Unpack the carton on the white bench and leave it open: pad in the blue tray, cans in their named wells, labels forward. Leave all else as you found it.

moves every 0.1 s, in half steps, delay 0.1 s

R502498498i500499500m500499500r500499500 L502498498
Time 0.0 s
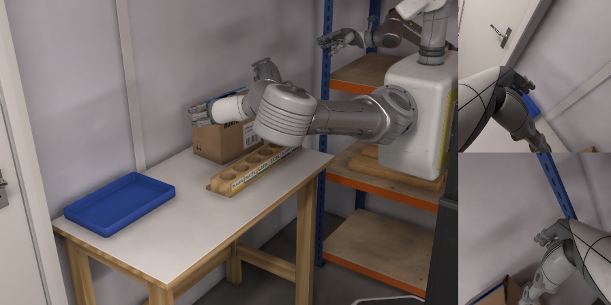C526 R582633739408539491487491599104t509490633i525612635m507613635r489613631e709654726 L482639607471539587593491535104t509510633i525388635m506387635r489387631e522598489

Ri501502499m500487501r500490502
Ri502487503m500487501r500487502
Ri505486503m502490502r499487502
Ri505486503m501487499r497486501
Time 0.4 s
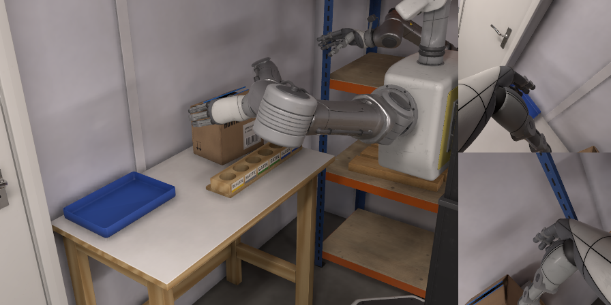C526 R582633739408539491487492599095t509490633i528602637m507600637r488601633e709654726 L483638607471539587593491535104t509510633i525388635m506387635r489387631e522598489

Ri501486501m499487499r496486500
Ri498487501m497487499r496486500
Ri497487500m498487497r498487499
Ri498487499m499487497r500487498
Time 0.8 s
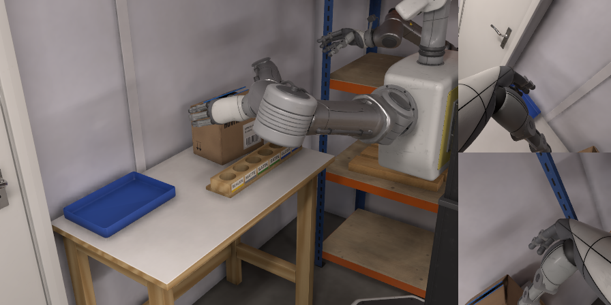C526 R582633739408539491487492599079t509490633i528586639m505584635r484583634e709654726 L483638607471539587593491535104t509510633i525388635m506387635r489387631e522598489

Ri498487499m500488497r501487497
Ri498487498m500488496r502488497
Ri498487497m500488495r502488496
Ri498487497m500489495r502488496
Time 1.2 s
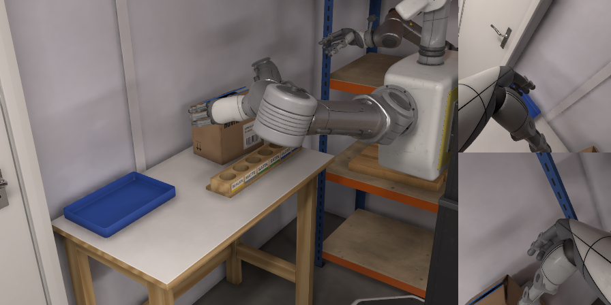C526 R582633739408539491487492599062t509490633i525569636m505567630r486567630e709654726 L483638607471539587593491535104t509510633i525388635m506387635r489387631e522598489

Ri498487496m500489494r501489495
Ri498488496m500490494r501489494
Ri498488495m500490493r501489494
R504496498i499488494m500491493r502490493
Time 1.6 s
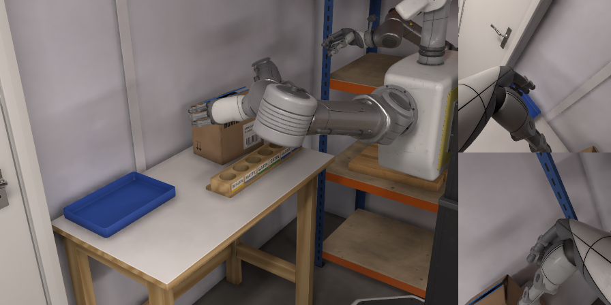C526 R582633739408539491487492599047t509490633i523553631m505554622r487552622e709654726 L483638607471539587593491535104t509510633i525388635m506387635r489387631e522598489

Ri499490494m500491492r502490493
Ri499493495m501492492r501491492
Ri499495496m501492492r501491492
Ri499496496m500493491r501492492
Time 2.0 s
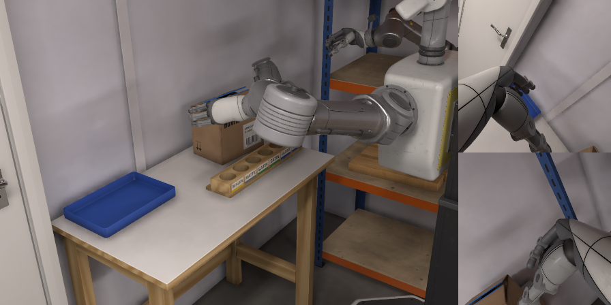C526 R582633739408539491487492599036t509490633i521542624m506543612r489540613e709654726 L483638607471539587593491535104t509510633i525388635m506387635r489387631e522598489

Ri500497497m500493491r501492491 B500501500
Ri500498497m500494491r501493491 B501508501
Ri500498497m500494491r501493491 B504520503
Ri500498497m500495491r501494491 B506534506
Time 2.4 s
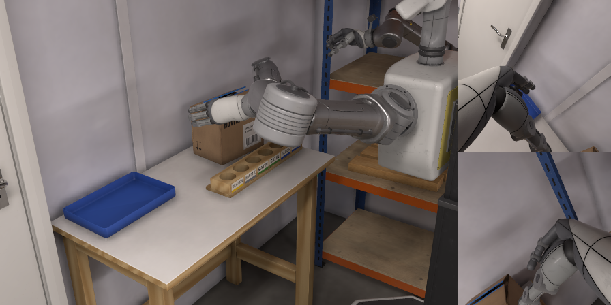C526 R580633738408538490486492599030t509490633i521538620m506535600r490530601e706654724 L481638605471539587593492535104t509510633i525388635m506387635r489387631e519598487

Ri500498497m500495491r501495490 B508546508
Ri500498497m500497492r501497492 B509556509
Ri499499497m500499494r500499494 B511562510
Ri499499497m500500495r500500495 B511564511
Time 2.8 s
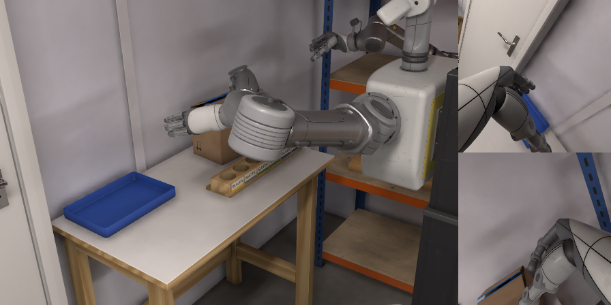C526 R554632719409539488483491598027t509490633i521535615m506530589r491525590e685654712 L459639583468539586592491538104t509510633i525388635m506387635r489387631e505598470

Ri500499497m500501496r500500496 B511562511
Ri500499496m500501496r500501496 B510557509
Ri500499496m500502496r500501496 B508550508
Ri500499496r500501496 B506540507
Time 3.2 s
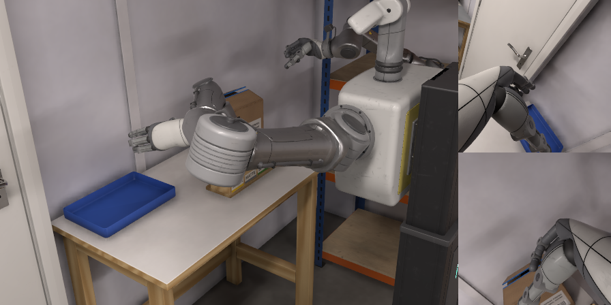C526 R535633703409539486481491598027t509490633i520534611m506532584r491526585e663654697 L443639566466539586591491540104t509510633i525388635m506387635r489387631e489598451

Ri500498496m500502497r500501496 B504527505
Ri500499496m500502497r500501496 B503513502
Ri500499496m500502497r500501496
Ri500499496m500502496r500502497
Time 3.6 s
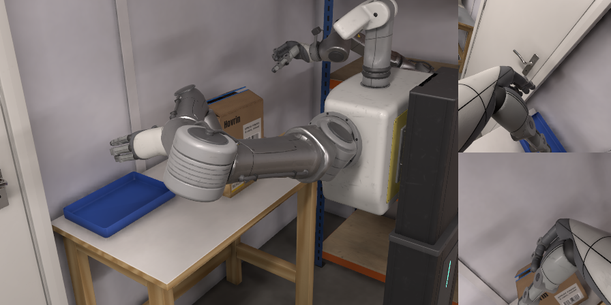C526 R528633698409539485480491598027t509490633i520532606m506534580r491527580e657654693 L438639559466539586591491540104t509510633i525388635m506387635r489387631e485598445

Ri500499496m500502497r500502497
Ri500499496m500502497r500502497
Ri500500496m500502497r499502497
Ri500500496m500502497r499502497
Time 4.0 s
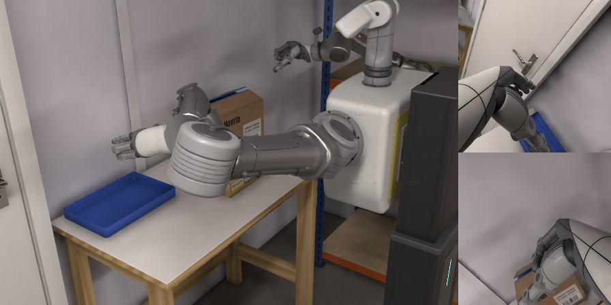C526 R529633698409539485480491598028t509490633i520531600m506537576r491530575e656654693 L438638560466539585591491541104t509510633i525388635m506387635r489387631e485598445

Ri500500496m500502497r499502497
Ri500500496m500503497r500502497
Ri500500496r500502497
Ri500500496m500503497r500502497
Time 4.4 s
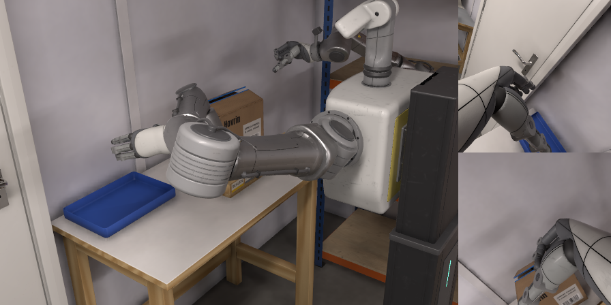C526 R529633698409539485480492598030t509490633i521532594m506540572r490533571e656654693 L438638560466539585591491541104t509510633i525388635m506387635r489387631e485598445

R500500500496498502500i500501496r500502497 L502500496504500498500t500497501i500503501m500503500r500503500
R497502504489494509500i500501497m500503498r500502497 L505502493513500488500t501494501i500506501m500506500r500506500
R493508509480488517500i500501497r500502497 L509504489521500475500t501491500i500509500m500509500r500509500e519526474
R486514516471480524500i500501496r500503498 L510508485532500464500t502490500i500510500m500510500r500510500e526546463
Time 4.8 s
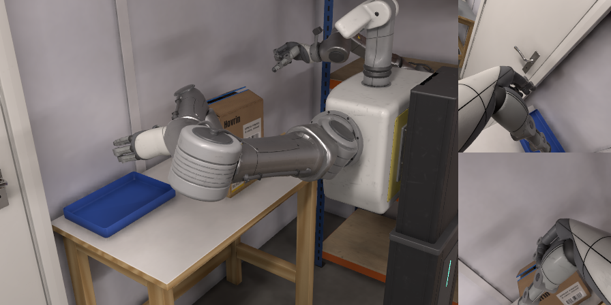C526 R527634699408530476475500597032t509490633i521533590m506544569r490536567e657658692 L439639559470534589589476539090t510502634i525396636m506395635r489395631e487600442

R479518525459472531500r499503498 L508514483540502451500t502491499i500509499m500511500r500511500e532566452
R474520533450468536500i500501496r499503498e473580477 L510522483549502438500t502491500i500509500m500511500r500511500e536574449
R473522546442468539500i500501496r499503498e444608470 L512522482550504430500t502490500i500510500m500511500r500511500
R474522553432474540500r500502498e415630460 L512520482546504430500t502489500i500511500m500511500r500511500e536560465
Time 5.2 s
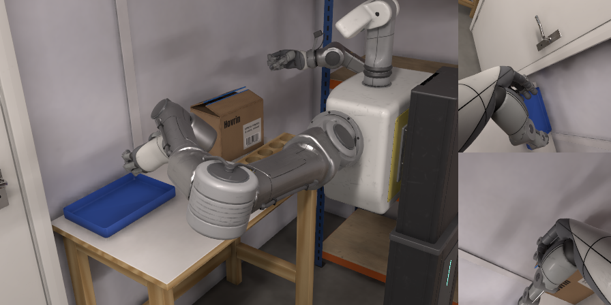C526 R522636706413493452451525584033t509490633i521534584m506544569r489540564e652674687 L442643556481513597567430522065t512490634i525409636m506409635r489409631e494614433

R481520557424482541500i500501497e405628449 L512518484542504434500t502489500i500511500m500511500r500511500e529556474
R489518556416492542500i500501497e419606445 L513518488539504437500t502489500i500511500m500511500r500511500e520550483
R497510555414504543500i500501497 L513520490535506435500t501491501i500511500m500511500r500510500e513546490
R502506552414512541500i500502497 L517524492532506430500t501491501i500505500m500505500r500505500e505560491
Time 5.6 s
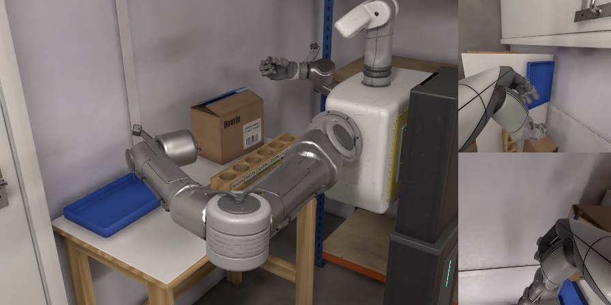C526 R520637719424443468437551559033t509490633i521535581m506544569r489540563e636696677 L444646554485495599527404499038t514477634i525423636m506423635r489422631e499624429

R506502548416516540500i500502497 L522528495533506423500t500498500i500505500m500505500r500505500
R507498543416520540500i500502497 L526534501532506418500t501497500
R507496541418520540500i501502497 L531538506530504412500t500497499i500503500m500502500r500502500
R507492537420518542500i501502497 L536540514525502406500t500499500i500501500
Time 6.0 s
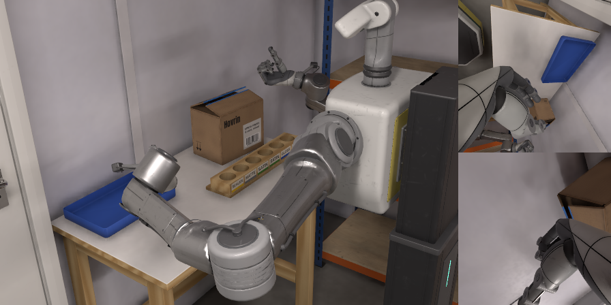C526 R521637730441420513428559537035t509490633i521538577m506544569r489540563e634700673 L448652554482484597475405480031t515474634i525426636m506426635r489426631e499639429

R506492534423516544500i501502497e548402577 L539544521521500405500t500499500
R508494535421514544500i500502497e511426559 L540548529517496405500
R500502534418512542500i500502497e474464537 L541552537513492408500
R493502527416508538500i500502497e459478529 L542554547511486408500
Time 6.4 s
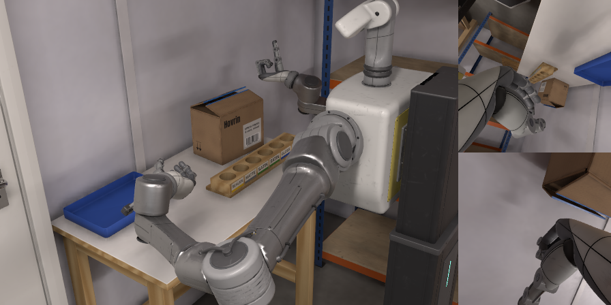C526 R523636739469428562413548513036t509490633i522541573m506544569r489540563e638686685 L455662561468489594422446467030t515473634i525426636m506426635r489426631e497648432

R488504520414502535500i500502498e457480527 L539550556504488415500
R483506512413494529500i500502498 L528536563492504434500
R480508504414488522500i500502498 L518520566482520452500
R477512497417482516500i501502498 L518504562469530463500
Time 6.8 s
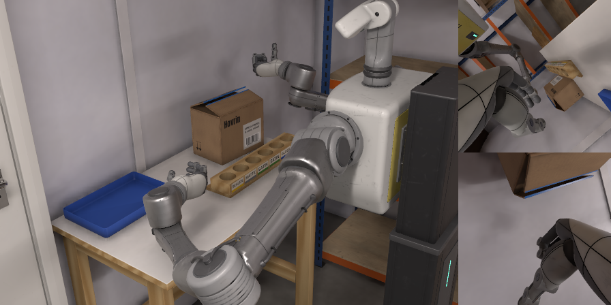C526 R520640744479472593405528487037t509490633i522543570m506544569r489540563e632680691 L461671574468509594405489469030t515473634i525426636m506426635r489426631e486652440

R477514493419478512500i501502498 L528496561462530466500
R481516492419476510500 L544498567459518459500
R483516492419474510500 L560510577459502446500
R485516492419474512500 L571520586460486438500
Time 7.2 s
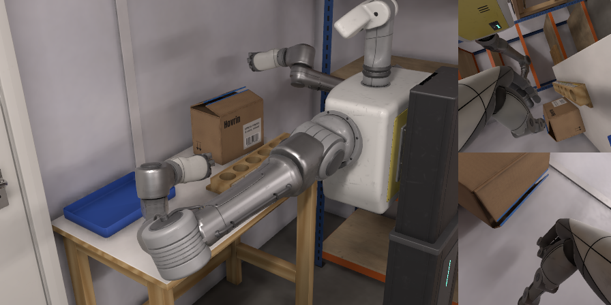C526 R514646742464524590408505461038t509490633i523545568m506544569r489540563e633667697 L470674588488541590403514481030t515473634i525426636m506426635r489426631e467644456

R489516495419474514500e518442518 L576524592464474436500
R494518499424472517500e522452512 L580528593468464435500
R498518502428472521500e521462508 L579530591472458439500
R507516505433474526500e516482502 L577532589477452440500
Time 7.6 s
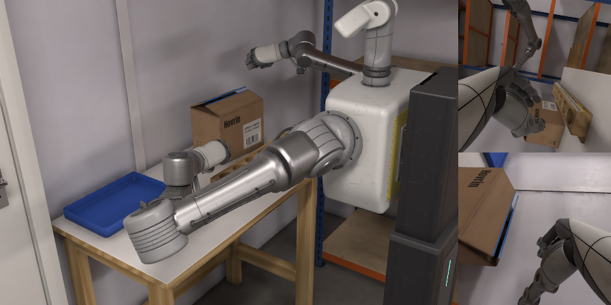C526 R512653740445560558418471451038t509490633i523545568m506544569r489540563e638657700 L486682607494566575426547453030t515473634i525426636m506426635r489426631e456650474

R513514508437476530500e499518494 L575532586479450444500
R518514514438474538500e476564483 L577534585481446446500
R522516515437470542500 L572532582484446450500
R528518519433468548500 L563530571489450457500
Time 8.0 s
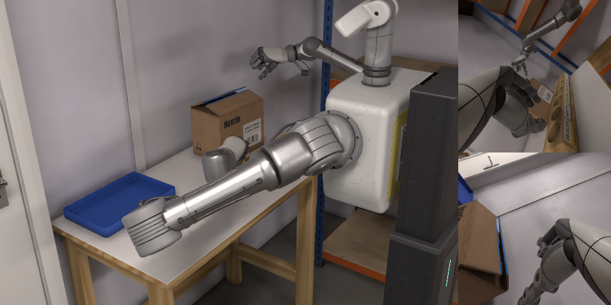C526 R514656741422560517439432459038t509490633i523545568m506544569r489540563e635667696 L502690624498578563471559425030t515473634i525426636m506426635r489426631e453666498

R531516520434466550500 L549522557492458467500
R526516517441468543500 L537516540493466477500
R520510514454472534500 L523508525496476486500
R515508508465478524500 L511502511499488494500
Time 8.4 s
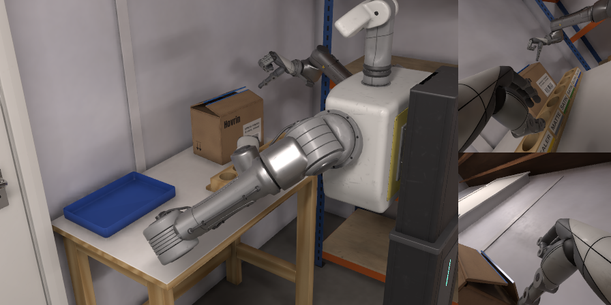C526 R519658744408532478471406484038t509490633i523545568m506544569r489540563e620680692 L510694634499582557501557418030t515473634i525426636m506426635r489426631e460683514

R511506505476484515500 L502498502
R504502502487490508500
hold
hold
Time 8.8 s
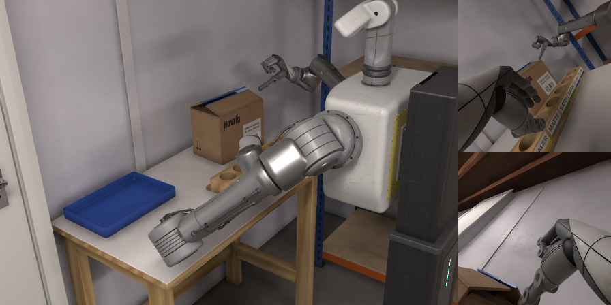C526 R521658745408522468479402493038t509490633i523545568m506544569r489540563e614681692 L511694634498582557503557418030t515473634i525426636m506426635r489426631e461684515

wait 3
R500498496 L500498496
R498498496 L500496496
hold
hold
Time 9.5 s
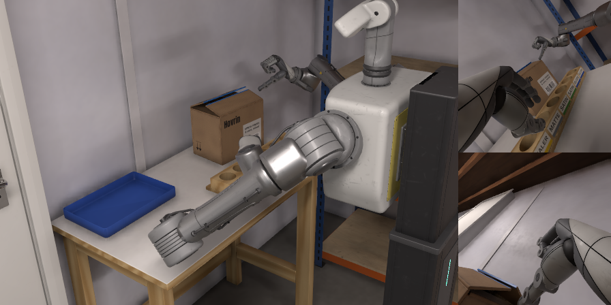C526 R520658745408522468479403493038t509490633i523545568m506544569r489540563e614681692 L510694634498582557502557418030t515473634i525426636m506426635r489426631e461684514

hold
R480498488
R461500479
R450502472e479506496
R454500471
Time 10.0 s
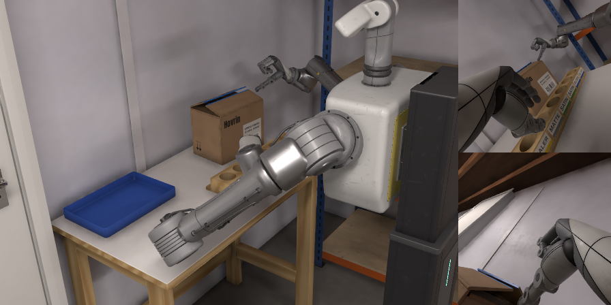C526 R515659742408522467479402493038t509490633i523545568m506544569r489540563e611682692 L510694634498582557502557418030t515473634i525426636m506426635r489426631e461684514

R460500471
R470496467
R491484459
R514468452
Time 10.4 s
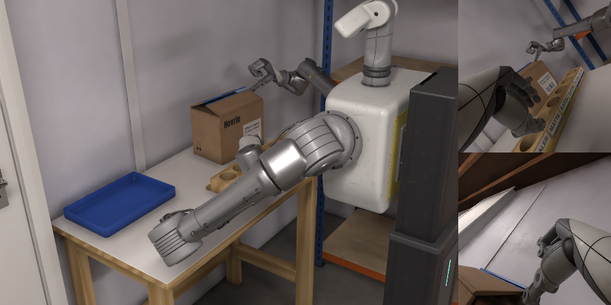C526 R507659737408522467479403493039t509490633i523545568m506544569r489540563e611685690 L510694634498582557502557418030t515473634i525426636m506426635r489426631e461684515

R532454450t500503501
R543448453t500502501
R548460450e565506488
R552478445
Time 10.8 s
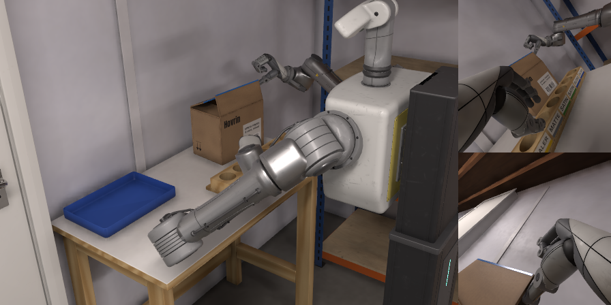C526 R515650726408523468479403492037t509491633i523545568m506544569r489540563e623687687 L510694634498582557502557418030t515473634i525426636m506426635r489426631e461684515

R550498448
R543510457
R527512473
R507508489
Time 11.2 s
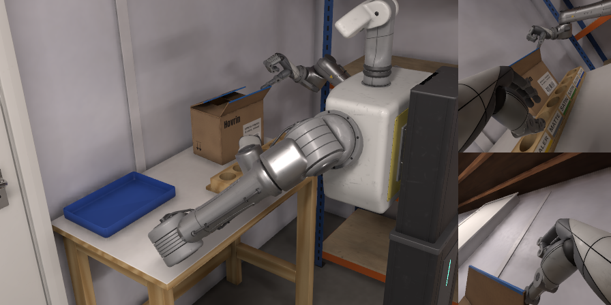C526 R523651718408523468479403493037t509491633i523545568m506544569r489540563e634691682 L510694634498582557502557418030t515473634i525426636m506426635r489426631e461684514

R478504515
R454504538500500500500e443484527
R440514552e425480531
R438526554e419480526
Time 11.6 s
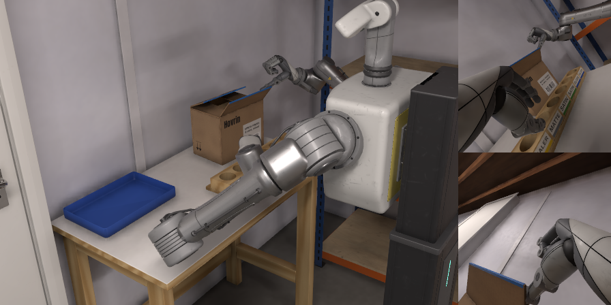C526 R518652723408522468479402493037t509491633i523545568m506544569r489540563e624689685 L510694634498582557503557418030t515473634i525426636m506426635r489426631e461684515

R442534551e418482520
R445532547
R451518542
R454500536
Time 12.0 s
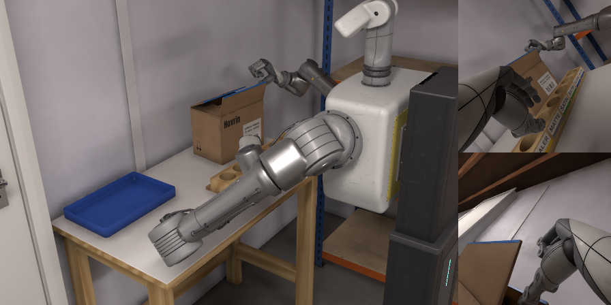C526 R506659734408522467480402493037t509491633i523545568m506544569r489540563e608685689 L510694634498582557502557418030t515473634i525426636m506426635r489426631e461684515

R459472531502508496500
R461450529501514494500
R460446533503522494500t500501500
R454454538503526492500e484468516
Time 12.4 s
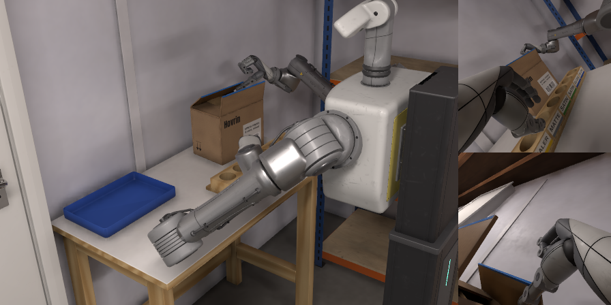C526 R496652742406525475476403494037t509491633i523545568m506544569r489540563e601679693 L510694634498582557502557418030t515473634i525426636m506426635r489426631e461684515

R448472540501528492500e478470517
R449488542501526492500
R456500536501522494500
R469504526502516496500
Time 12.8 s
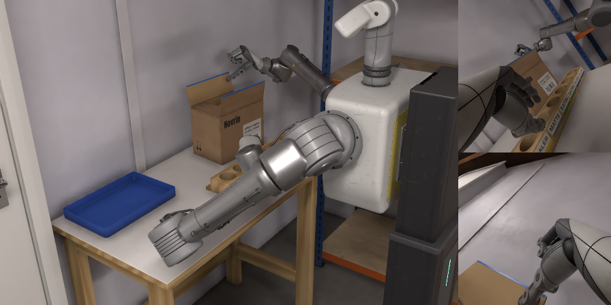C526 R486650751405530489470405497036t509492633i523545568m506544569r489540563e596673695 L510694634498582557503557418030t515473634i525426636m506426635r489426631e461684515

R483504512
R496498500502504500500
hold
hold
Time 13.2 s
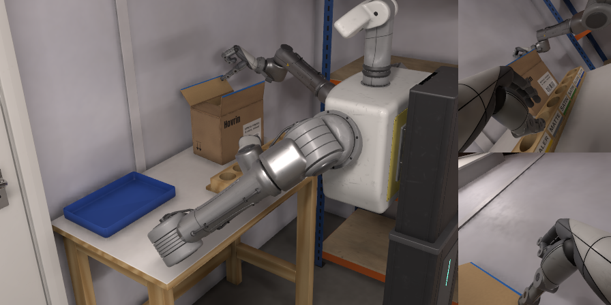C526 R483651754405531495469405498036t509492633i523545568m506544569r489540563e594673695 L510694634498582557502557418030t515473634i525426636m506426635r489426631e461684515

hold
hold
R500496480498488486500
R499496460494472470500
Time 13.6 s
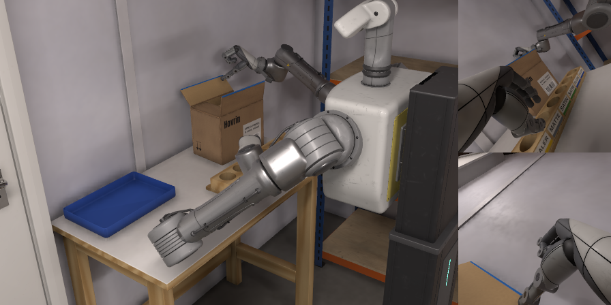C526 R483651753406534492466406498036t509492633i523545568m506544569r489540563e595672696 L510694634498582557502557418030t515473634i525426636m506426635r489426631e461684515

R499496440493458455500
R495502426492452447500
R486512417494456448500
R476524414495466460500
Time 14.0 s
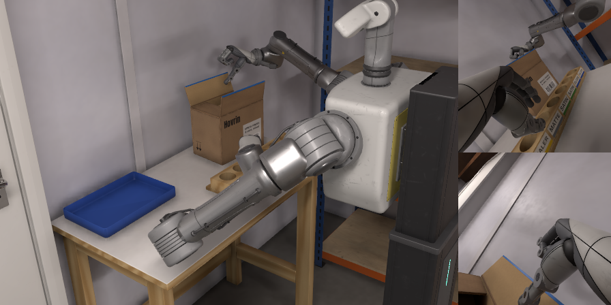C526 R482653738429561464439422488036t509492633i523545568m506544569r489540563e592658701 L510694634498582557502557418030t515473634i525426636m506426635r489426631e461684514

R468536419497480476500e475496495
R463542428e489522489
R469546447e490532487
R478546464e488530485
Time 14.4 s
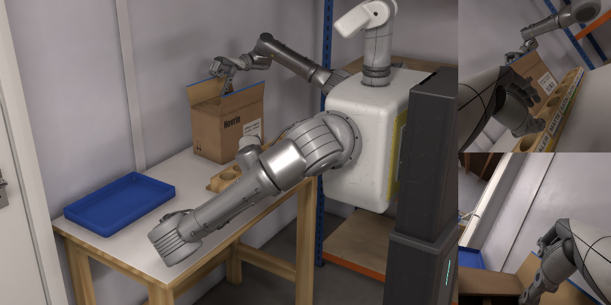C526 R476663723440567457432428484036t509492633i523545568m506544569r489540563e590661700 L510694634498582557502557418030t515473634i525426636m506426635r489426631e461684515

R481540474
R481532476
R477516473
R472498467
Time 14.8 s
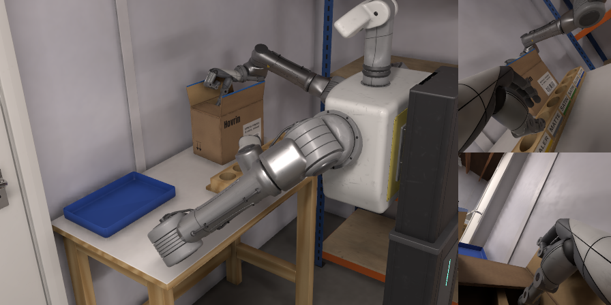C526 R471670719439567457432428484036t509492633i523545568m506544569r489540563e588665697 L510694634498582557502557418030t515473634i525426636m506426635r489426631e461684515

R469470463504500498500
R470446465505500493500t500501501
R465434462509500489500
R456440455510500485500
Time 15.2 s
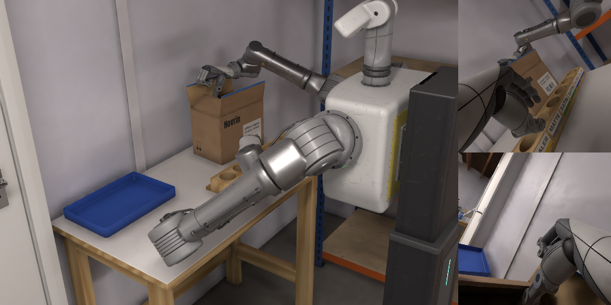C526 R465662712443571459429432481037t509491633i523545568m506544569r489540563e584660698 L511694634498582557502557418030t515473634i525426636m506426635r489426631e461684515

R452452449512502482500e464446506
R449470444512502484500e460454501
R449490444511500489500
R451506447507500491500
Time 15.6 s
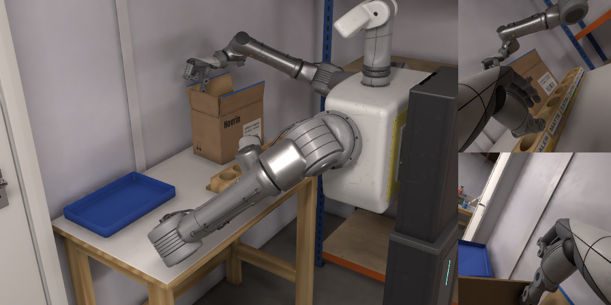C526 R454656702451580465422442476036t509492634i523545568m506544569r489540563e577651698 L510694634498582557503557418030t515473634i525426636m506426635r489426631e461684515

R461514458
R479512472504500498500t500501500
R503500494506498497500
R527488511509494493500
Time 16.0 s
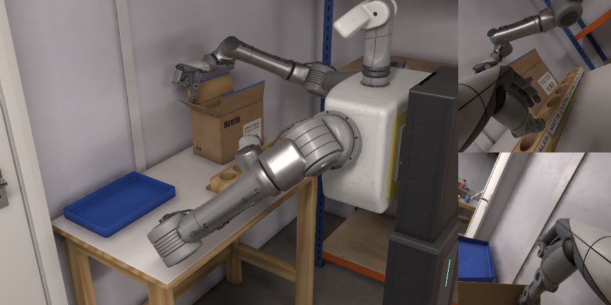C526 R449658696455583467420446474035t509493634i523545568m506544569r489540563e573651697 L510694634498582557503557418030t515473634i525426636m506426635r489426631e461684515

R558476529516490486500
R581474539523484477500
R592500529531476470500
R590532509534470466500e520460514
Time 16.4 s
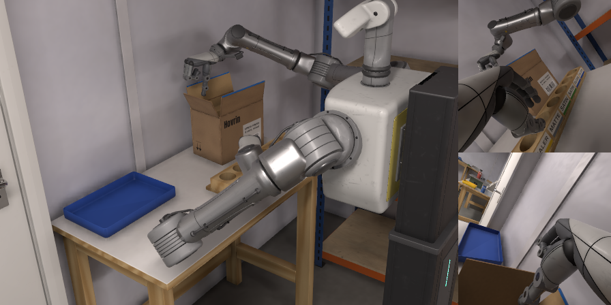C526 R464656703470593477417463458035t509493634i523545568m506544569r489540563e578643701 L510694634498582557502557418030t515473634i525426636m506426635r489426631e461684515

R580556494534470464500e515476508
R569558490530472468500e509486505
R551548488523478475500e504492502
R535532490516486484500
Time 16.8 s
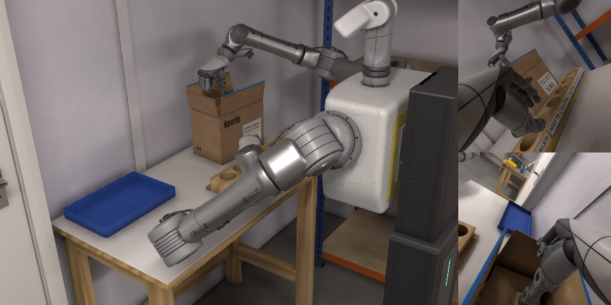C526 R480669703494600496423493437035t509493634i523545568m506544569r489540563e582639703 L510694634498582557502557418030t515473634i525426636m506426635r489426631e461684514

R517516494509492491500
R508504497
hold
hold
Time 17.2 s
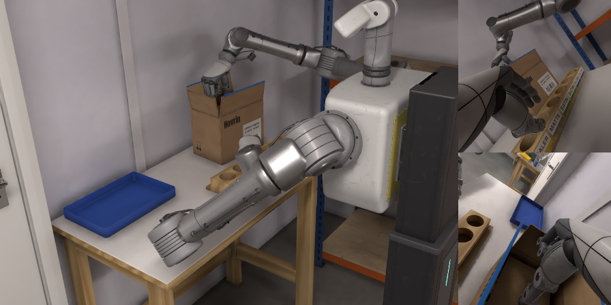C526 R481670702497600498424497435035t509493634i523545568m506544569r489540563e583639703 L510694634498582557503557418030t515473634i525426636m506426635r489426631e461684515

hold
hold
Rt499495499
Rt497479492
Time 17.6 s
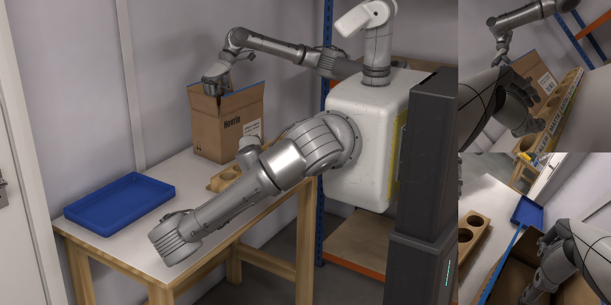C526 R481670702497600498424497435036t509492633i523545568m506544569r489540563e583639703 L510694634498582557502557418030t515473634i525426636m506426635r489426631e461684515

Rt497477490
Rt498482491
hold
hold
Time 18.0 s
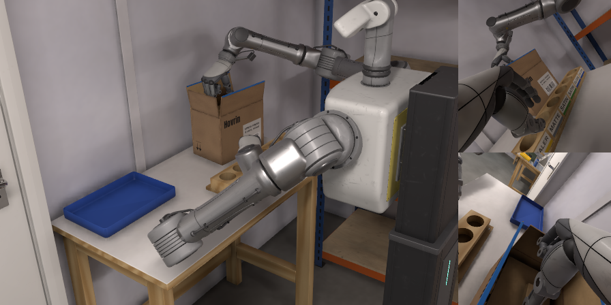C526 R481670702497600498424497435059t506470624i523545568m506544569r489540563e583639703 L510694634498582557502557418030t515473634i525426636m506426635r489426631e461684515

hold
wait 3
R504520500
R508542503
R511554505
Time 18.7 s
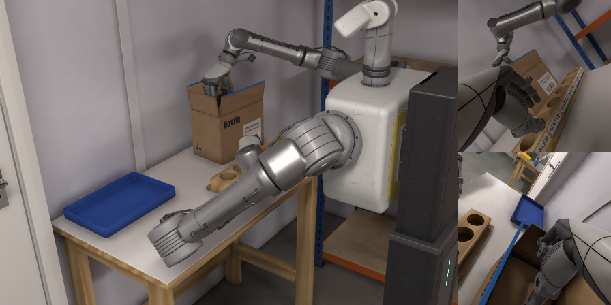C526 R482674703497600498424497435060t506468623i523545568m506544569r489540563e584641703 L510694634498582557503557418030t515473634i525426636m506426635r489426631e461684515

R511550507
R518534514
R527514523
R529488527
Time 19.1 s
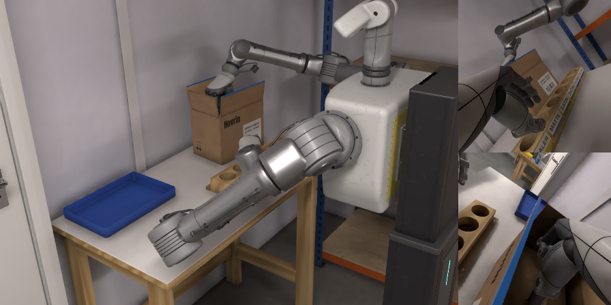C526 R485682706497600498424497435060t506468623i523545568m506544569r489540563e587645703 L510694634498582557503557418030t515473634i525426636m506426635r489426631e461684515

R529470527
R527448525
R529436525t500498499
R534438530
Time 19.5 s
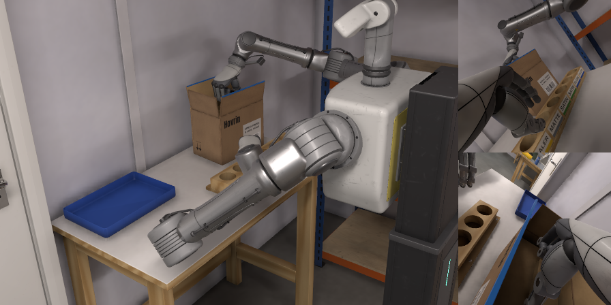C526 R491673712497600498424496435059t506469623i523545568m506544569r489540563e591641705 L510694634498582557502557418030t515473634i525426636m506426635r489426631e461684514

R541448539t500499499
R548468547e519472508
R553484552 L500494500500498500500
R550502548 L500470504498496498500
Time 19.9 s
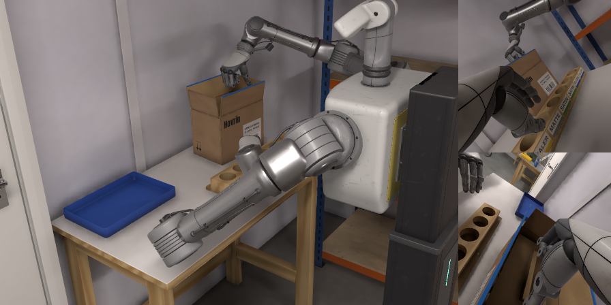C526 R501666722497600498424496435060t506468623i523545568m506544569r489540563e596635707 L510694634498582557503557418030t515473634i525426636m506426635r489426631e461684515

R543512539 L499438512497492494500e475460545
R529514525 L497406523495488493500
L492386533493486491500
R488482485 L488386554491482491500
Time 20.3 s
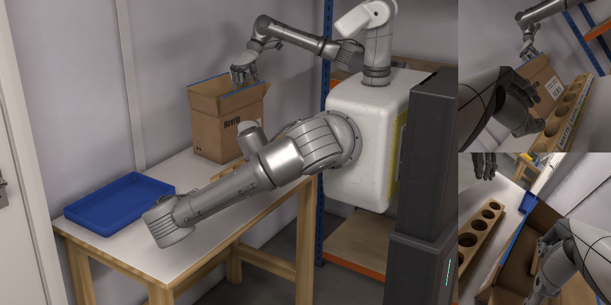C526 R507668728497600498424496435060t506468622i523545568m506544569r489540563e600636707 L509677639498584554512554417030t515473634i525426636m506426635r489426631e455673528

R470458465 L483398575489480489500e482410621
R458438453 L479414595489478489500e497414621
R464430456500504500500 L476426606491478489500e510424614
R504428485500520502500 L475432612490476487500e521430610
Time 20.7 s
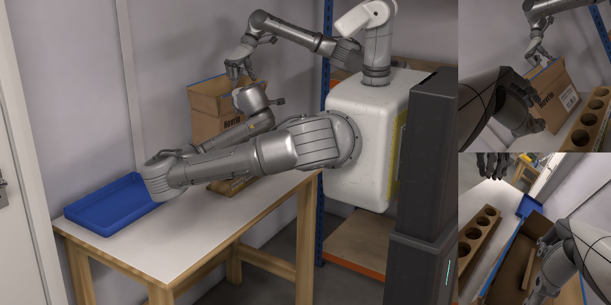C526 R500658721497600498423497436060t506468622i523545568m506544569r489540563e595631707 L505659658498589547528545415030t515473634i525426636m506426635r489426631e454656553

R549440524498538504500 L475436612490476487500e531434605
R590460558497554508500 L478440617490476487500e541436602
R609482571497564510500 L476450620490474487500e550440599
R616492579499568510500 L471466624488472485500
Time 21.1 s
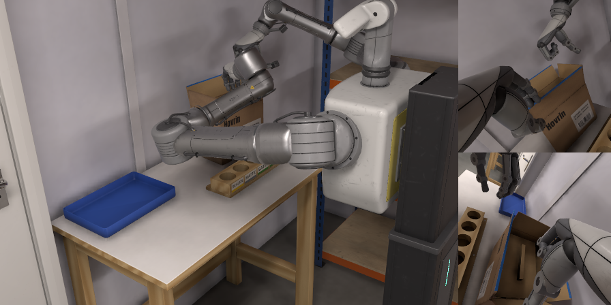C526 R515650730492600499406492466060t506468622i523545568m506544569r489540563e617627708 L500648682500592538547534418030t515473634i525426636m506426635r489426631e462641575

R612492577499568508500 L467480625488470485500
R610494575499566508500 L467492625488468485500
R608494574499564508500 L468504623488470485500
R596494565501558508500 L473518608493476489500
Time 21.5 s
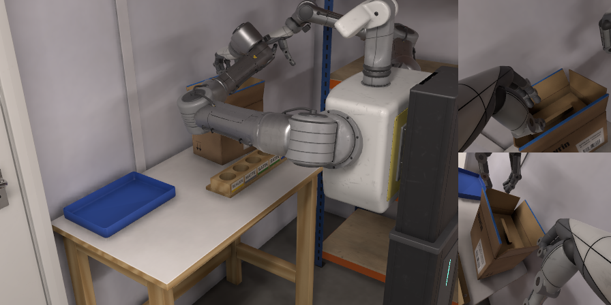C526 R537649747486599503402486514060t506468622i523545568m506544569r489540563e644620702 L495646708505596527566518427030t515473634i525426636m506426635r489426631e480631595

R579494553501548506500 L476528585495482493500e592470563
R555494536500534504500e538466477 L478532555e565478540
R535494522500522502500 L482528532502494500500e539482525
R519496510500512500500 L488518514
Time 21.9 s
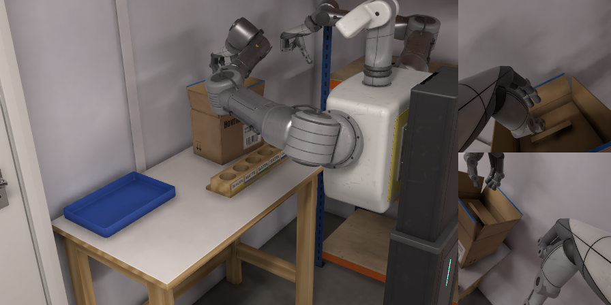C526 R550648756484598507410483539060t506468622i523545568m506544569r489540563e655612696 L492652722507597524572512432030t515473634i525426636m506426635r489426631e493625604

R508498501500504500500 L492506503504498502500
L498500498
hold
R500498496
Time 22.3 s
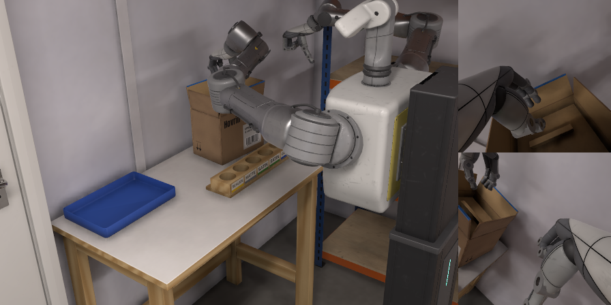C526 R551648757484598507410483541060t506468622i523545568m506544569r489540563e655611695 L491652723506596526573514433030t515473634i525426636m506426635r489426631e493625604

hold
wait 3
Rt501506504i499499504 L501498494
Rt502517509i499500505
Rt502515508i500500507
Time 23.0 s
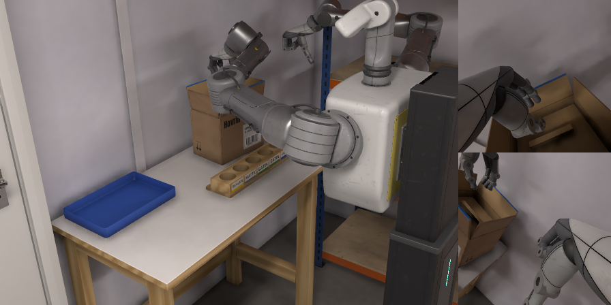C526 R551648757484599507410483541053t507474627i522544572m506544569r489540563e655611696 L491653722506596526573514433030t515473634i525426636m506426635r489426631e493625604

Rt502518507i501501507
Rt504529507i502501507
Rt504527506i501502507
Rt503517503i501502507
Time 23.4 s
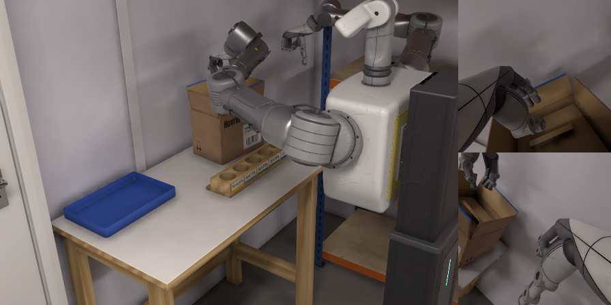C526 R551648757484599507410483541024t511505636i524546581m506544569r489540563e655611696 L491653722506596526573514433030t515473634i525426636m506426635r489426631e493625604

Rt501509501i500503507
Ri500503507
Ri500504507
Rt500501500i500504507
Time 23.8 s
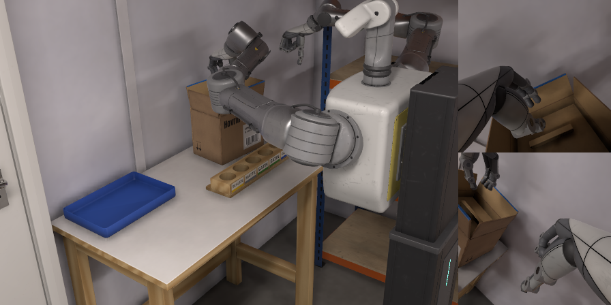C526 R551648757484599507410483541017t512513637i524549590m506544569r489540563e655611696 L491653722506596526573514433030t515473634i525426636m506426635r489426631e493625604

Rt500499500i500504507
Ri500505507 L502502496
Ri500505507 L502526496e502504502
Ri500506506 L500554496e498512500
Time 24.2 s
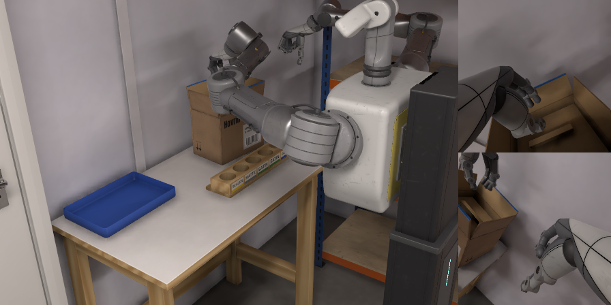C526 R551648757484599507410483541021t512513637i524556600m506544569r489540563e655611696 L491656722506596526573514433030t515473634i525426636m506426635r489426631e493626604

Ri500506506 L497576494e496524498
Ri500507506 L497584494e498528498
Ri500505505 L500578496e504530498
Ri500503504 L502566496e509526505
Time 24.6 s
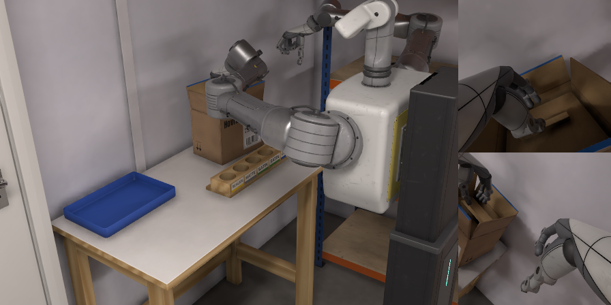C526 R551648757484599507410483541025t512513637i524563607m506544569r489540563e655611696 L490671722506596526573514433030t515473634i525426636m506426635r489426631e491631603

Ri500502504 L502552496e508514501
L499538494e506510501
Rt500501500i500502504 L499518494
hold
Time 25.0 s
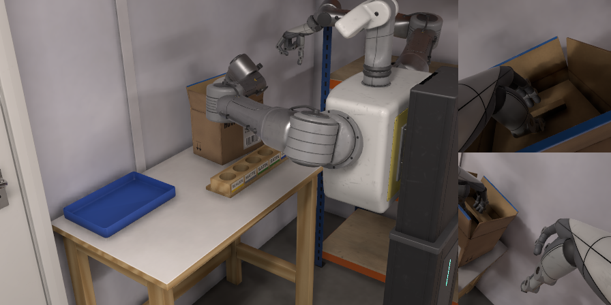C526 R551648757484599507410483541026t512513637i524565611m506544569r489540563e655611695 L491680722506596526573514433030t515473634i525426636m506426635r489426631e491633602

Ri500502504
Ri500502503
Ri500502503
Ri500502503
Ri500502503 Lt501497500i500504500m500504500r500504500
Ri500502503 Lt501495500i500506500m500505500r500505500
Ri500502503 Li500506500m500505500r500505500
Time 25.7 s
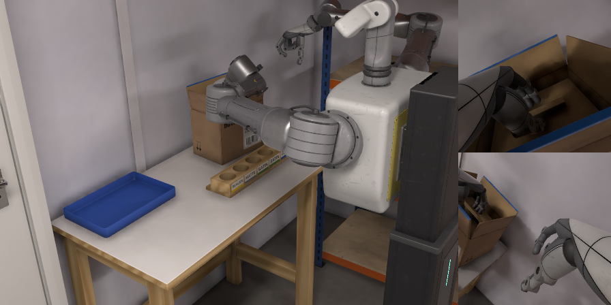C526 R551648757484599507410483541027t512513637i524570618m506544569r489540563e655611696 L491680722506596526573514433027t515471634i525428636m506428635r489428631e491633602

Ri500502503 Lt501496500i500506500m500505500r500505500
Rt500501500i500503503 Lt501496500i500506500m500505500r500505500
Rt500502500i500503503 Lt501496500i500506500m500505500r500505500
Rt500503500i500503503 Lt501496500i500506500m500505500r500505500
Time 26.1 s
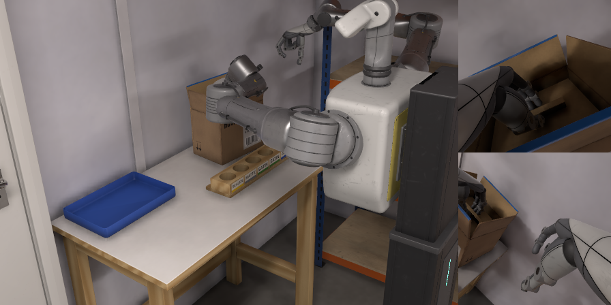C526 R551648757484599507410483541028t512514637i524573622m506544569r489540563e655611696 L491680722506596526573514433014t516466634i525436636m506435635r489434631e491633602

Rt501504500i500503503 Lt500501500i500501500m500505500r500505500
Rt501505499i500503502 Lm500506500r500505500
Rt501505499i500503502 Lt501495498i499505498m500501499r500501500
Rt501505499i500503502 Lt501487497i499508498m500500499r500501500
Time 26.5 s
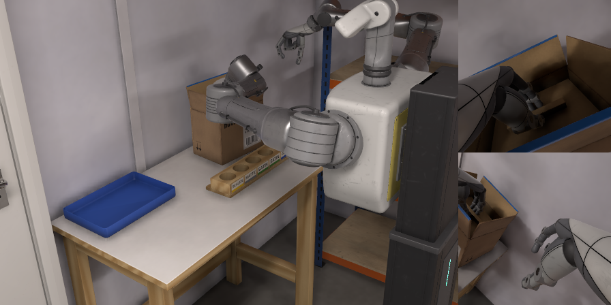C526 R551648757484599507410483541024t513521637i524577626m506544569r489540563e655611696 L491680722506596526573514433012t516467634i525439636m506440636r489439632e491633602

Rt501507499 Lt502482495i499510497m500501498r500501499
Rt502508498i500503502 Lt502483495m500503498r500502499
Ri500503502 Lt501484495r500503499
Ri500503502 Lt501485495
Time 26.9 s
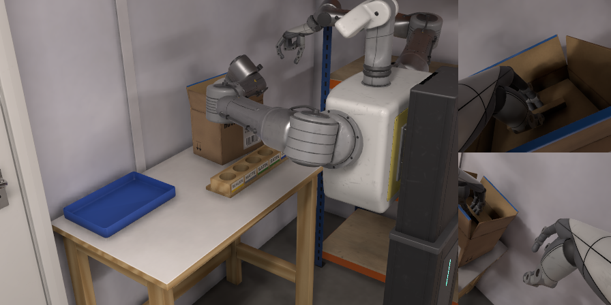C526 R551648757484599507410483541017t515528635i524580628m506544569r489540563e655611696 L491680722506596526573514433009t516464634i526439636m506438635r489438632e491633602

Ri500503502 Lt501485496
Ri500503502 Lt501485496
Ri500503502 L500480498t501485496
Ri500503502 L500452498t502485495i498510496
Ri500504502 L502422496t502484495m500503499
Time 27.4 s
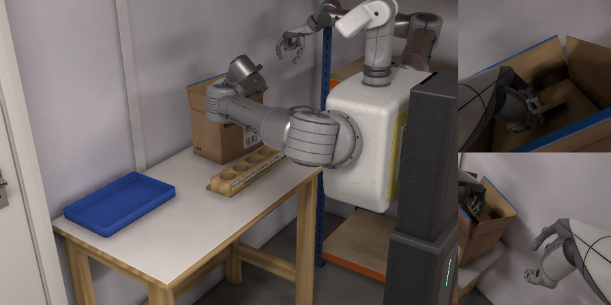C526 R551648757484599507410483541018t515530634i524586632m506544569r489540563e655611696 L490678722506596526573514433010t516465634i526439636m507438635r489439632e491631602

Ri500504501 L502406496t502485495
Ri500505501 L502398496t502485495e511442507
Ri500504501 L500396496t502485495e515438506
Ri501504501 L483414476
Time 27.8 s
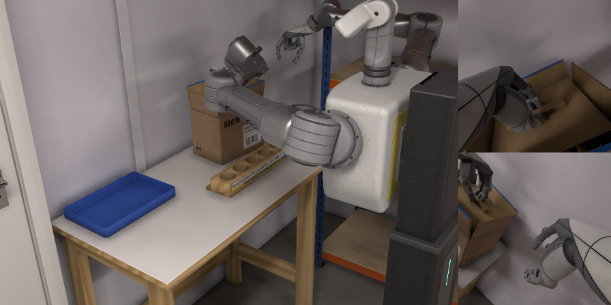C526 R551648757484599507410483541021t515530634i524591634m506544569r489540563e655611695 L491659722506596526573514433009t516465634i525440636m507439635r489439632e491619603

Ri501504501 L450450438500498500500
Ri500504501 L422476407500496500500
Ri500504501 L410494392500496500500e397502414
Ri500504501 L410500390498496498500e406504409
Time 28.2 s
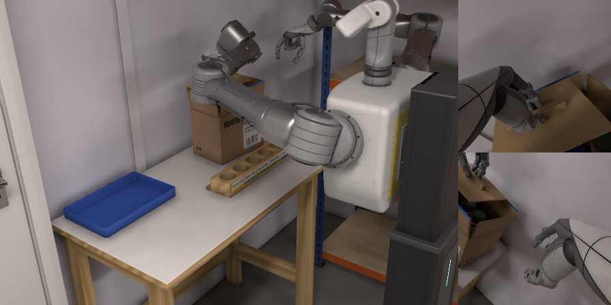C526 R551648757484599507410483541024t515530634i524597635m506544569r489540563e655611696 L480649710505596526574515434009t516465634i525440636m507439635r489439632e473616589

Ri500504500 L412500390498496498500e416504405
Ri500504500 L412500392498496498500e426508404
L410500392498496500500e433510399
L410508392498496500500e441508396
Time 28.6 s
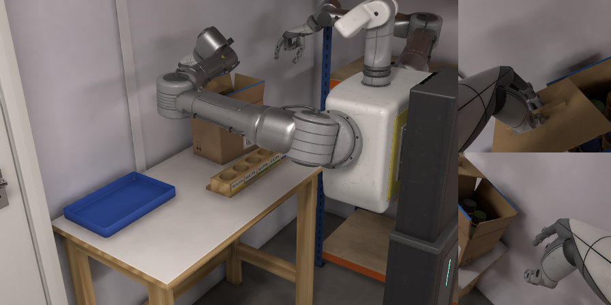C526 R551648757484598507410483541027t515530634i524602636m506544569r489540563e655611695 L461649688504596526576514436009t516465634i525440636m507439635r489439632e456617568

L412522392500496498500e450518399
L417542397500496498500e458530402
L422562405e467538407
R502498498 L427576410498498500500
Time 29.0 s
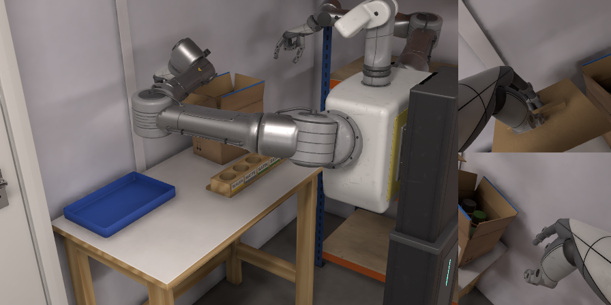C526 R551648757484598507410483541027t515530634i525603636m506544569r489540563e655612695 L443655667504596527578514439009t516465634i525440636m507439635r489439632e447622546

L429582412
L429582414498498500500
L429582414e492544418
L431580414500496498500e496534420
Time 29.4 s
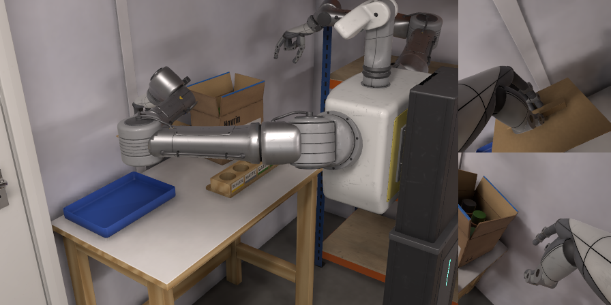C526 R551648757484598507410483541027t515530634i525603636m506544569r489540563e655612695 L428672649503597526578514439009t516465634i525440636m507439635r489439632e443632528

L431580414
L431580414
L429582414500498500500m500501500r500504498
L439586425
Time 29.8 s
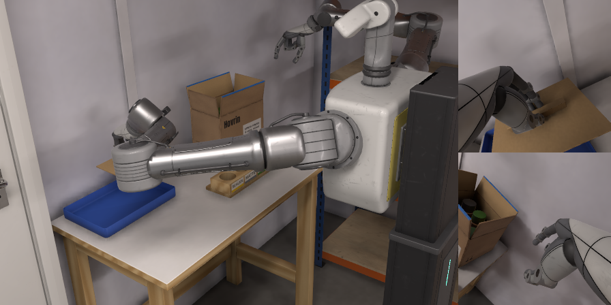C526 R551648757484599507410483541027t515530634i525603636m506544569r489540563e655611695 L414689632503597526579513441009t516465634i525440636m507439635r489439632e444639513

L457596447500498502500e511546471
L476596469m500502499r500502499
L490584485
L500564496
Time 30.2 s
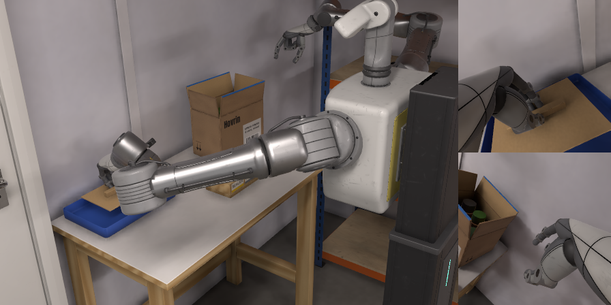C526 R551648757484599507410483541027t515530634i525603636m506544569r489540563e655611696 L405709622503597526580513441009t516465634i525440636m507439635r489439631e446649509

L502544498
L502524498
L502510498
hold
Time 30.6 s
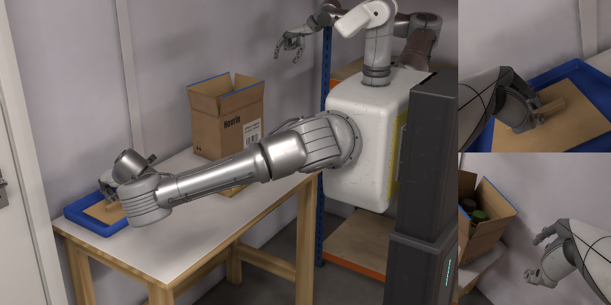C526 R551648757484599507410483541027t515530634i525603636m506544569r489540563e655611695 L405717622503597526580514441009t516465634i525440636m507439635r489439631e447654509

hold
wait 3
L500496500
hold
hold
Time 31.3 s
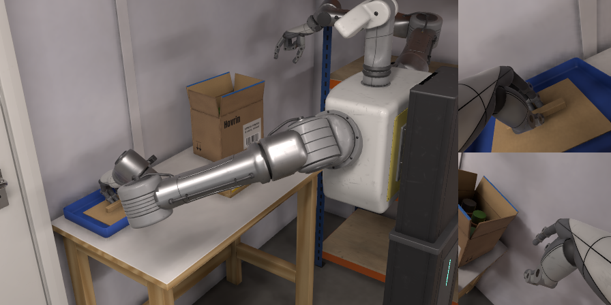C526 R551648757484599507410483541027t515530634i525603636m506544569r489540563e655611695 L405717623503597526580514442009t516465634i525440636m507439635r489439631e447654510

L502500498
hold
R497498494500504500500 L502498498t502488497i498508497m500501499r500502499
R474498485500518498500 Lt501496499i499503499m500501500r500501500
R444498472500536496500 L500496498t500501500i500499500m500499500r500499500
R410498458501556494500 L500496498
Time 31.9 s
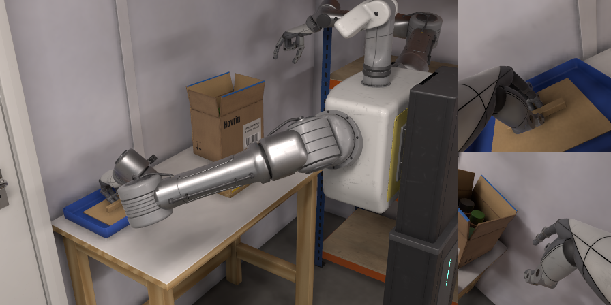C526 R548648755486599508414484548027t515530634i525603636m506544569r489540563e652614698 L406717623502597526580514442011t516466634i525439636m507438635r489438632e447654510

R389498451501570494500 L500490498i500499500m500499500r500499500
R377496446502578496500 L500468498t500501500i500499500m500499500r500499500
R375496447502578496500 L497442492t500503500i500497500m500497500r500497500e491460491
R379502446499578494500 L490418471501502506500t499507500i500492500m500492500r500491500e490440469
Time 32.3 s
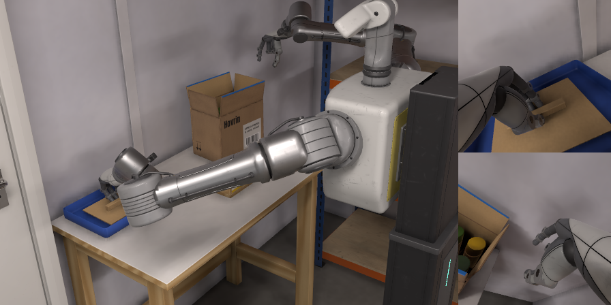C526 R526648747495599512447487584027t515530634i524603636m506544569r489540563e623627707 L405713623502597526580514442014t516467634i525437636m507437635r489437632e446650509

R385508447499576494500 L481410446499506512500t499508500i500489500m500489500r500491500
R401510451499566494500e314508480 L470422417498510518500t499509500i500488500m500488500r500490500
R419512459499552494500e354482473 L462438400499512522500t499508500i500489500m500490500r500490500
R444510470500538496500e400470476 L461450392499512522500t499505500r500492500
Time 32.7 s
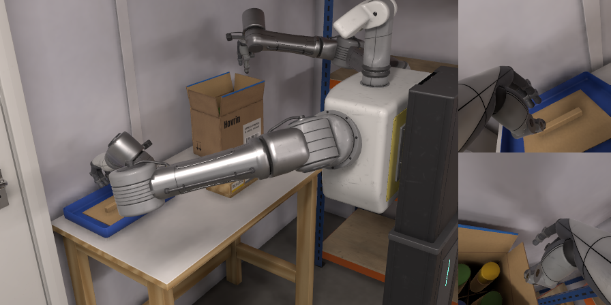C526 R502651737505599510498490600027t515530634i524603636m506544569r489540563e587628705 L399696608492596526574523437039t514478634i525423636m507423635r489424632e447638494

R463508480500526498500e433474480 L461452398499512522500t500501500
R485504492e463486490 L467458413498510518500
R498502498500504500500e485496496 L475466430498508516500
L482476452497506512500
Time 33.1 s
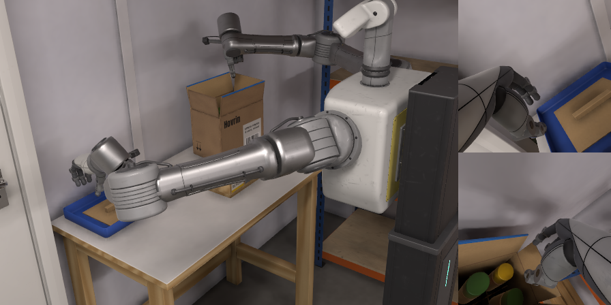C526 R497652734507599509509490599027t515530634i524603636m506544569r489540563e579624703 L391688591481595526566531432043t514479634i525420636m507420635r489419632e452630478

L490486467499504508500
L494488485
hold
hold
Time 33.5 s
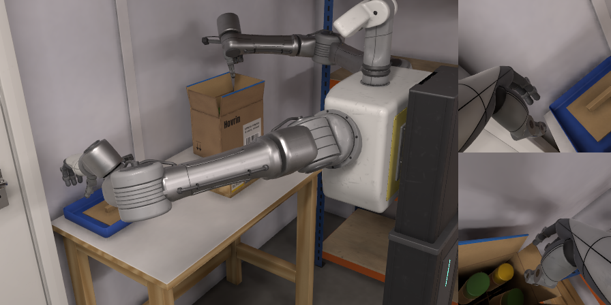C526 R497652734507599509510490599027t515530634i524603636m506544569r489540563e579624703 L389685585477594526563534430043t514479634i525420636m507420635r489419632e453628475

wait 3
R504498502 L504498500
R506498501
L504498502
hold
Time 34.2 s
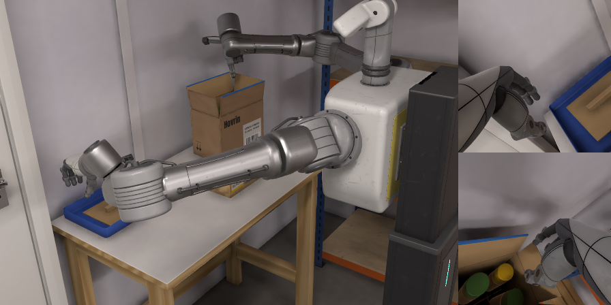C526 R497652734507599509509490599027t515530634i524603636m506544569r489540563e579625703 L389685585477594526563534430043t514479634i525420636m507420635r489419632e453629475

hold
R502530500498500500500e502500500
R504562500e506508501
R504584500e506530501
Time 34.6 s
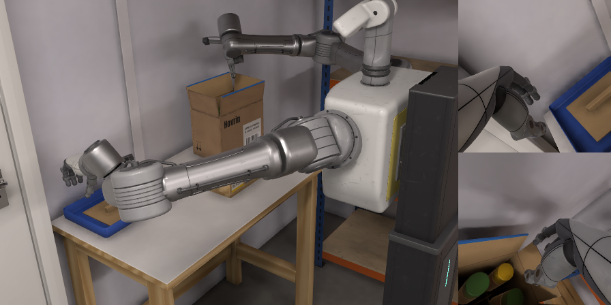C526 R497656734507599508510491599027t515530634i524603636m506544569r489540563e580625703 L389685585477594526563534430043t514479634i525420636m507420635r489419632e453629475

R504590502498502500500e498540500
R505588505
R503576512498500500500
R501566512
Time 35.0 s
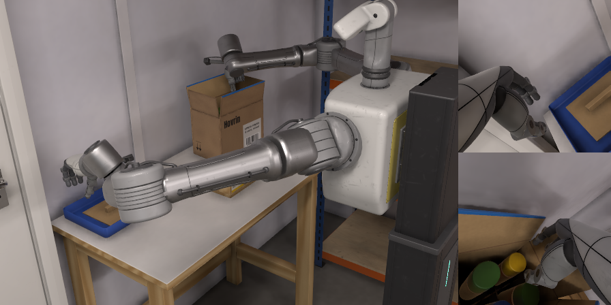C526 R497676736507599507510492599027t515530634i524603636m506544569r489540563e581633703 L389685585477594526563534430043t514479634i525420636m507420635r489419632e453629475

R503562510
R503550506
R504538502
R503520496
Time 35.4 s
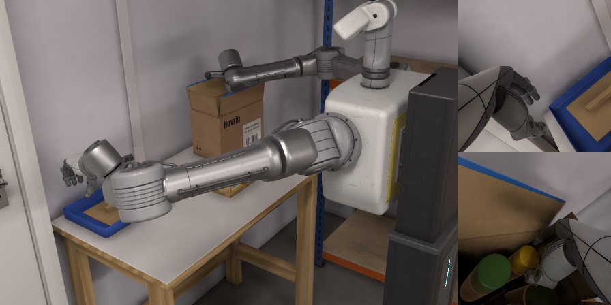C526 R497686737507600507510493599027t515530634i525603636m506544569r489540563e581639703 L389685585477594526563534430043t514479634i525420636m507420635r489419632e453629475

R503506494
hold
R502498498
hold
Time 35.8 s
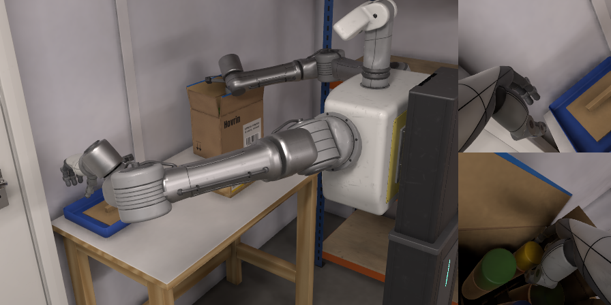C526 R497688736507600507510492599027t515530634i525603636m506544569r489540563e582640703 L389685585477594526563534430043t514479634i525420636m507420635r489419632e453629475

hold
Rt499491500i500494500
Rt501507500i501489501
Rt503518498i501488501
Rt503519498i501487500
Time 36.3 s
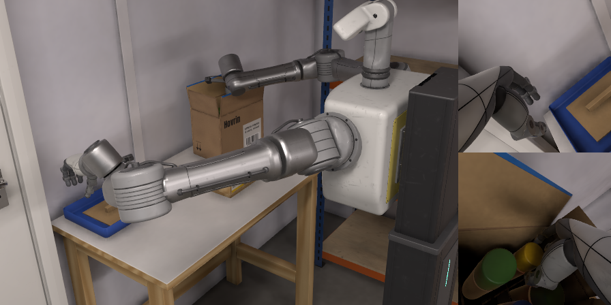C526 R497688736507600507510492599020t516533635i526595636m506544569r489540563e581640703 L389685585477594526563534430043t514479634i525420636m507420635r489419632e453629475

Rt504522495i500487500
Rt505524493i499486500
hold
Rt505524493
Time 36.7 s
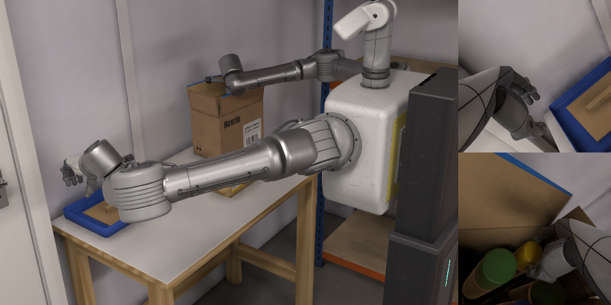C526 R497688736507600507510493599016t517539635i528599636m506544569r489540563e581640703 L389685585477594526563534430043t514479634i525420636m507420635r489419632e453629475

Rt505524492
Rt505524492
hold
hold
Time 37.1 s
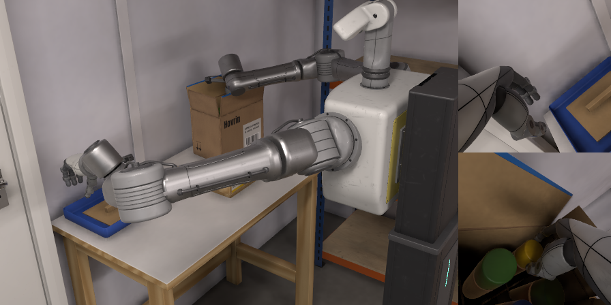C526 R497688736507600507510493599014t517543635i528602635m506544569r489540563e581640703 L389685585477594526563534430043t514479634i525420636m507420635r489419632e453629475

R504464498
R504430498
R502400498 L504496498
R502388498e490448499
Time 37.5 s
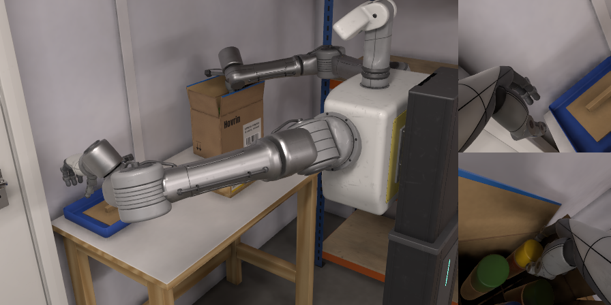C526 R497677736507600507510493599014t517543635i528603635m506544569r489540563e581635703 L389685585477594526563534430043t514479634i525420636m507420635r489419632e453629475

R502380498e486438500
R502380498e487424495
R502382498e493408493
R504382500e492390487
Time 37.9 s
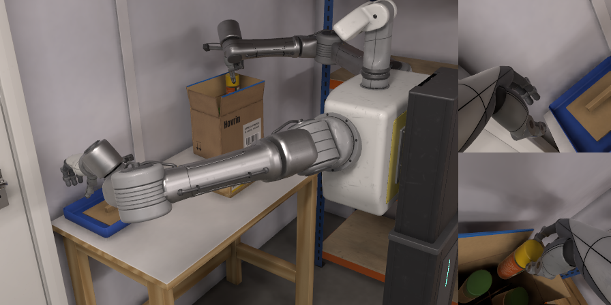C526 R497653736507600507510493599014t517543635i528603635m506544569r489540563e580619703 L389685585477594526563534430043t514479634i525420636m507420635r489419632e453629475

R504382498e492394481
R504384498e493406477
R502392498e487422475
R502404500e487428473
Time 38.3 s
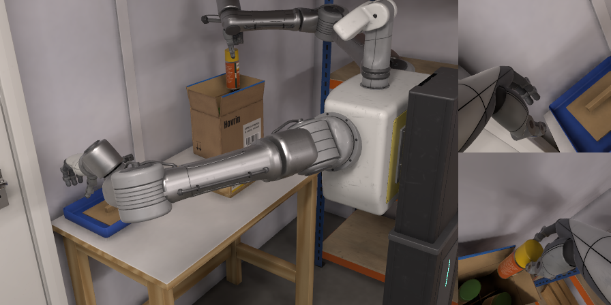C526 R497630735507600507510493599014t517543635i528603635m506544569r489540563e580599699 L389685585477594526563534430043t514479634i525420636m507420635r489419632e453629475

R502428500e487448477
R504450500
R504476500
R504490500
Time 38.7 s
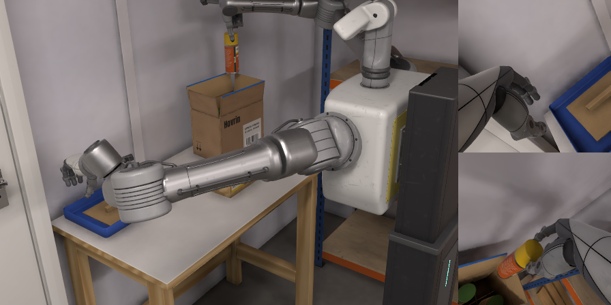C526 R497619735507600507510493599014t517543635i528603635m506544569r489540563e579591696 L389685585477594526563534430043t514479634i525420636m507420635r489419632e453629475

hold
hold
R500496468500504502500e493482489
R496496434500508502500e491460479
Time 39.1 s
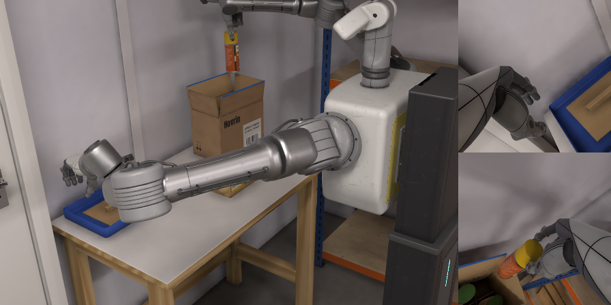C526 R497619734507600506511493599014t517543635i528603635m506544569r489540563e579589695 L389685585477594526563534430043t514479634i525420636m507420635r489419632e453629475

R492494396500514502500e484436464
R491494376498518500500e476422449
R492496366496518500500e468412433
R492496364496518500500e464408418
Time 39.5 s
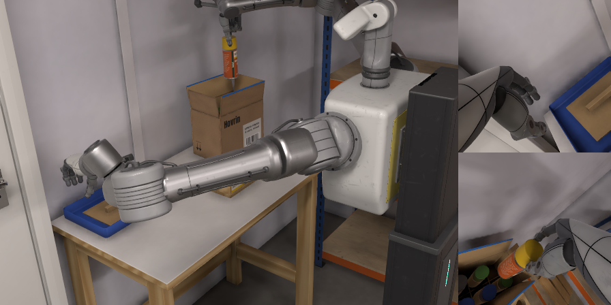C526 R495619710506600505522493597014t517543635i528603635m506544569r489540563e576574686 L389685585477594526563534430043t514479634i525420636m507420635r489419632e453629475

R490494364496520500500e458408404
R492494364496520500500e453416395
R490500366496520502500e453434397
R490510368496520502500e450452403
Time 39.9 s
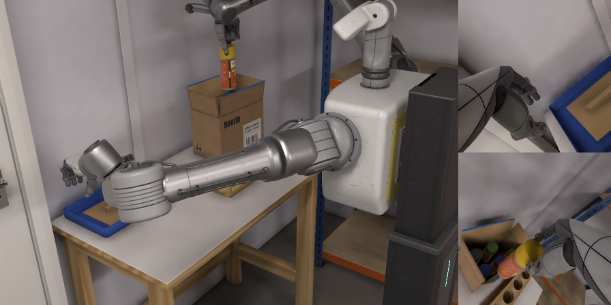C526 R492619682506600503535496593014t517543635i528603635m506544569r489540563e569556666 L389685585477594526563534430043t514479634i525420636m507420635r489419632e453629475

R491530374498520500500e444476420
R492552380498518500500e438490421
R491574388498518500500e434500419
R490582397498518500500e431514430
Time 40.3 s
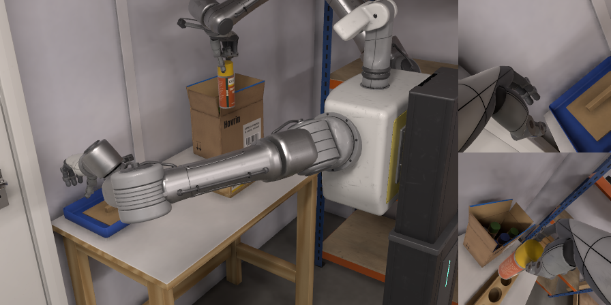C526 R490630657505600501548496588014t517543635i528603635m506544569r489540563e558552649 L389685585477594526563534430043t514479634i525420636m507420635r489419632e453629475

R490590404498518500500e429530444
R494600416498518500500e428544456
R495610444498518500500e430554472
R496616470498518500500e436562488
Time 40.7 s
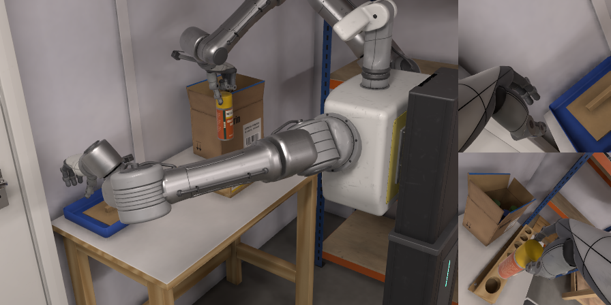C526 R488651640506600500559496580014t517543635i528603635m506544569r489540563e545559639 L389685585477594526563534430043t514479634i525420636m507420635r489419632e453629475

R501606490498514500500
R502588498498510500500
R502560502
R504538500
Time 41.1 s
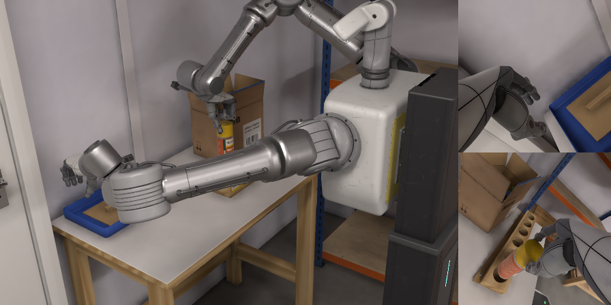C526 R487670639506600499566497575014t517543635i528603635m506544569r489540563e536569639 L389685585477594526563534430043t514479634i525420636m507420635r489419632e453629475

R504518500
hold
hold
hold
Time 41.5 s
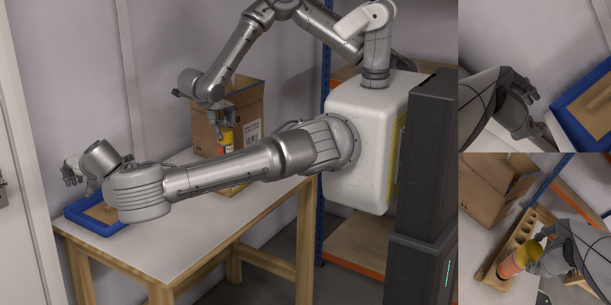C526 R487673638506600499565497576014t517543635i528603635m506544569r489540563e535571640 L389685585477594526563534430043t514479634i525420636m507420635r489419632e453629475

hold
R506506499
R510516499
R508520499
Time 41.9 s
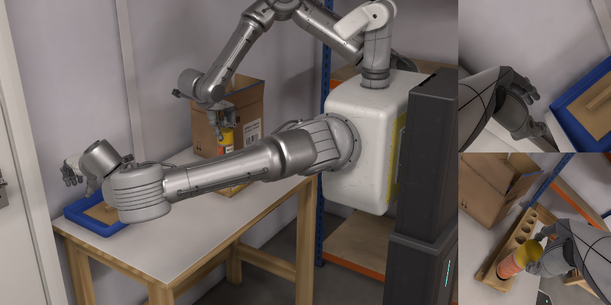C526 R488674638506600499565497576014t517543635i528603635m506544569r489540563e535571640 L389685585477594526563534430043t514479634i525420636m507420635r489419632e453629475

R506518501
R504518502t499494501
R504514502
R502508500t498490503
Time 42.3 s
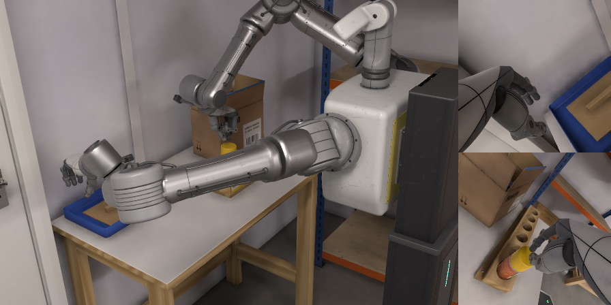C526 R488679638506600499565497576000t519553631i525583636m506544569r489540563e534573640 L389685585477594526563534430043t514479634i525420636m507420635r489419632e453629475

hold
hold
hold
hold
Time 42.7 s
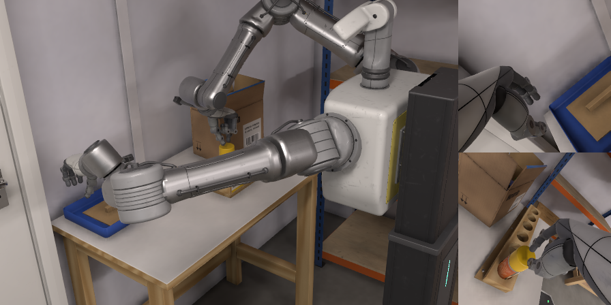C526 R488679638506600499565497576000t519551631i525583636m506544569r489540563e533574640 L389685585477594526563534430043t514479634i525420636m507420635r489419632e453629475

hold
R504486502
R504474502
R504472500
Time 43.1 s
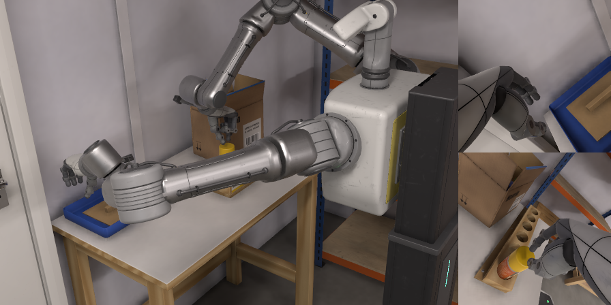C526 R488676638506600499565497576000t519551631i525583636m506544569r489540563e534572640 L389685585477594526563534430043t514479634i525420636m507420635r489419632e453629475

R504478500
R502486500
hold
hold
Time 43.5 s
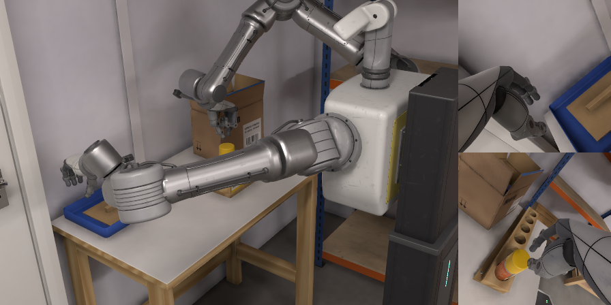C526 R488673638506600499565497576000t519551631i525583636m506544569r489540563e535571640 L389685585477594526563534430043t514479634i525420636m507420635r489419632e453629475

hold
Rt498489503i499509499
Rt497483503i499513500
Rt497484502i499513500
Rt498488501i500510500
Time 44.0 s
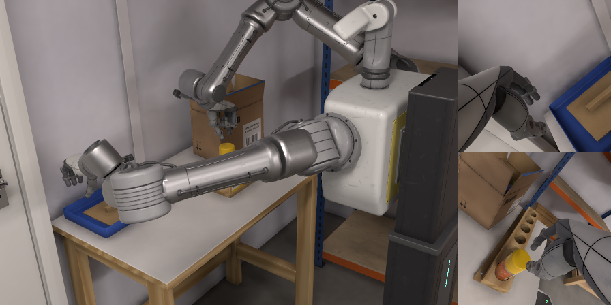C526 R488674638506600499565497576013t517539634i525593636m506544569r489540563e535571640 L389685585477594526563534430043t514479634i525420636m507420635r489419632e453629475

Ri500508499
hold
hold
hold
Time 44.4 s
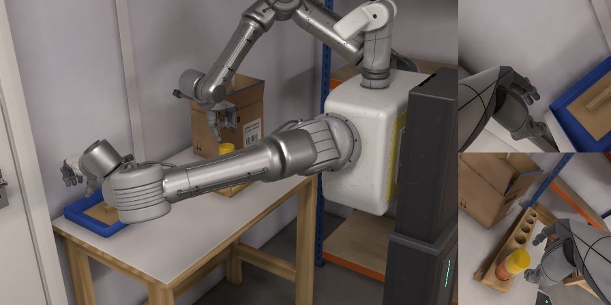C526 R488674638506600499565497576027t515530634i525603635m506544569r489540563e535571640 L389685585477594526563534430043t514479634i525420636m507420635r489419632e453629475

hold
R503476506500484500500
R501454512502464500500e524466499
R500450520502444500500e535458506
R501460524502428500500
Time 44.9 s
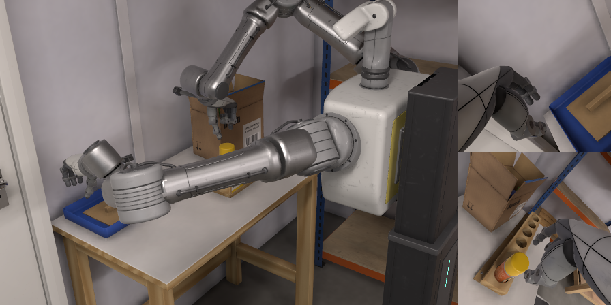C526 R487668640506600501552496586027t515530635i525603635m506544569r489540563e540565641 L389685585477594526563534430043t514479634i525420636m507420635r489419632e453629475

R501468526502422500500
R499470526502420502500
R499472528502420502500
R501472528502420502500
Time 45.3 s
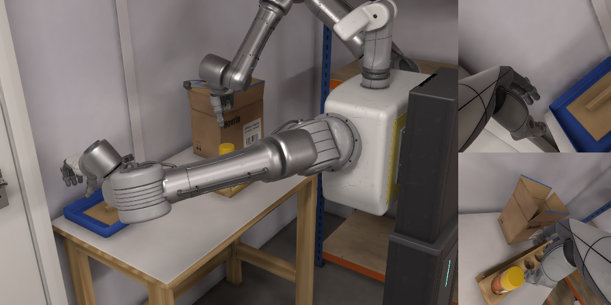C526 R487661645505600505498495600027t515530635i525603635m506544569r489540563e552558649 L389685585477594526563534430043t514479634i525420636m507420635r489419632e453629475

R501470526502420502500e570484566
R501470526500420502500e577494573
R501472528500420504500e583506583
R502472530500422504500
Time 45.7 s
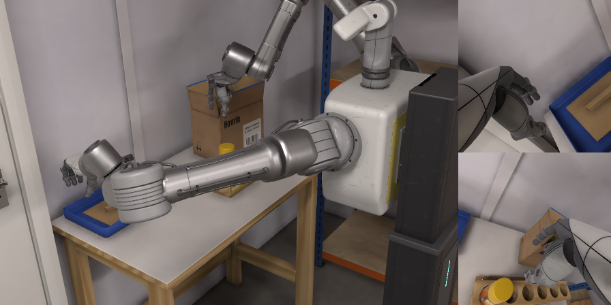C526 R486655652500600508438493578027t515530635i525603635m506544569r489540563e568556664 L389685585477594526563534430043t514479634i525420636m507420635r489419632e453629475

R502472530500422504500
R500472532498420502500e590530578
R499474542498420502500e587538572
R497476559498426504500e576544565
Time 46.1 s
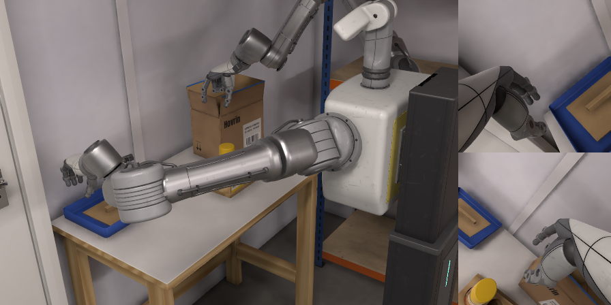C526 R486650657495600508408493539027t515530635i525603635m506544569r489540563e586561679 L389685585477594526563534430043t514479634i525420636m507420635r489419632e453629475

R491488592498450504500e555550558
R485500623498478502500e529544541
R484508637e512544533
R484510635e501536526
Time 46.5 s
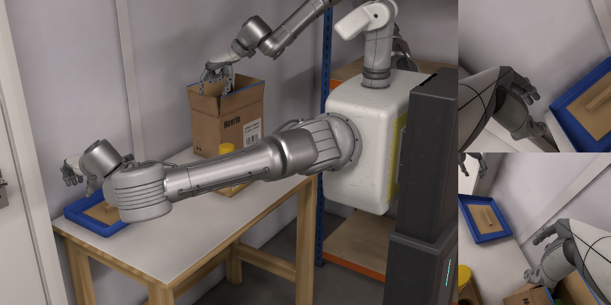C526 R483649677492600505401491509027t515530635i525603635m506544569r489540563e594569688 L389685585477594526563534430043t514479634i525420636m507420635r489419632e453629475

R486510633
R485508627
R487508612
R489506592
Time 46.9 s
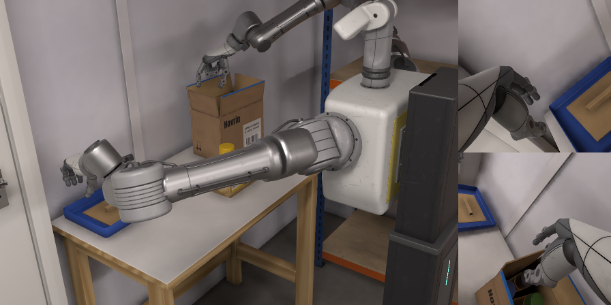C526 R479651703492600505401491510027t515530635i525603635m506544569r489540563e592575692 L389685585477594526563534430043t514479634i525420636m507420635r489419632e453629475

R494504567
R497502545
R501500522
hold
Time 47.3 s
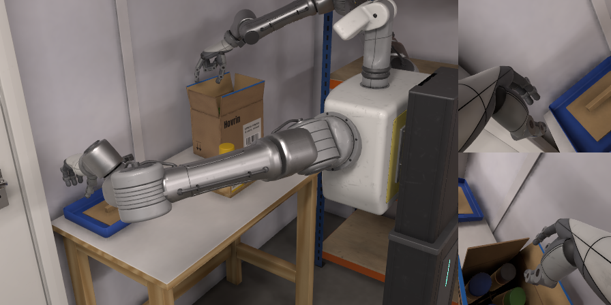C526 R478652716492600505401491510027t515530635i525603635m506544569r489540563e591580694 L389685585477594526563534430043t514479634i525420636m507420635r489419632e453629475

hold
hold
hold
R504528500
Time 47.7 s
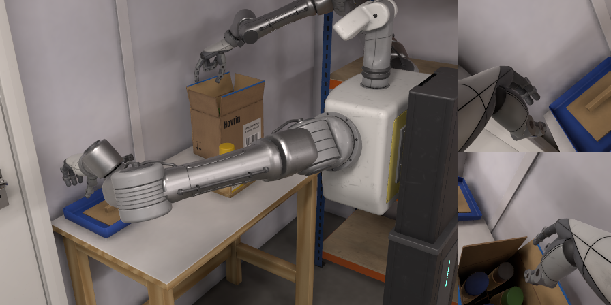C526 R478652716492600505401491510027t515530635i525603635m506544569r489540563e591580694 L389685585477594526563534430043t514479634i525420636m507420635r489419632e453629475

R504560500e480518504
R504586500e472526505
R502592498e473540511
R496590498e476556517
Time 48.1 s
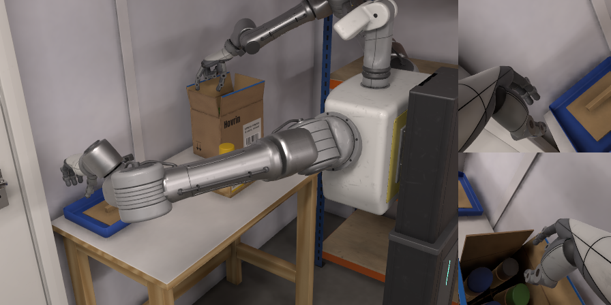C526 R478665717492600505401491510027t515530635i525603635m506544569r489540563e587585696 L389685585477594526563534430043t514479634i525420636m507420635r489419632e453629475

R492580499500498502500e478566521
R490570497e482566520
R494562499e484558516
R498550498e489546511
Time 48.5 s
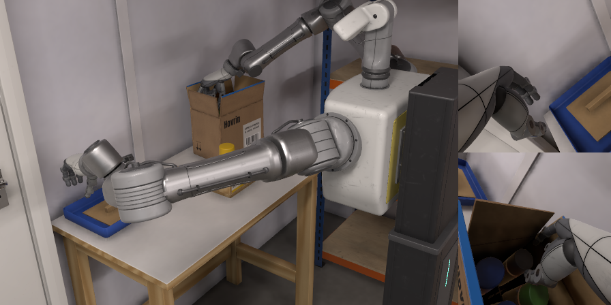C526 R475682716492600505401491509027t515530635i525603635m506544569r489540563e584597700 L389685585477594526563534430043t514479634i525420636m507420635r489419632e453629475

R502536500
R506518499
R508506499
hold
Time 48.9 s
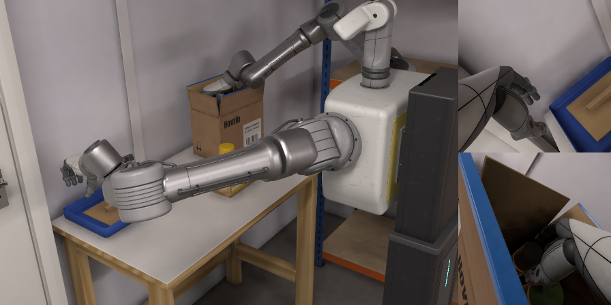C526 R475688717491599505401491509027t515530635i525603635m506544569r489540563e584602701 L389685585477594526563534430043t514479634i525420636m507420635r489419632e453629475

hold
hold
Rt500502500i501487501
Rt503519497
Ri500487501
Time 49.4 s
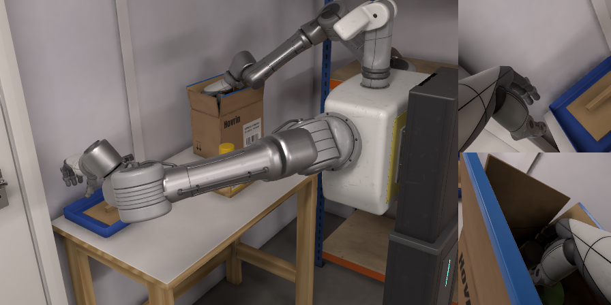C526 R476688717491599505401491509020t516533635i526595636m506544569r489540563e584602701 L389685585477594526563534430043t514479634i525420636m507420635r489419632e453629475

Rt504521496i499487500
R504498498t505524493i499486500
Rt505524493
Rt505524492
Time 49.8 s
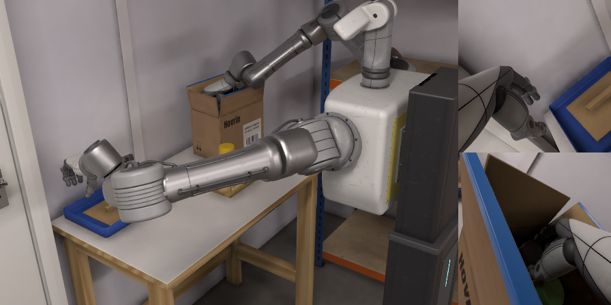C526 R476688716491599505401491509016t517540635i527599636m506544569r489540563e584602701 L389685585477594526563534430043t514479634i525420636m507420635r489419632e453629475

Rt505524492
Rt505524492
hold
hold
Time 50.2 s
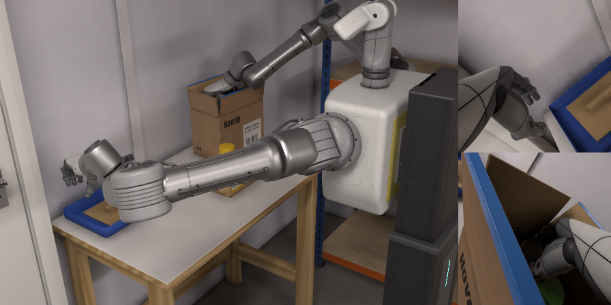C526 R476688716491599505401491509014t517543635i527603635m506544569r489540563e584601701 L389685585477594526563534430043t514479634i525420636m507420635r489419632e453629475

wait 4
R502498498
hold
hold
hold
R504466500
R504430500
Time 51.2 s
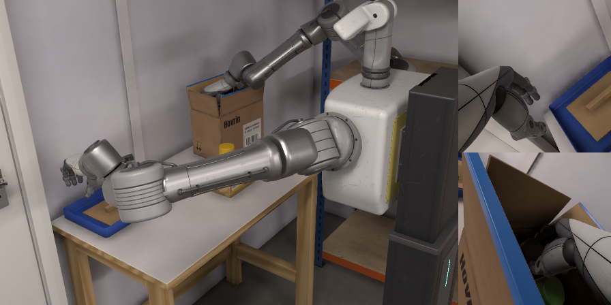C526 R476688716492600505401491509013t517544635i528603635m506544569r489540563e585600701 L389685585477594526563534430043t514479634i525420636m507420635r489419632e453629475

R504398498
R503388496
R503382496e512448482
R504382500e512456484
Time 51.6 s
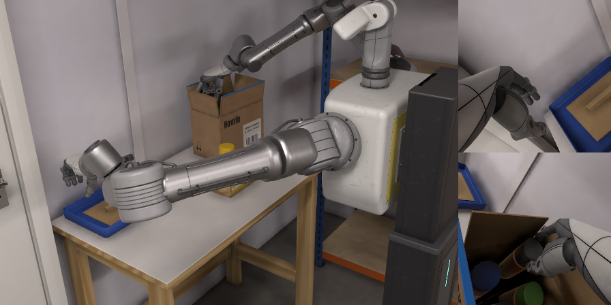C526 R476665716491599505401490509013t517544635i528603635m506544569r489540563e588588697 L389685585477594526563534430043t514479634i525420636m507420635r489419632e453629475

R504382500e510464487
R504384500e508470487
R504384500e504472485
R504384498e498474486
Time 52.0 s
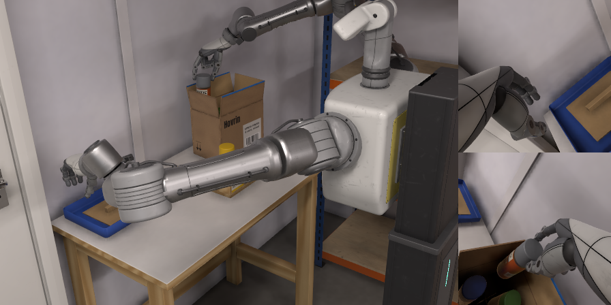C526 R476644716491599505401491509013t517544635i528603635m506544569r489540563e592580694 L389685585477594526563534430043t514479634i525420636m507420635r489419632e453629475

R504392498e494476487
R504404500e490478487
R504428500
R502448500
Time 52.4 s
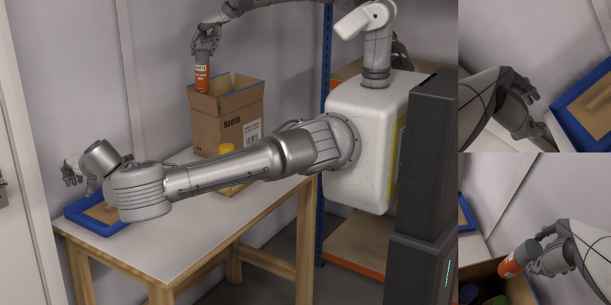C526 R476623716491599505401491509013t517544635i528603635m506544569r489540563e592575692 L389685585477594526563534430043t514479634i525420636m507420635r489419632e453629475

R504476500
R504490500
hold
hold
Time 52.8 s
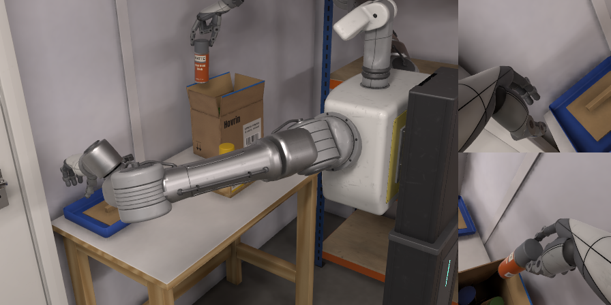C526 R476619716491599505401491509013t517544635i528603635m506544569r489540563e592574691 L389685585477594526563534430043t514479634i525420636m507420635r489419632e453629475

R517496474500490500500
R532496446500478498500
R548496416500466498500e537498506
R556496399500456496500e541498505
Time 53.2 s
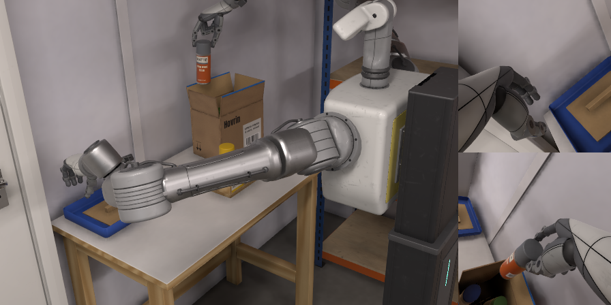C526 R480619709492600505400492499013t517544635i528603635m506544569r489540563e598574692 L389685585477594526563534430043t514479634i525420636m507420635r489419632e453629475

R563496388502452496500e539502505
R563504386499450494500e533508508
R559526390499448494500e524516511
R554550399500446496500e512522515
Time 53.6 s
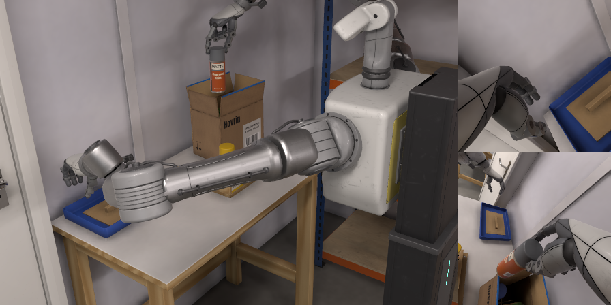C526 R492620686493600504406495466013t517544635i528603635m506544569r489540563e607575693 L389685585477594526563534430043t514479634i525420636m507420635r489419632e453629475

R546578414498448496500e502534520
R538598429498450498500e488542522
R530610444498452498500e477552525
R523616455498452498500e467558526
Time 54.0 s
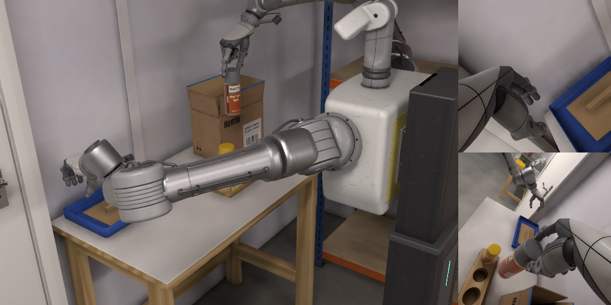C526 R501640668494600502427497431013t517544635i528603635m506544569r489540563e607582697 L389685585477594526563534430043t514479634i525420636m507420635r489419632e453629475

R513618470498454498500e455560524
R504618485498458500500e448568522
R500600496498470500500e456562517
R500580500498480500500e465548512
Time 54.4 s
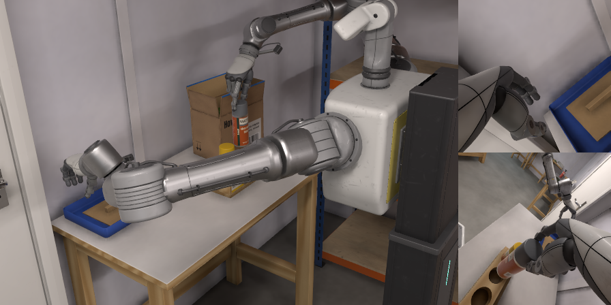C526 R502661664494600500448497414013t517544635i528603635m506544569r489540563e599594702 L389685585477594526563534430043t514479634i525420636m507420635r489419632e453629475

R502556500
R504536498
R504518498
hold
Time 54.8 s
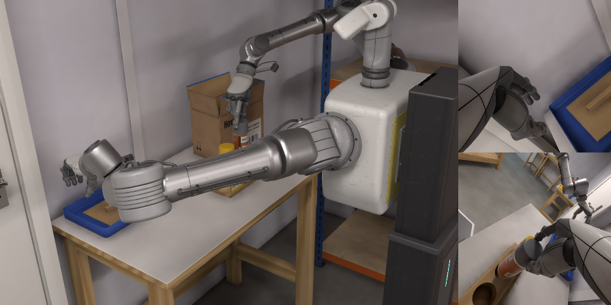C526 R502673664494600499454496411013t517544635i528603635m506544569r489540563e596599703 L389685585477594526563534430043t514479634i525420636m507420635r489419632e453629475

hold
hold
hold
R502504500
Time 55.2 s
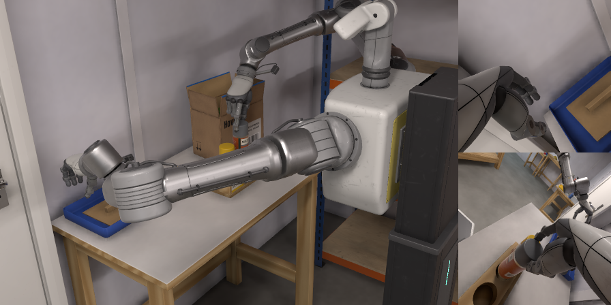C526 R502673664494600499454497411013t517544635i528603635m506544569r489540563e596599703 L389685585477594526563534430043t514479634i525420636m507420635r489419632e453629475

R500512500
R502518500
R502516500
R502514500
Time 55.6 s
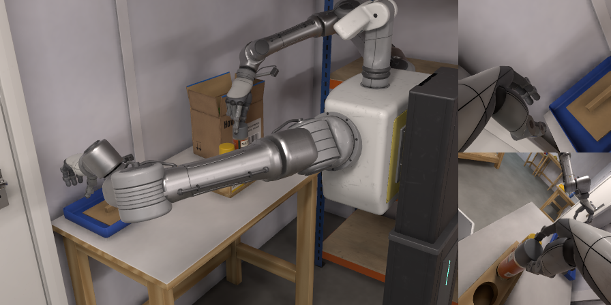C526 R502676664495600499454497412013t517544635i528603635m506544569r489540563e595601703 L389685585477594526563534430043t514479634i525420636m507420635r489419632e453629475

R502512500
hold
R504502500
hold
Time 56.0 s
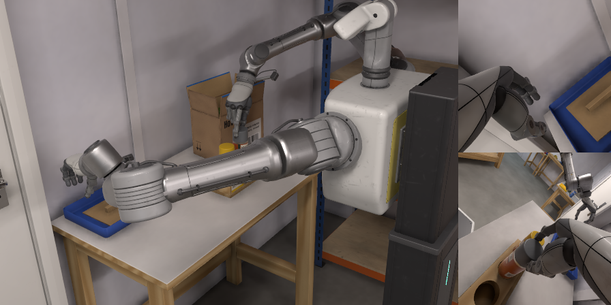C526 R501679664494600499454497412013t517544635i528603635m506544569r489540563e595602703 L389685585477594526563534430043t514479634i525420636m507420635r489419632e453629475

hold
R502510498
R502526498
R502536500e488516501
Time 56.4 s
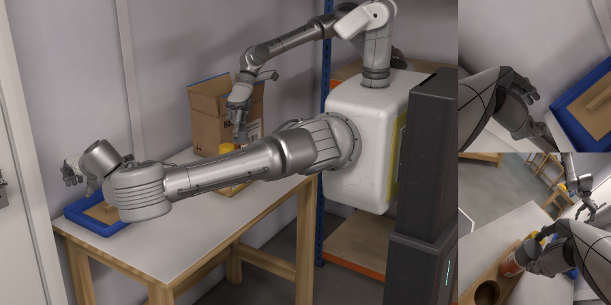C526 R501680664494600499454497412013t517544635i528603635m506544569r489540563e594603704 L389685585477594526563534430043t514479634i525420636m507420635r489419632e453629475

R504532500e484514500
R504518500
hold
hold
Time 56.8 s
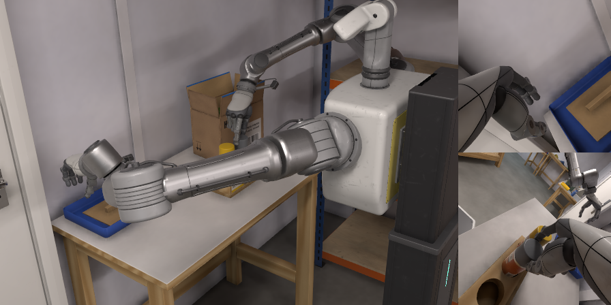C526 R501686664494600499454497412013t517544635i528603635m506544569r489540563e593605704 L389685585477594526563534430043t514479634i525420636m507420635r489419632e453629475

hold
R502498500t498489502i496500501
Rt497480502i494500501
Rt497480502i494499501
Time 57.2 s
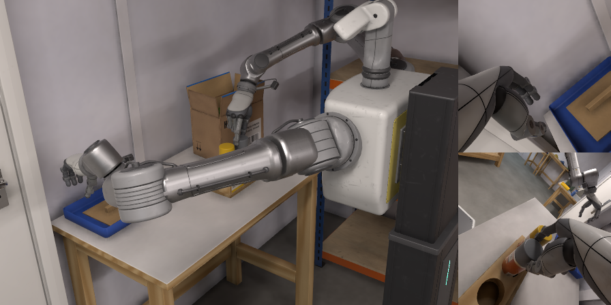C526 R501686664494600499454497412018t517540636i525603636m506544569r489540563e593605704 L389685585477594526563534430043t514479634i525420636m507420635r489419632e453629475

Rt497483501i497499500
Rt500498500i501499500
Rt501505500i503500500
Rt501508500
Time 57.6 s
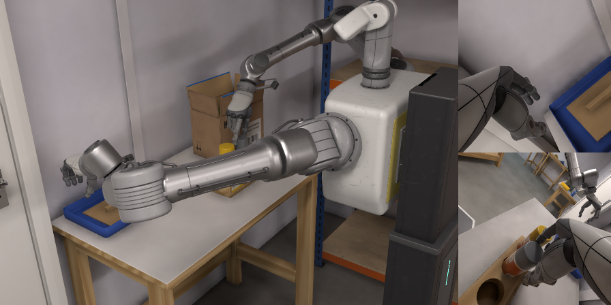C526 R501686664494600499454496412034t514523637i522603636m506544569r489540563e593605704 L389685585477594526563534430043t514479634i525420636m507420635r489419632e453629475

Rt501505500i503500499
R504500500i504503499
Ri503502499
Ri500499500
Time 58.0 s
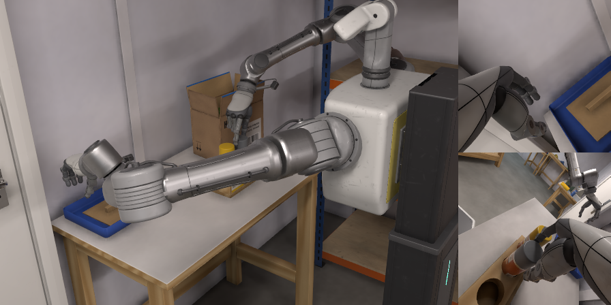C526 R502686664494600499454496412029t515529637i527605635m506544569r489540563e593605704 L389685585477594526563534430043t514479634i525420636m507420635r489419632e453629475

Ri498497501
R502498500i497496501
Ri496496501
Ri497496501
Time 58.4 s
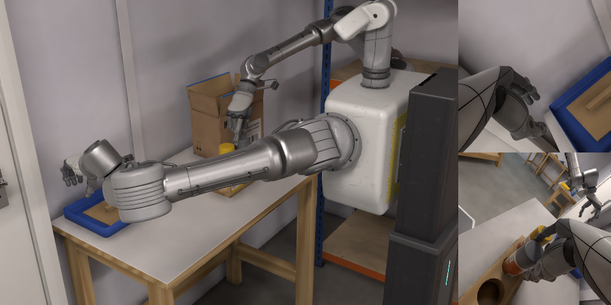C526 R502686664494600499454496412028t515529637i525603636m506544569r489540563e593605704 L389685585477594526563534430043t514479634i525420636m507420635r489419632e453629475

R502488500i498498500
R502462498i501500500
R502444498i502502499
R502446500
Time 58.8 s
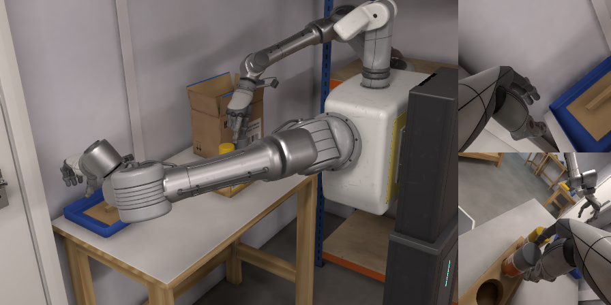C526 R501682664494600499453496412027t515530637i523601636m506544569r489540563e595602703 L389685585477594526563534430043t514479634i525420636m507420635r489419632e453629475

R504460502t501503499
Ri501501500
R502494502t501503499
Rt501503498
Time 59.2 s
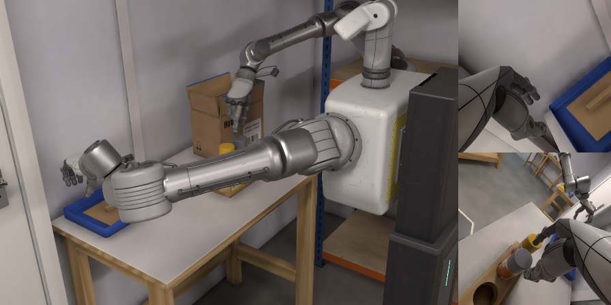C526 R502675664494600499454496412025t515532636i525603635m506544569r489540563e596601703 L389685585477594526563534430043t514479634i525420636m507420635r489419632e453629475

R502498500t501504498
hold
hold
Rt498487500i500491501m499500507
Rt497482500i502486501
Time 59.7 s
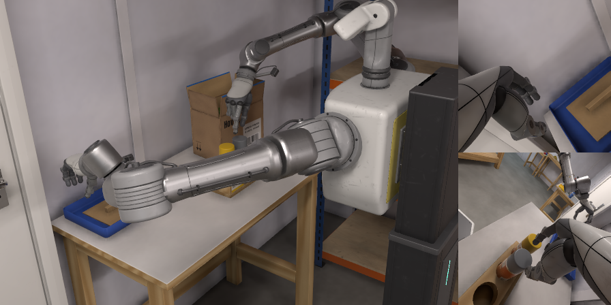C526 R501675664494600499454496412022t516534635i525601636m506544571r489540563e596601703 L389685585477594526563534430043t514479634i525420636m507420635r489419632e453629475

Rt495467501i504489501m499501507
Ri503491501m499501507
Rt497481499i501492501m500502507
Rt498485498i499492501m500502508
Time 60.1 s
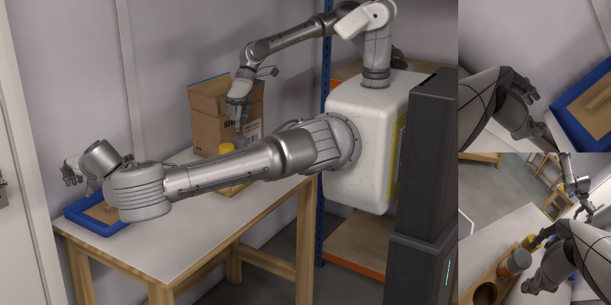C526 R501675664494600499454496412046t511504636i528588637m504544580r489540563e596601703 L389685585477594526563534430043t514479634i525420636m507420635r489419632e453629475

Ri499491500m500502507
Ri499490500m500503508
Rt500498499i499490499m500503507
Ri498490499m500503507
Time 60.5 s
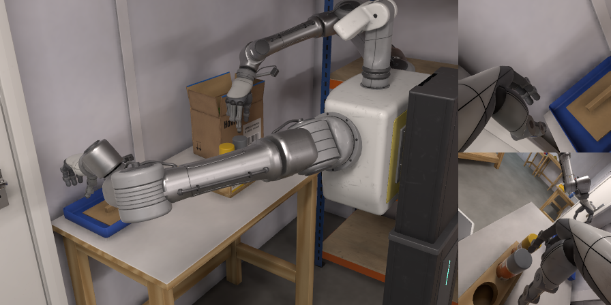C526 R501675664494600499454496412053t509492634i527576637m505547590r489540563e596601703 L389685585477594526563534430043t514479634i525420636m507420635r489419632e453629475

Rt500499500i498490499m500502506
Ri498491499m500501505
R502492500m501500504e494494497
R501464506502502500500m501499504e499480494
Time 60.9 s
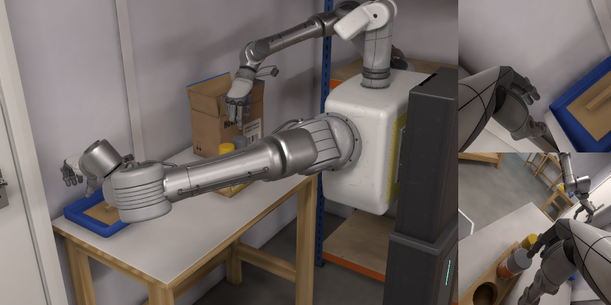C526 R501675664494600499454496412050t509491633i525564636m505550597r489540563e595600703 L389685585477594526563534430043t514479634i525420636m507420635r489419632e453629475

R498428514502506502500m500499503e509470493
R492398531502512502500m500500504e515460490
R486388550504518503500m500500504e515460488
R475406578506522503500m500500504e503472490
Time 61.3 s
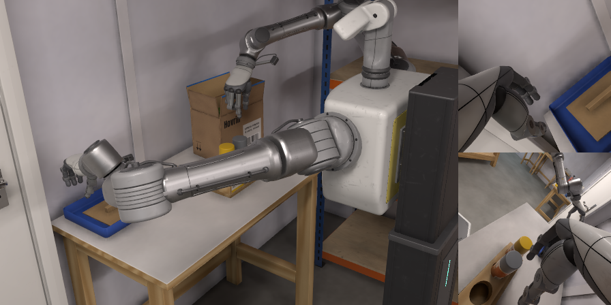C526 R500659669493600501448497414048t509491633i524562636m505549602r489540563e599592701 L389685585477594526563534430043t514479634i525420636m507420635r489419632e453629475

R464438603506522503500m500500504e487488493
R458474620506522503500m500500504e469504498
R457500626506522503500m500500504
R457514626508520503500m500500504
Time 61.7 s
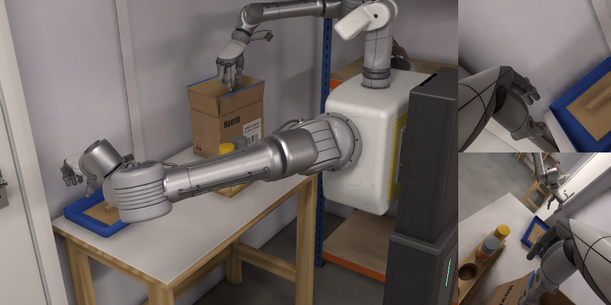C526 R491649694492599507434499425049t509491633i524562636m505549608r489540563e596592700 L389685585477594526563534430043t514479634i525420636m507420635r489419632e453629475

R458514622508520503500m500501504
R465512607506518503500m500501504e443526497
R473510590506514501500m500501504e445520493
R480508565506510501500m500501504e455516491
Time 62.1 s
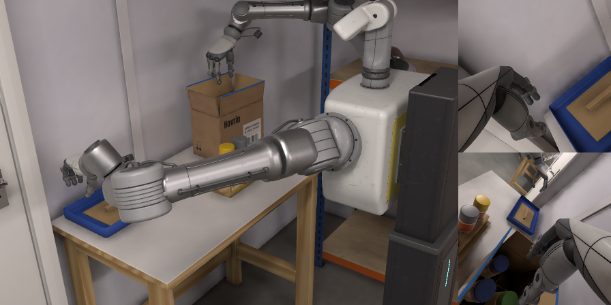C526 R484651715491599510426501433049t509491633i524562636m505550613r489540563e586597700 L389685585477594526563534430043t514479634i525420636m507420635r489419632e453629475

R487506542506506501500m500501504
R494504521504504502500m500501504
Rm500501504
Rm500502504
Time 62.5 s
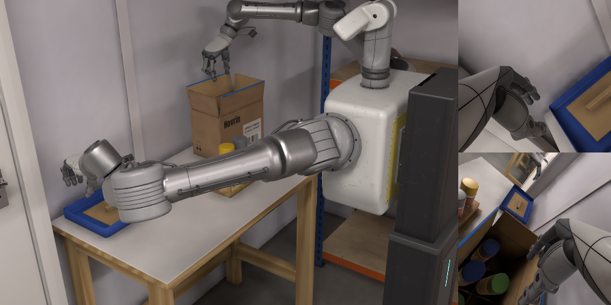C526 R481652723492599513423502436050t509491633i524562636m505551619r489540563e582598699 L389685585477594526563534430043t514479634i525420636m507420635r489419632e453629475

Rm501502504
Rm501502504
Rm500502504
Rm500502504
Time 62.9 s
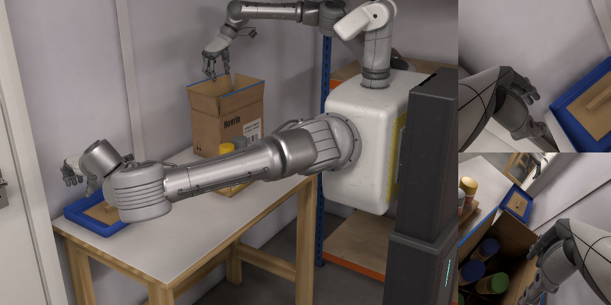C526 R481652723491599514423502436051t509491633i524562636m506554625r489540563e582598699 L389685585477594526563534430043t514479634i525420636m507420635r489419632e453629475

Rm500502504
Rm500503504
Rm500503504
Rm500503503
Rm500503503
Rm500503503
Rm500503503
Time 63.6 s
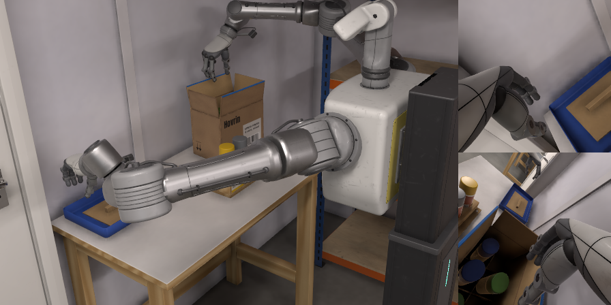C526 R481652723491599514423502436055t509491633i524562636m506561634r489540563e582598699 L389685585477594526563534430043t514479634i525420636m507420635r489419632e453629475

R502500500
R502524500
R502554498
R504580498
R502590500e491542507
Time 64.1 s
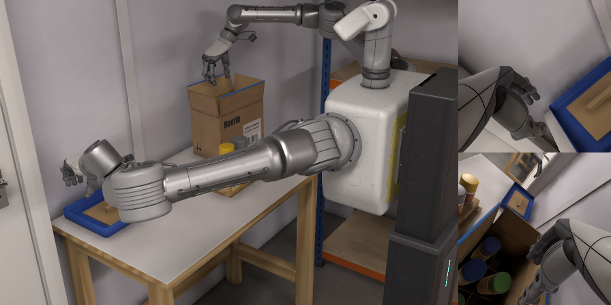C526 R481662723492599514423502436055t509491633i524562636m506562635r489540563e582603701 L389685585477594526563534430043t514479634i525420636m507420635r489419632e453629475

R500588502e484540504
R497578504e478540501
R497570504
R497564504
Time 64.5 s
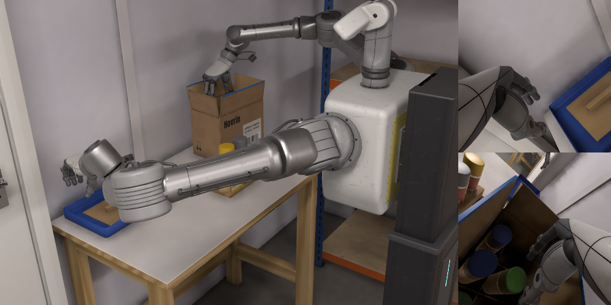C526 R480677723492599513423502436055t509491633i524562636m506562635r489540563e580611702 L389685585477594526563534430043t514479634i525420636m507420635r489419632e453629475

R500552502
R502540500
R504522500
R502508500
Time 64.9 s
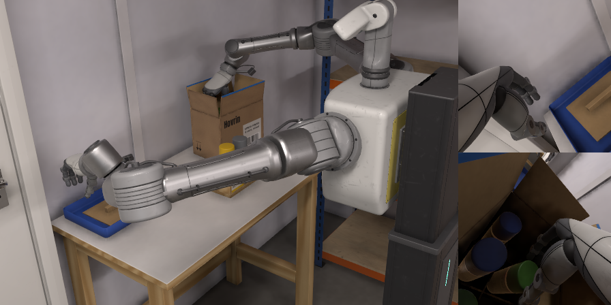C526 R479688724492599513423502436055t509491633i524562636m506562635r489540563e579616702 L389685585477594526563534430043t514479634i525420636m507420635r489419632e453629475

L502498500
hold
Rt501504501i500499500m501499501
Rt501509501
Rt501505500m500499500
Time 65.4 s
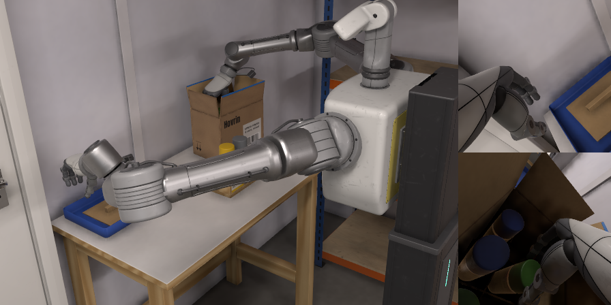C526 R479689724491599514423502436051t509495634i524562636m507562636r489540563e579616702 L389685585477594526563534430043t514479634i525420636m507420635r489419632e453629475

Rt501505499
Rt502509499
Rt502512499
Rt502514498i501499499
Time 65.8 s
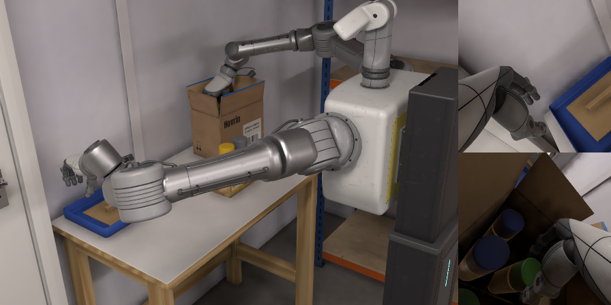C526 R479689724491599514423502436045t511501633i525563636m506562636r489540563e579616702 L389685585477594526563534430043t514479634i525420636m507420635r489419632e453629475

Rt503515498m500497499
Rt503517499i500494498m500493498
Ri498489496m500490496
Ri498487496m500489496
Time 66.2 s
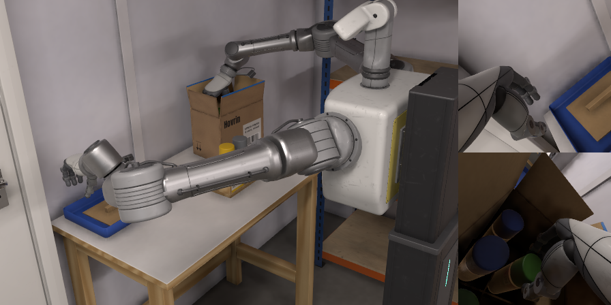C526 R479688724491599514423502436043t512508633i527568637m507567637r489540563e579616702 L389685585477594526563534430043t514479634i525420636m507420635r489419632e453629475

hold
hold
R504466498
R504432498e498470496
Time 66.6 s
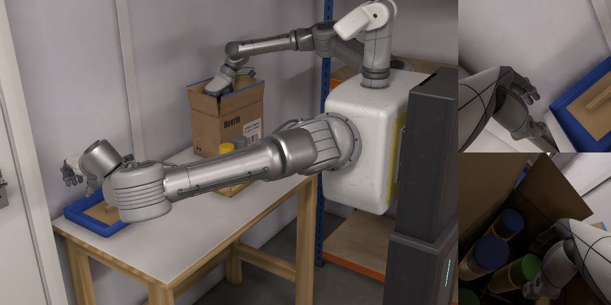C526 R479688724492599514423502436043t512507633i527566637m507566637r489540563e579616702 L389685585477594526563534430043t514479634i525420636m507420635r489419632e453629475

R502400498e499454492
R504386498e495452491
R504380498e494448487
R504382498e490452485
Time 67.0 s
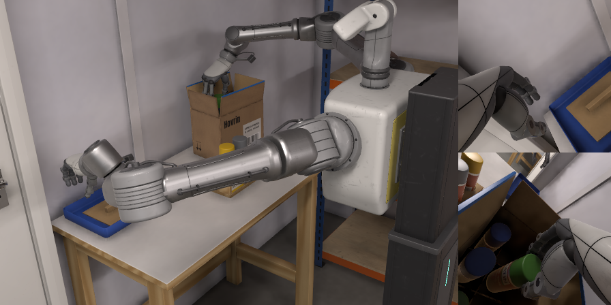C526 R479668724491599514423502436043t512507633i527566637m507566637r489540563e581604701 L389685585477594526563534430043t514479634i525420636m507420635r489419632e453629475

R504384500e486456484
R504382500e483456480
R504384498e479456476
R504384498e471460475
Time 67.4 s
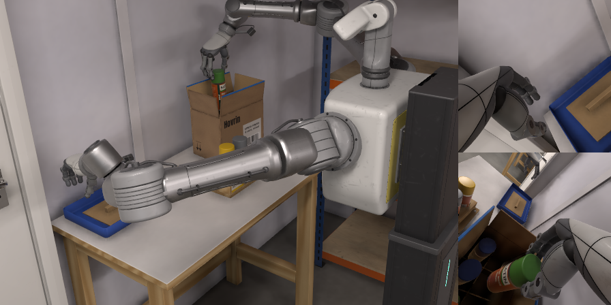C526 R480644724491599514423502436043t512507633i527566637m507566637r489540563e580594697 L389685585477594526563534430043t514479634i525420636m507420635r489419632e453629475

R502392498e465466474
R502406498e462470472
R504430498e467478476
R504452498e471486479
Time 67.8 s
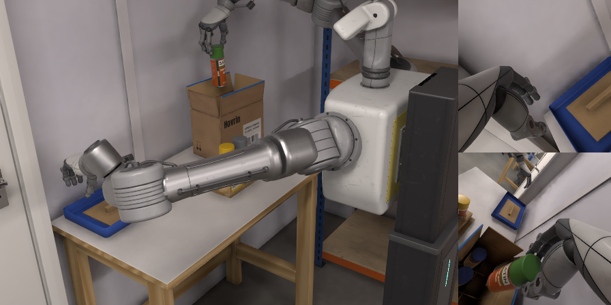C526 R480623724491599513423502436043t512507633i527566637m507566637r489540563e575587693 L389685585477594526563534430043t514479634i525420636m507420635r489419632e453629475

R504474500
hold
hold
hold
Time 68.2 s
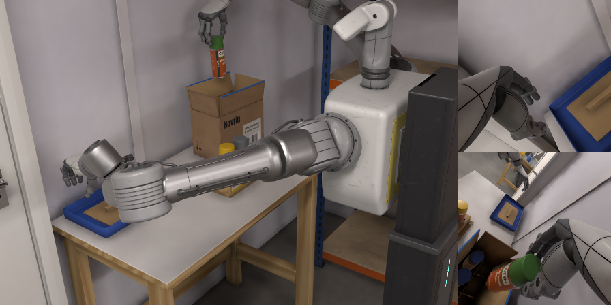C526 R480619724491599513423502436043t512507633i527566637m507566637r489540563e574586691 L389685585477594526563534430043t514479634i525420636m507420635r489419632e453629475

hold
hold
R506498497
hold
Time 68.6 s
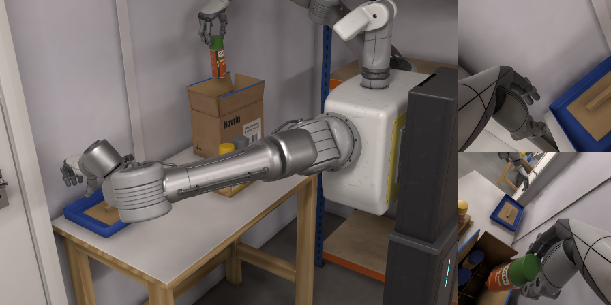C526 R480619723491599513423502436043t512507633i527566637m507566637r489540563e574586692 L389685585477594526563534430043t514479634i525420636m507420635r489419632e453629475

hold
hold
R527496477500502502500
R557496451498504502500
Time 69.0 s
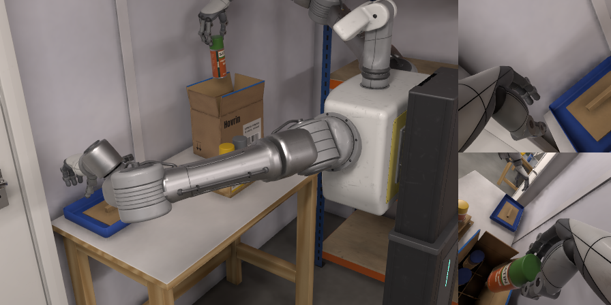C526 R482619721491599514423502437043t512507633i527566637m507566637r489540563e578586693 L388686585477594526563534430043t514479634i525420636m507420635r489419632e453629475

R588494427497506504500e630478529
R604494409497506504500e641476517
R611502400497506504500e642484509
R607516400494506503500e631498500
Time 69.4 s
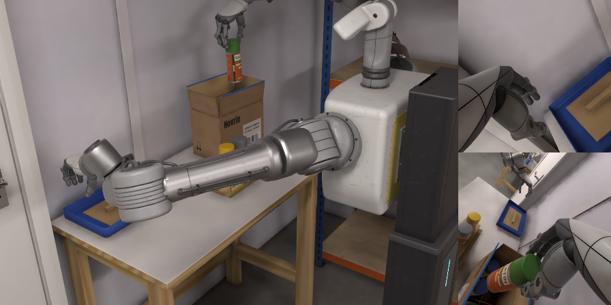C526 R500619705489598513420499440043t512507633i527566637m507566637r489540563e608581697 L389685585477594526563534430043t514479634i525420636m507420635r489419632e453629475

R592548412494506503500e611510499
R578582426496508500500e591522499
R562610442496508500500e567528502
R549624454496506500500e547532504
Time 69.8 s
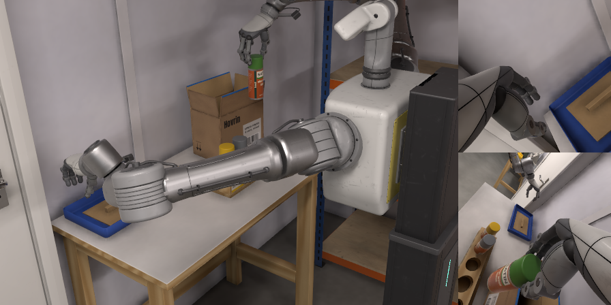C526 R516635689488599512417497445043t512507633i527566637m507566637r489540563e629584696 L389685585477594526563534430043t514479634i525420636m507420635r489419632e453629475

R532632468498506500500e521532510
R520632481500506500500e502532514
R511616491e488530516
R505596495498502500500e482528514
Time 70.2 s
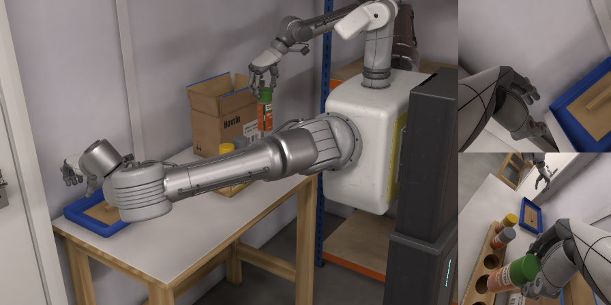C526 R520661685488599512415496448043t512507633i527566637m507566637r489540563e631591699 L389685585477594526563534430043t514479634i525420636m507420635r489419632e453629475

R502570498
R502546500
R502520498
hold
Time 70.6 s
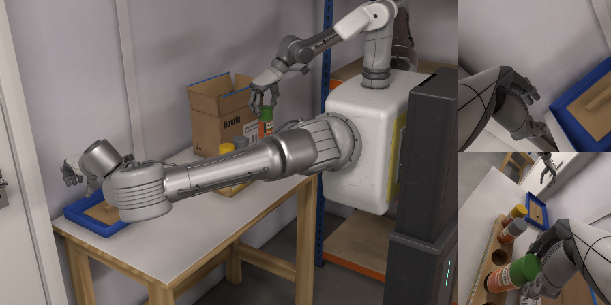C526 R520673685489599511414496449043t512507633i527566637m507566637r489540563e629595700 L389685585477594526563534430043t514479634i525420636m507420635r489419632e453629475

hold
hold
hold
hold
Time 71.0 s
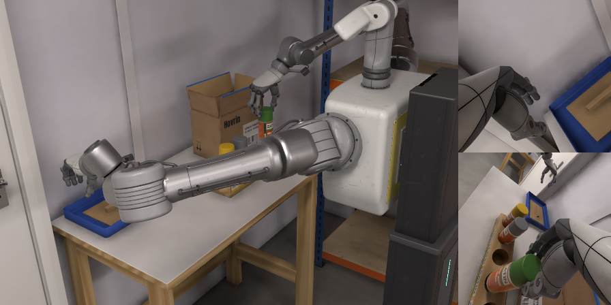C526 R520673685488599511414496449043t512507633i527566637m507566637r489540563e629595700 L389685585477594526563534430043t514479634i525420636m507420635r489419632e453629475

R500496502
hold
hold
hold
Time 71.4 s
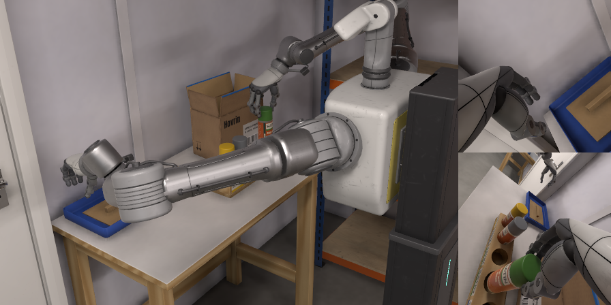C526 R520673685488599511414496449043t512507633i527566637m507566637r489540563e629595700 L389685585477594526563534430043t514479634i525420636m507420635r489419632e453629475

R500508498
R500520496
R500526498
R502526498
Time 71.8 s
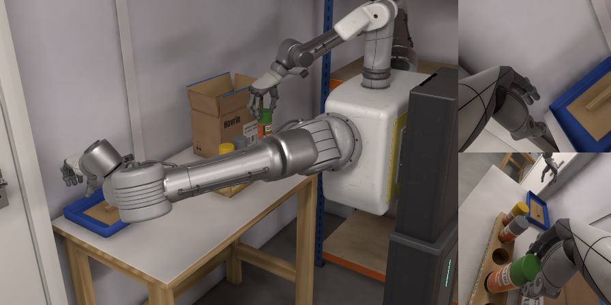C526 R519676685489599511414496449043t512507633i527566637m507566637r489540563e628596701 L389685585477594526563534430043t514479634i525420636m507420635r489419632e453629475

R502532498
R502538498
R502540500
R502534500e483510506
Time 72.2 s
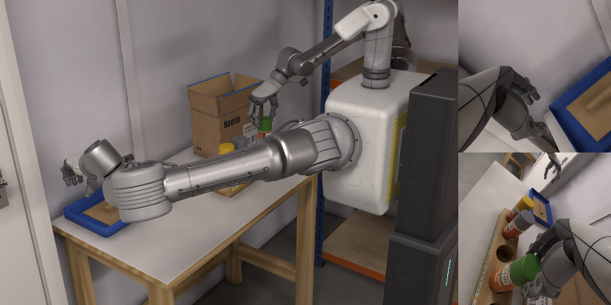C526 R519684685489599511414496449043t512507633i527566637m507566637r489540563e626599703 L389685585477594526563534430043t514479634i525420636m507420635r489419632e453629475

R504520498
hold
hold
hold
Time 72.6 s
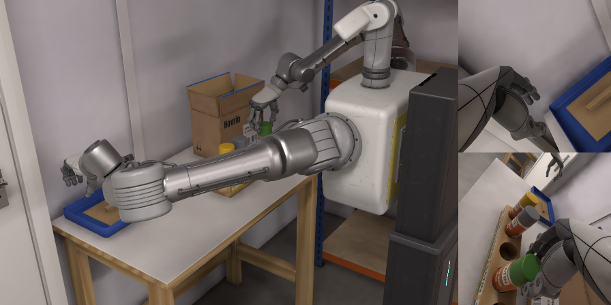C526 R520687685488599511414496449043t512507633i527566637m507566637r489540563e625600703 L389685585477594526563534430043t514479634i525420636m507420635r489419632e453629475

Rt499496500i500499500m500499500
Rt498485500i500499500m500499500
Rt498488500i500499500m500499500
Rt498487499i500501500
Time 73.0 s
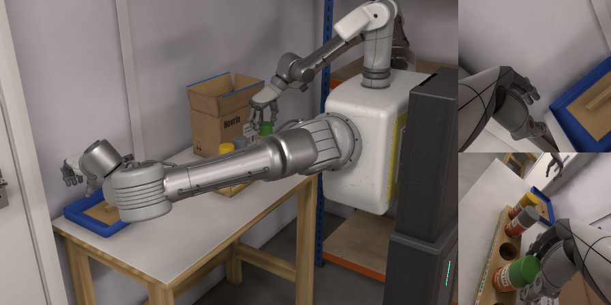C526 R519687685488599511414496449055t509494634i528566637m507565637r489540563e625600703 L389685585477594526563534430043t514479634i525420636m507420635r489419632e453629475

R502500500t498485496m500501500
hold
hold
Rt500498499
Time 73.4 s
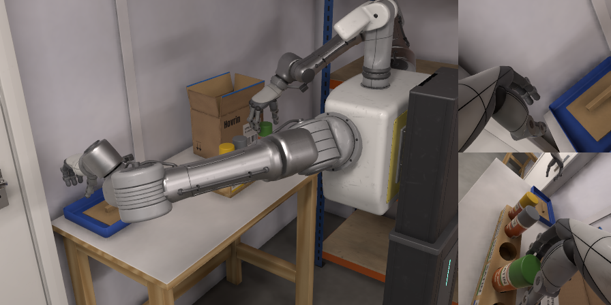C526 R519687685488599511414496449069t508481630i528567637m507566637r489540563e625600703 L389685585477594526563534430043t514479634i525420636m507420635r489419632e453629475

Ri500499500
hold
hold
R502468500
R500434502500504500500
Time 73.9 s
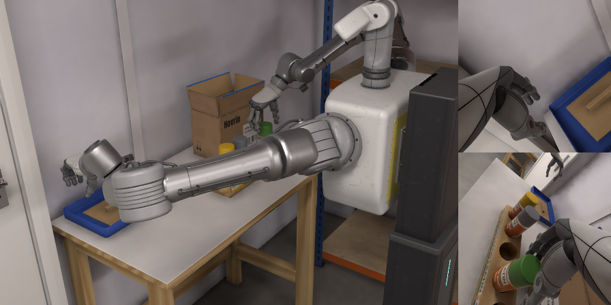C526 R520687685489599511414496449069t508481630i528567637m507566637r489540563e625599702 L389685585477594526563534430043t514479634i525420636m507420635r489419632e453629475

R497398506500512498500
R492380517497520494500t500502501
R486372532495528493500t501505502e500454482
R477382547495536491500t501507503e486454486
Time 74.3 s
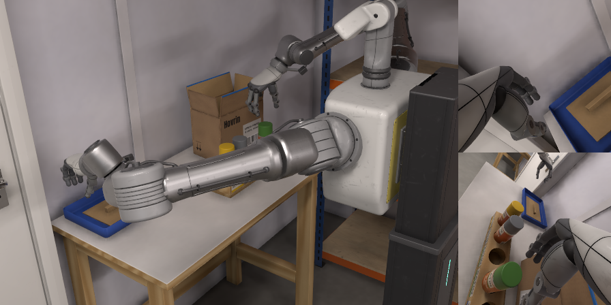C526 R518662689493599510408497460067t508483630i528566637m507566637r489540563e629591699 L389685585477594526563534430043t514479634i525420636m507420635r489419632e453629475

R465412575493540489500t501507503e463468494
R454448600493542489500e442482503
R448484617493540491500e428496507
R450506617495536493500t500501501e423504509
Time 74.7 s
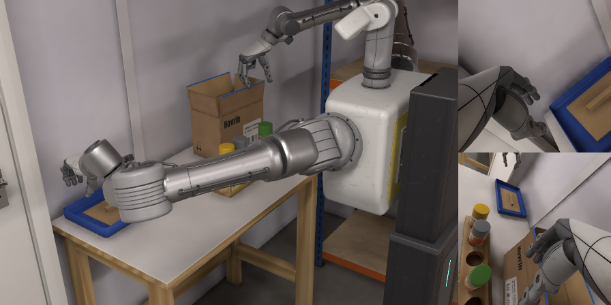C526 R511650704502600506401502485060t509490633i528566637m507566637r489540563e619586699 L389685585477594526563534430043t514479634i525420636m507420635r489419632e453629475

R456514604495530495500e427512509
R464512585498524496500e434512506
R475508561500518498500
R485506542500512498500
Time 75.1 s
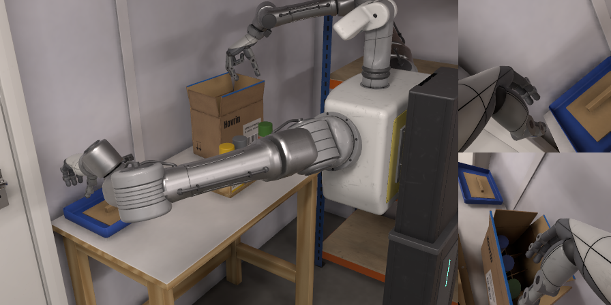C526 R502652724507600500400507504059t509491633i528566637m507566637r489540563e607588700 L389685585477594525563534430043t514479634i525420636m507420635r489419632e453629475

R495504523
R499502508502502500500
hold
hold
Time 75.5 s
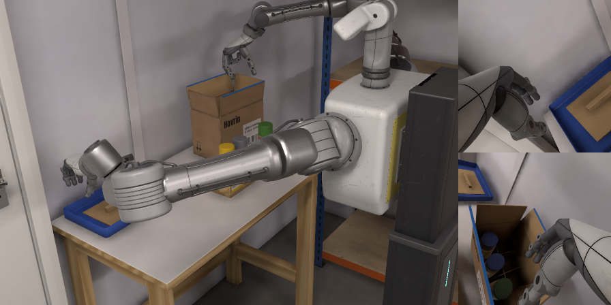C526 R500652728507600500401507508059t509491633i528566637m507566637r489540563e605589700 L389685585477594526563534430043t514479634i525420636m507420635r489419632e453629475

hold
hold
R504530498
R504562498
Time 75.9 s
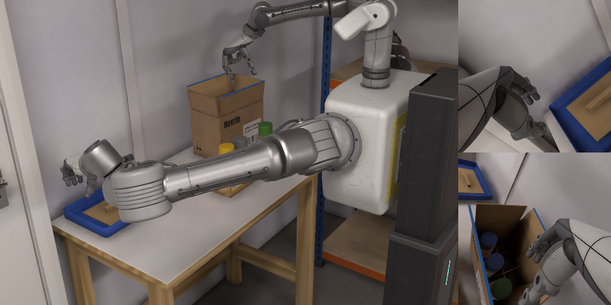C526 R500654728507600500401507508059t509491633i528566637m507566637r489540563e605589700 L389685585477594526563534430043t514479634i525420636m507420635r489419632e453629475

R504588498e487530510
R504592500e485530510
R512588499e491534511
R518578498e497528508
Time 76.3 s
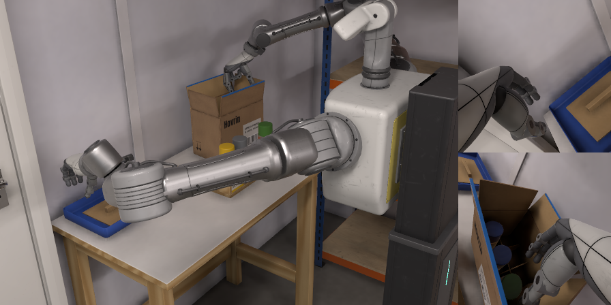C526 R501673728508600500401508508059t509491633i528566637m507566637r489540563e604595703 L389685585477594526563534430043t514479634i525420636m507420635r489419632e453629475

R518568498
R512562499
R506550499
R504540500
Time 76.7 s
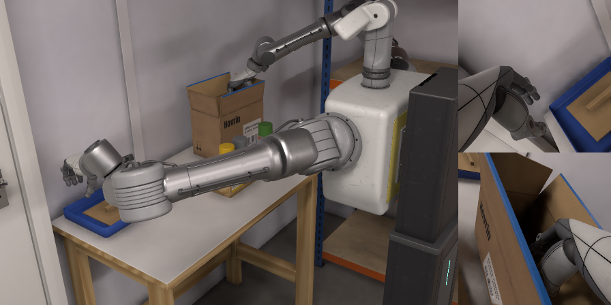C526 R503687728508600500401507508059t509491633i528566637m507566637r489540563e603600704 L389685585477594526563534430043t514479634i525420636m507420635r489419632e453629475

R504520500t500501501
hold
Rt500502501
Rt500500499
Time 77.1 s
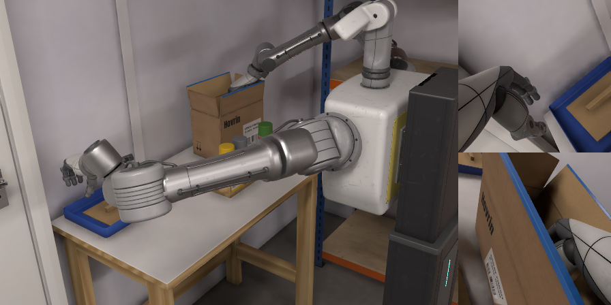C526 R504689728507600500401507509057t509493634i528566637m507566637r489540563e603602704 L389685585477594526563534430043t514479634i525420636m507420635r489419632e453629475

Rt500498499
Rt500498500i497495499m499495498
Rt502514501
R502498498t503516501i498496499
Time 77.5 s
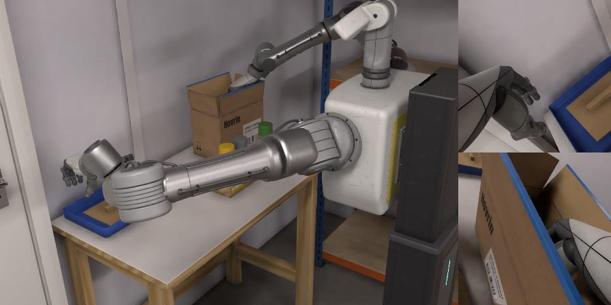C526 R504689728507600500401507509052t509495634i525563636m507562636r489540563e603602704 L389685585477594526563534430043t514479634i525420636m507420635r489419632e453629475

Rt502515501
Ri500498499m500498499
Ri499495498m500496498
Ri499494497m500493497
Ri498492497m500492496
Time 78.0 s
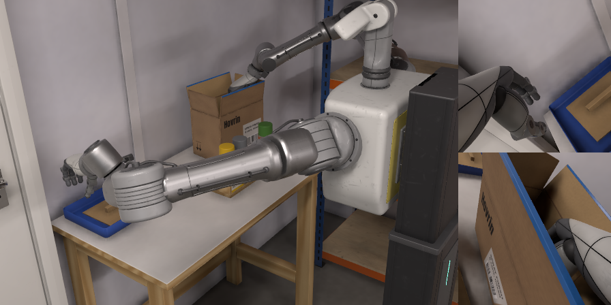C526 R503689728507600500401507508045t511502634i525563636m507563636r489540563e603602704 L389685585477594526563534430043t514479634i525420636m507420635r489419632e453629475

Ri498491497m500491496
Rm499491496
hold
hold
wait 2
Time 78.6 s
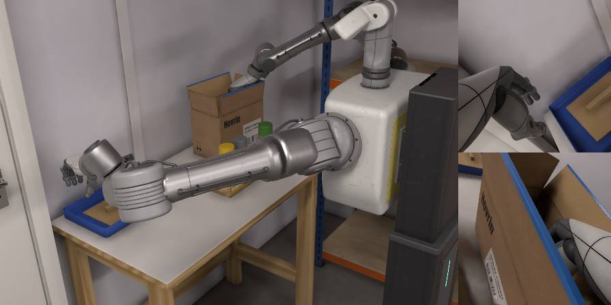C526 R503689728507600500401507508045t510499634i524561635m506560635r489540563e603602704 L389685585477594526563534430043t514479634i525420636m507420635r489419632e453629475

hold
R502496498
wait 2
Rt502512500i501501501m501501501
Rt503517500i502501501m501502501
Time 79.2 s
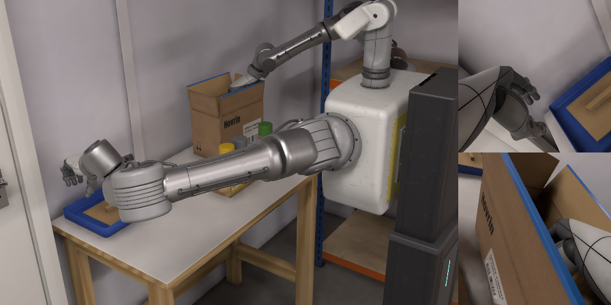C526 R503689728507600500401507508045t510500634i524562635m506561635r489540563e603602704 L389685585477594526563534430043t514479634i525420636m507420635r489419632e453629475

Ri502501501m501502501
Rt502514500i501497499m500498499
Ri499493498m499493497
Ri498492497m499492496
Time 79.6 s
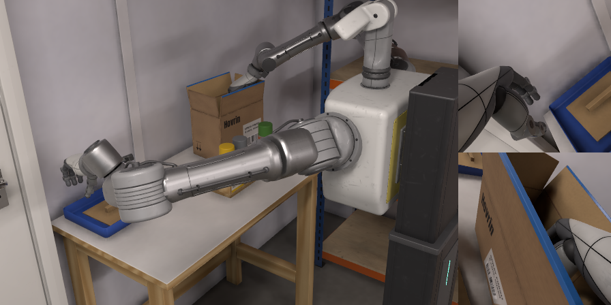C526 R503689728507600500401507508044t511506634i527566637m507566637r489540563e603601704 L389685585477594526563534430043t514479634i525420636m507420635r489419632e453629475

hold
hold
hold
R502466498
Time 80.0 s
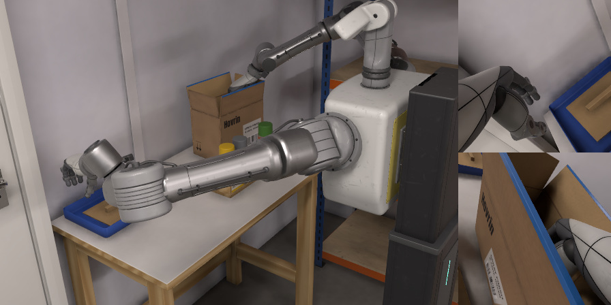C526 R503689728507600500401507508044t511505634i527565636m507565636r489540563e603601704 L389685585477594526563534430043t514479634i525420636m507420635r489419632e453629475

R502430498
R502400498e511460489
R502388498e507458487
R500380498e507460487
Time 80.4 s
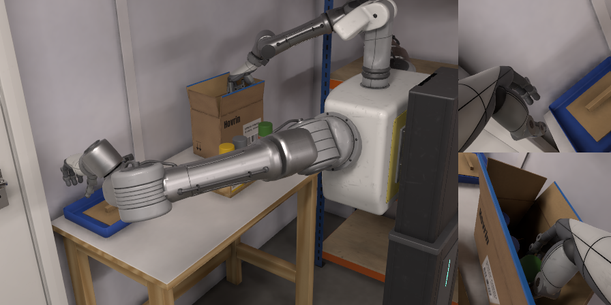C526 R503672728507600500401507508044t511505634i527565636m507565636r489540563e606594702 L389685585477594526563534430043t514479634i525420636m507420635r489419632e453629475

R500382498e503466488
R500384500e498466486
R500382500e496466484
R500382498e490466485
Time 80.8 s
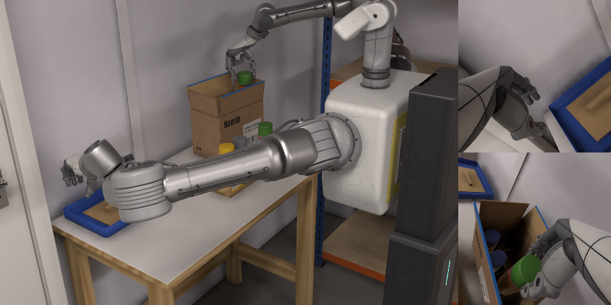C526 R503648728507600500401507508044t511505634i527565636m507565636r489540563e608587699 L389685585477594526563534430043t514479634i525420636m507420635r489419632e453629475

R500384498e486470486
R500392498e482470484
R500404498e478472485
R502428500
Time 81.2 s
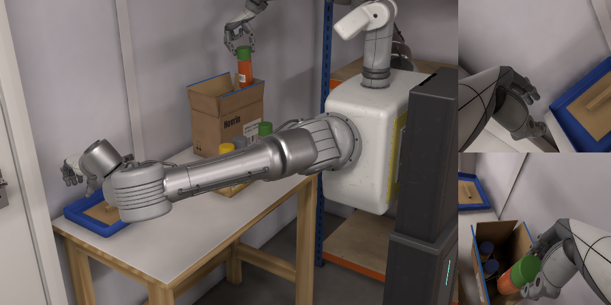C526 R503626728507600500401507508044t511505634i527565636m507565636r489540563e607580696 L389685585477594526563534430043t514479634i525420636m507420635r489419632e453629475

R502450498
R502474500
hold
hold
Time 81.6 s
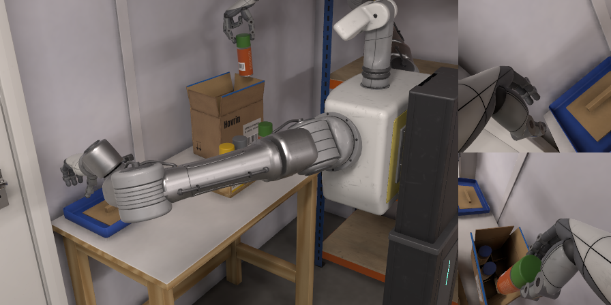C526 R503619728507600500401507508044t511505634i527565636m507565636r489540563e605578695 L389685585477594526563534430043t514479634i525420636m507420635r489419632e453629475

hold
hold
hold
R504498498
hold
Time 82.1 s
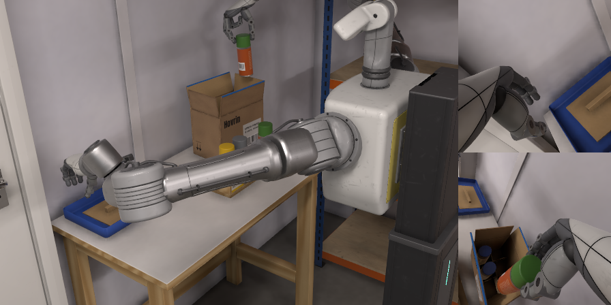C526 R503620728507600500401507508044t511505634i527565636m507565636r489540563e605579695 L389685585477594526563534430043t514479634i525420636m507420635r489419632e453629475

R504498500
hold
hold
R506498479500482500500
R509498457498460502500
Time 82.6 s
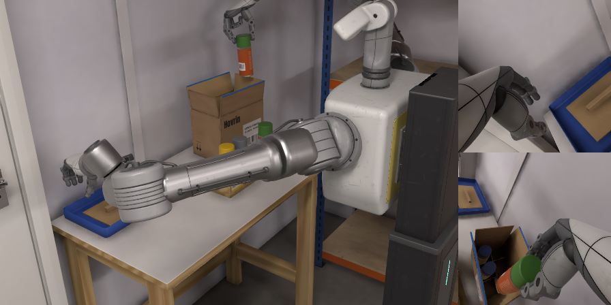C526 R503620727507600500400507504044t511505634i527565636m507565636r489540563e606579696 L389685585477594526563534430043t514479634i525420636m507420635r489419632e453629475

R514496436498438502500
R517496425496424502500e487514506
R516496419496416500500e476512503
R516498417496414500500e464514504
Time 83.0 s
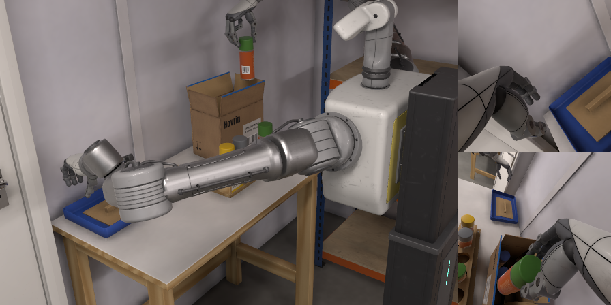C526 R506620713505600502410505456044t511505634i527565636m507565636r489540563e606582697 L389685585477594526563534430043t514479634i525420636m507420635r489419632e453629475

R516498419496414500500e456516505
R519498423494414499500e450516502
R519500427494414499500e443512499
R518508431496414498500
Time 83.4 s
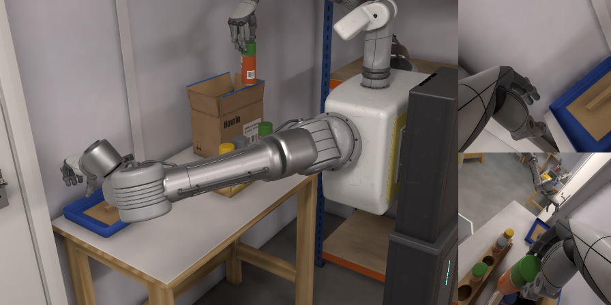C526 R509620697503600503452503412044t511505634i527565636m507565636r489540563e598584697 L389685585477594526563534430043t514479634i525420636m507420635r489419632e453629475

R516518436496414497500
R515530442496414497500
R514540450496414497500e437524494
R515550456498414496500e439526493
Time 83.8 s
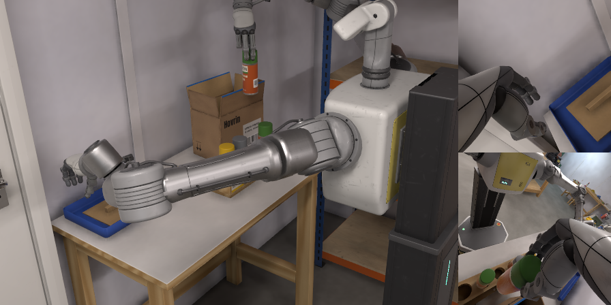C526 R511626685502600502511502401044t511505634i527565636m507565636r489540563e588588697 L389685585477594526563534430043t514479634i525420636m507420635r489419632e453629475

R515554458500414496500e441528493
R515554460500414498500e445532495
R514552462500416498500e450522490
R512554464500416498500e455498481
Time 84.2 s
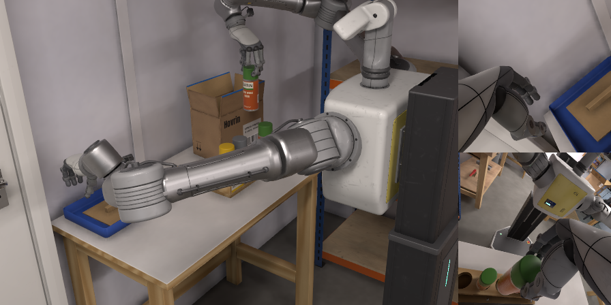C526 R514637677502600503566501425044t511505634i527565636m507565636r489540563e578593696 L389685585477594526563534430043t514479634i525420636m507420635r489419632e453629475

R510556469500416500500e459482477
R511556476500416500500e465488480
R508560487500416500500e468492482
R506564497500416500500e471482477
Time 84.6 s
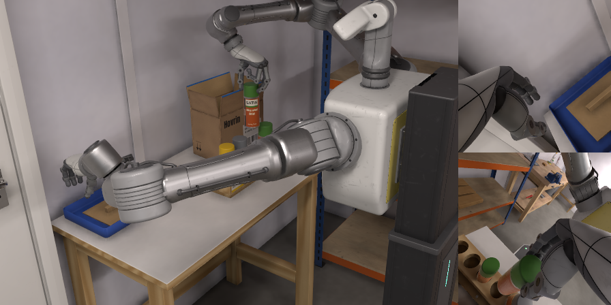C526 R515650672500600503597501476044t511505634i527565636m507565636r489540563e572591693 L389685585477594526563534430043t514479634i525420636m507420635r489419632e453629475

R503564506500416500500e477470475
R503564508500418500500e484488486
R503562508500432502500e490514501
R505562505500448502500e493532511
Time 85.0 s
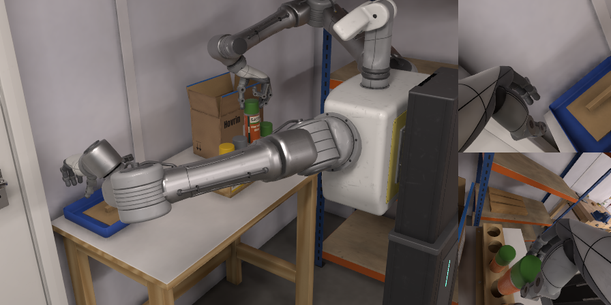C526 R515664673499600502595500532044t511505634i527565636m507565636r489540563e569588690 L389685585477594526563534430043t514479634i525420636m507420635r489419632e453629475

R505552505500472502500e493532511
R502540502e491528507
R502520500e492516503
Re496506500
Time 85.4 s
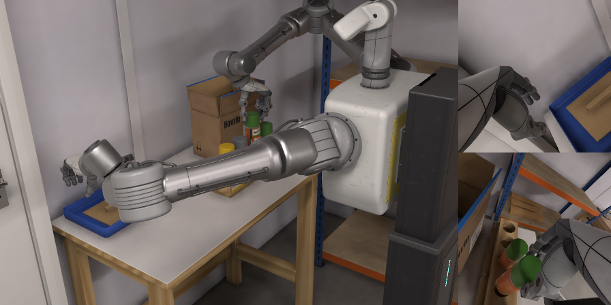C526 R515673674499600502590500544044t511505634i527565636m507565636r489540563e567593692 L389685585477594526563534430043t514479634i525420636m507420635r489419632e453629475

hold
hold
hold
R502498500
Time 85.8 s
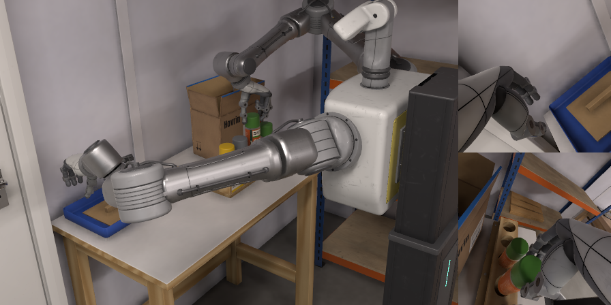C526 R515673674498600502590501544044t511505634i527565636m507565636r489540563e568593692 L389685585477594526563534430043t514479634i525420636m507420635r489419632e453629475

R502504500
R504514500
R506522499
R504524500
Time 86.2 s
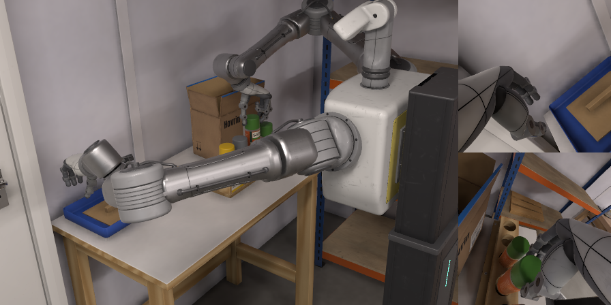C526 R515676674498600502590501544044t511505634i527565636m507565636r489540563e567595692 L389685585477594526563534430043t514479634i525420636m507420635r489419632e453629475

R504528500
R502534500
R504540500
R504538500
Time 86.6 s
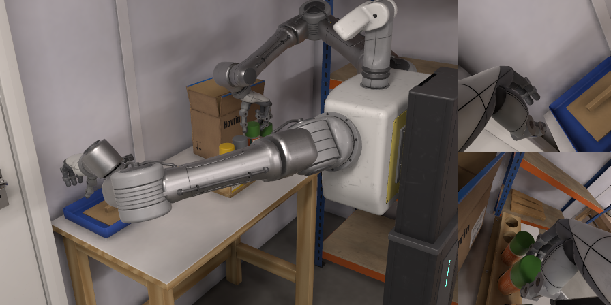C526 R515683674498600502590500543044t511505634i527565636m507565636r489540563e565600693 L389685585477594526563534430043t514479634i525420636m507420635r489419632e453629475

R502526500
R502512500
hold
hold
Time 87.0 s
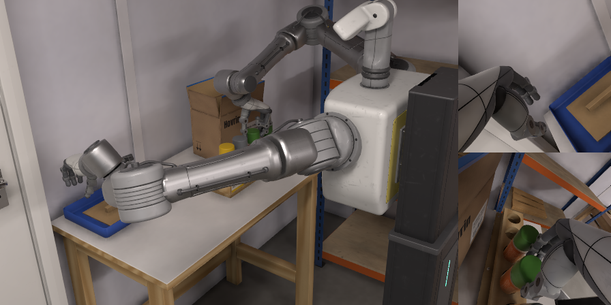C526 R515687674498600502590500544044t511505634i527565636m507565636r489540563e565602693 L389685585477594526563534430043t514479634i525420636m507420635r489419632e453629475

hold
hold
hold
R502498502
hold
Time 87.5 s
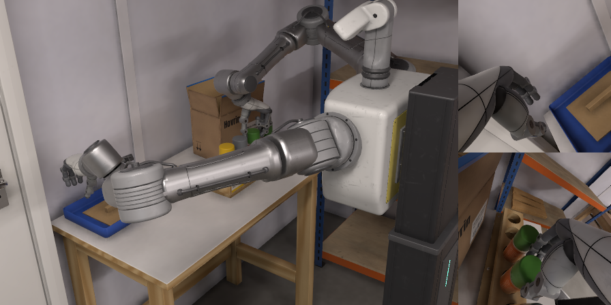C526 R515687674498600502590501544044t511505634i527565636m507565636r489540563e565602693 L389685585477594526563534430043t514479634i525420636m507420635r489419632e453629475

hold
hold
Rt498487499i500499500m500499500
Rt498489500i500499500m500499500
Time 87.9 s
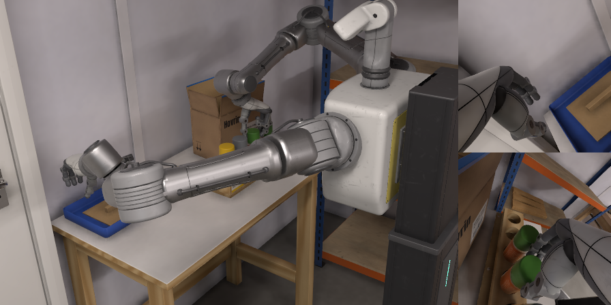C526 R515687674498600502590501544045t511503634i527564636m507564636r489540563e565602693 L389685585477594526563534430043t514479634i525420636m507420635r489419632e453629475

Rt498490500i500501500m500501500
Rt498488497i500501500m500501500
Rt498484495
Rt498484494
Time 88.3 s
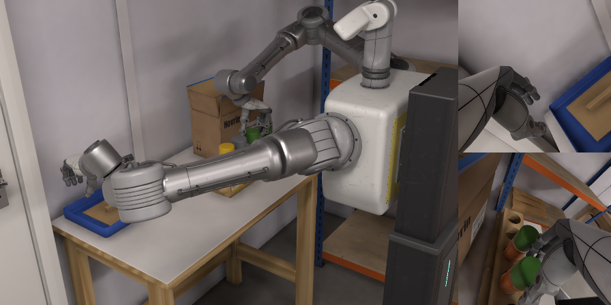C526 R515687674498600502590501544062t508486632i527565636m507565636r489540563e565602693 L389685585477594526563534430043t514479634i525420636m507420635r489419632e453629475

Rt499494498
Rt500502501
Rt501507503
Rt501508503
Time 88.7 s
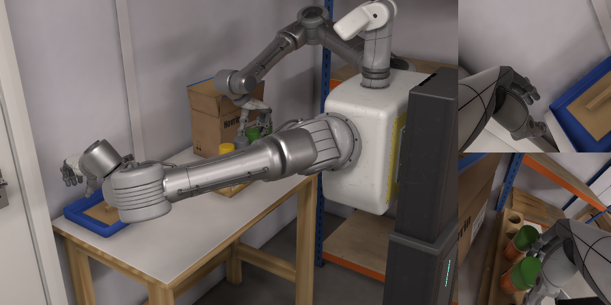C526 R515687674498600502590501544067t508482630i527565636m507565636r489540563e565602693 L389685585477594526563534430043t514479634i525420636m507420635r489419632e453629475

Rt501506502
Rt501505501
Rt501504501
Rt500503501
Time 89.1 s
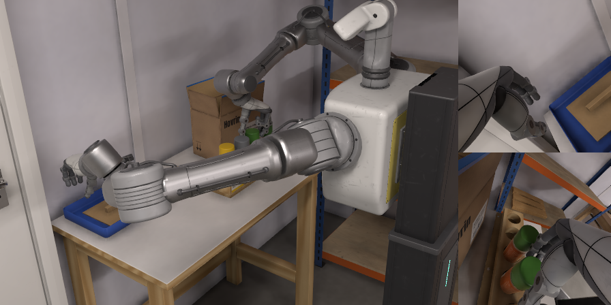C526 R515687674498600502590501544059t509490632i527565636m507565636r489540563e565602693 L389685585477594526563534430043t514479634i525420636m507420635r489419632e453629475

Rt501504501
hold
Rt500502500
hold
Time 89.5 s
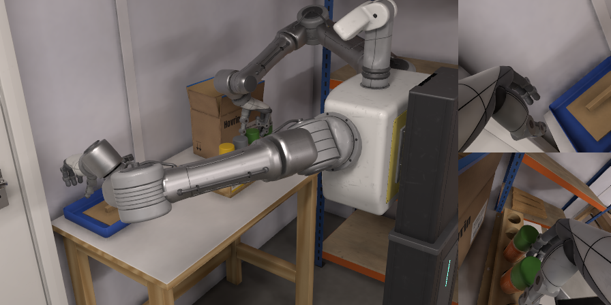C526 R515687674498600502590501544055t509494633i527565636m507565636r489540563e565602693 L389685585477594526563534430043t514479634i525420636m507420635r489419632e453629475

Rt500498499
R504496502t499495499e498492496
R504470502t499493498
R502438502500504500500t499493498
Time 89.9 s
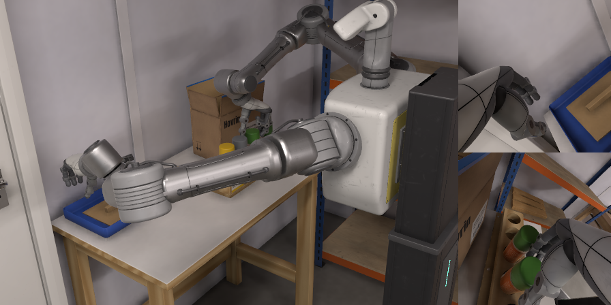C526 R515685674498600502590501544059t509490632i527565636m507565636r489540563e565600693 L389685585477594526563534430043t514479634i525420636m507420635r489419632e453629475

R498424502500528500500t499495499
R495428507498558500500t500499500
R493442511498576500500t501504501e501478492
R493456513498580500500t501506502e503482494
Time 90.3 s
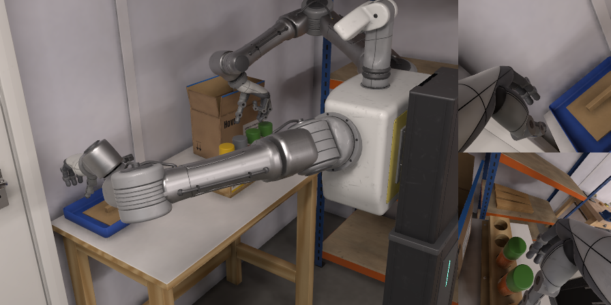C526 R514671675498600502599501511061t508487632i527565636m507565636r489540563e567593691 L389685585477594526563534430043t514479634i525420636m507420635r489419632e453629475

R493464513498582502500t501505502e506486497
R495464511496582502500t501504501e512490503
R495466511496582502500e517492506
R495466513498580502500t500502500e523492507
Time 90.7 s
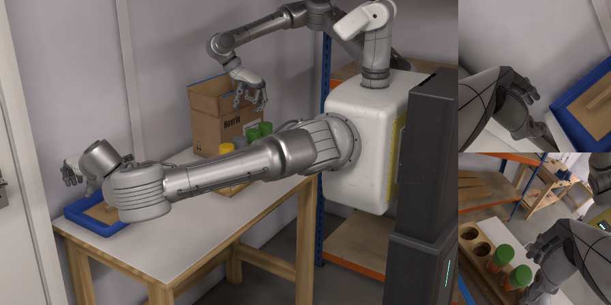C526 R512664677498600502588502453055t509493634i527565636m507565636r489540563e571590692 L389685585477594526563534430043t514479634i525420636m507420635r489419632e453629475

R493466513498580502500e529488509
R495466511498582502500e535486510
R495466511498582504500e539482509
R495466511500580504500e550492514
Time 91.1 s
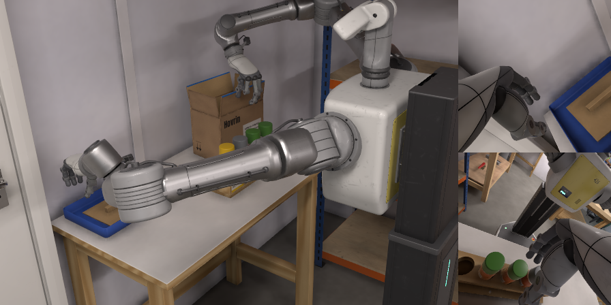C526 R510657680498600502547503412055t509494633i527565636m507565636r489540563e579586693 L389685585477594526563534430043t514479634i525420636m507420635r489419632e453629475

R495464511500580504500e559500519
R495468511500582504500e563504521
R492474515500582504500e562504517
R490478517500582504500e558494509
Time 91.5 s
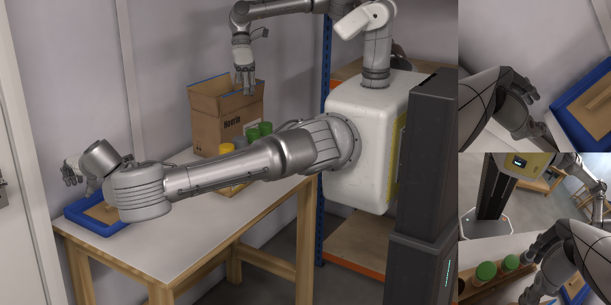C526 R508650683499600504483504402055t509494633i527565636m507565636r489540563e592585697 L389685585477594526563534430043t514479634i525420636m507420635r489419632e453629475

R486486520500582504500e553484502
R484492520502582504500e544476495
R483498522504580503500e535472490
R481502524504580503500e526464485
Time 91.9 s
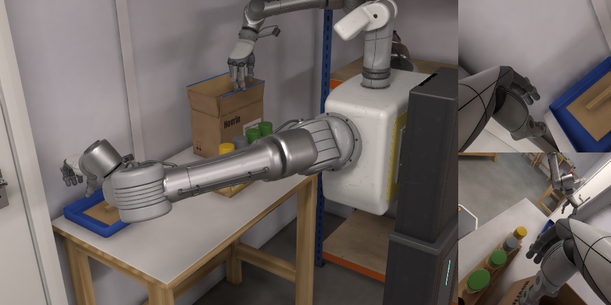C526 R504649687501600506437505423055t509494633i527565636m507565636r489540563e602580696 L389685585477594526563534430043t514479634i525420636m507420635r489419632e453629475

R479504527504582502500e513456476
R479504527504582502500e498444466
R479504525506580501500e483434456
R479502525506580501500e473440457
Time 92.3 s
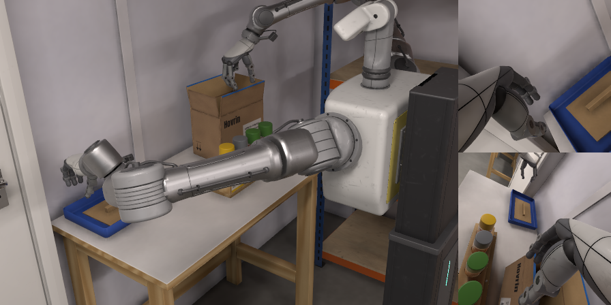C526 R500650693504600506404506472055t509494633i527565636m507565636r489540563e604569689 L389685585477594526563534430043t514479634i525420636m507420635r489419632e453629475

R479504525506580501500e468460468
R479506527506580499500e468488488
R479506527504582500500e467518508
R479506527504582500500e462540523
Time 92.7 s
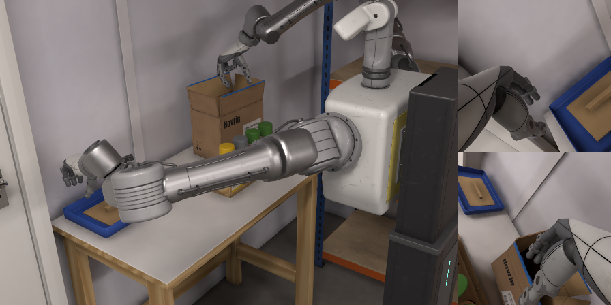C526 R494651699509600503407507537055t509494633i527565636m507565636r489540563e598565686 L389685585477594526563534430043t514479634i525420636m507420635r489419632e453629475

R477506529506582499500e450536516
R477504529506582497500e429516494
R477504527504582498500e414500474
R479504525504580498500e407496465
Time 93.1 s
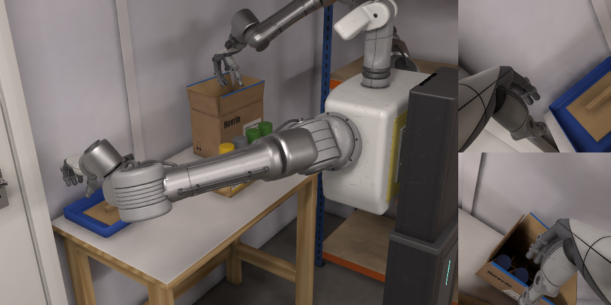C526 R490652704511599499438508578055t509494633i527565636m507565636r489540563e586569686 L389685585477594526563534430043t514479634i525420636m507420635r489419632e453629475

R479504527503580496500e405502461
R481504526503576496500e403510461
R485504524503568496500
R488502520503556496500
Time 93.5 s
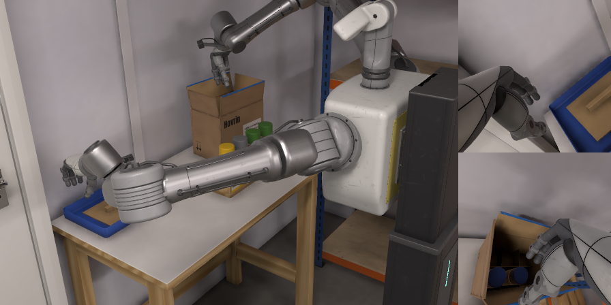C526 R485652710511599493492508599055t509494633i527565636m507565636r489540563e569570679 L389685585477594526563534430043t514479634i525420636m507420635r489419632e453629475

R492502513502540498500
R495502509502526498500
R500500504502514498500
hold
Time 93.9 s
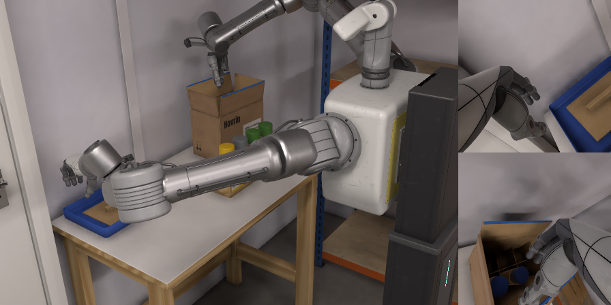C526 R483653712510599491509508599055t509494633i527565636m507565636r489540563e562573676 L389685585477594526563534430043t514479634i525420636m507420635r489419632e453629475

hold
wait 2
Rt500497500i498498499m500498499
hold
hold
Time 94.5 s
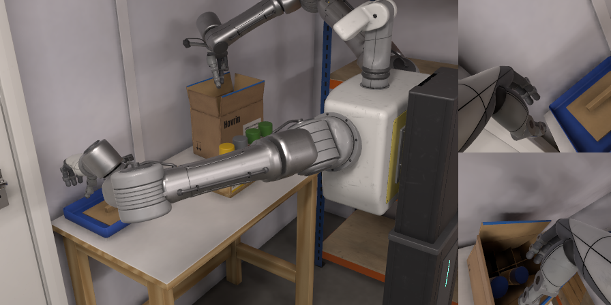C526 R484653712511599492509507599056t509492633i525564636m507564635r489540563e562573676 L389685585477594526563534430043t514479634i525420636m507420635r489419632e453629475

hold
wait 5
R504528502
R504560500
R506586499
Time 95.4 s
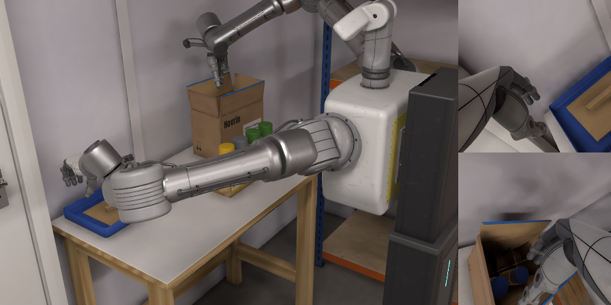C526 R484657712511599492509507599056t509491633i525563635m507563635r489540563e561575678 L389685585477594526563534430043t514479634i525420636m507420635r489419632e453629475

R504592498e483556524
R505588491
R505578487
R504568485
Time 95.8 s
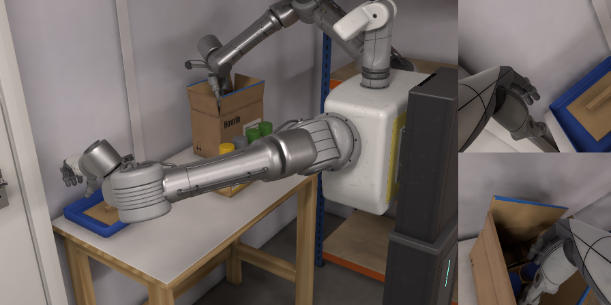C526 R484675711511599492509507599056t509491633i525563635m507563635r489540563e558585681 L389685585477594526563534430043t514479634i525420636m507420635r489419632e453629475

R505562489
R503550496
R502536500
R504520500
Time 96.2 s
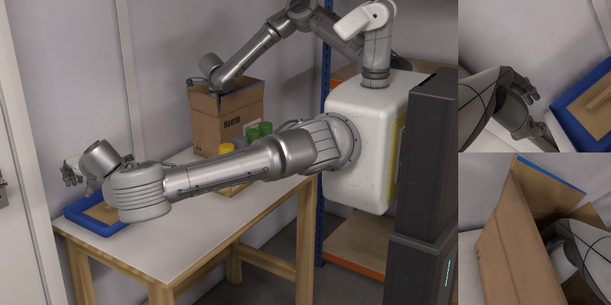C526 R484687709511599492509507599056t509490633i525563635m507563635r489540563e555591683 L389685585477594526563534430043t514479634i525420636m507420635r489419632e453629475

Rt500501500
Rt500502500
Rt500502500
Rt501508500i500498500m500498500
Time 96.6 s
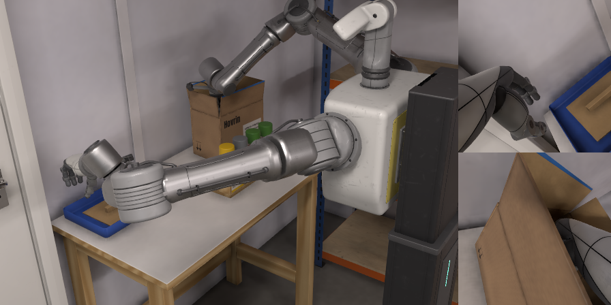C526 R484689708511599492509507599055t509492633i525563635m507563635r489540563e555591683 L389685585477594526563534430043t514479634i525420636m507420635r489419632e453629475

Rt502513501
Rt502515501
Rt503517500
Rt504522499m499498500
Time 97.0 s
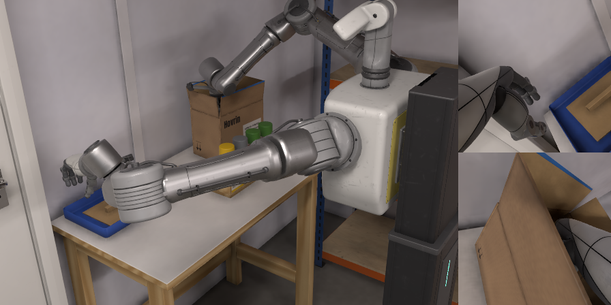C526 R484689709511599492509507599045t511501634i525563636m507563636r489540563e555591683 L389685585477594526563534430043t514479634i525420636m507420635r489419632e453629475

Rt505527498i500495499m499496499
Rt505530497i499491497m499492497
Rt505527498i498488497m499488495
Rt504523498
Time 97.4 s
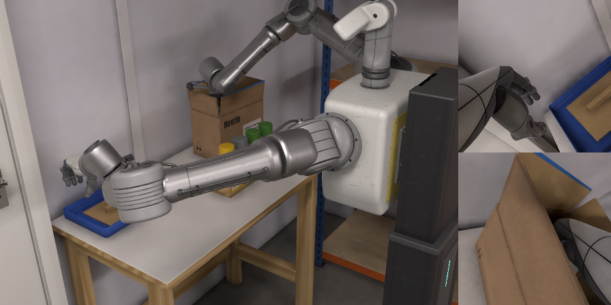C526 R484689709511599492509507599043t512508633i526567637m506566637r489540563e555591683 L389685585477594526563534430043t514479634i525420636m507420635r489419632e453629475

Rt503520500
hold
hold
hold
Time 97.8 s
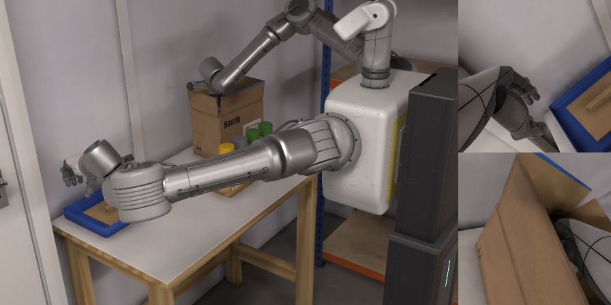C526 R484689709511599492509507599043t511506634i526566637m505564637r489540563e555591683 L389685585477594526563534430043t514479634i525420636m507420635r489419632e453629475

R502468502
R502434502e509468491
R502402502e514450484
R504386500
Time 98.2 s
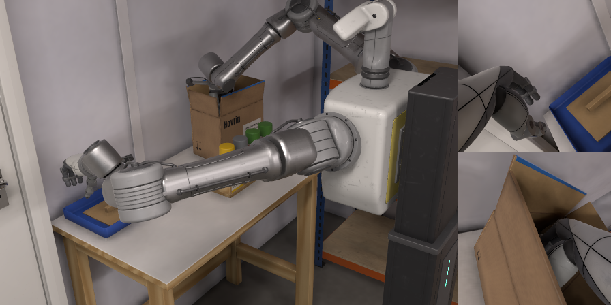C526 R484681709511599492509507599043t511506634i526566637m505564637r489540563e558585681 L389685585477594526563534430043t514479634i525420636m507420635r489419632e453629475

R504380500
R502382502
R502384502e512460480
R502384502e509460477
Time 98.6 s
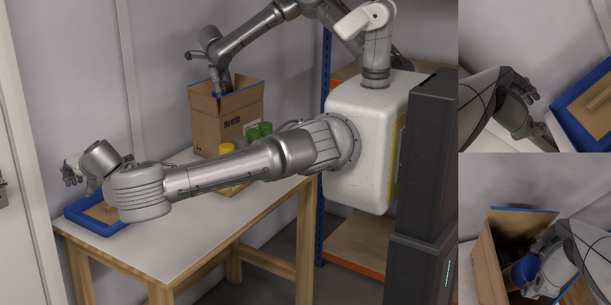C526 R484657709510599492509507599043t511506634i526566637m505564637r489540563e563574678 L389685585477594526563534430043t514479634i525420636m507420635r489419632e453629475

R502384500e507464477
R504386502e503468477
R504392502e499474478
R504404502e495480478
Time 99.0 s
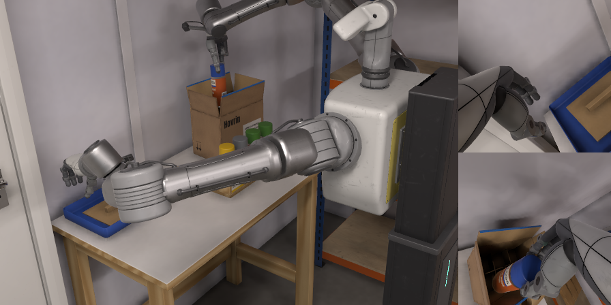C526 R484633709511599492509507599043t511506634i526566637m505564637r489540563e566566674 L389685585477594526563534430043t514479634i525420636m507420635r489419632e453629475

R502430500e492488483
R502452500e490494487
R504476502
R504490502
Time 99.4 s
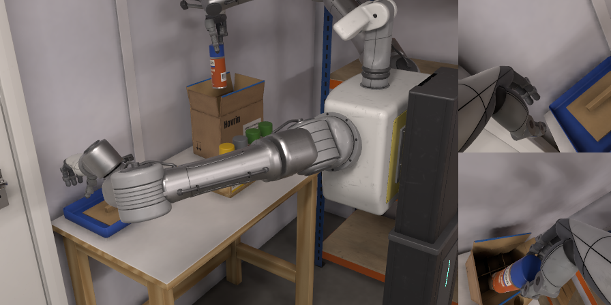C526 R484620709511599492509507599043t511506634i526566637m505564637r489540563e566563671 L389685585477594526563534430043t514479634i525420636m507420635r489419632e453629475

hold
hold
hold
hold
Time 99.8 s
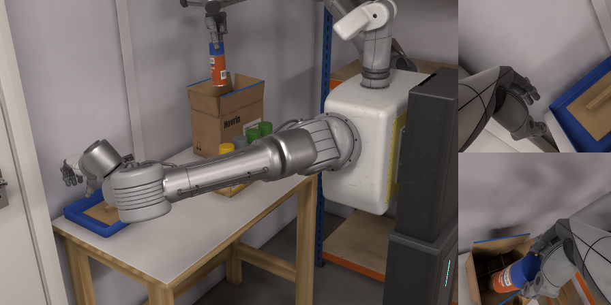C526 R484620710511599492509507599043t511506634i526566637m505564637r489540563e566563671 L389685585477594526563534430043t514479634i525420636m507420635r489419632e453629475

hold
R506498499
hold
hold
R504496500
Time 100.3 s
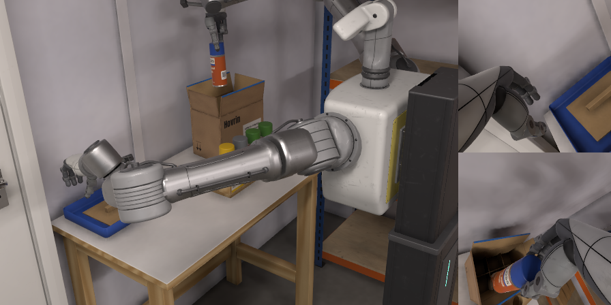C526 R484620709511599492509507599043t511506634i526566637m505564637r489540563e566563671 L389685585477594526563534430043t514479634i525420636m507420635r489419632e453629475

hold
R516496500500492502500
R539496503500476502500
R567496508502456502500
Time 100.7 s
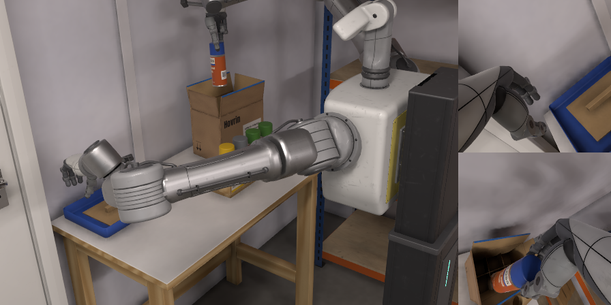C526 R485620709511599492505507600043t511506634i526566637m505564637r489540563e572562674 L389685585477594526563534430043t514479634i525420636m507420635r489419632e453629475

R594496511502438504500
R608496511503426506500e664504557
R614496510503422506500e675524551
R612500509501422506500e671546546
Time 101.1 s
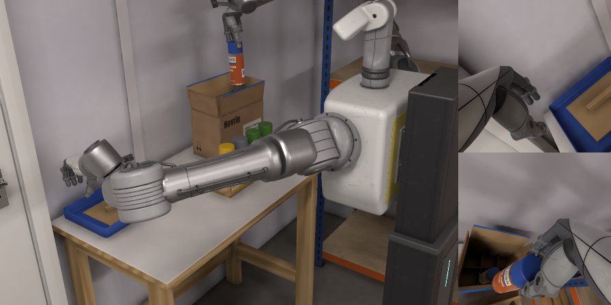C526 R507620712510600502454503589043t511506634i526566637m505564637r489540563e605562684 L389685585477594526563534430043t514479634i525420636m507420635r489419632e453629475

R610508509501422506500e666562536
R604526510498422504500
R592548509498422502500
R580570509498422502500
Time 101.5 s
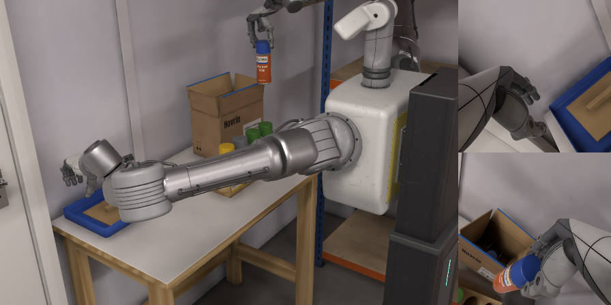C526 R525623713505600506418500557043t511506634i526566637m505564637r489540563e637577690 L389685585477594526563534430043t514479634i525420636m507420635r489419632e453629475

R569586506498422500500
R559598503498422500500
R549602502498422500500
R536604500498422500500
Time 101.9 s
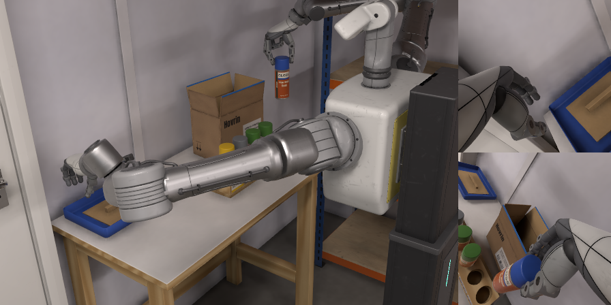C526 R540645714500600508400500497043t511506634i526566637m505564637r489540563e650588691 L389685585477594526563534430043t514479634i525420636m507420635r489419632e453629475

R522606495498424500500e464506518
R509600495498436500500e449504524
R503586496500452500500e449506524
R503568496500470498500
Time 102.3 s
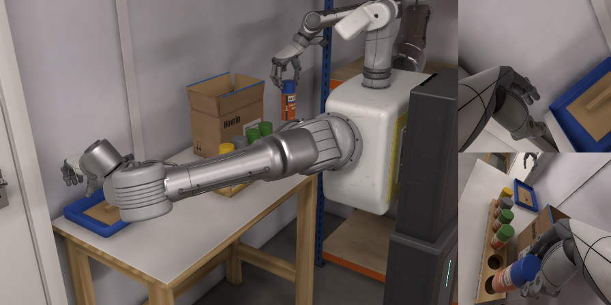C526 R542664714496600506410499456043t511506634i526566637m505564637r489540563e643590695 L389685585477594525563534430043t514479634i525420636m507420635r489419632e453629475

R503548496
R504526498
R504508498
hold
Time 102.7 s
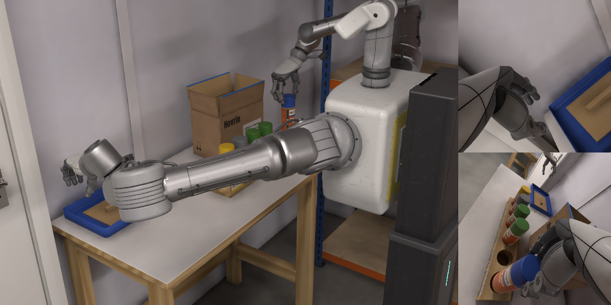C526 R543673713496600505415500448043t511506634i526566637m505564637r489540563e640592696 L389685585477594526563534430043t514479634i525420636m507420635r489419632e453629475

hold
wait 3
R500496498
hold
R500496498
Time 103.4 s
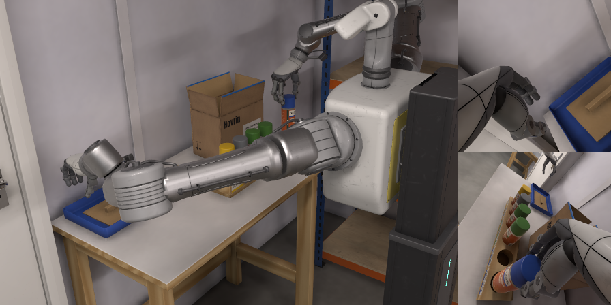C526 R542673713496600505415500448043t511506634i526566637m505564637r489540563e640592696 L389685585477594526563534430043t514479634i525420636m507420635r489419632e453629475

hold
hold
R500508496
R497520494
R498526496
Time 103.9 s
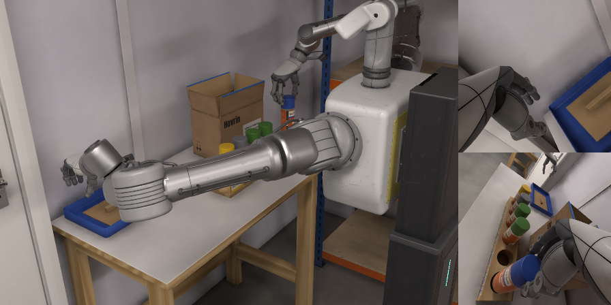C526 R542675713496600505415500448043t511506634i526566637m505564637r489540563e639592697 L389685585477594526563534430043t514479634i525420636m507420635r489419632e453629475

R500526498
R502530498
R502536498
R504538498e479508509
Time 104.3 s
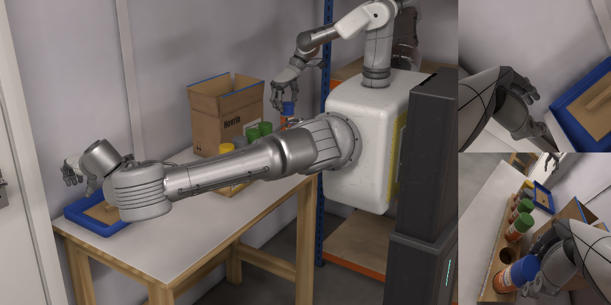C526 R542682713497600505415500448043t511506634i526566637m505564637r489540563e637594698 L389685585477594526563534430043t514479634i525420636m507420635r489419632e453629475

R502534498e479504507
R502520498
hold
hold
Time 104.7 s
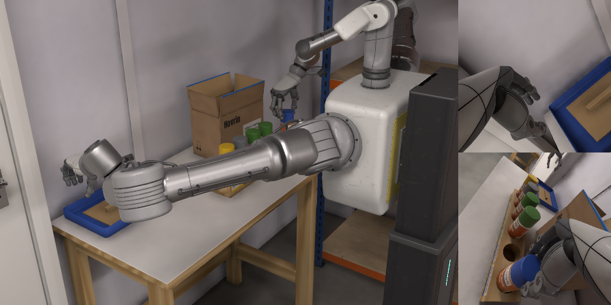C526 R542687713496600506415500448043t511506634i526566637m505564637r489540563e635595699 L389685585477594526563534430043t514479634i525420636m507420635r489419632e453629475

hold
hold
hold
Rt498487499i500499500m500499500
Rt499495501i500499500m500499500
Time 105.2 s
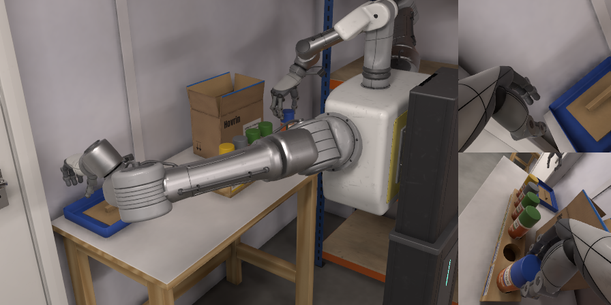C526 R542687713497600506415500448044t511504634i526565637m505564637r489540563e635595699 L389685585477594526563534430043t514479634i525420636m507420635r489419632e453629475

Rt500499502i500501500m500501500
Rt499495500i500501500m500501500
Rt498487497
Rt497481494
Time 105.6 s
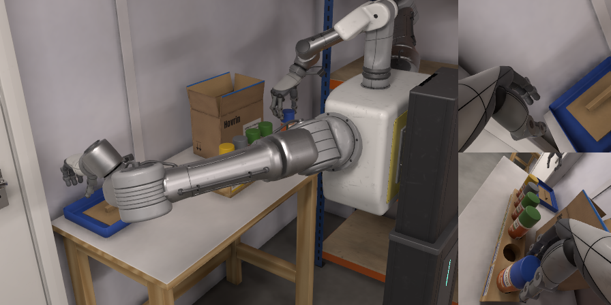C526 R542687713497600506415500448055t509494634i526566637m505565637r489540563e635595699 L389685585477594526563534430043t514479634i525420636m507420635r489419632e453629475

Rt499489496
Rt500497499
Rt500502501
Rt500503501
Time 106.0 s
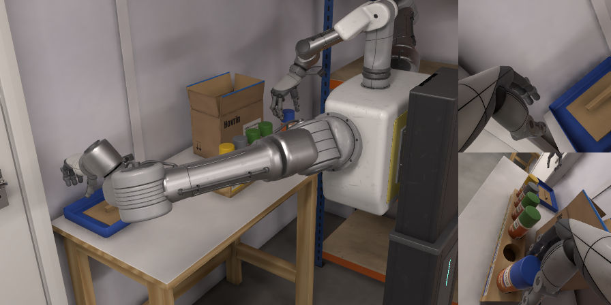C526 R542687713497600506415500448065t508485631i526566637m505565637r489540563e635595699 L389685585477594526563534430043t514479634i525420636m507420635r489419632e453629475

hold
hold
R500464500
R500426500
R494388499500506500500
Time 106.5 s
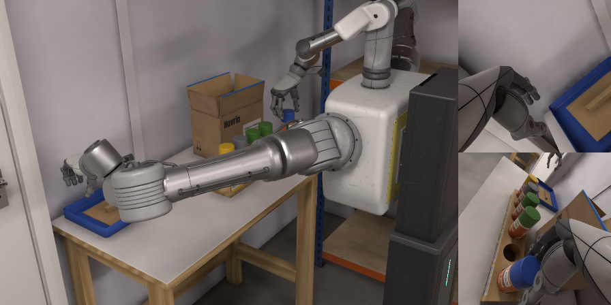C526 R541683713496600506415500448062t508487632i526566637m505565637r489540563e637593698 L389685585477594525563534430043t514479634i525420636m507420635r489419632e453629475

R484370498500512498500t500501500e510464483
R464364498498520496500t500502501e486458488
R442376501498522496500t500503501e459456495
R406418503498524496500e418458504
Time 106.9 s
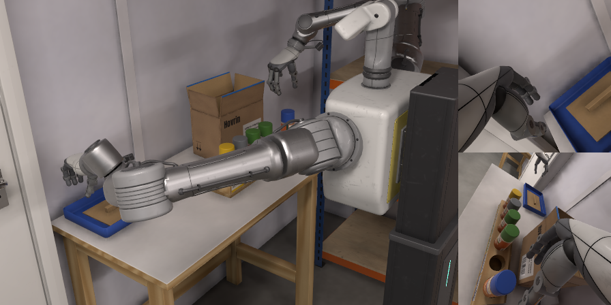C526 R534654713499600505409501459061t509488632i526566637m505564637r489540563e637586695 L389685585477594526563534430043t514479634i525420636m507420635r489419632e453629475

R376460505498524496500t500502501e380462508
R361494503498522496500e360472507
R361510503498520498500e357484503
R377514503498518498500t500501500e371494497
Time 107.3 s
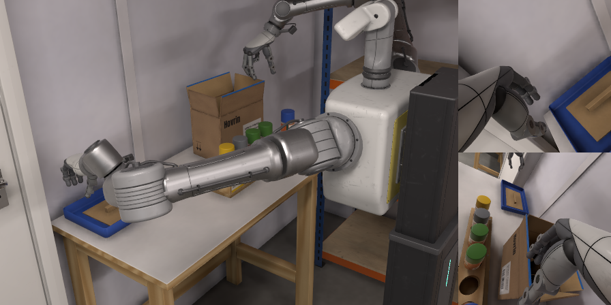C526 R507650714503600502404503474059t509490633i526566637m505564637r489540563e611579696 L389685585477594525563534430043t514479634i525420636m507420635r489419632e453629475

R400512502500516500500e390502493
R428510503500512502500e419506494
R454508502500508502500
R478506503
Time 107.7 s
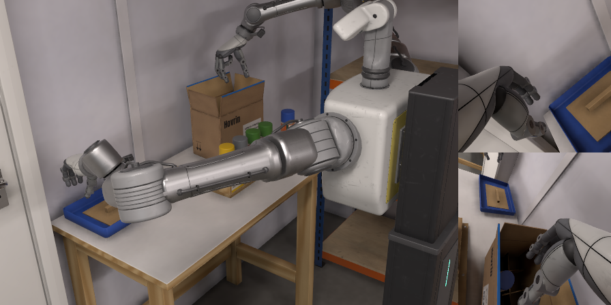C526 R491651715504600500402504482058t509491633i526566637m505564637r489540563e594579694 L389685585477594526563534430043t514479634i525420636m507420635r489419632e453629475

R494502501
hold
hold
hold
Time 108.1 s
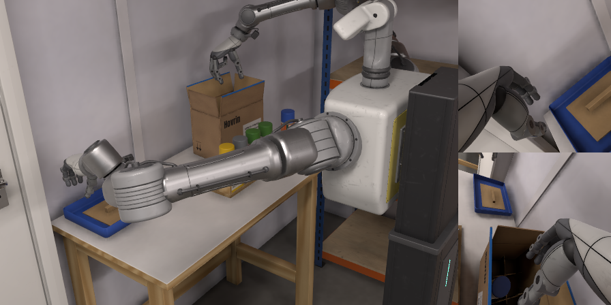C526 R489652715503600501402504483058t509491633i526566637m505564637r489540563e593579694 L389685585477594526563534430043t514479634i525420636m507420635r489419632e453629475

hold
R504500502
hold
hold
hold
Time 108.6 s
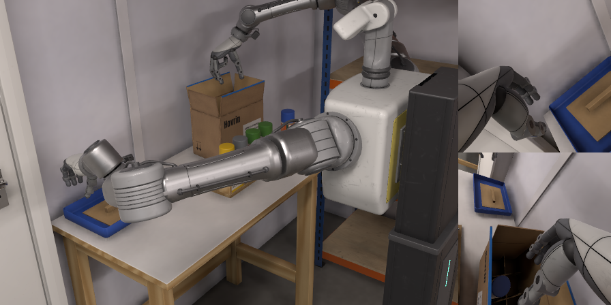C526 R490652715503600501402503483058t509491633i526566637m505564637r489540563e593579695 L389685585477594526563534430043t514479634i525420636m507420635r489419632e453629475

R504530498
R504562498
R504586500e479534511
R504590500e477532509
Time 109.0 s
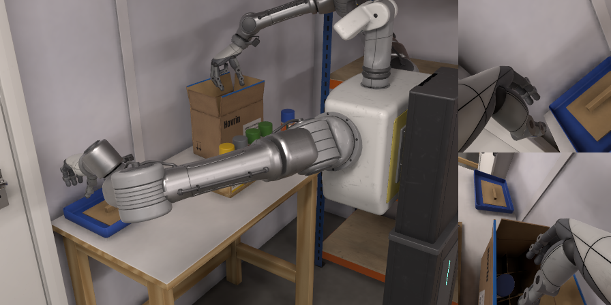C526 R490663715503600501402503483058t509491633i526566637m505564637r489540563e592583696 L389685585477594526563534430043t514479634i525420636m507420635r489419632e453629475

R507588493
R511578491
R511570493
R509562495
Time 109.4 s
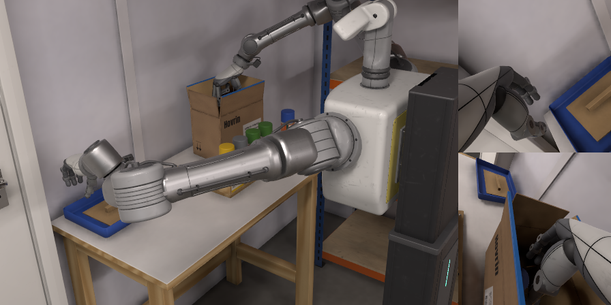C526 R491680714504600501402504483058t509491633i526566637m505564637r489540563e589589698 L389685585477594526563534430043t514479634i525420636m507420635r489419632e453629475

R506550497e478524505
R504538498
R502518498
hold
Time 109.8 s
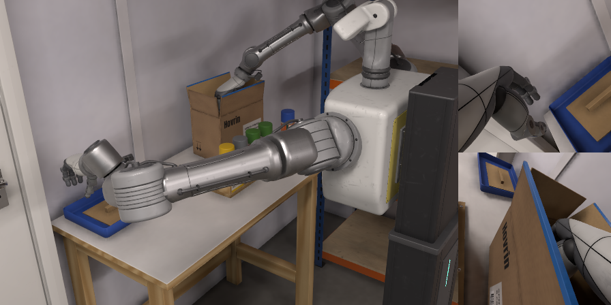C526 R491688713503600501402503483058t509491633i526566637m505564637r489540563e587592699 L389685585477594526563534430043t514479634i525420636m507420635r489419632e453629475

hold
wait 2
Rt502513501i499496498m501497498
hold
Rt502513501
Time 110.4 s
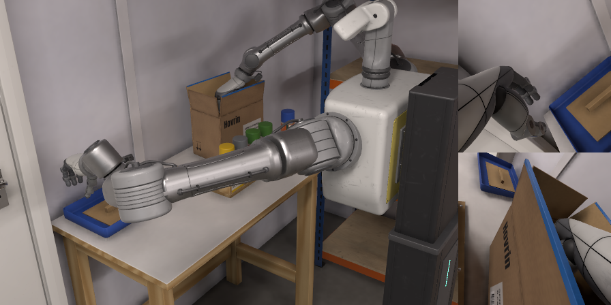C526 R491688713503600501402503483047t510500634i525563636m506563636r489540563e587592699 L389685585477594526563534430043t514479634i525420636m507420635r489419632e453629475

Rt503515499i500498500m501498500
Rt503520498i500497499m501496499
Ri500494499m501494498
Ri499490497m500489496
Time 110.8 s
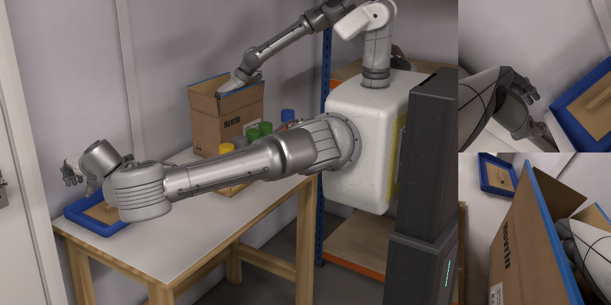C526 R491688713503600501402503483044t511506633i526566637m507566637r489540563e587592699 L389685585477594526563534430043t514479634i525420636m507420635r489419632e453629475

Rt502514499m499488495
hold
hold
hold
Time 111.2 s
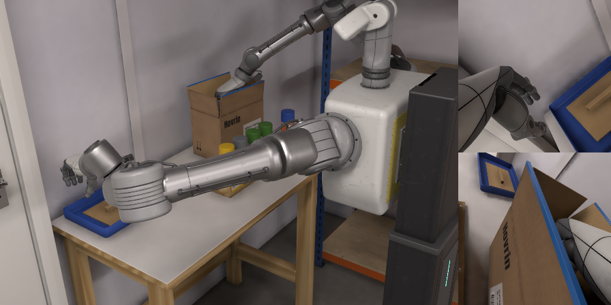C526 R491688713503600501402503483043t511506633i527566637m508566637r489540563e587592699 L389685585477594526563534430043t514479634i525420636m507420635r489419632e453629475

R502468500
R502434500
R502400500e519464490
R502386498e516460486
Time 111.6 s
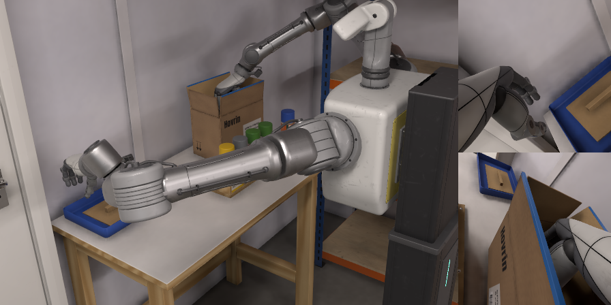C526 R491680714503600501402503483043t511506633i527566637m508566637r489540563e590587698 L389685585477594526563534430043t514479634i525420636m507420635r489419632e453629475

R500380498e516462486
R500382500e512466486
R502382502e508466485
R502382502e504468483
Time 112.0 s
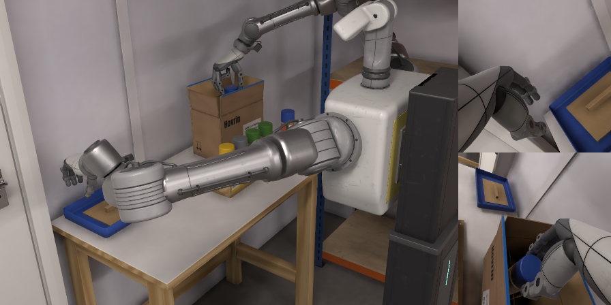C526 R491656714503600501402503483043t511506633i527566637m508566637r489540563e595579694 L389685585477594526563534430043t514479634i525420636m507420635r489419632e453629475

R502382500e500472484
R500384498e494474483
R502392498e490474483
R502406498e486478486
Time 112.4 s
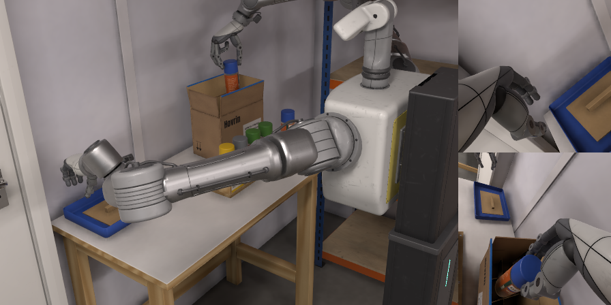C526 R491633714503600501402503483043t511506633i527566637m508566637r489540563e596572691 L389685585477594526563534430043t514479634i525420636m507420635r489419632e453629475

R502428500e484486488
R502450500
R502474502
R504490500
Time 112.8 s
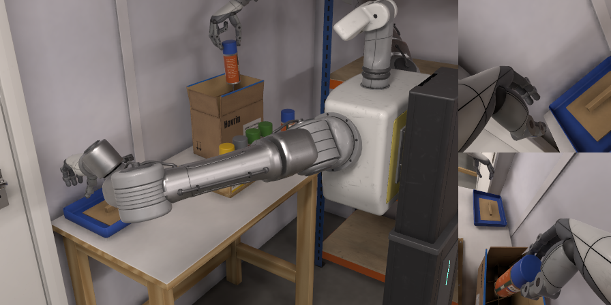C526 R491619714503600501402503483043t511506633i527566637m508566637r489540563e595570689 L389685585477594526563534430043t514479634i525420636m507420635r489419632e453629475

hold
hold
R537496491500516502500
R574496483500534504500
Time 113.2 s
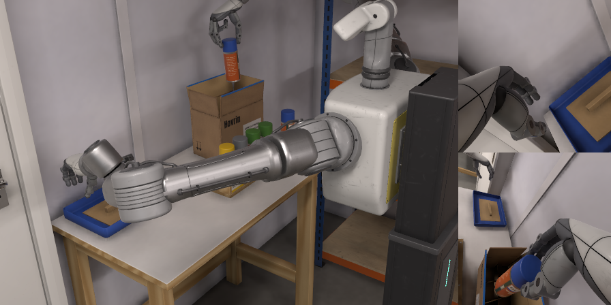C526 R491619714503600501401503483043t511506633i527566637m508566637r489540563e599569689 L389685585477594526563534430043t514479634i525420636m507420635r489419632e453629475

R613500472501552506500
R633512466499564506500e654494487
R625548467499570506500e642542509
R604586473498572504500e610576525
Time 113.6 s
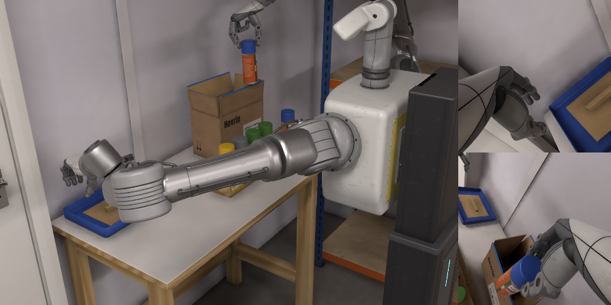C526 R514621708499600500403499523043t511506633i527566637m508566637r489540563e630569687 L389685585477594526563534430043t514479634i525420636m507420635r489419632e453629475

R578616480498572504500e568582530
R561626485500570504500e529564527
R543628489500568502500
R529628492500566502500
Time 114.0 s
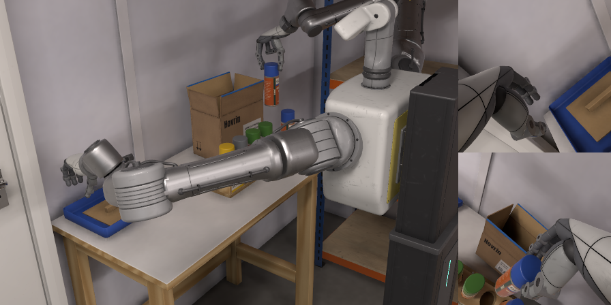C526 R530649704496600502430496572043t511506633i527566637m508566637r489540563e639582693 L389685585477594525563534430043t514479634i525420636m507420635r489419632e453629475

R516616498500554500500
R506598501500538500500e437532530
R502572500500522500500
R504548498
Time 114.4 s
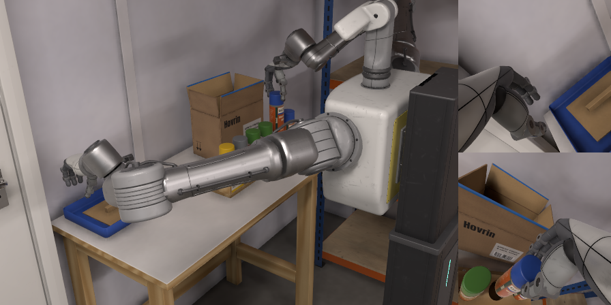C526 R532668704497600503454496588043t511506633i527566637m508566637r489540563e628588698 L389685585477594525563534430043t514479634i525420636m507420635r489419632e453629475

R504520498
hold
hold
hold
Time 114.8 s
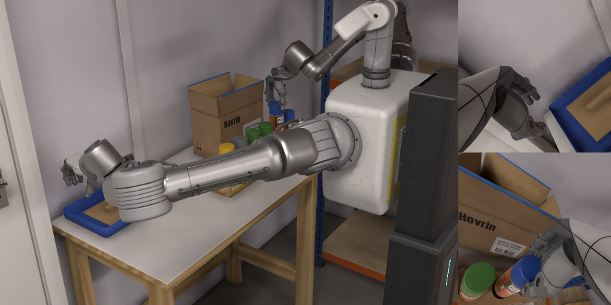C526 R532673704497600503455496589043t511506633i527566637m508566637r489540563e627590699 L389685585477594526563534430043t514479634i525420636m507420635r489419632e453629475

hold
hold
hold
R502496500
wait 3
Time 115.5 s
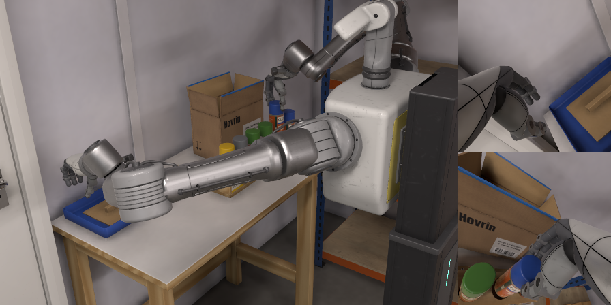C526 R532673704497600503455496589043t511506633i527566637m508566637r489540563e627590699 L389685585477594526563534430043t514479634i525420636m507420635r489419632e453629475

R502506498
R502516496
R504524498
R504526498
R502532500
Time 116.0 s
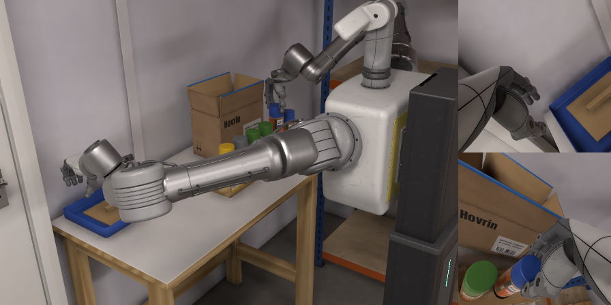C526 R532677704497600503455496589043t511506633i527566637m508566637r489540563e626592700 L389685585477594526563534430043t514479634i525420636m507420635r489419632e453629475

R502538500
R502538500
R502534500e481512506
R502520498
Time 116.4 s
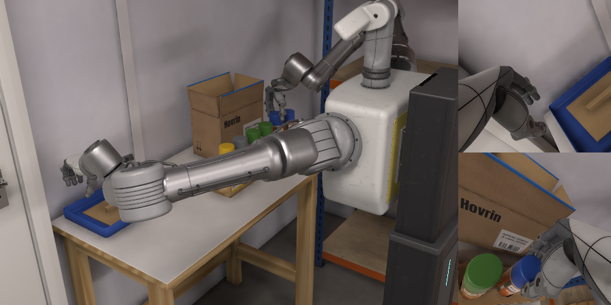C526 R532685704497600503455496589043t511506633i527566637m508566637r489540563e622595702 L389685585477594526563534430043t514479634i525420636m507420635r489419632e453629475

hold
hold
R504498500
Rt499496500i500499500m500499500
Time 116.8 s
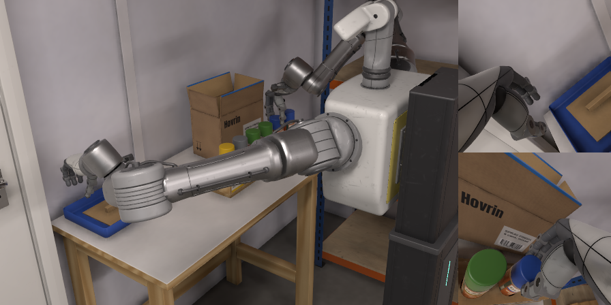C526 R532687704497600503455496589043t511506633i527566637m508566637r489540563e622595702 L389685585477594526563534430043t514479634i525420636m507420635r489419632e453629475

Rt498488500i500499500m500499500
Rt498490500i499500500m500499500
Rt498490500i500501500m500501500
Rt498487497m500501500
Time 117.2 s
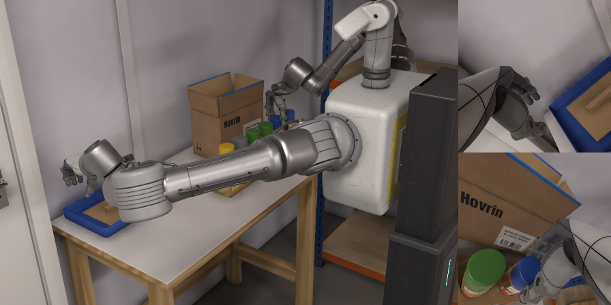C526 R532687704497600503455496589054t510496634i526565637m508566637r489540563e622595702 L389685585477594526563534430043t514479634i525420636m507420635r489419632e453629475

Rt498487496
Ri500499500
Ri500499500
hold
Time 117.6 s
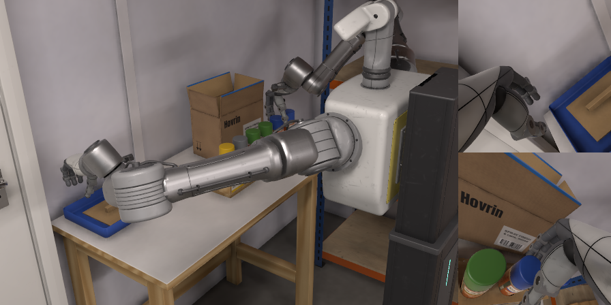C526 R532687704497600503455496589069t508482630i527566637m508567637r489540563e622595702 L389685585477594526563534430043t514479634i525420636m507420635r489419632e453629475

hold
Re498512504
Re509532509
R502500500e516548512
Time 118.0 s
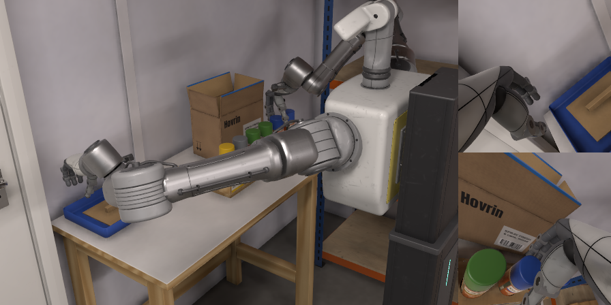C526 R532686704497600503455496589069t508481630i527566637m508567637r489540563e623598703 L389685585477594526563534430043t514479634i525420636m507420635r489419632e453629475

Re518554512
Re515554510
Re513552508
Re515554508
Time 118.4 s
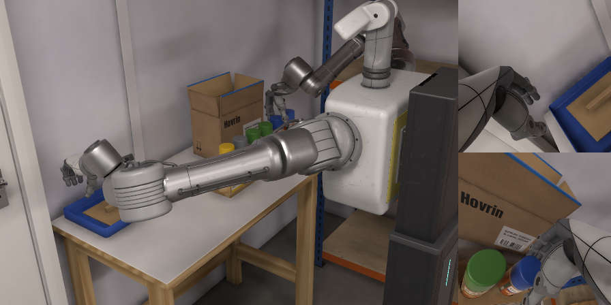C526 R532687704497600503455496589069t508481630i527566637m508567637r489540563e627609705 L389685585477594526563534430043t514479634i525420636m507420635r489419632e453629475

Re511556507
Re511556507
Re509558505
Re511562505
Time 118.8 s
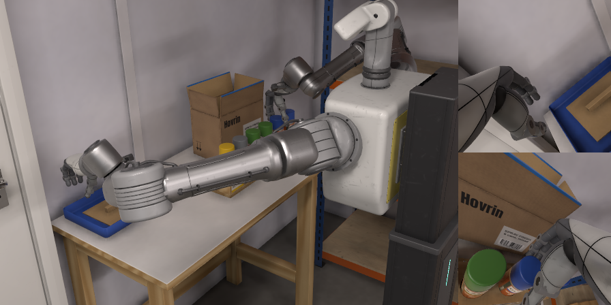C526 R532686704497600503455496589069t508481630i527566637m508567637r489540563e630620706 L389685585477594526563534430043t514479634i525420636m507420635r489419632e453629475

Re506566503
Re504570500
Re502576498
Re502578496
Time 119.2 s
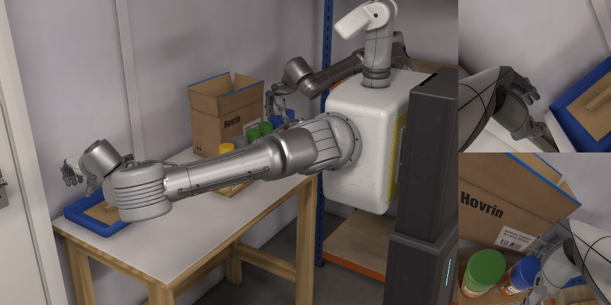C526 R532687704497600503455496589069t508481630i527566637m508567637r489540563e632634705 L389685585477594526563534430043t514479634i525420636m507420635r489419632e453629475

R502488500e495564495
R502462498
R507432495
R518406486500500498500
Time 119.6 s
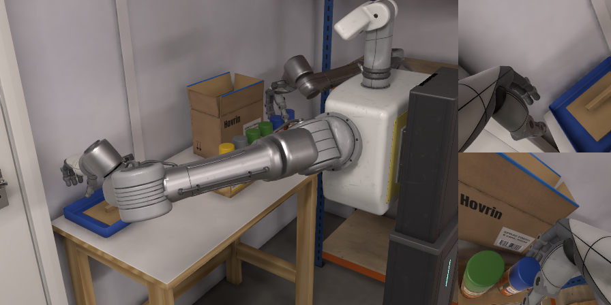C526 R532682704497600503455496589069t508481630i527566637m508567637r489540563e632639705 L389685585477594526563534430043t514479634i525420636m507420635r489419632e453629475

R531402476498500496500t500504502
R539414469496500497500t501506503
R536436467498498496500t501507503e500502500
R527456475498498496500t501506502e460606501
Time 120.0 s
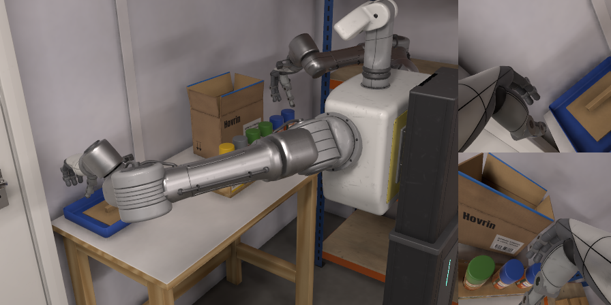C526 R539662698498600502454498589063t508487632i527566637m508567637r489540563e635630705 L389685585477594526563534430043t514479634i525420636m507420635r489419632e453629475

R521474487496500497500e439650497
R514490498e451598492
R506500499500502498500
hold
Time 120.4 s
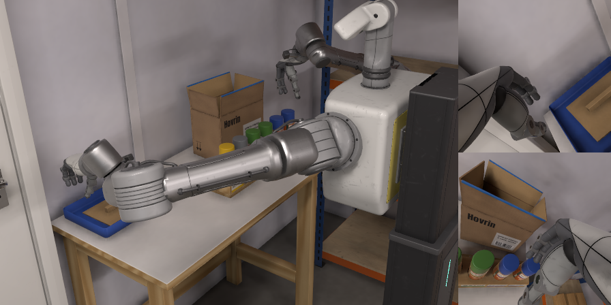C526 R542659696500600500455500589060t509490633i527566637m508567637r489540563e627650704 L389685585477594525563534430043t514479634i525420636m507420635r489419632e453629475

hold
Rt500501500
R502500500
hold
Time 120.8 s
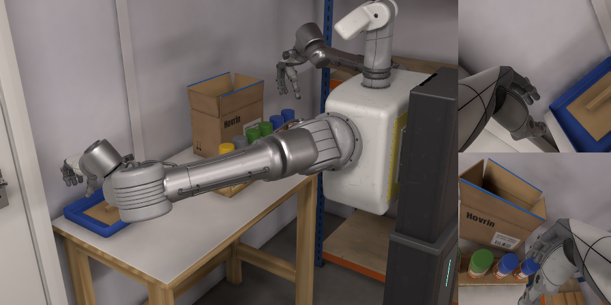C526 R542659696500600500455500589059t509491633i527566637m508567637r489540563e627650704 L389685585477594526563534430043t514479634i525420636m507420635r489419632e453629475

R502500498
hold
hold
hold
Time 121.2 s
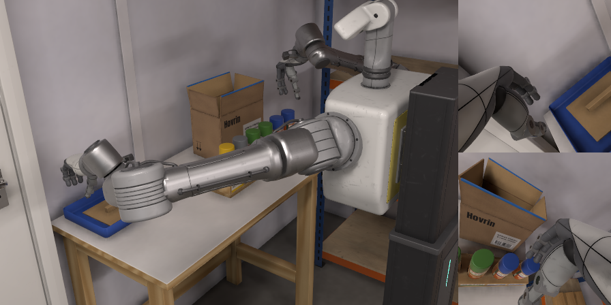C526 R542659696500600500455500589058t509491633i527566637m508567637r489540563e627650704 L389685585477594526563534430043t514479634i525420636m507420635r489419632e453629475

hold
hold
hold
hold
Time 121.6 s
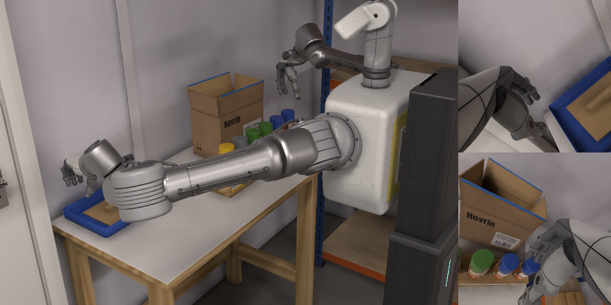C526 R542659696500600500455500589058t509491633i527566637m508567637r489540563e627650704 L389685585477594526563534430043t514479634i525420636m507420635r489419632e453629475

hold
hold
hold
hold
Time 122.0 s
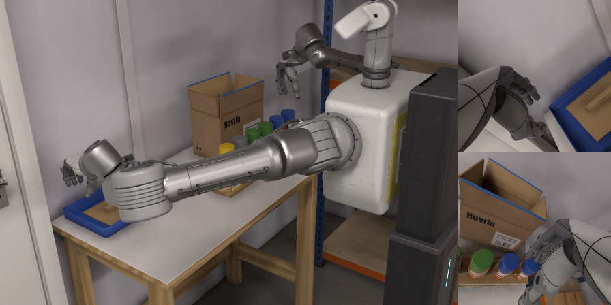C526 R542659696500600500455500589058t509491633i527566637m508567637r489540563e627650704 L389685585477594526563534430043t514479634i525420636m507420635r489419632e453629475

done
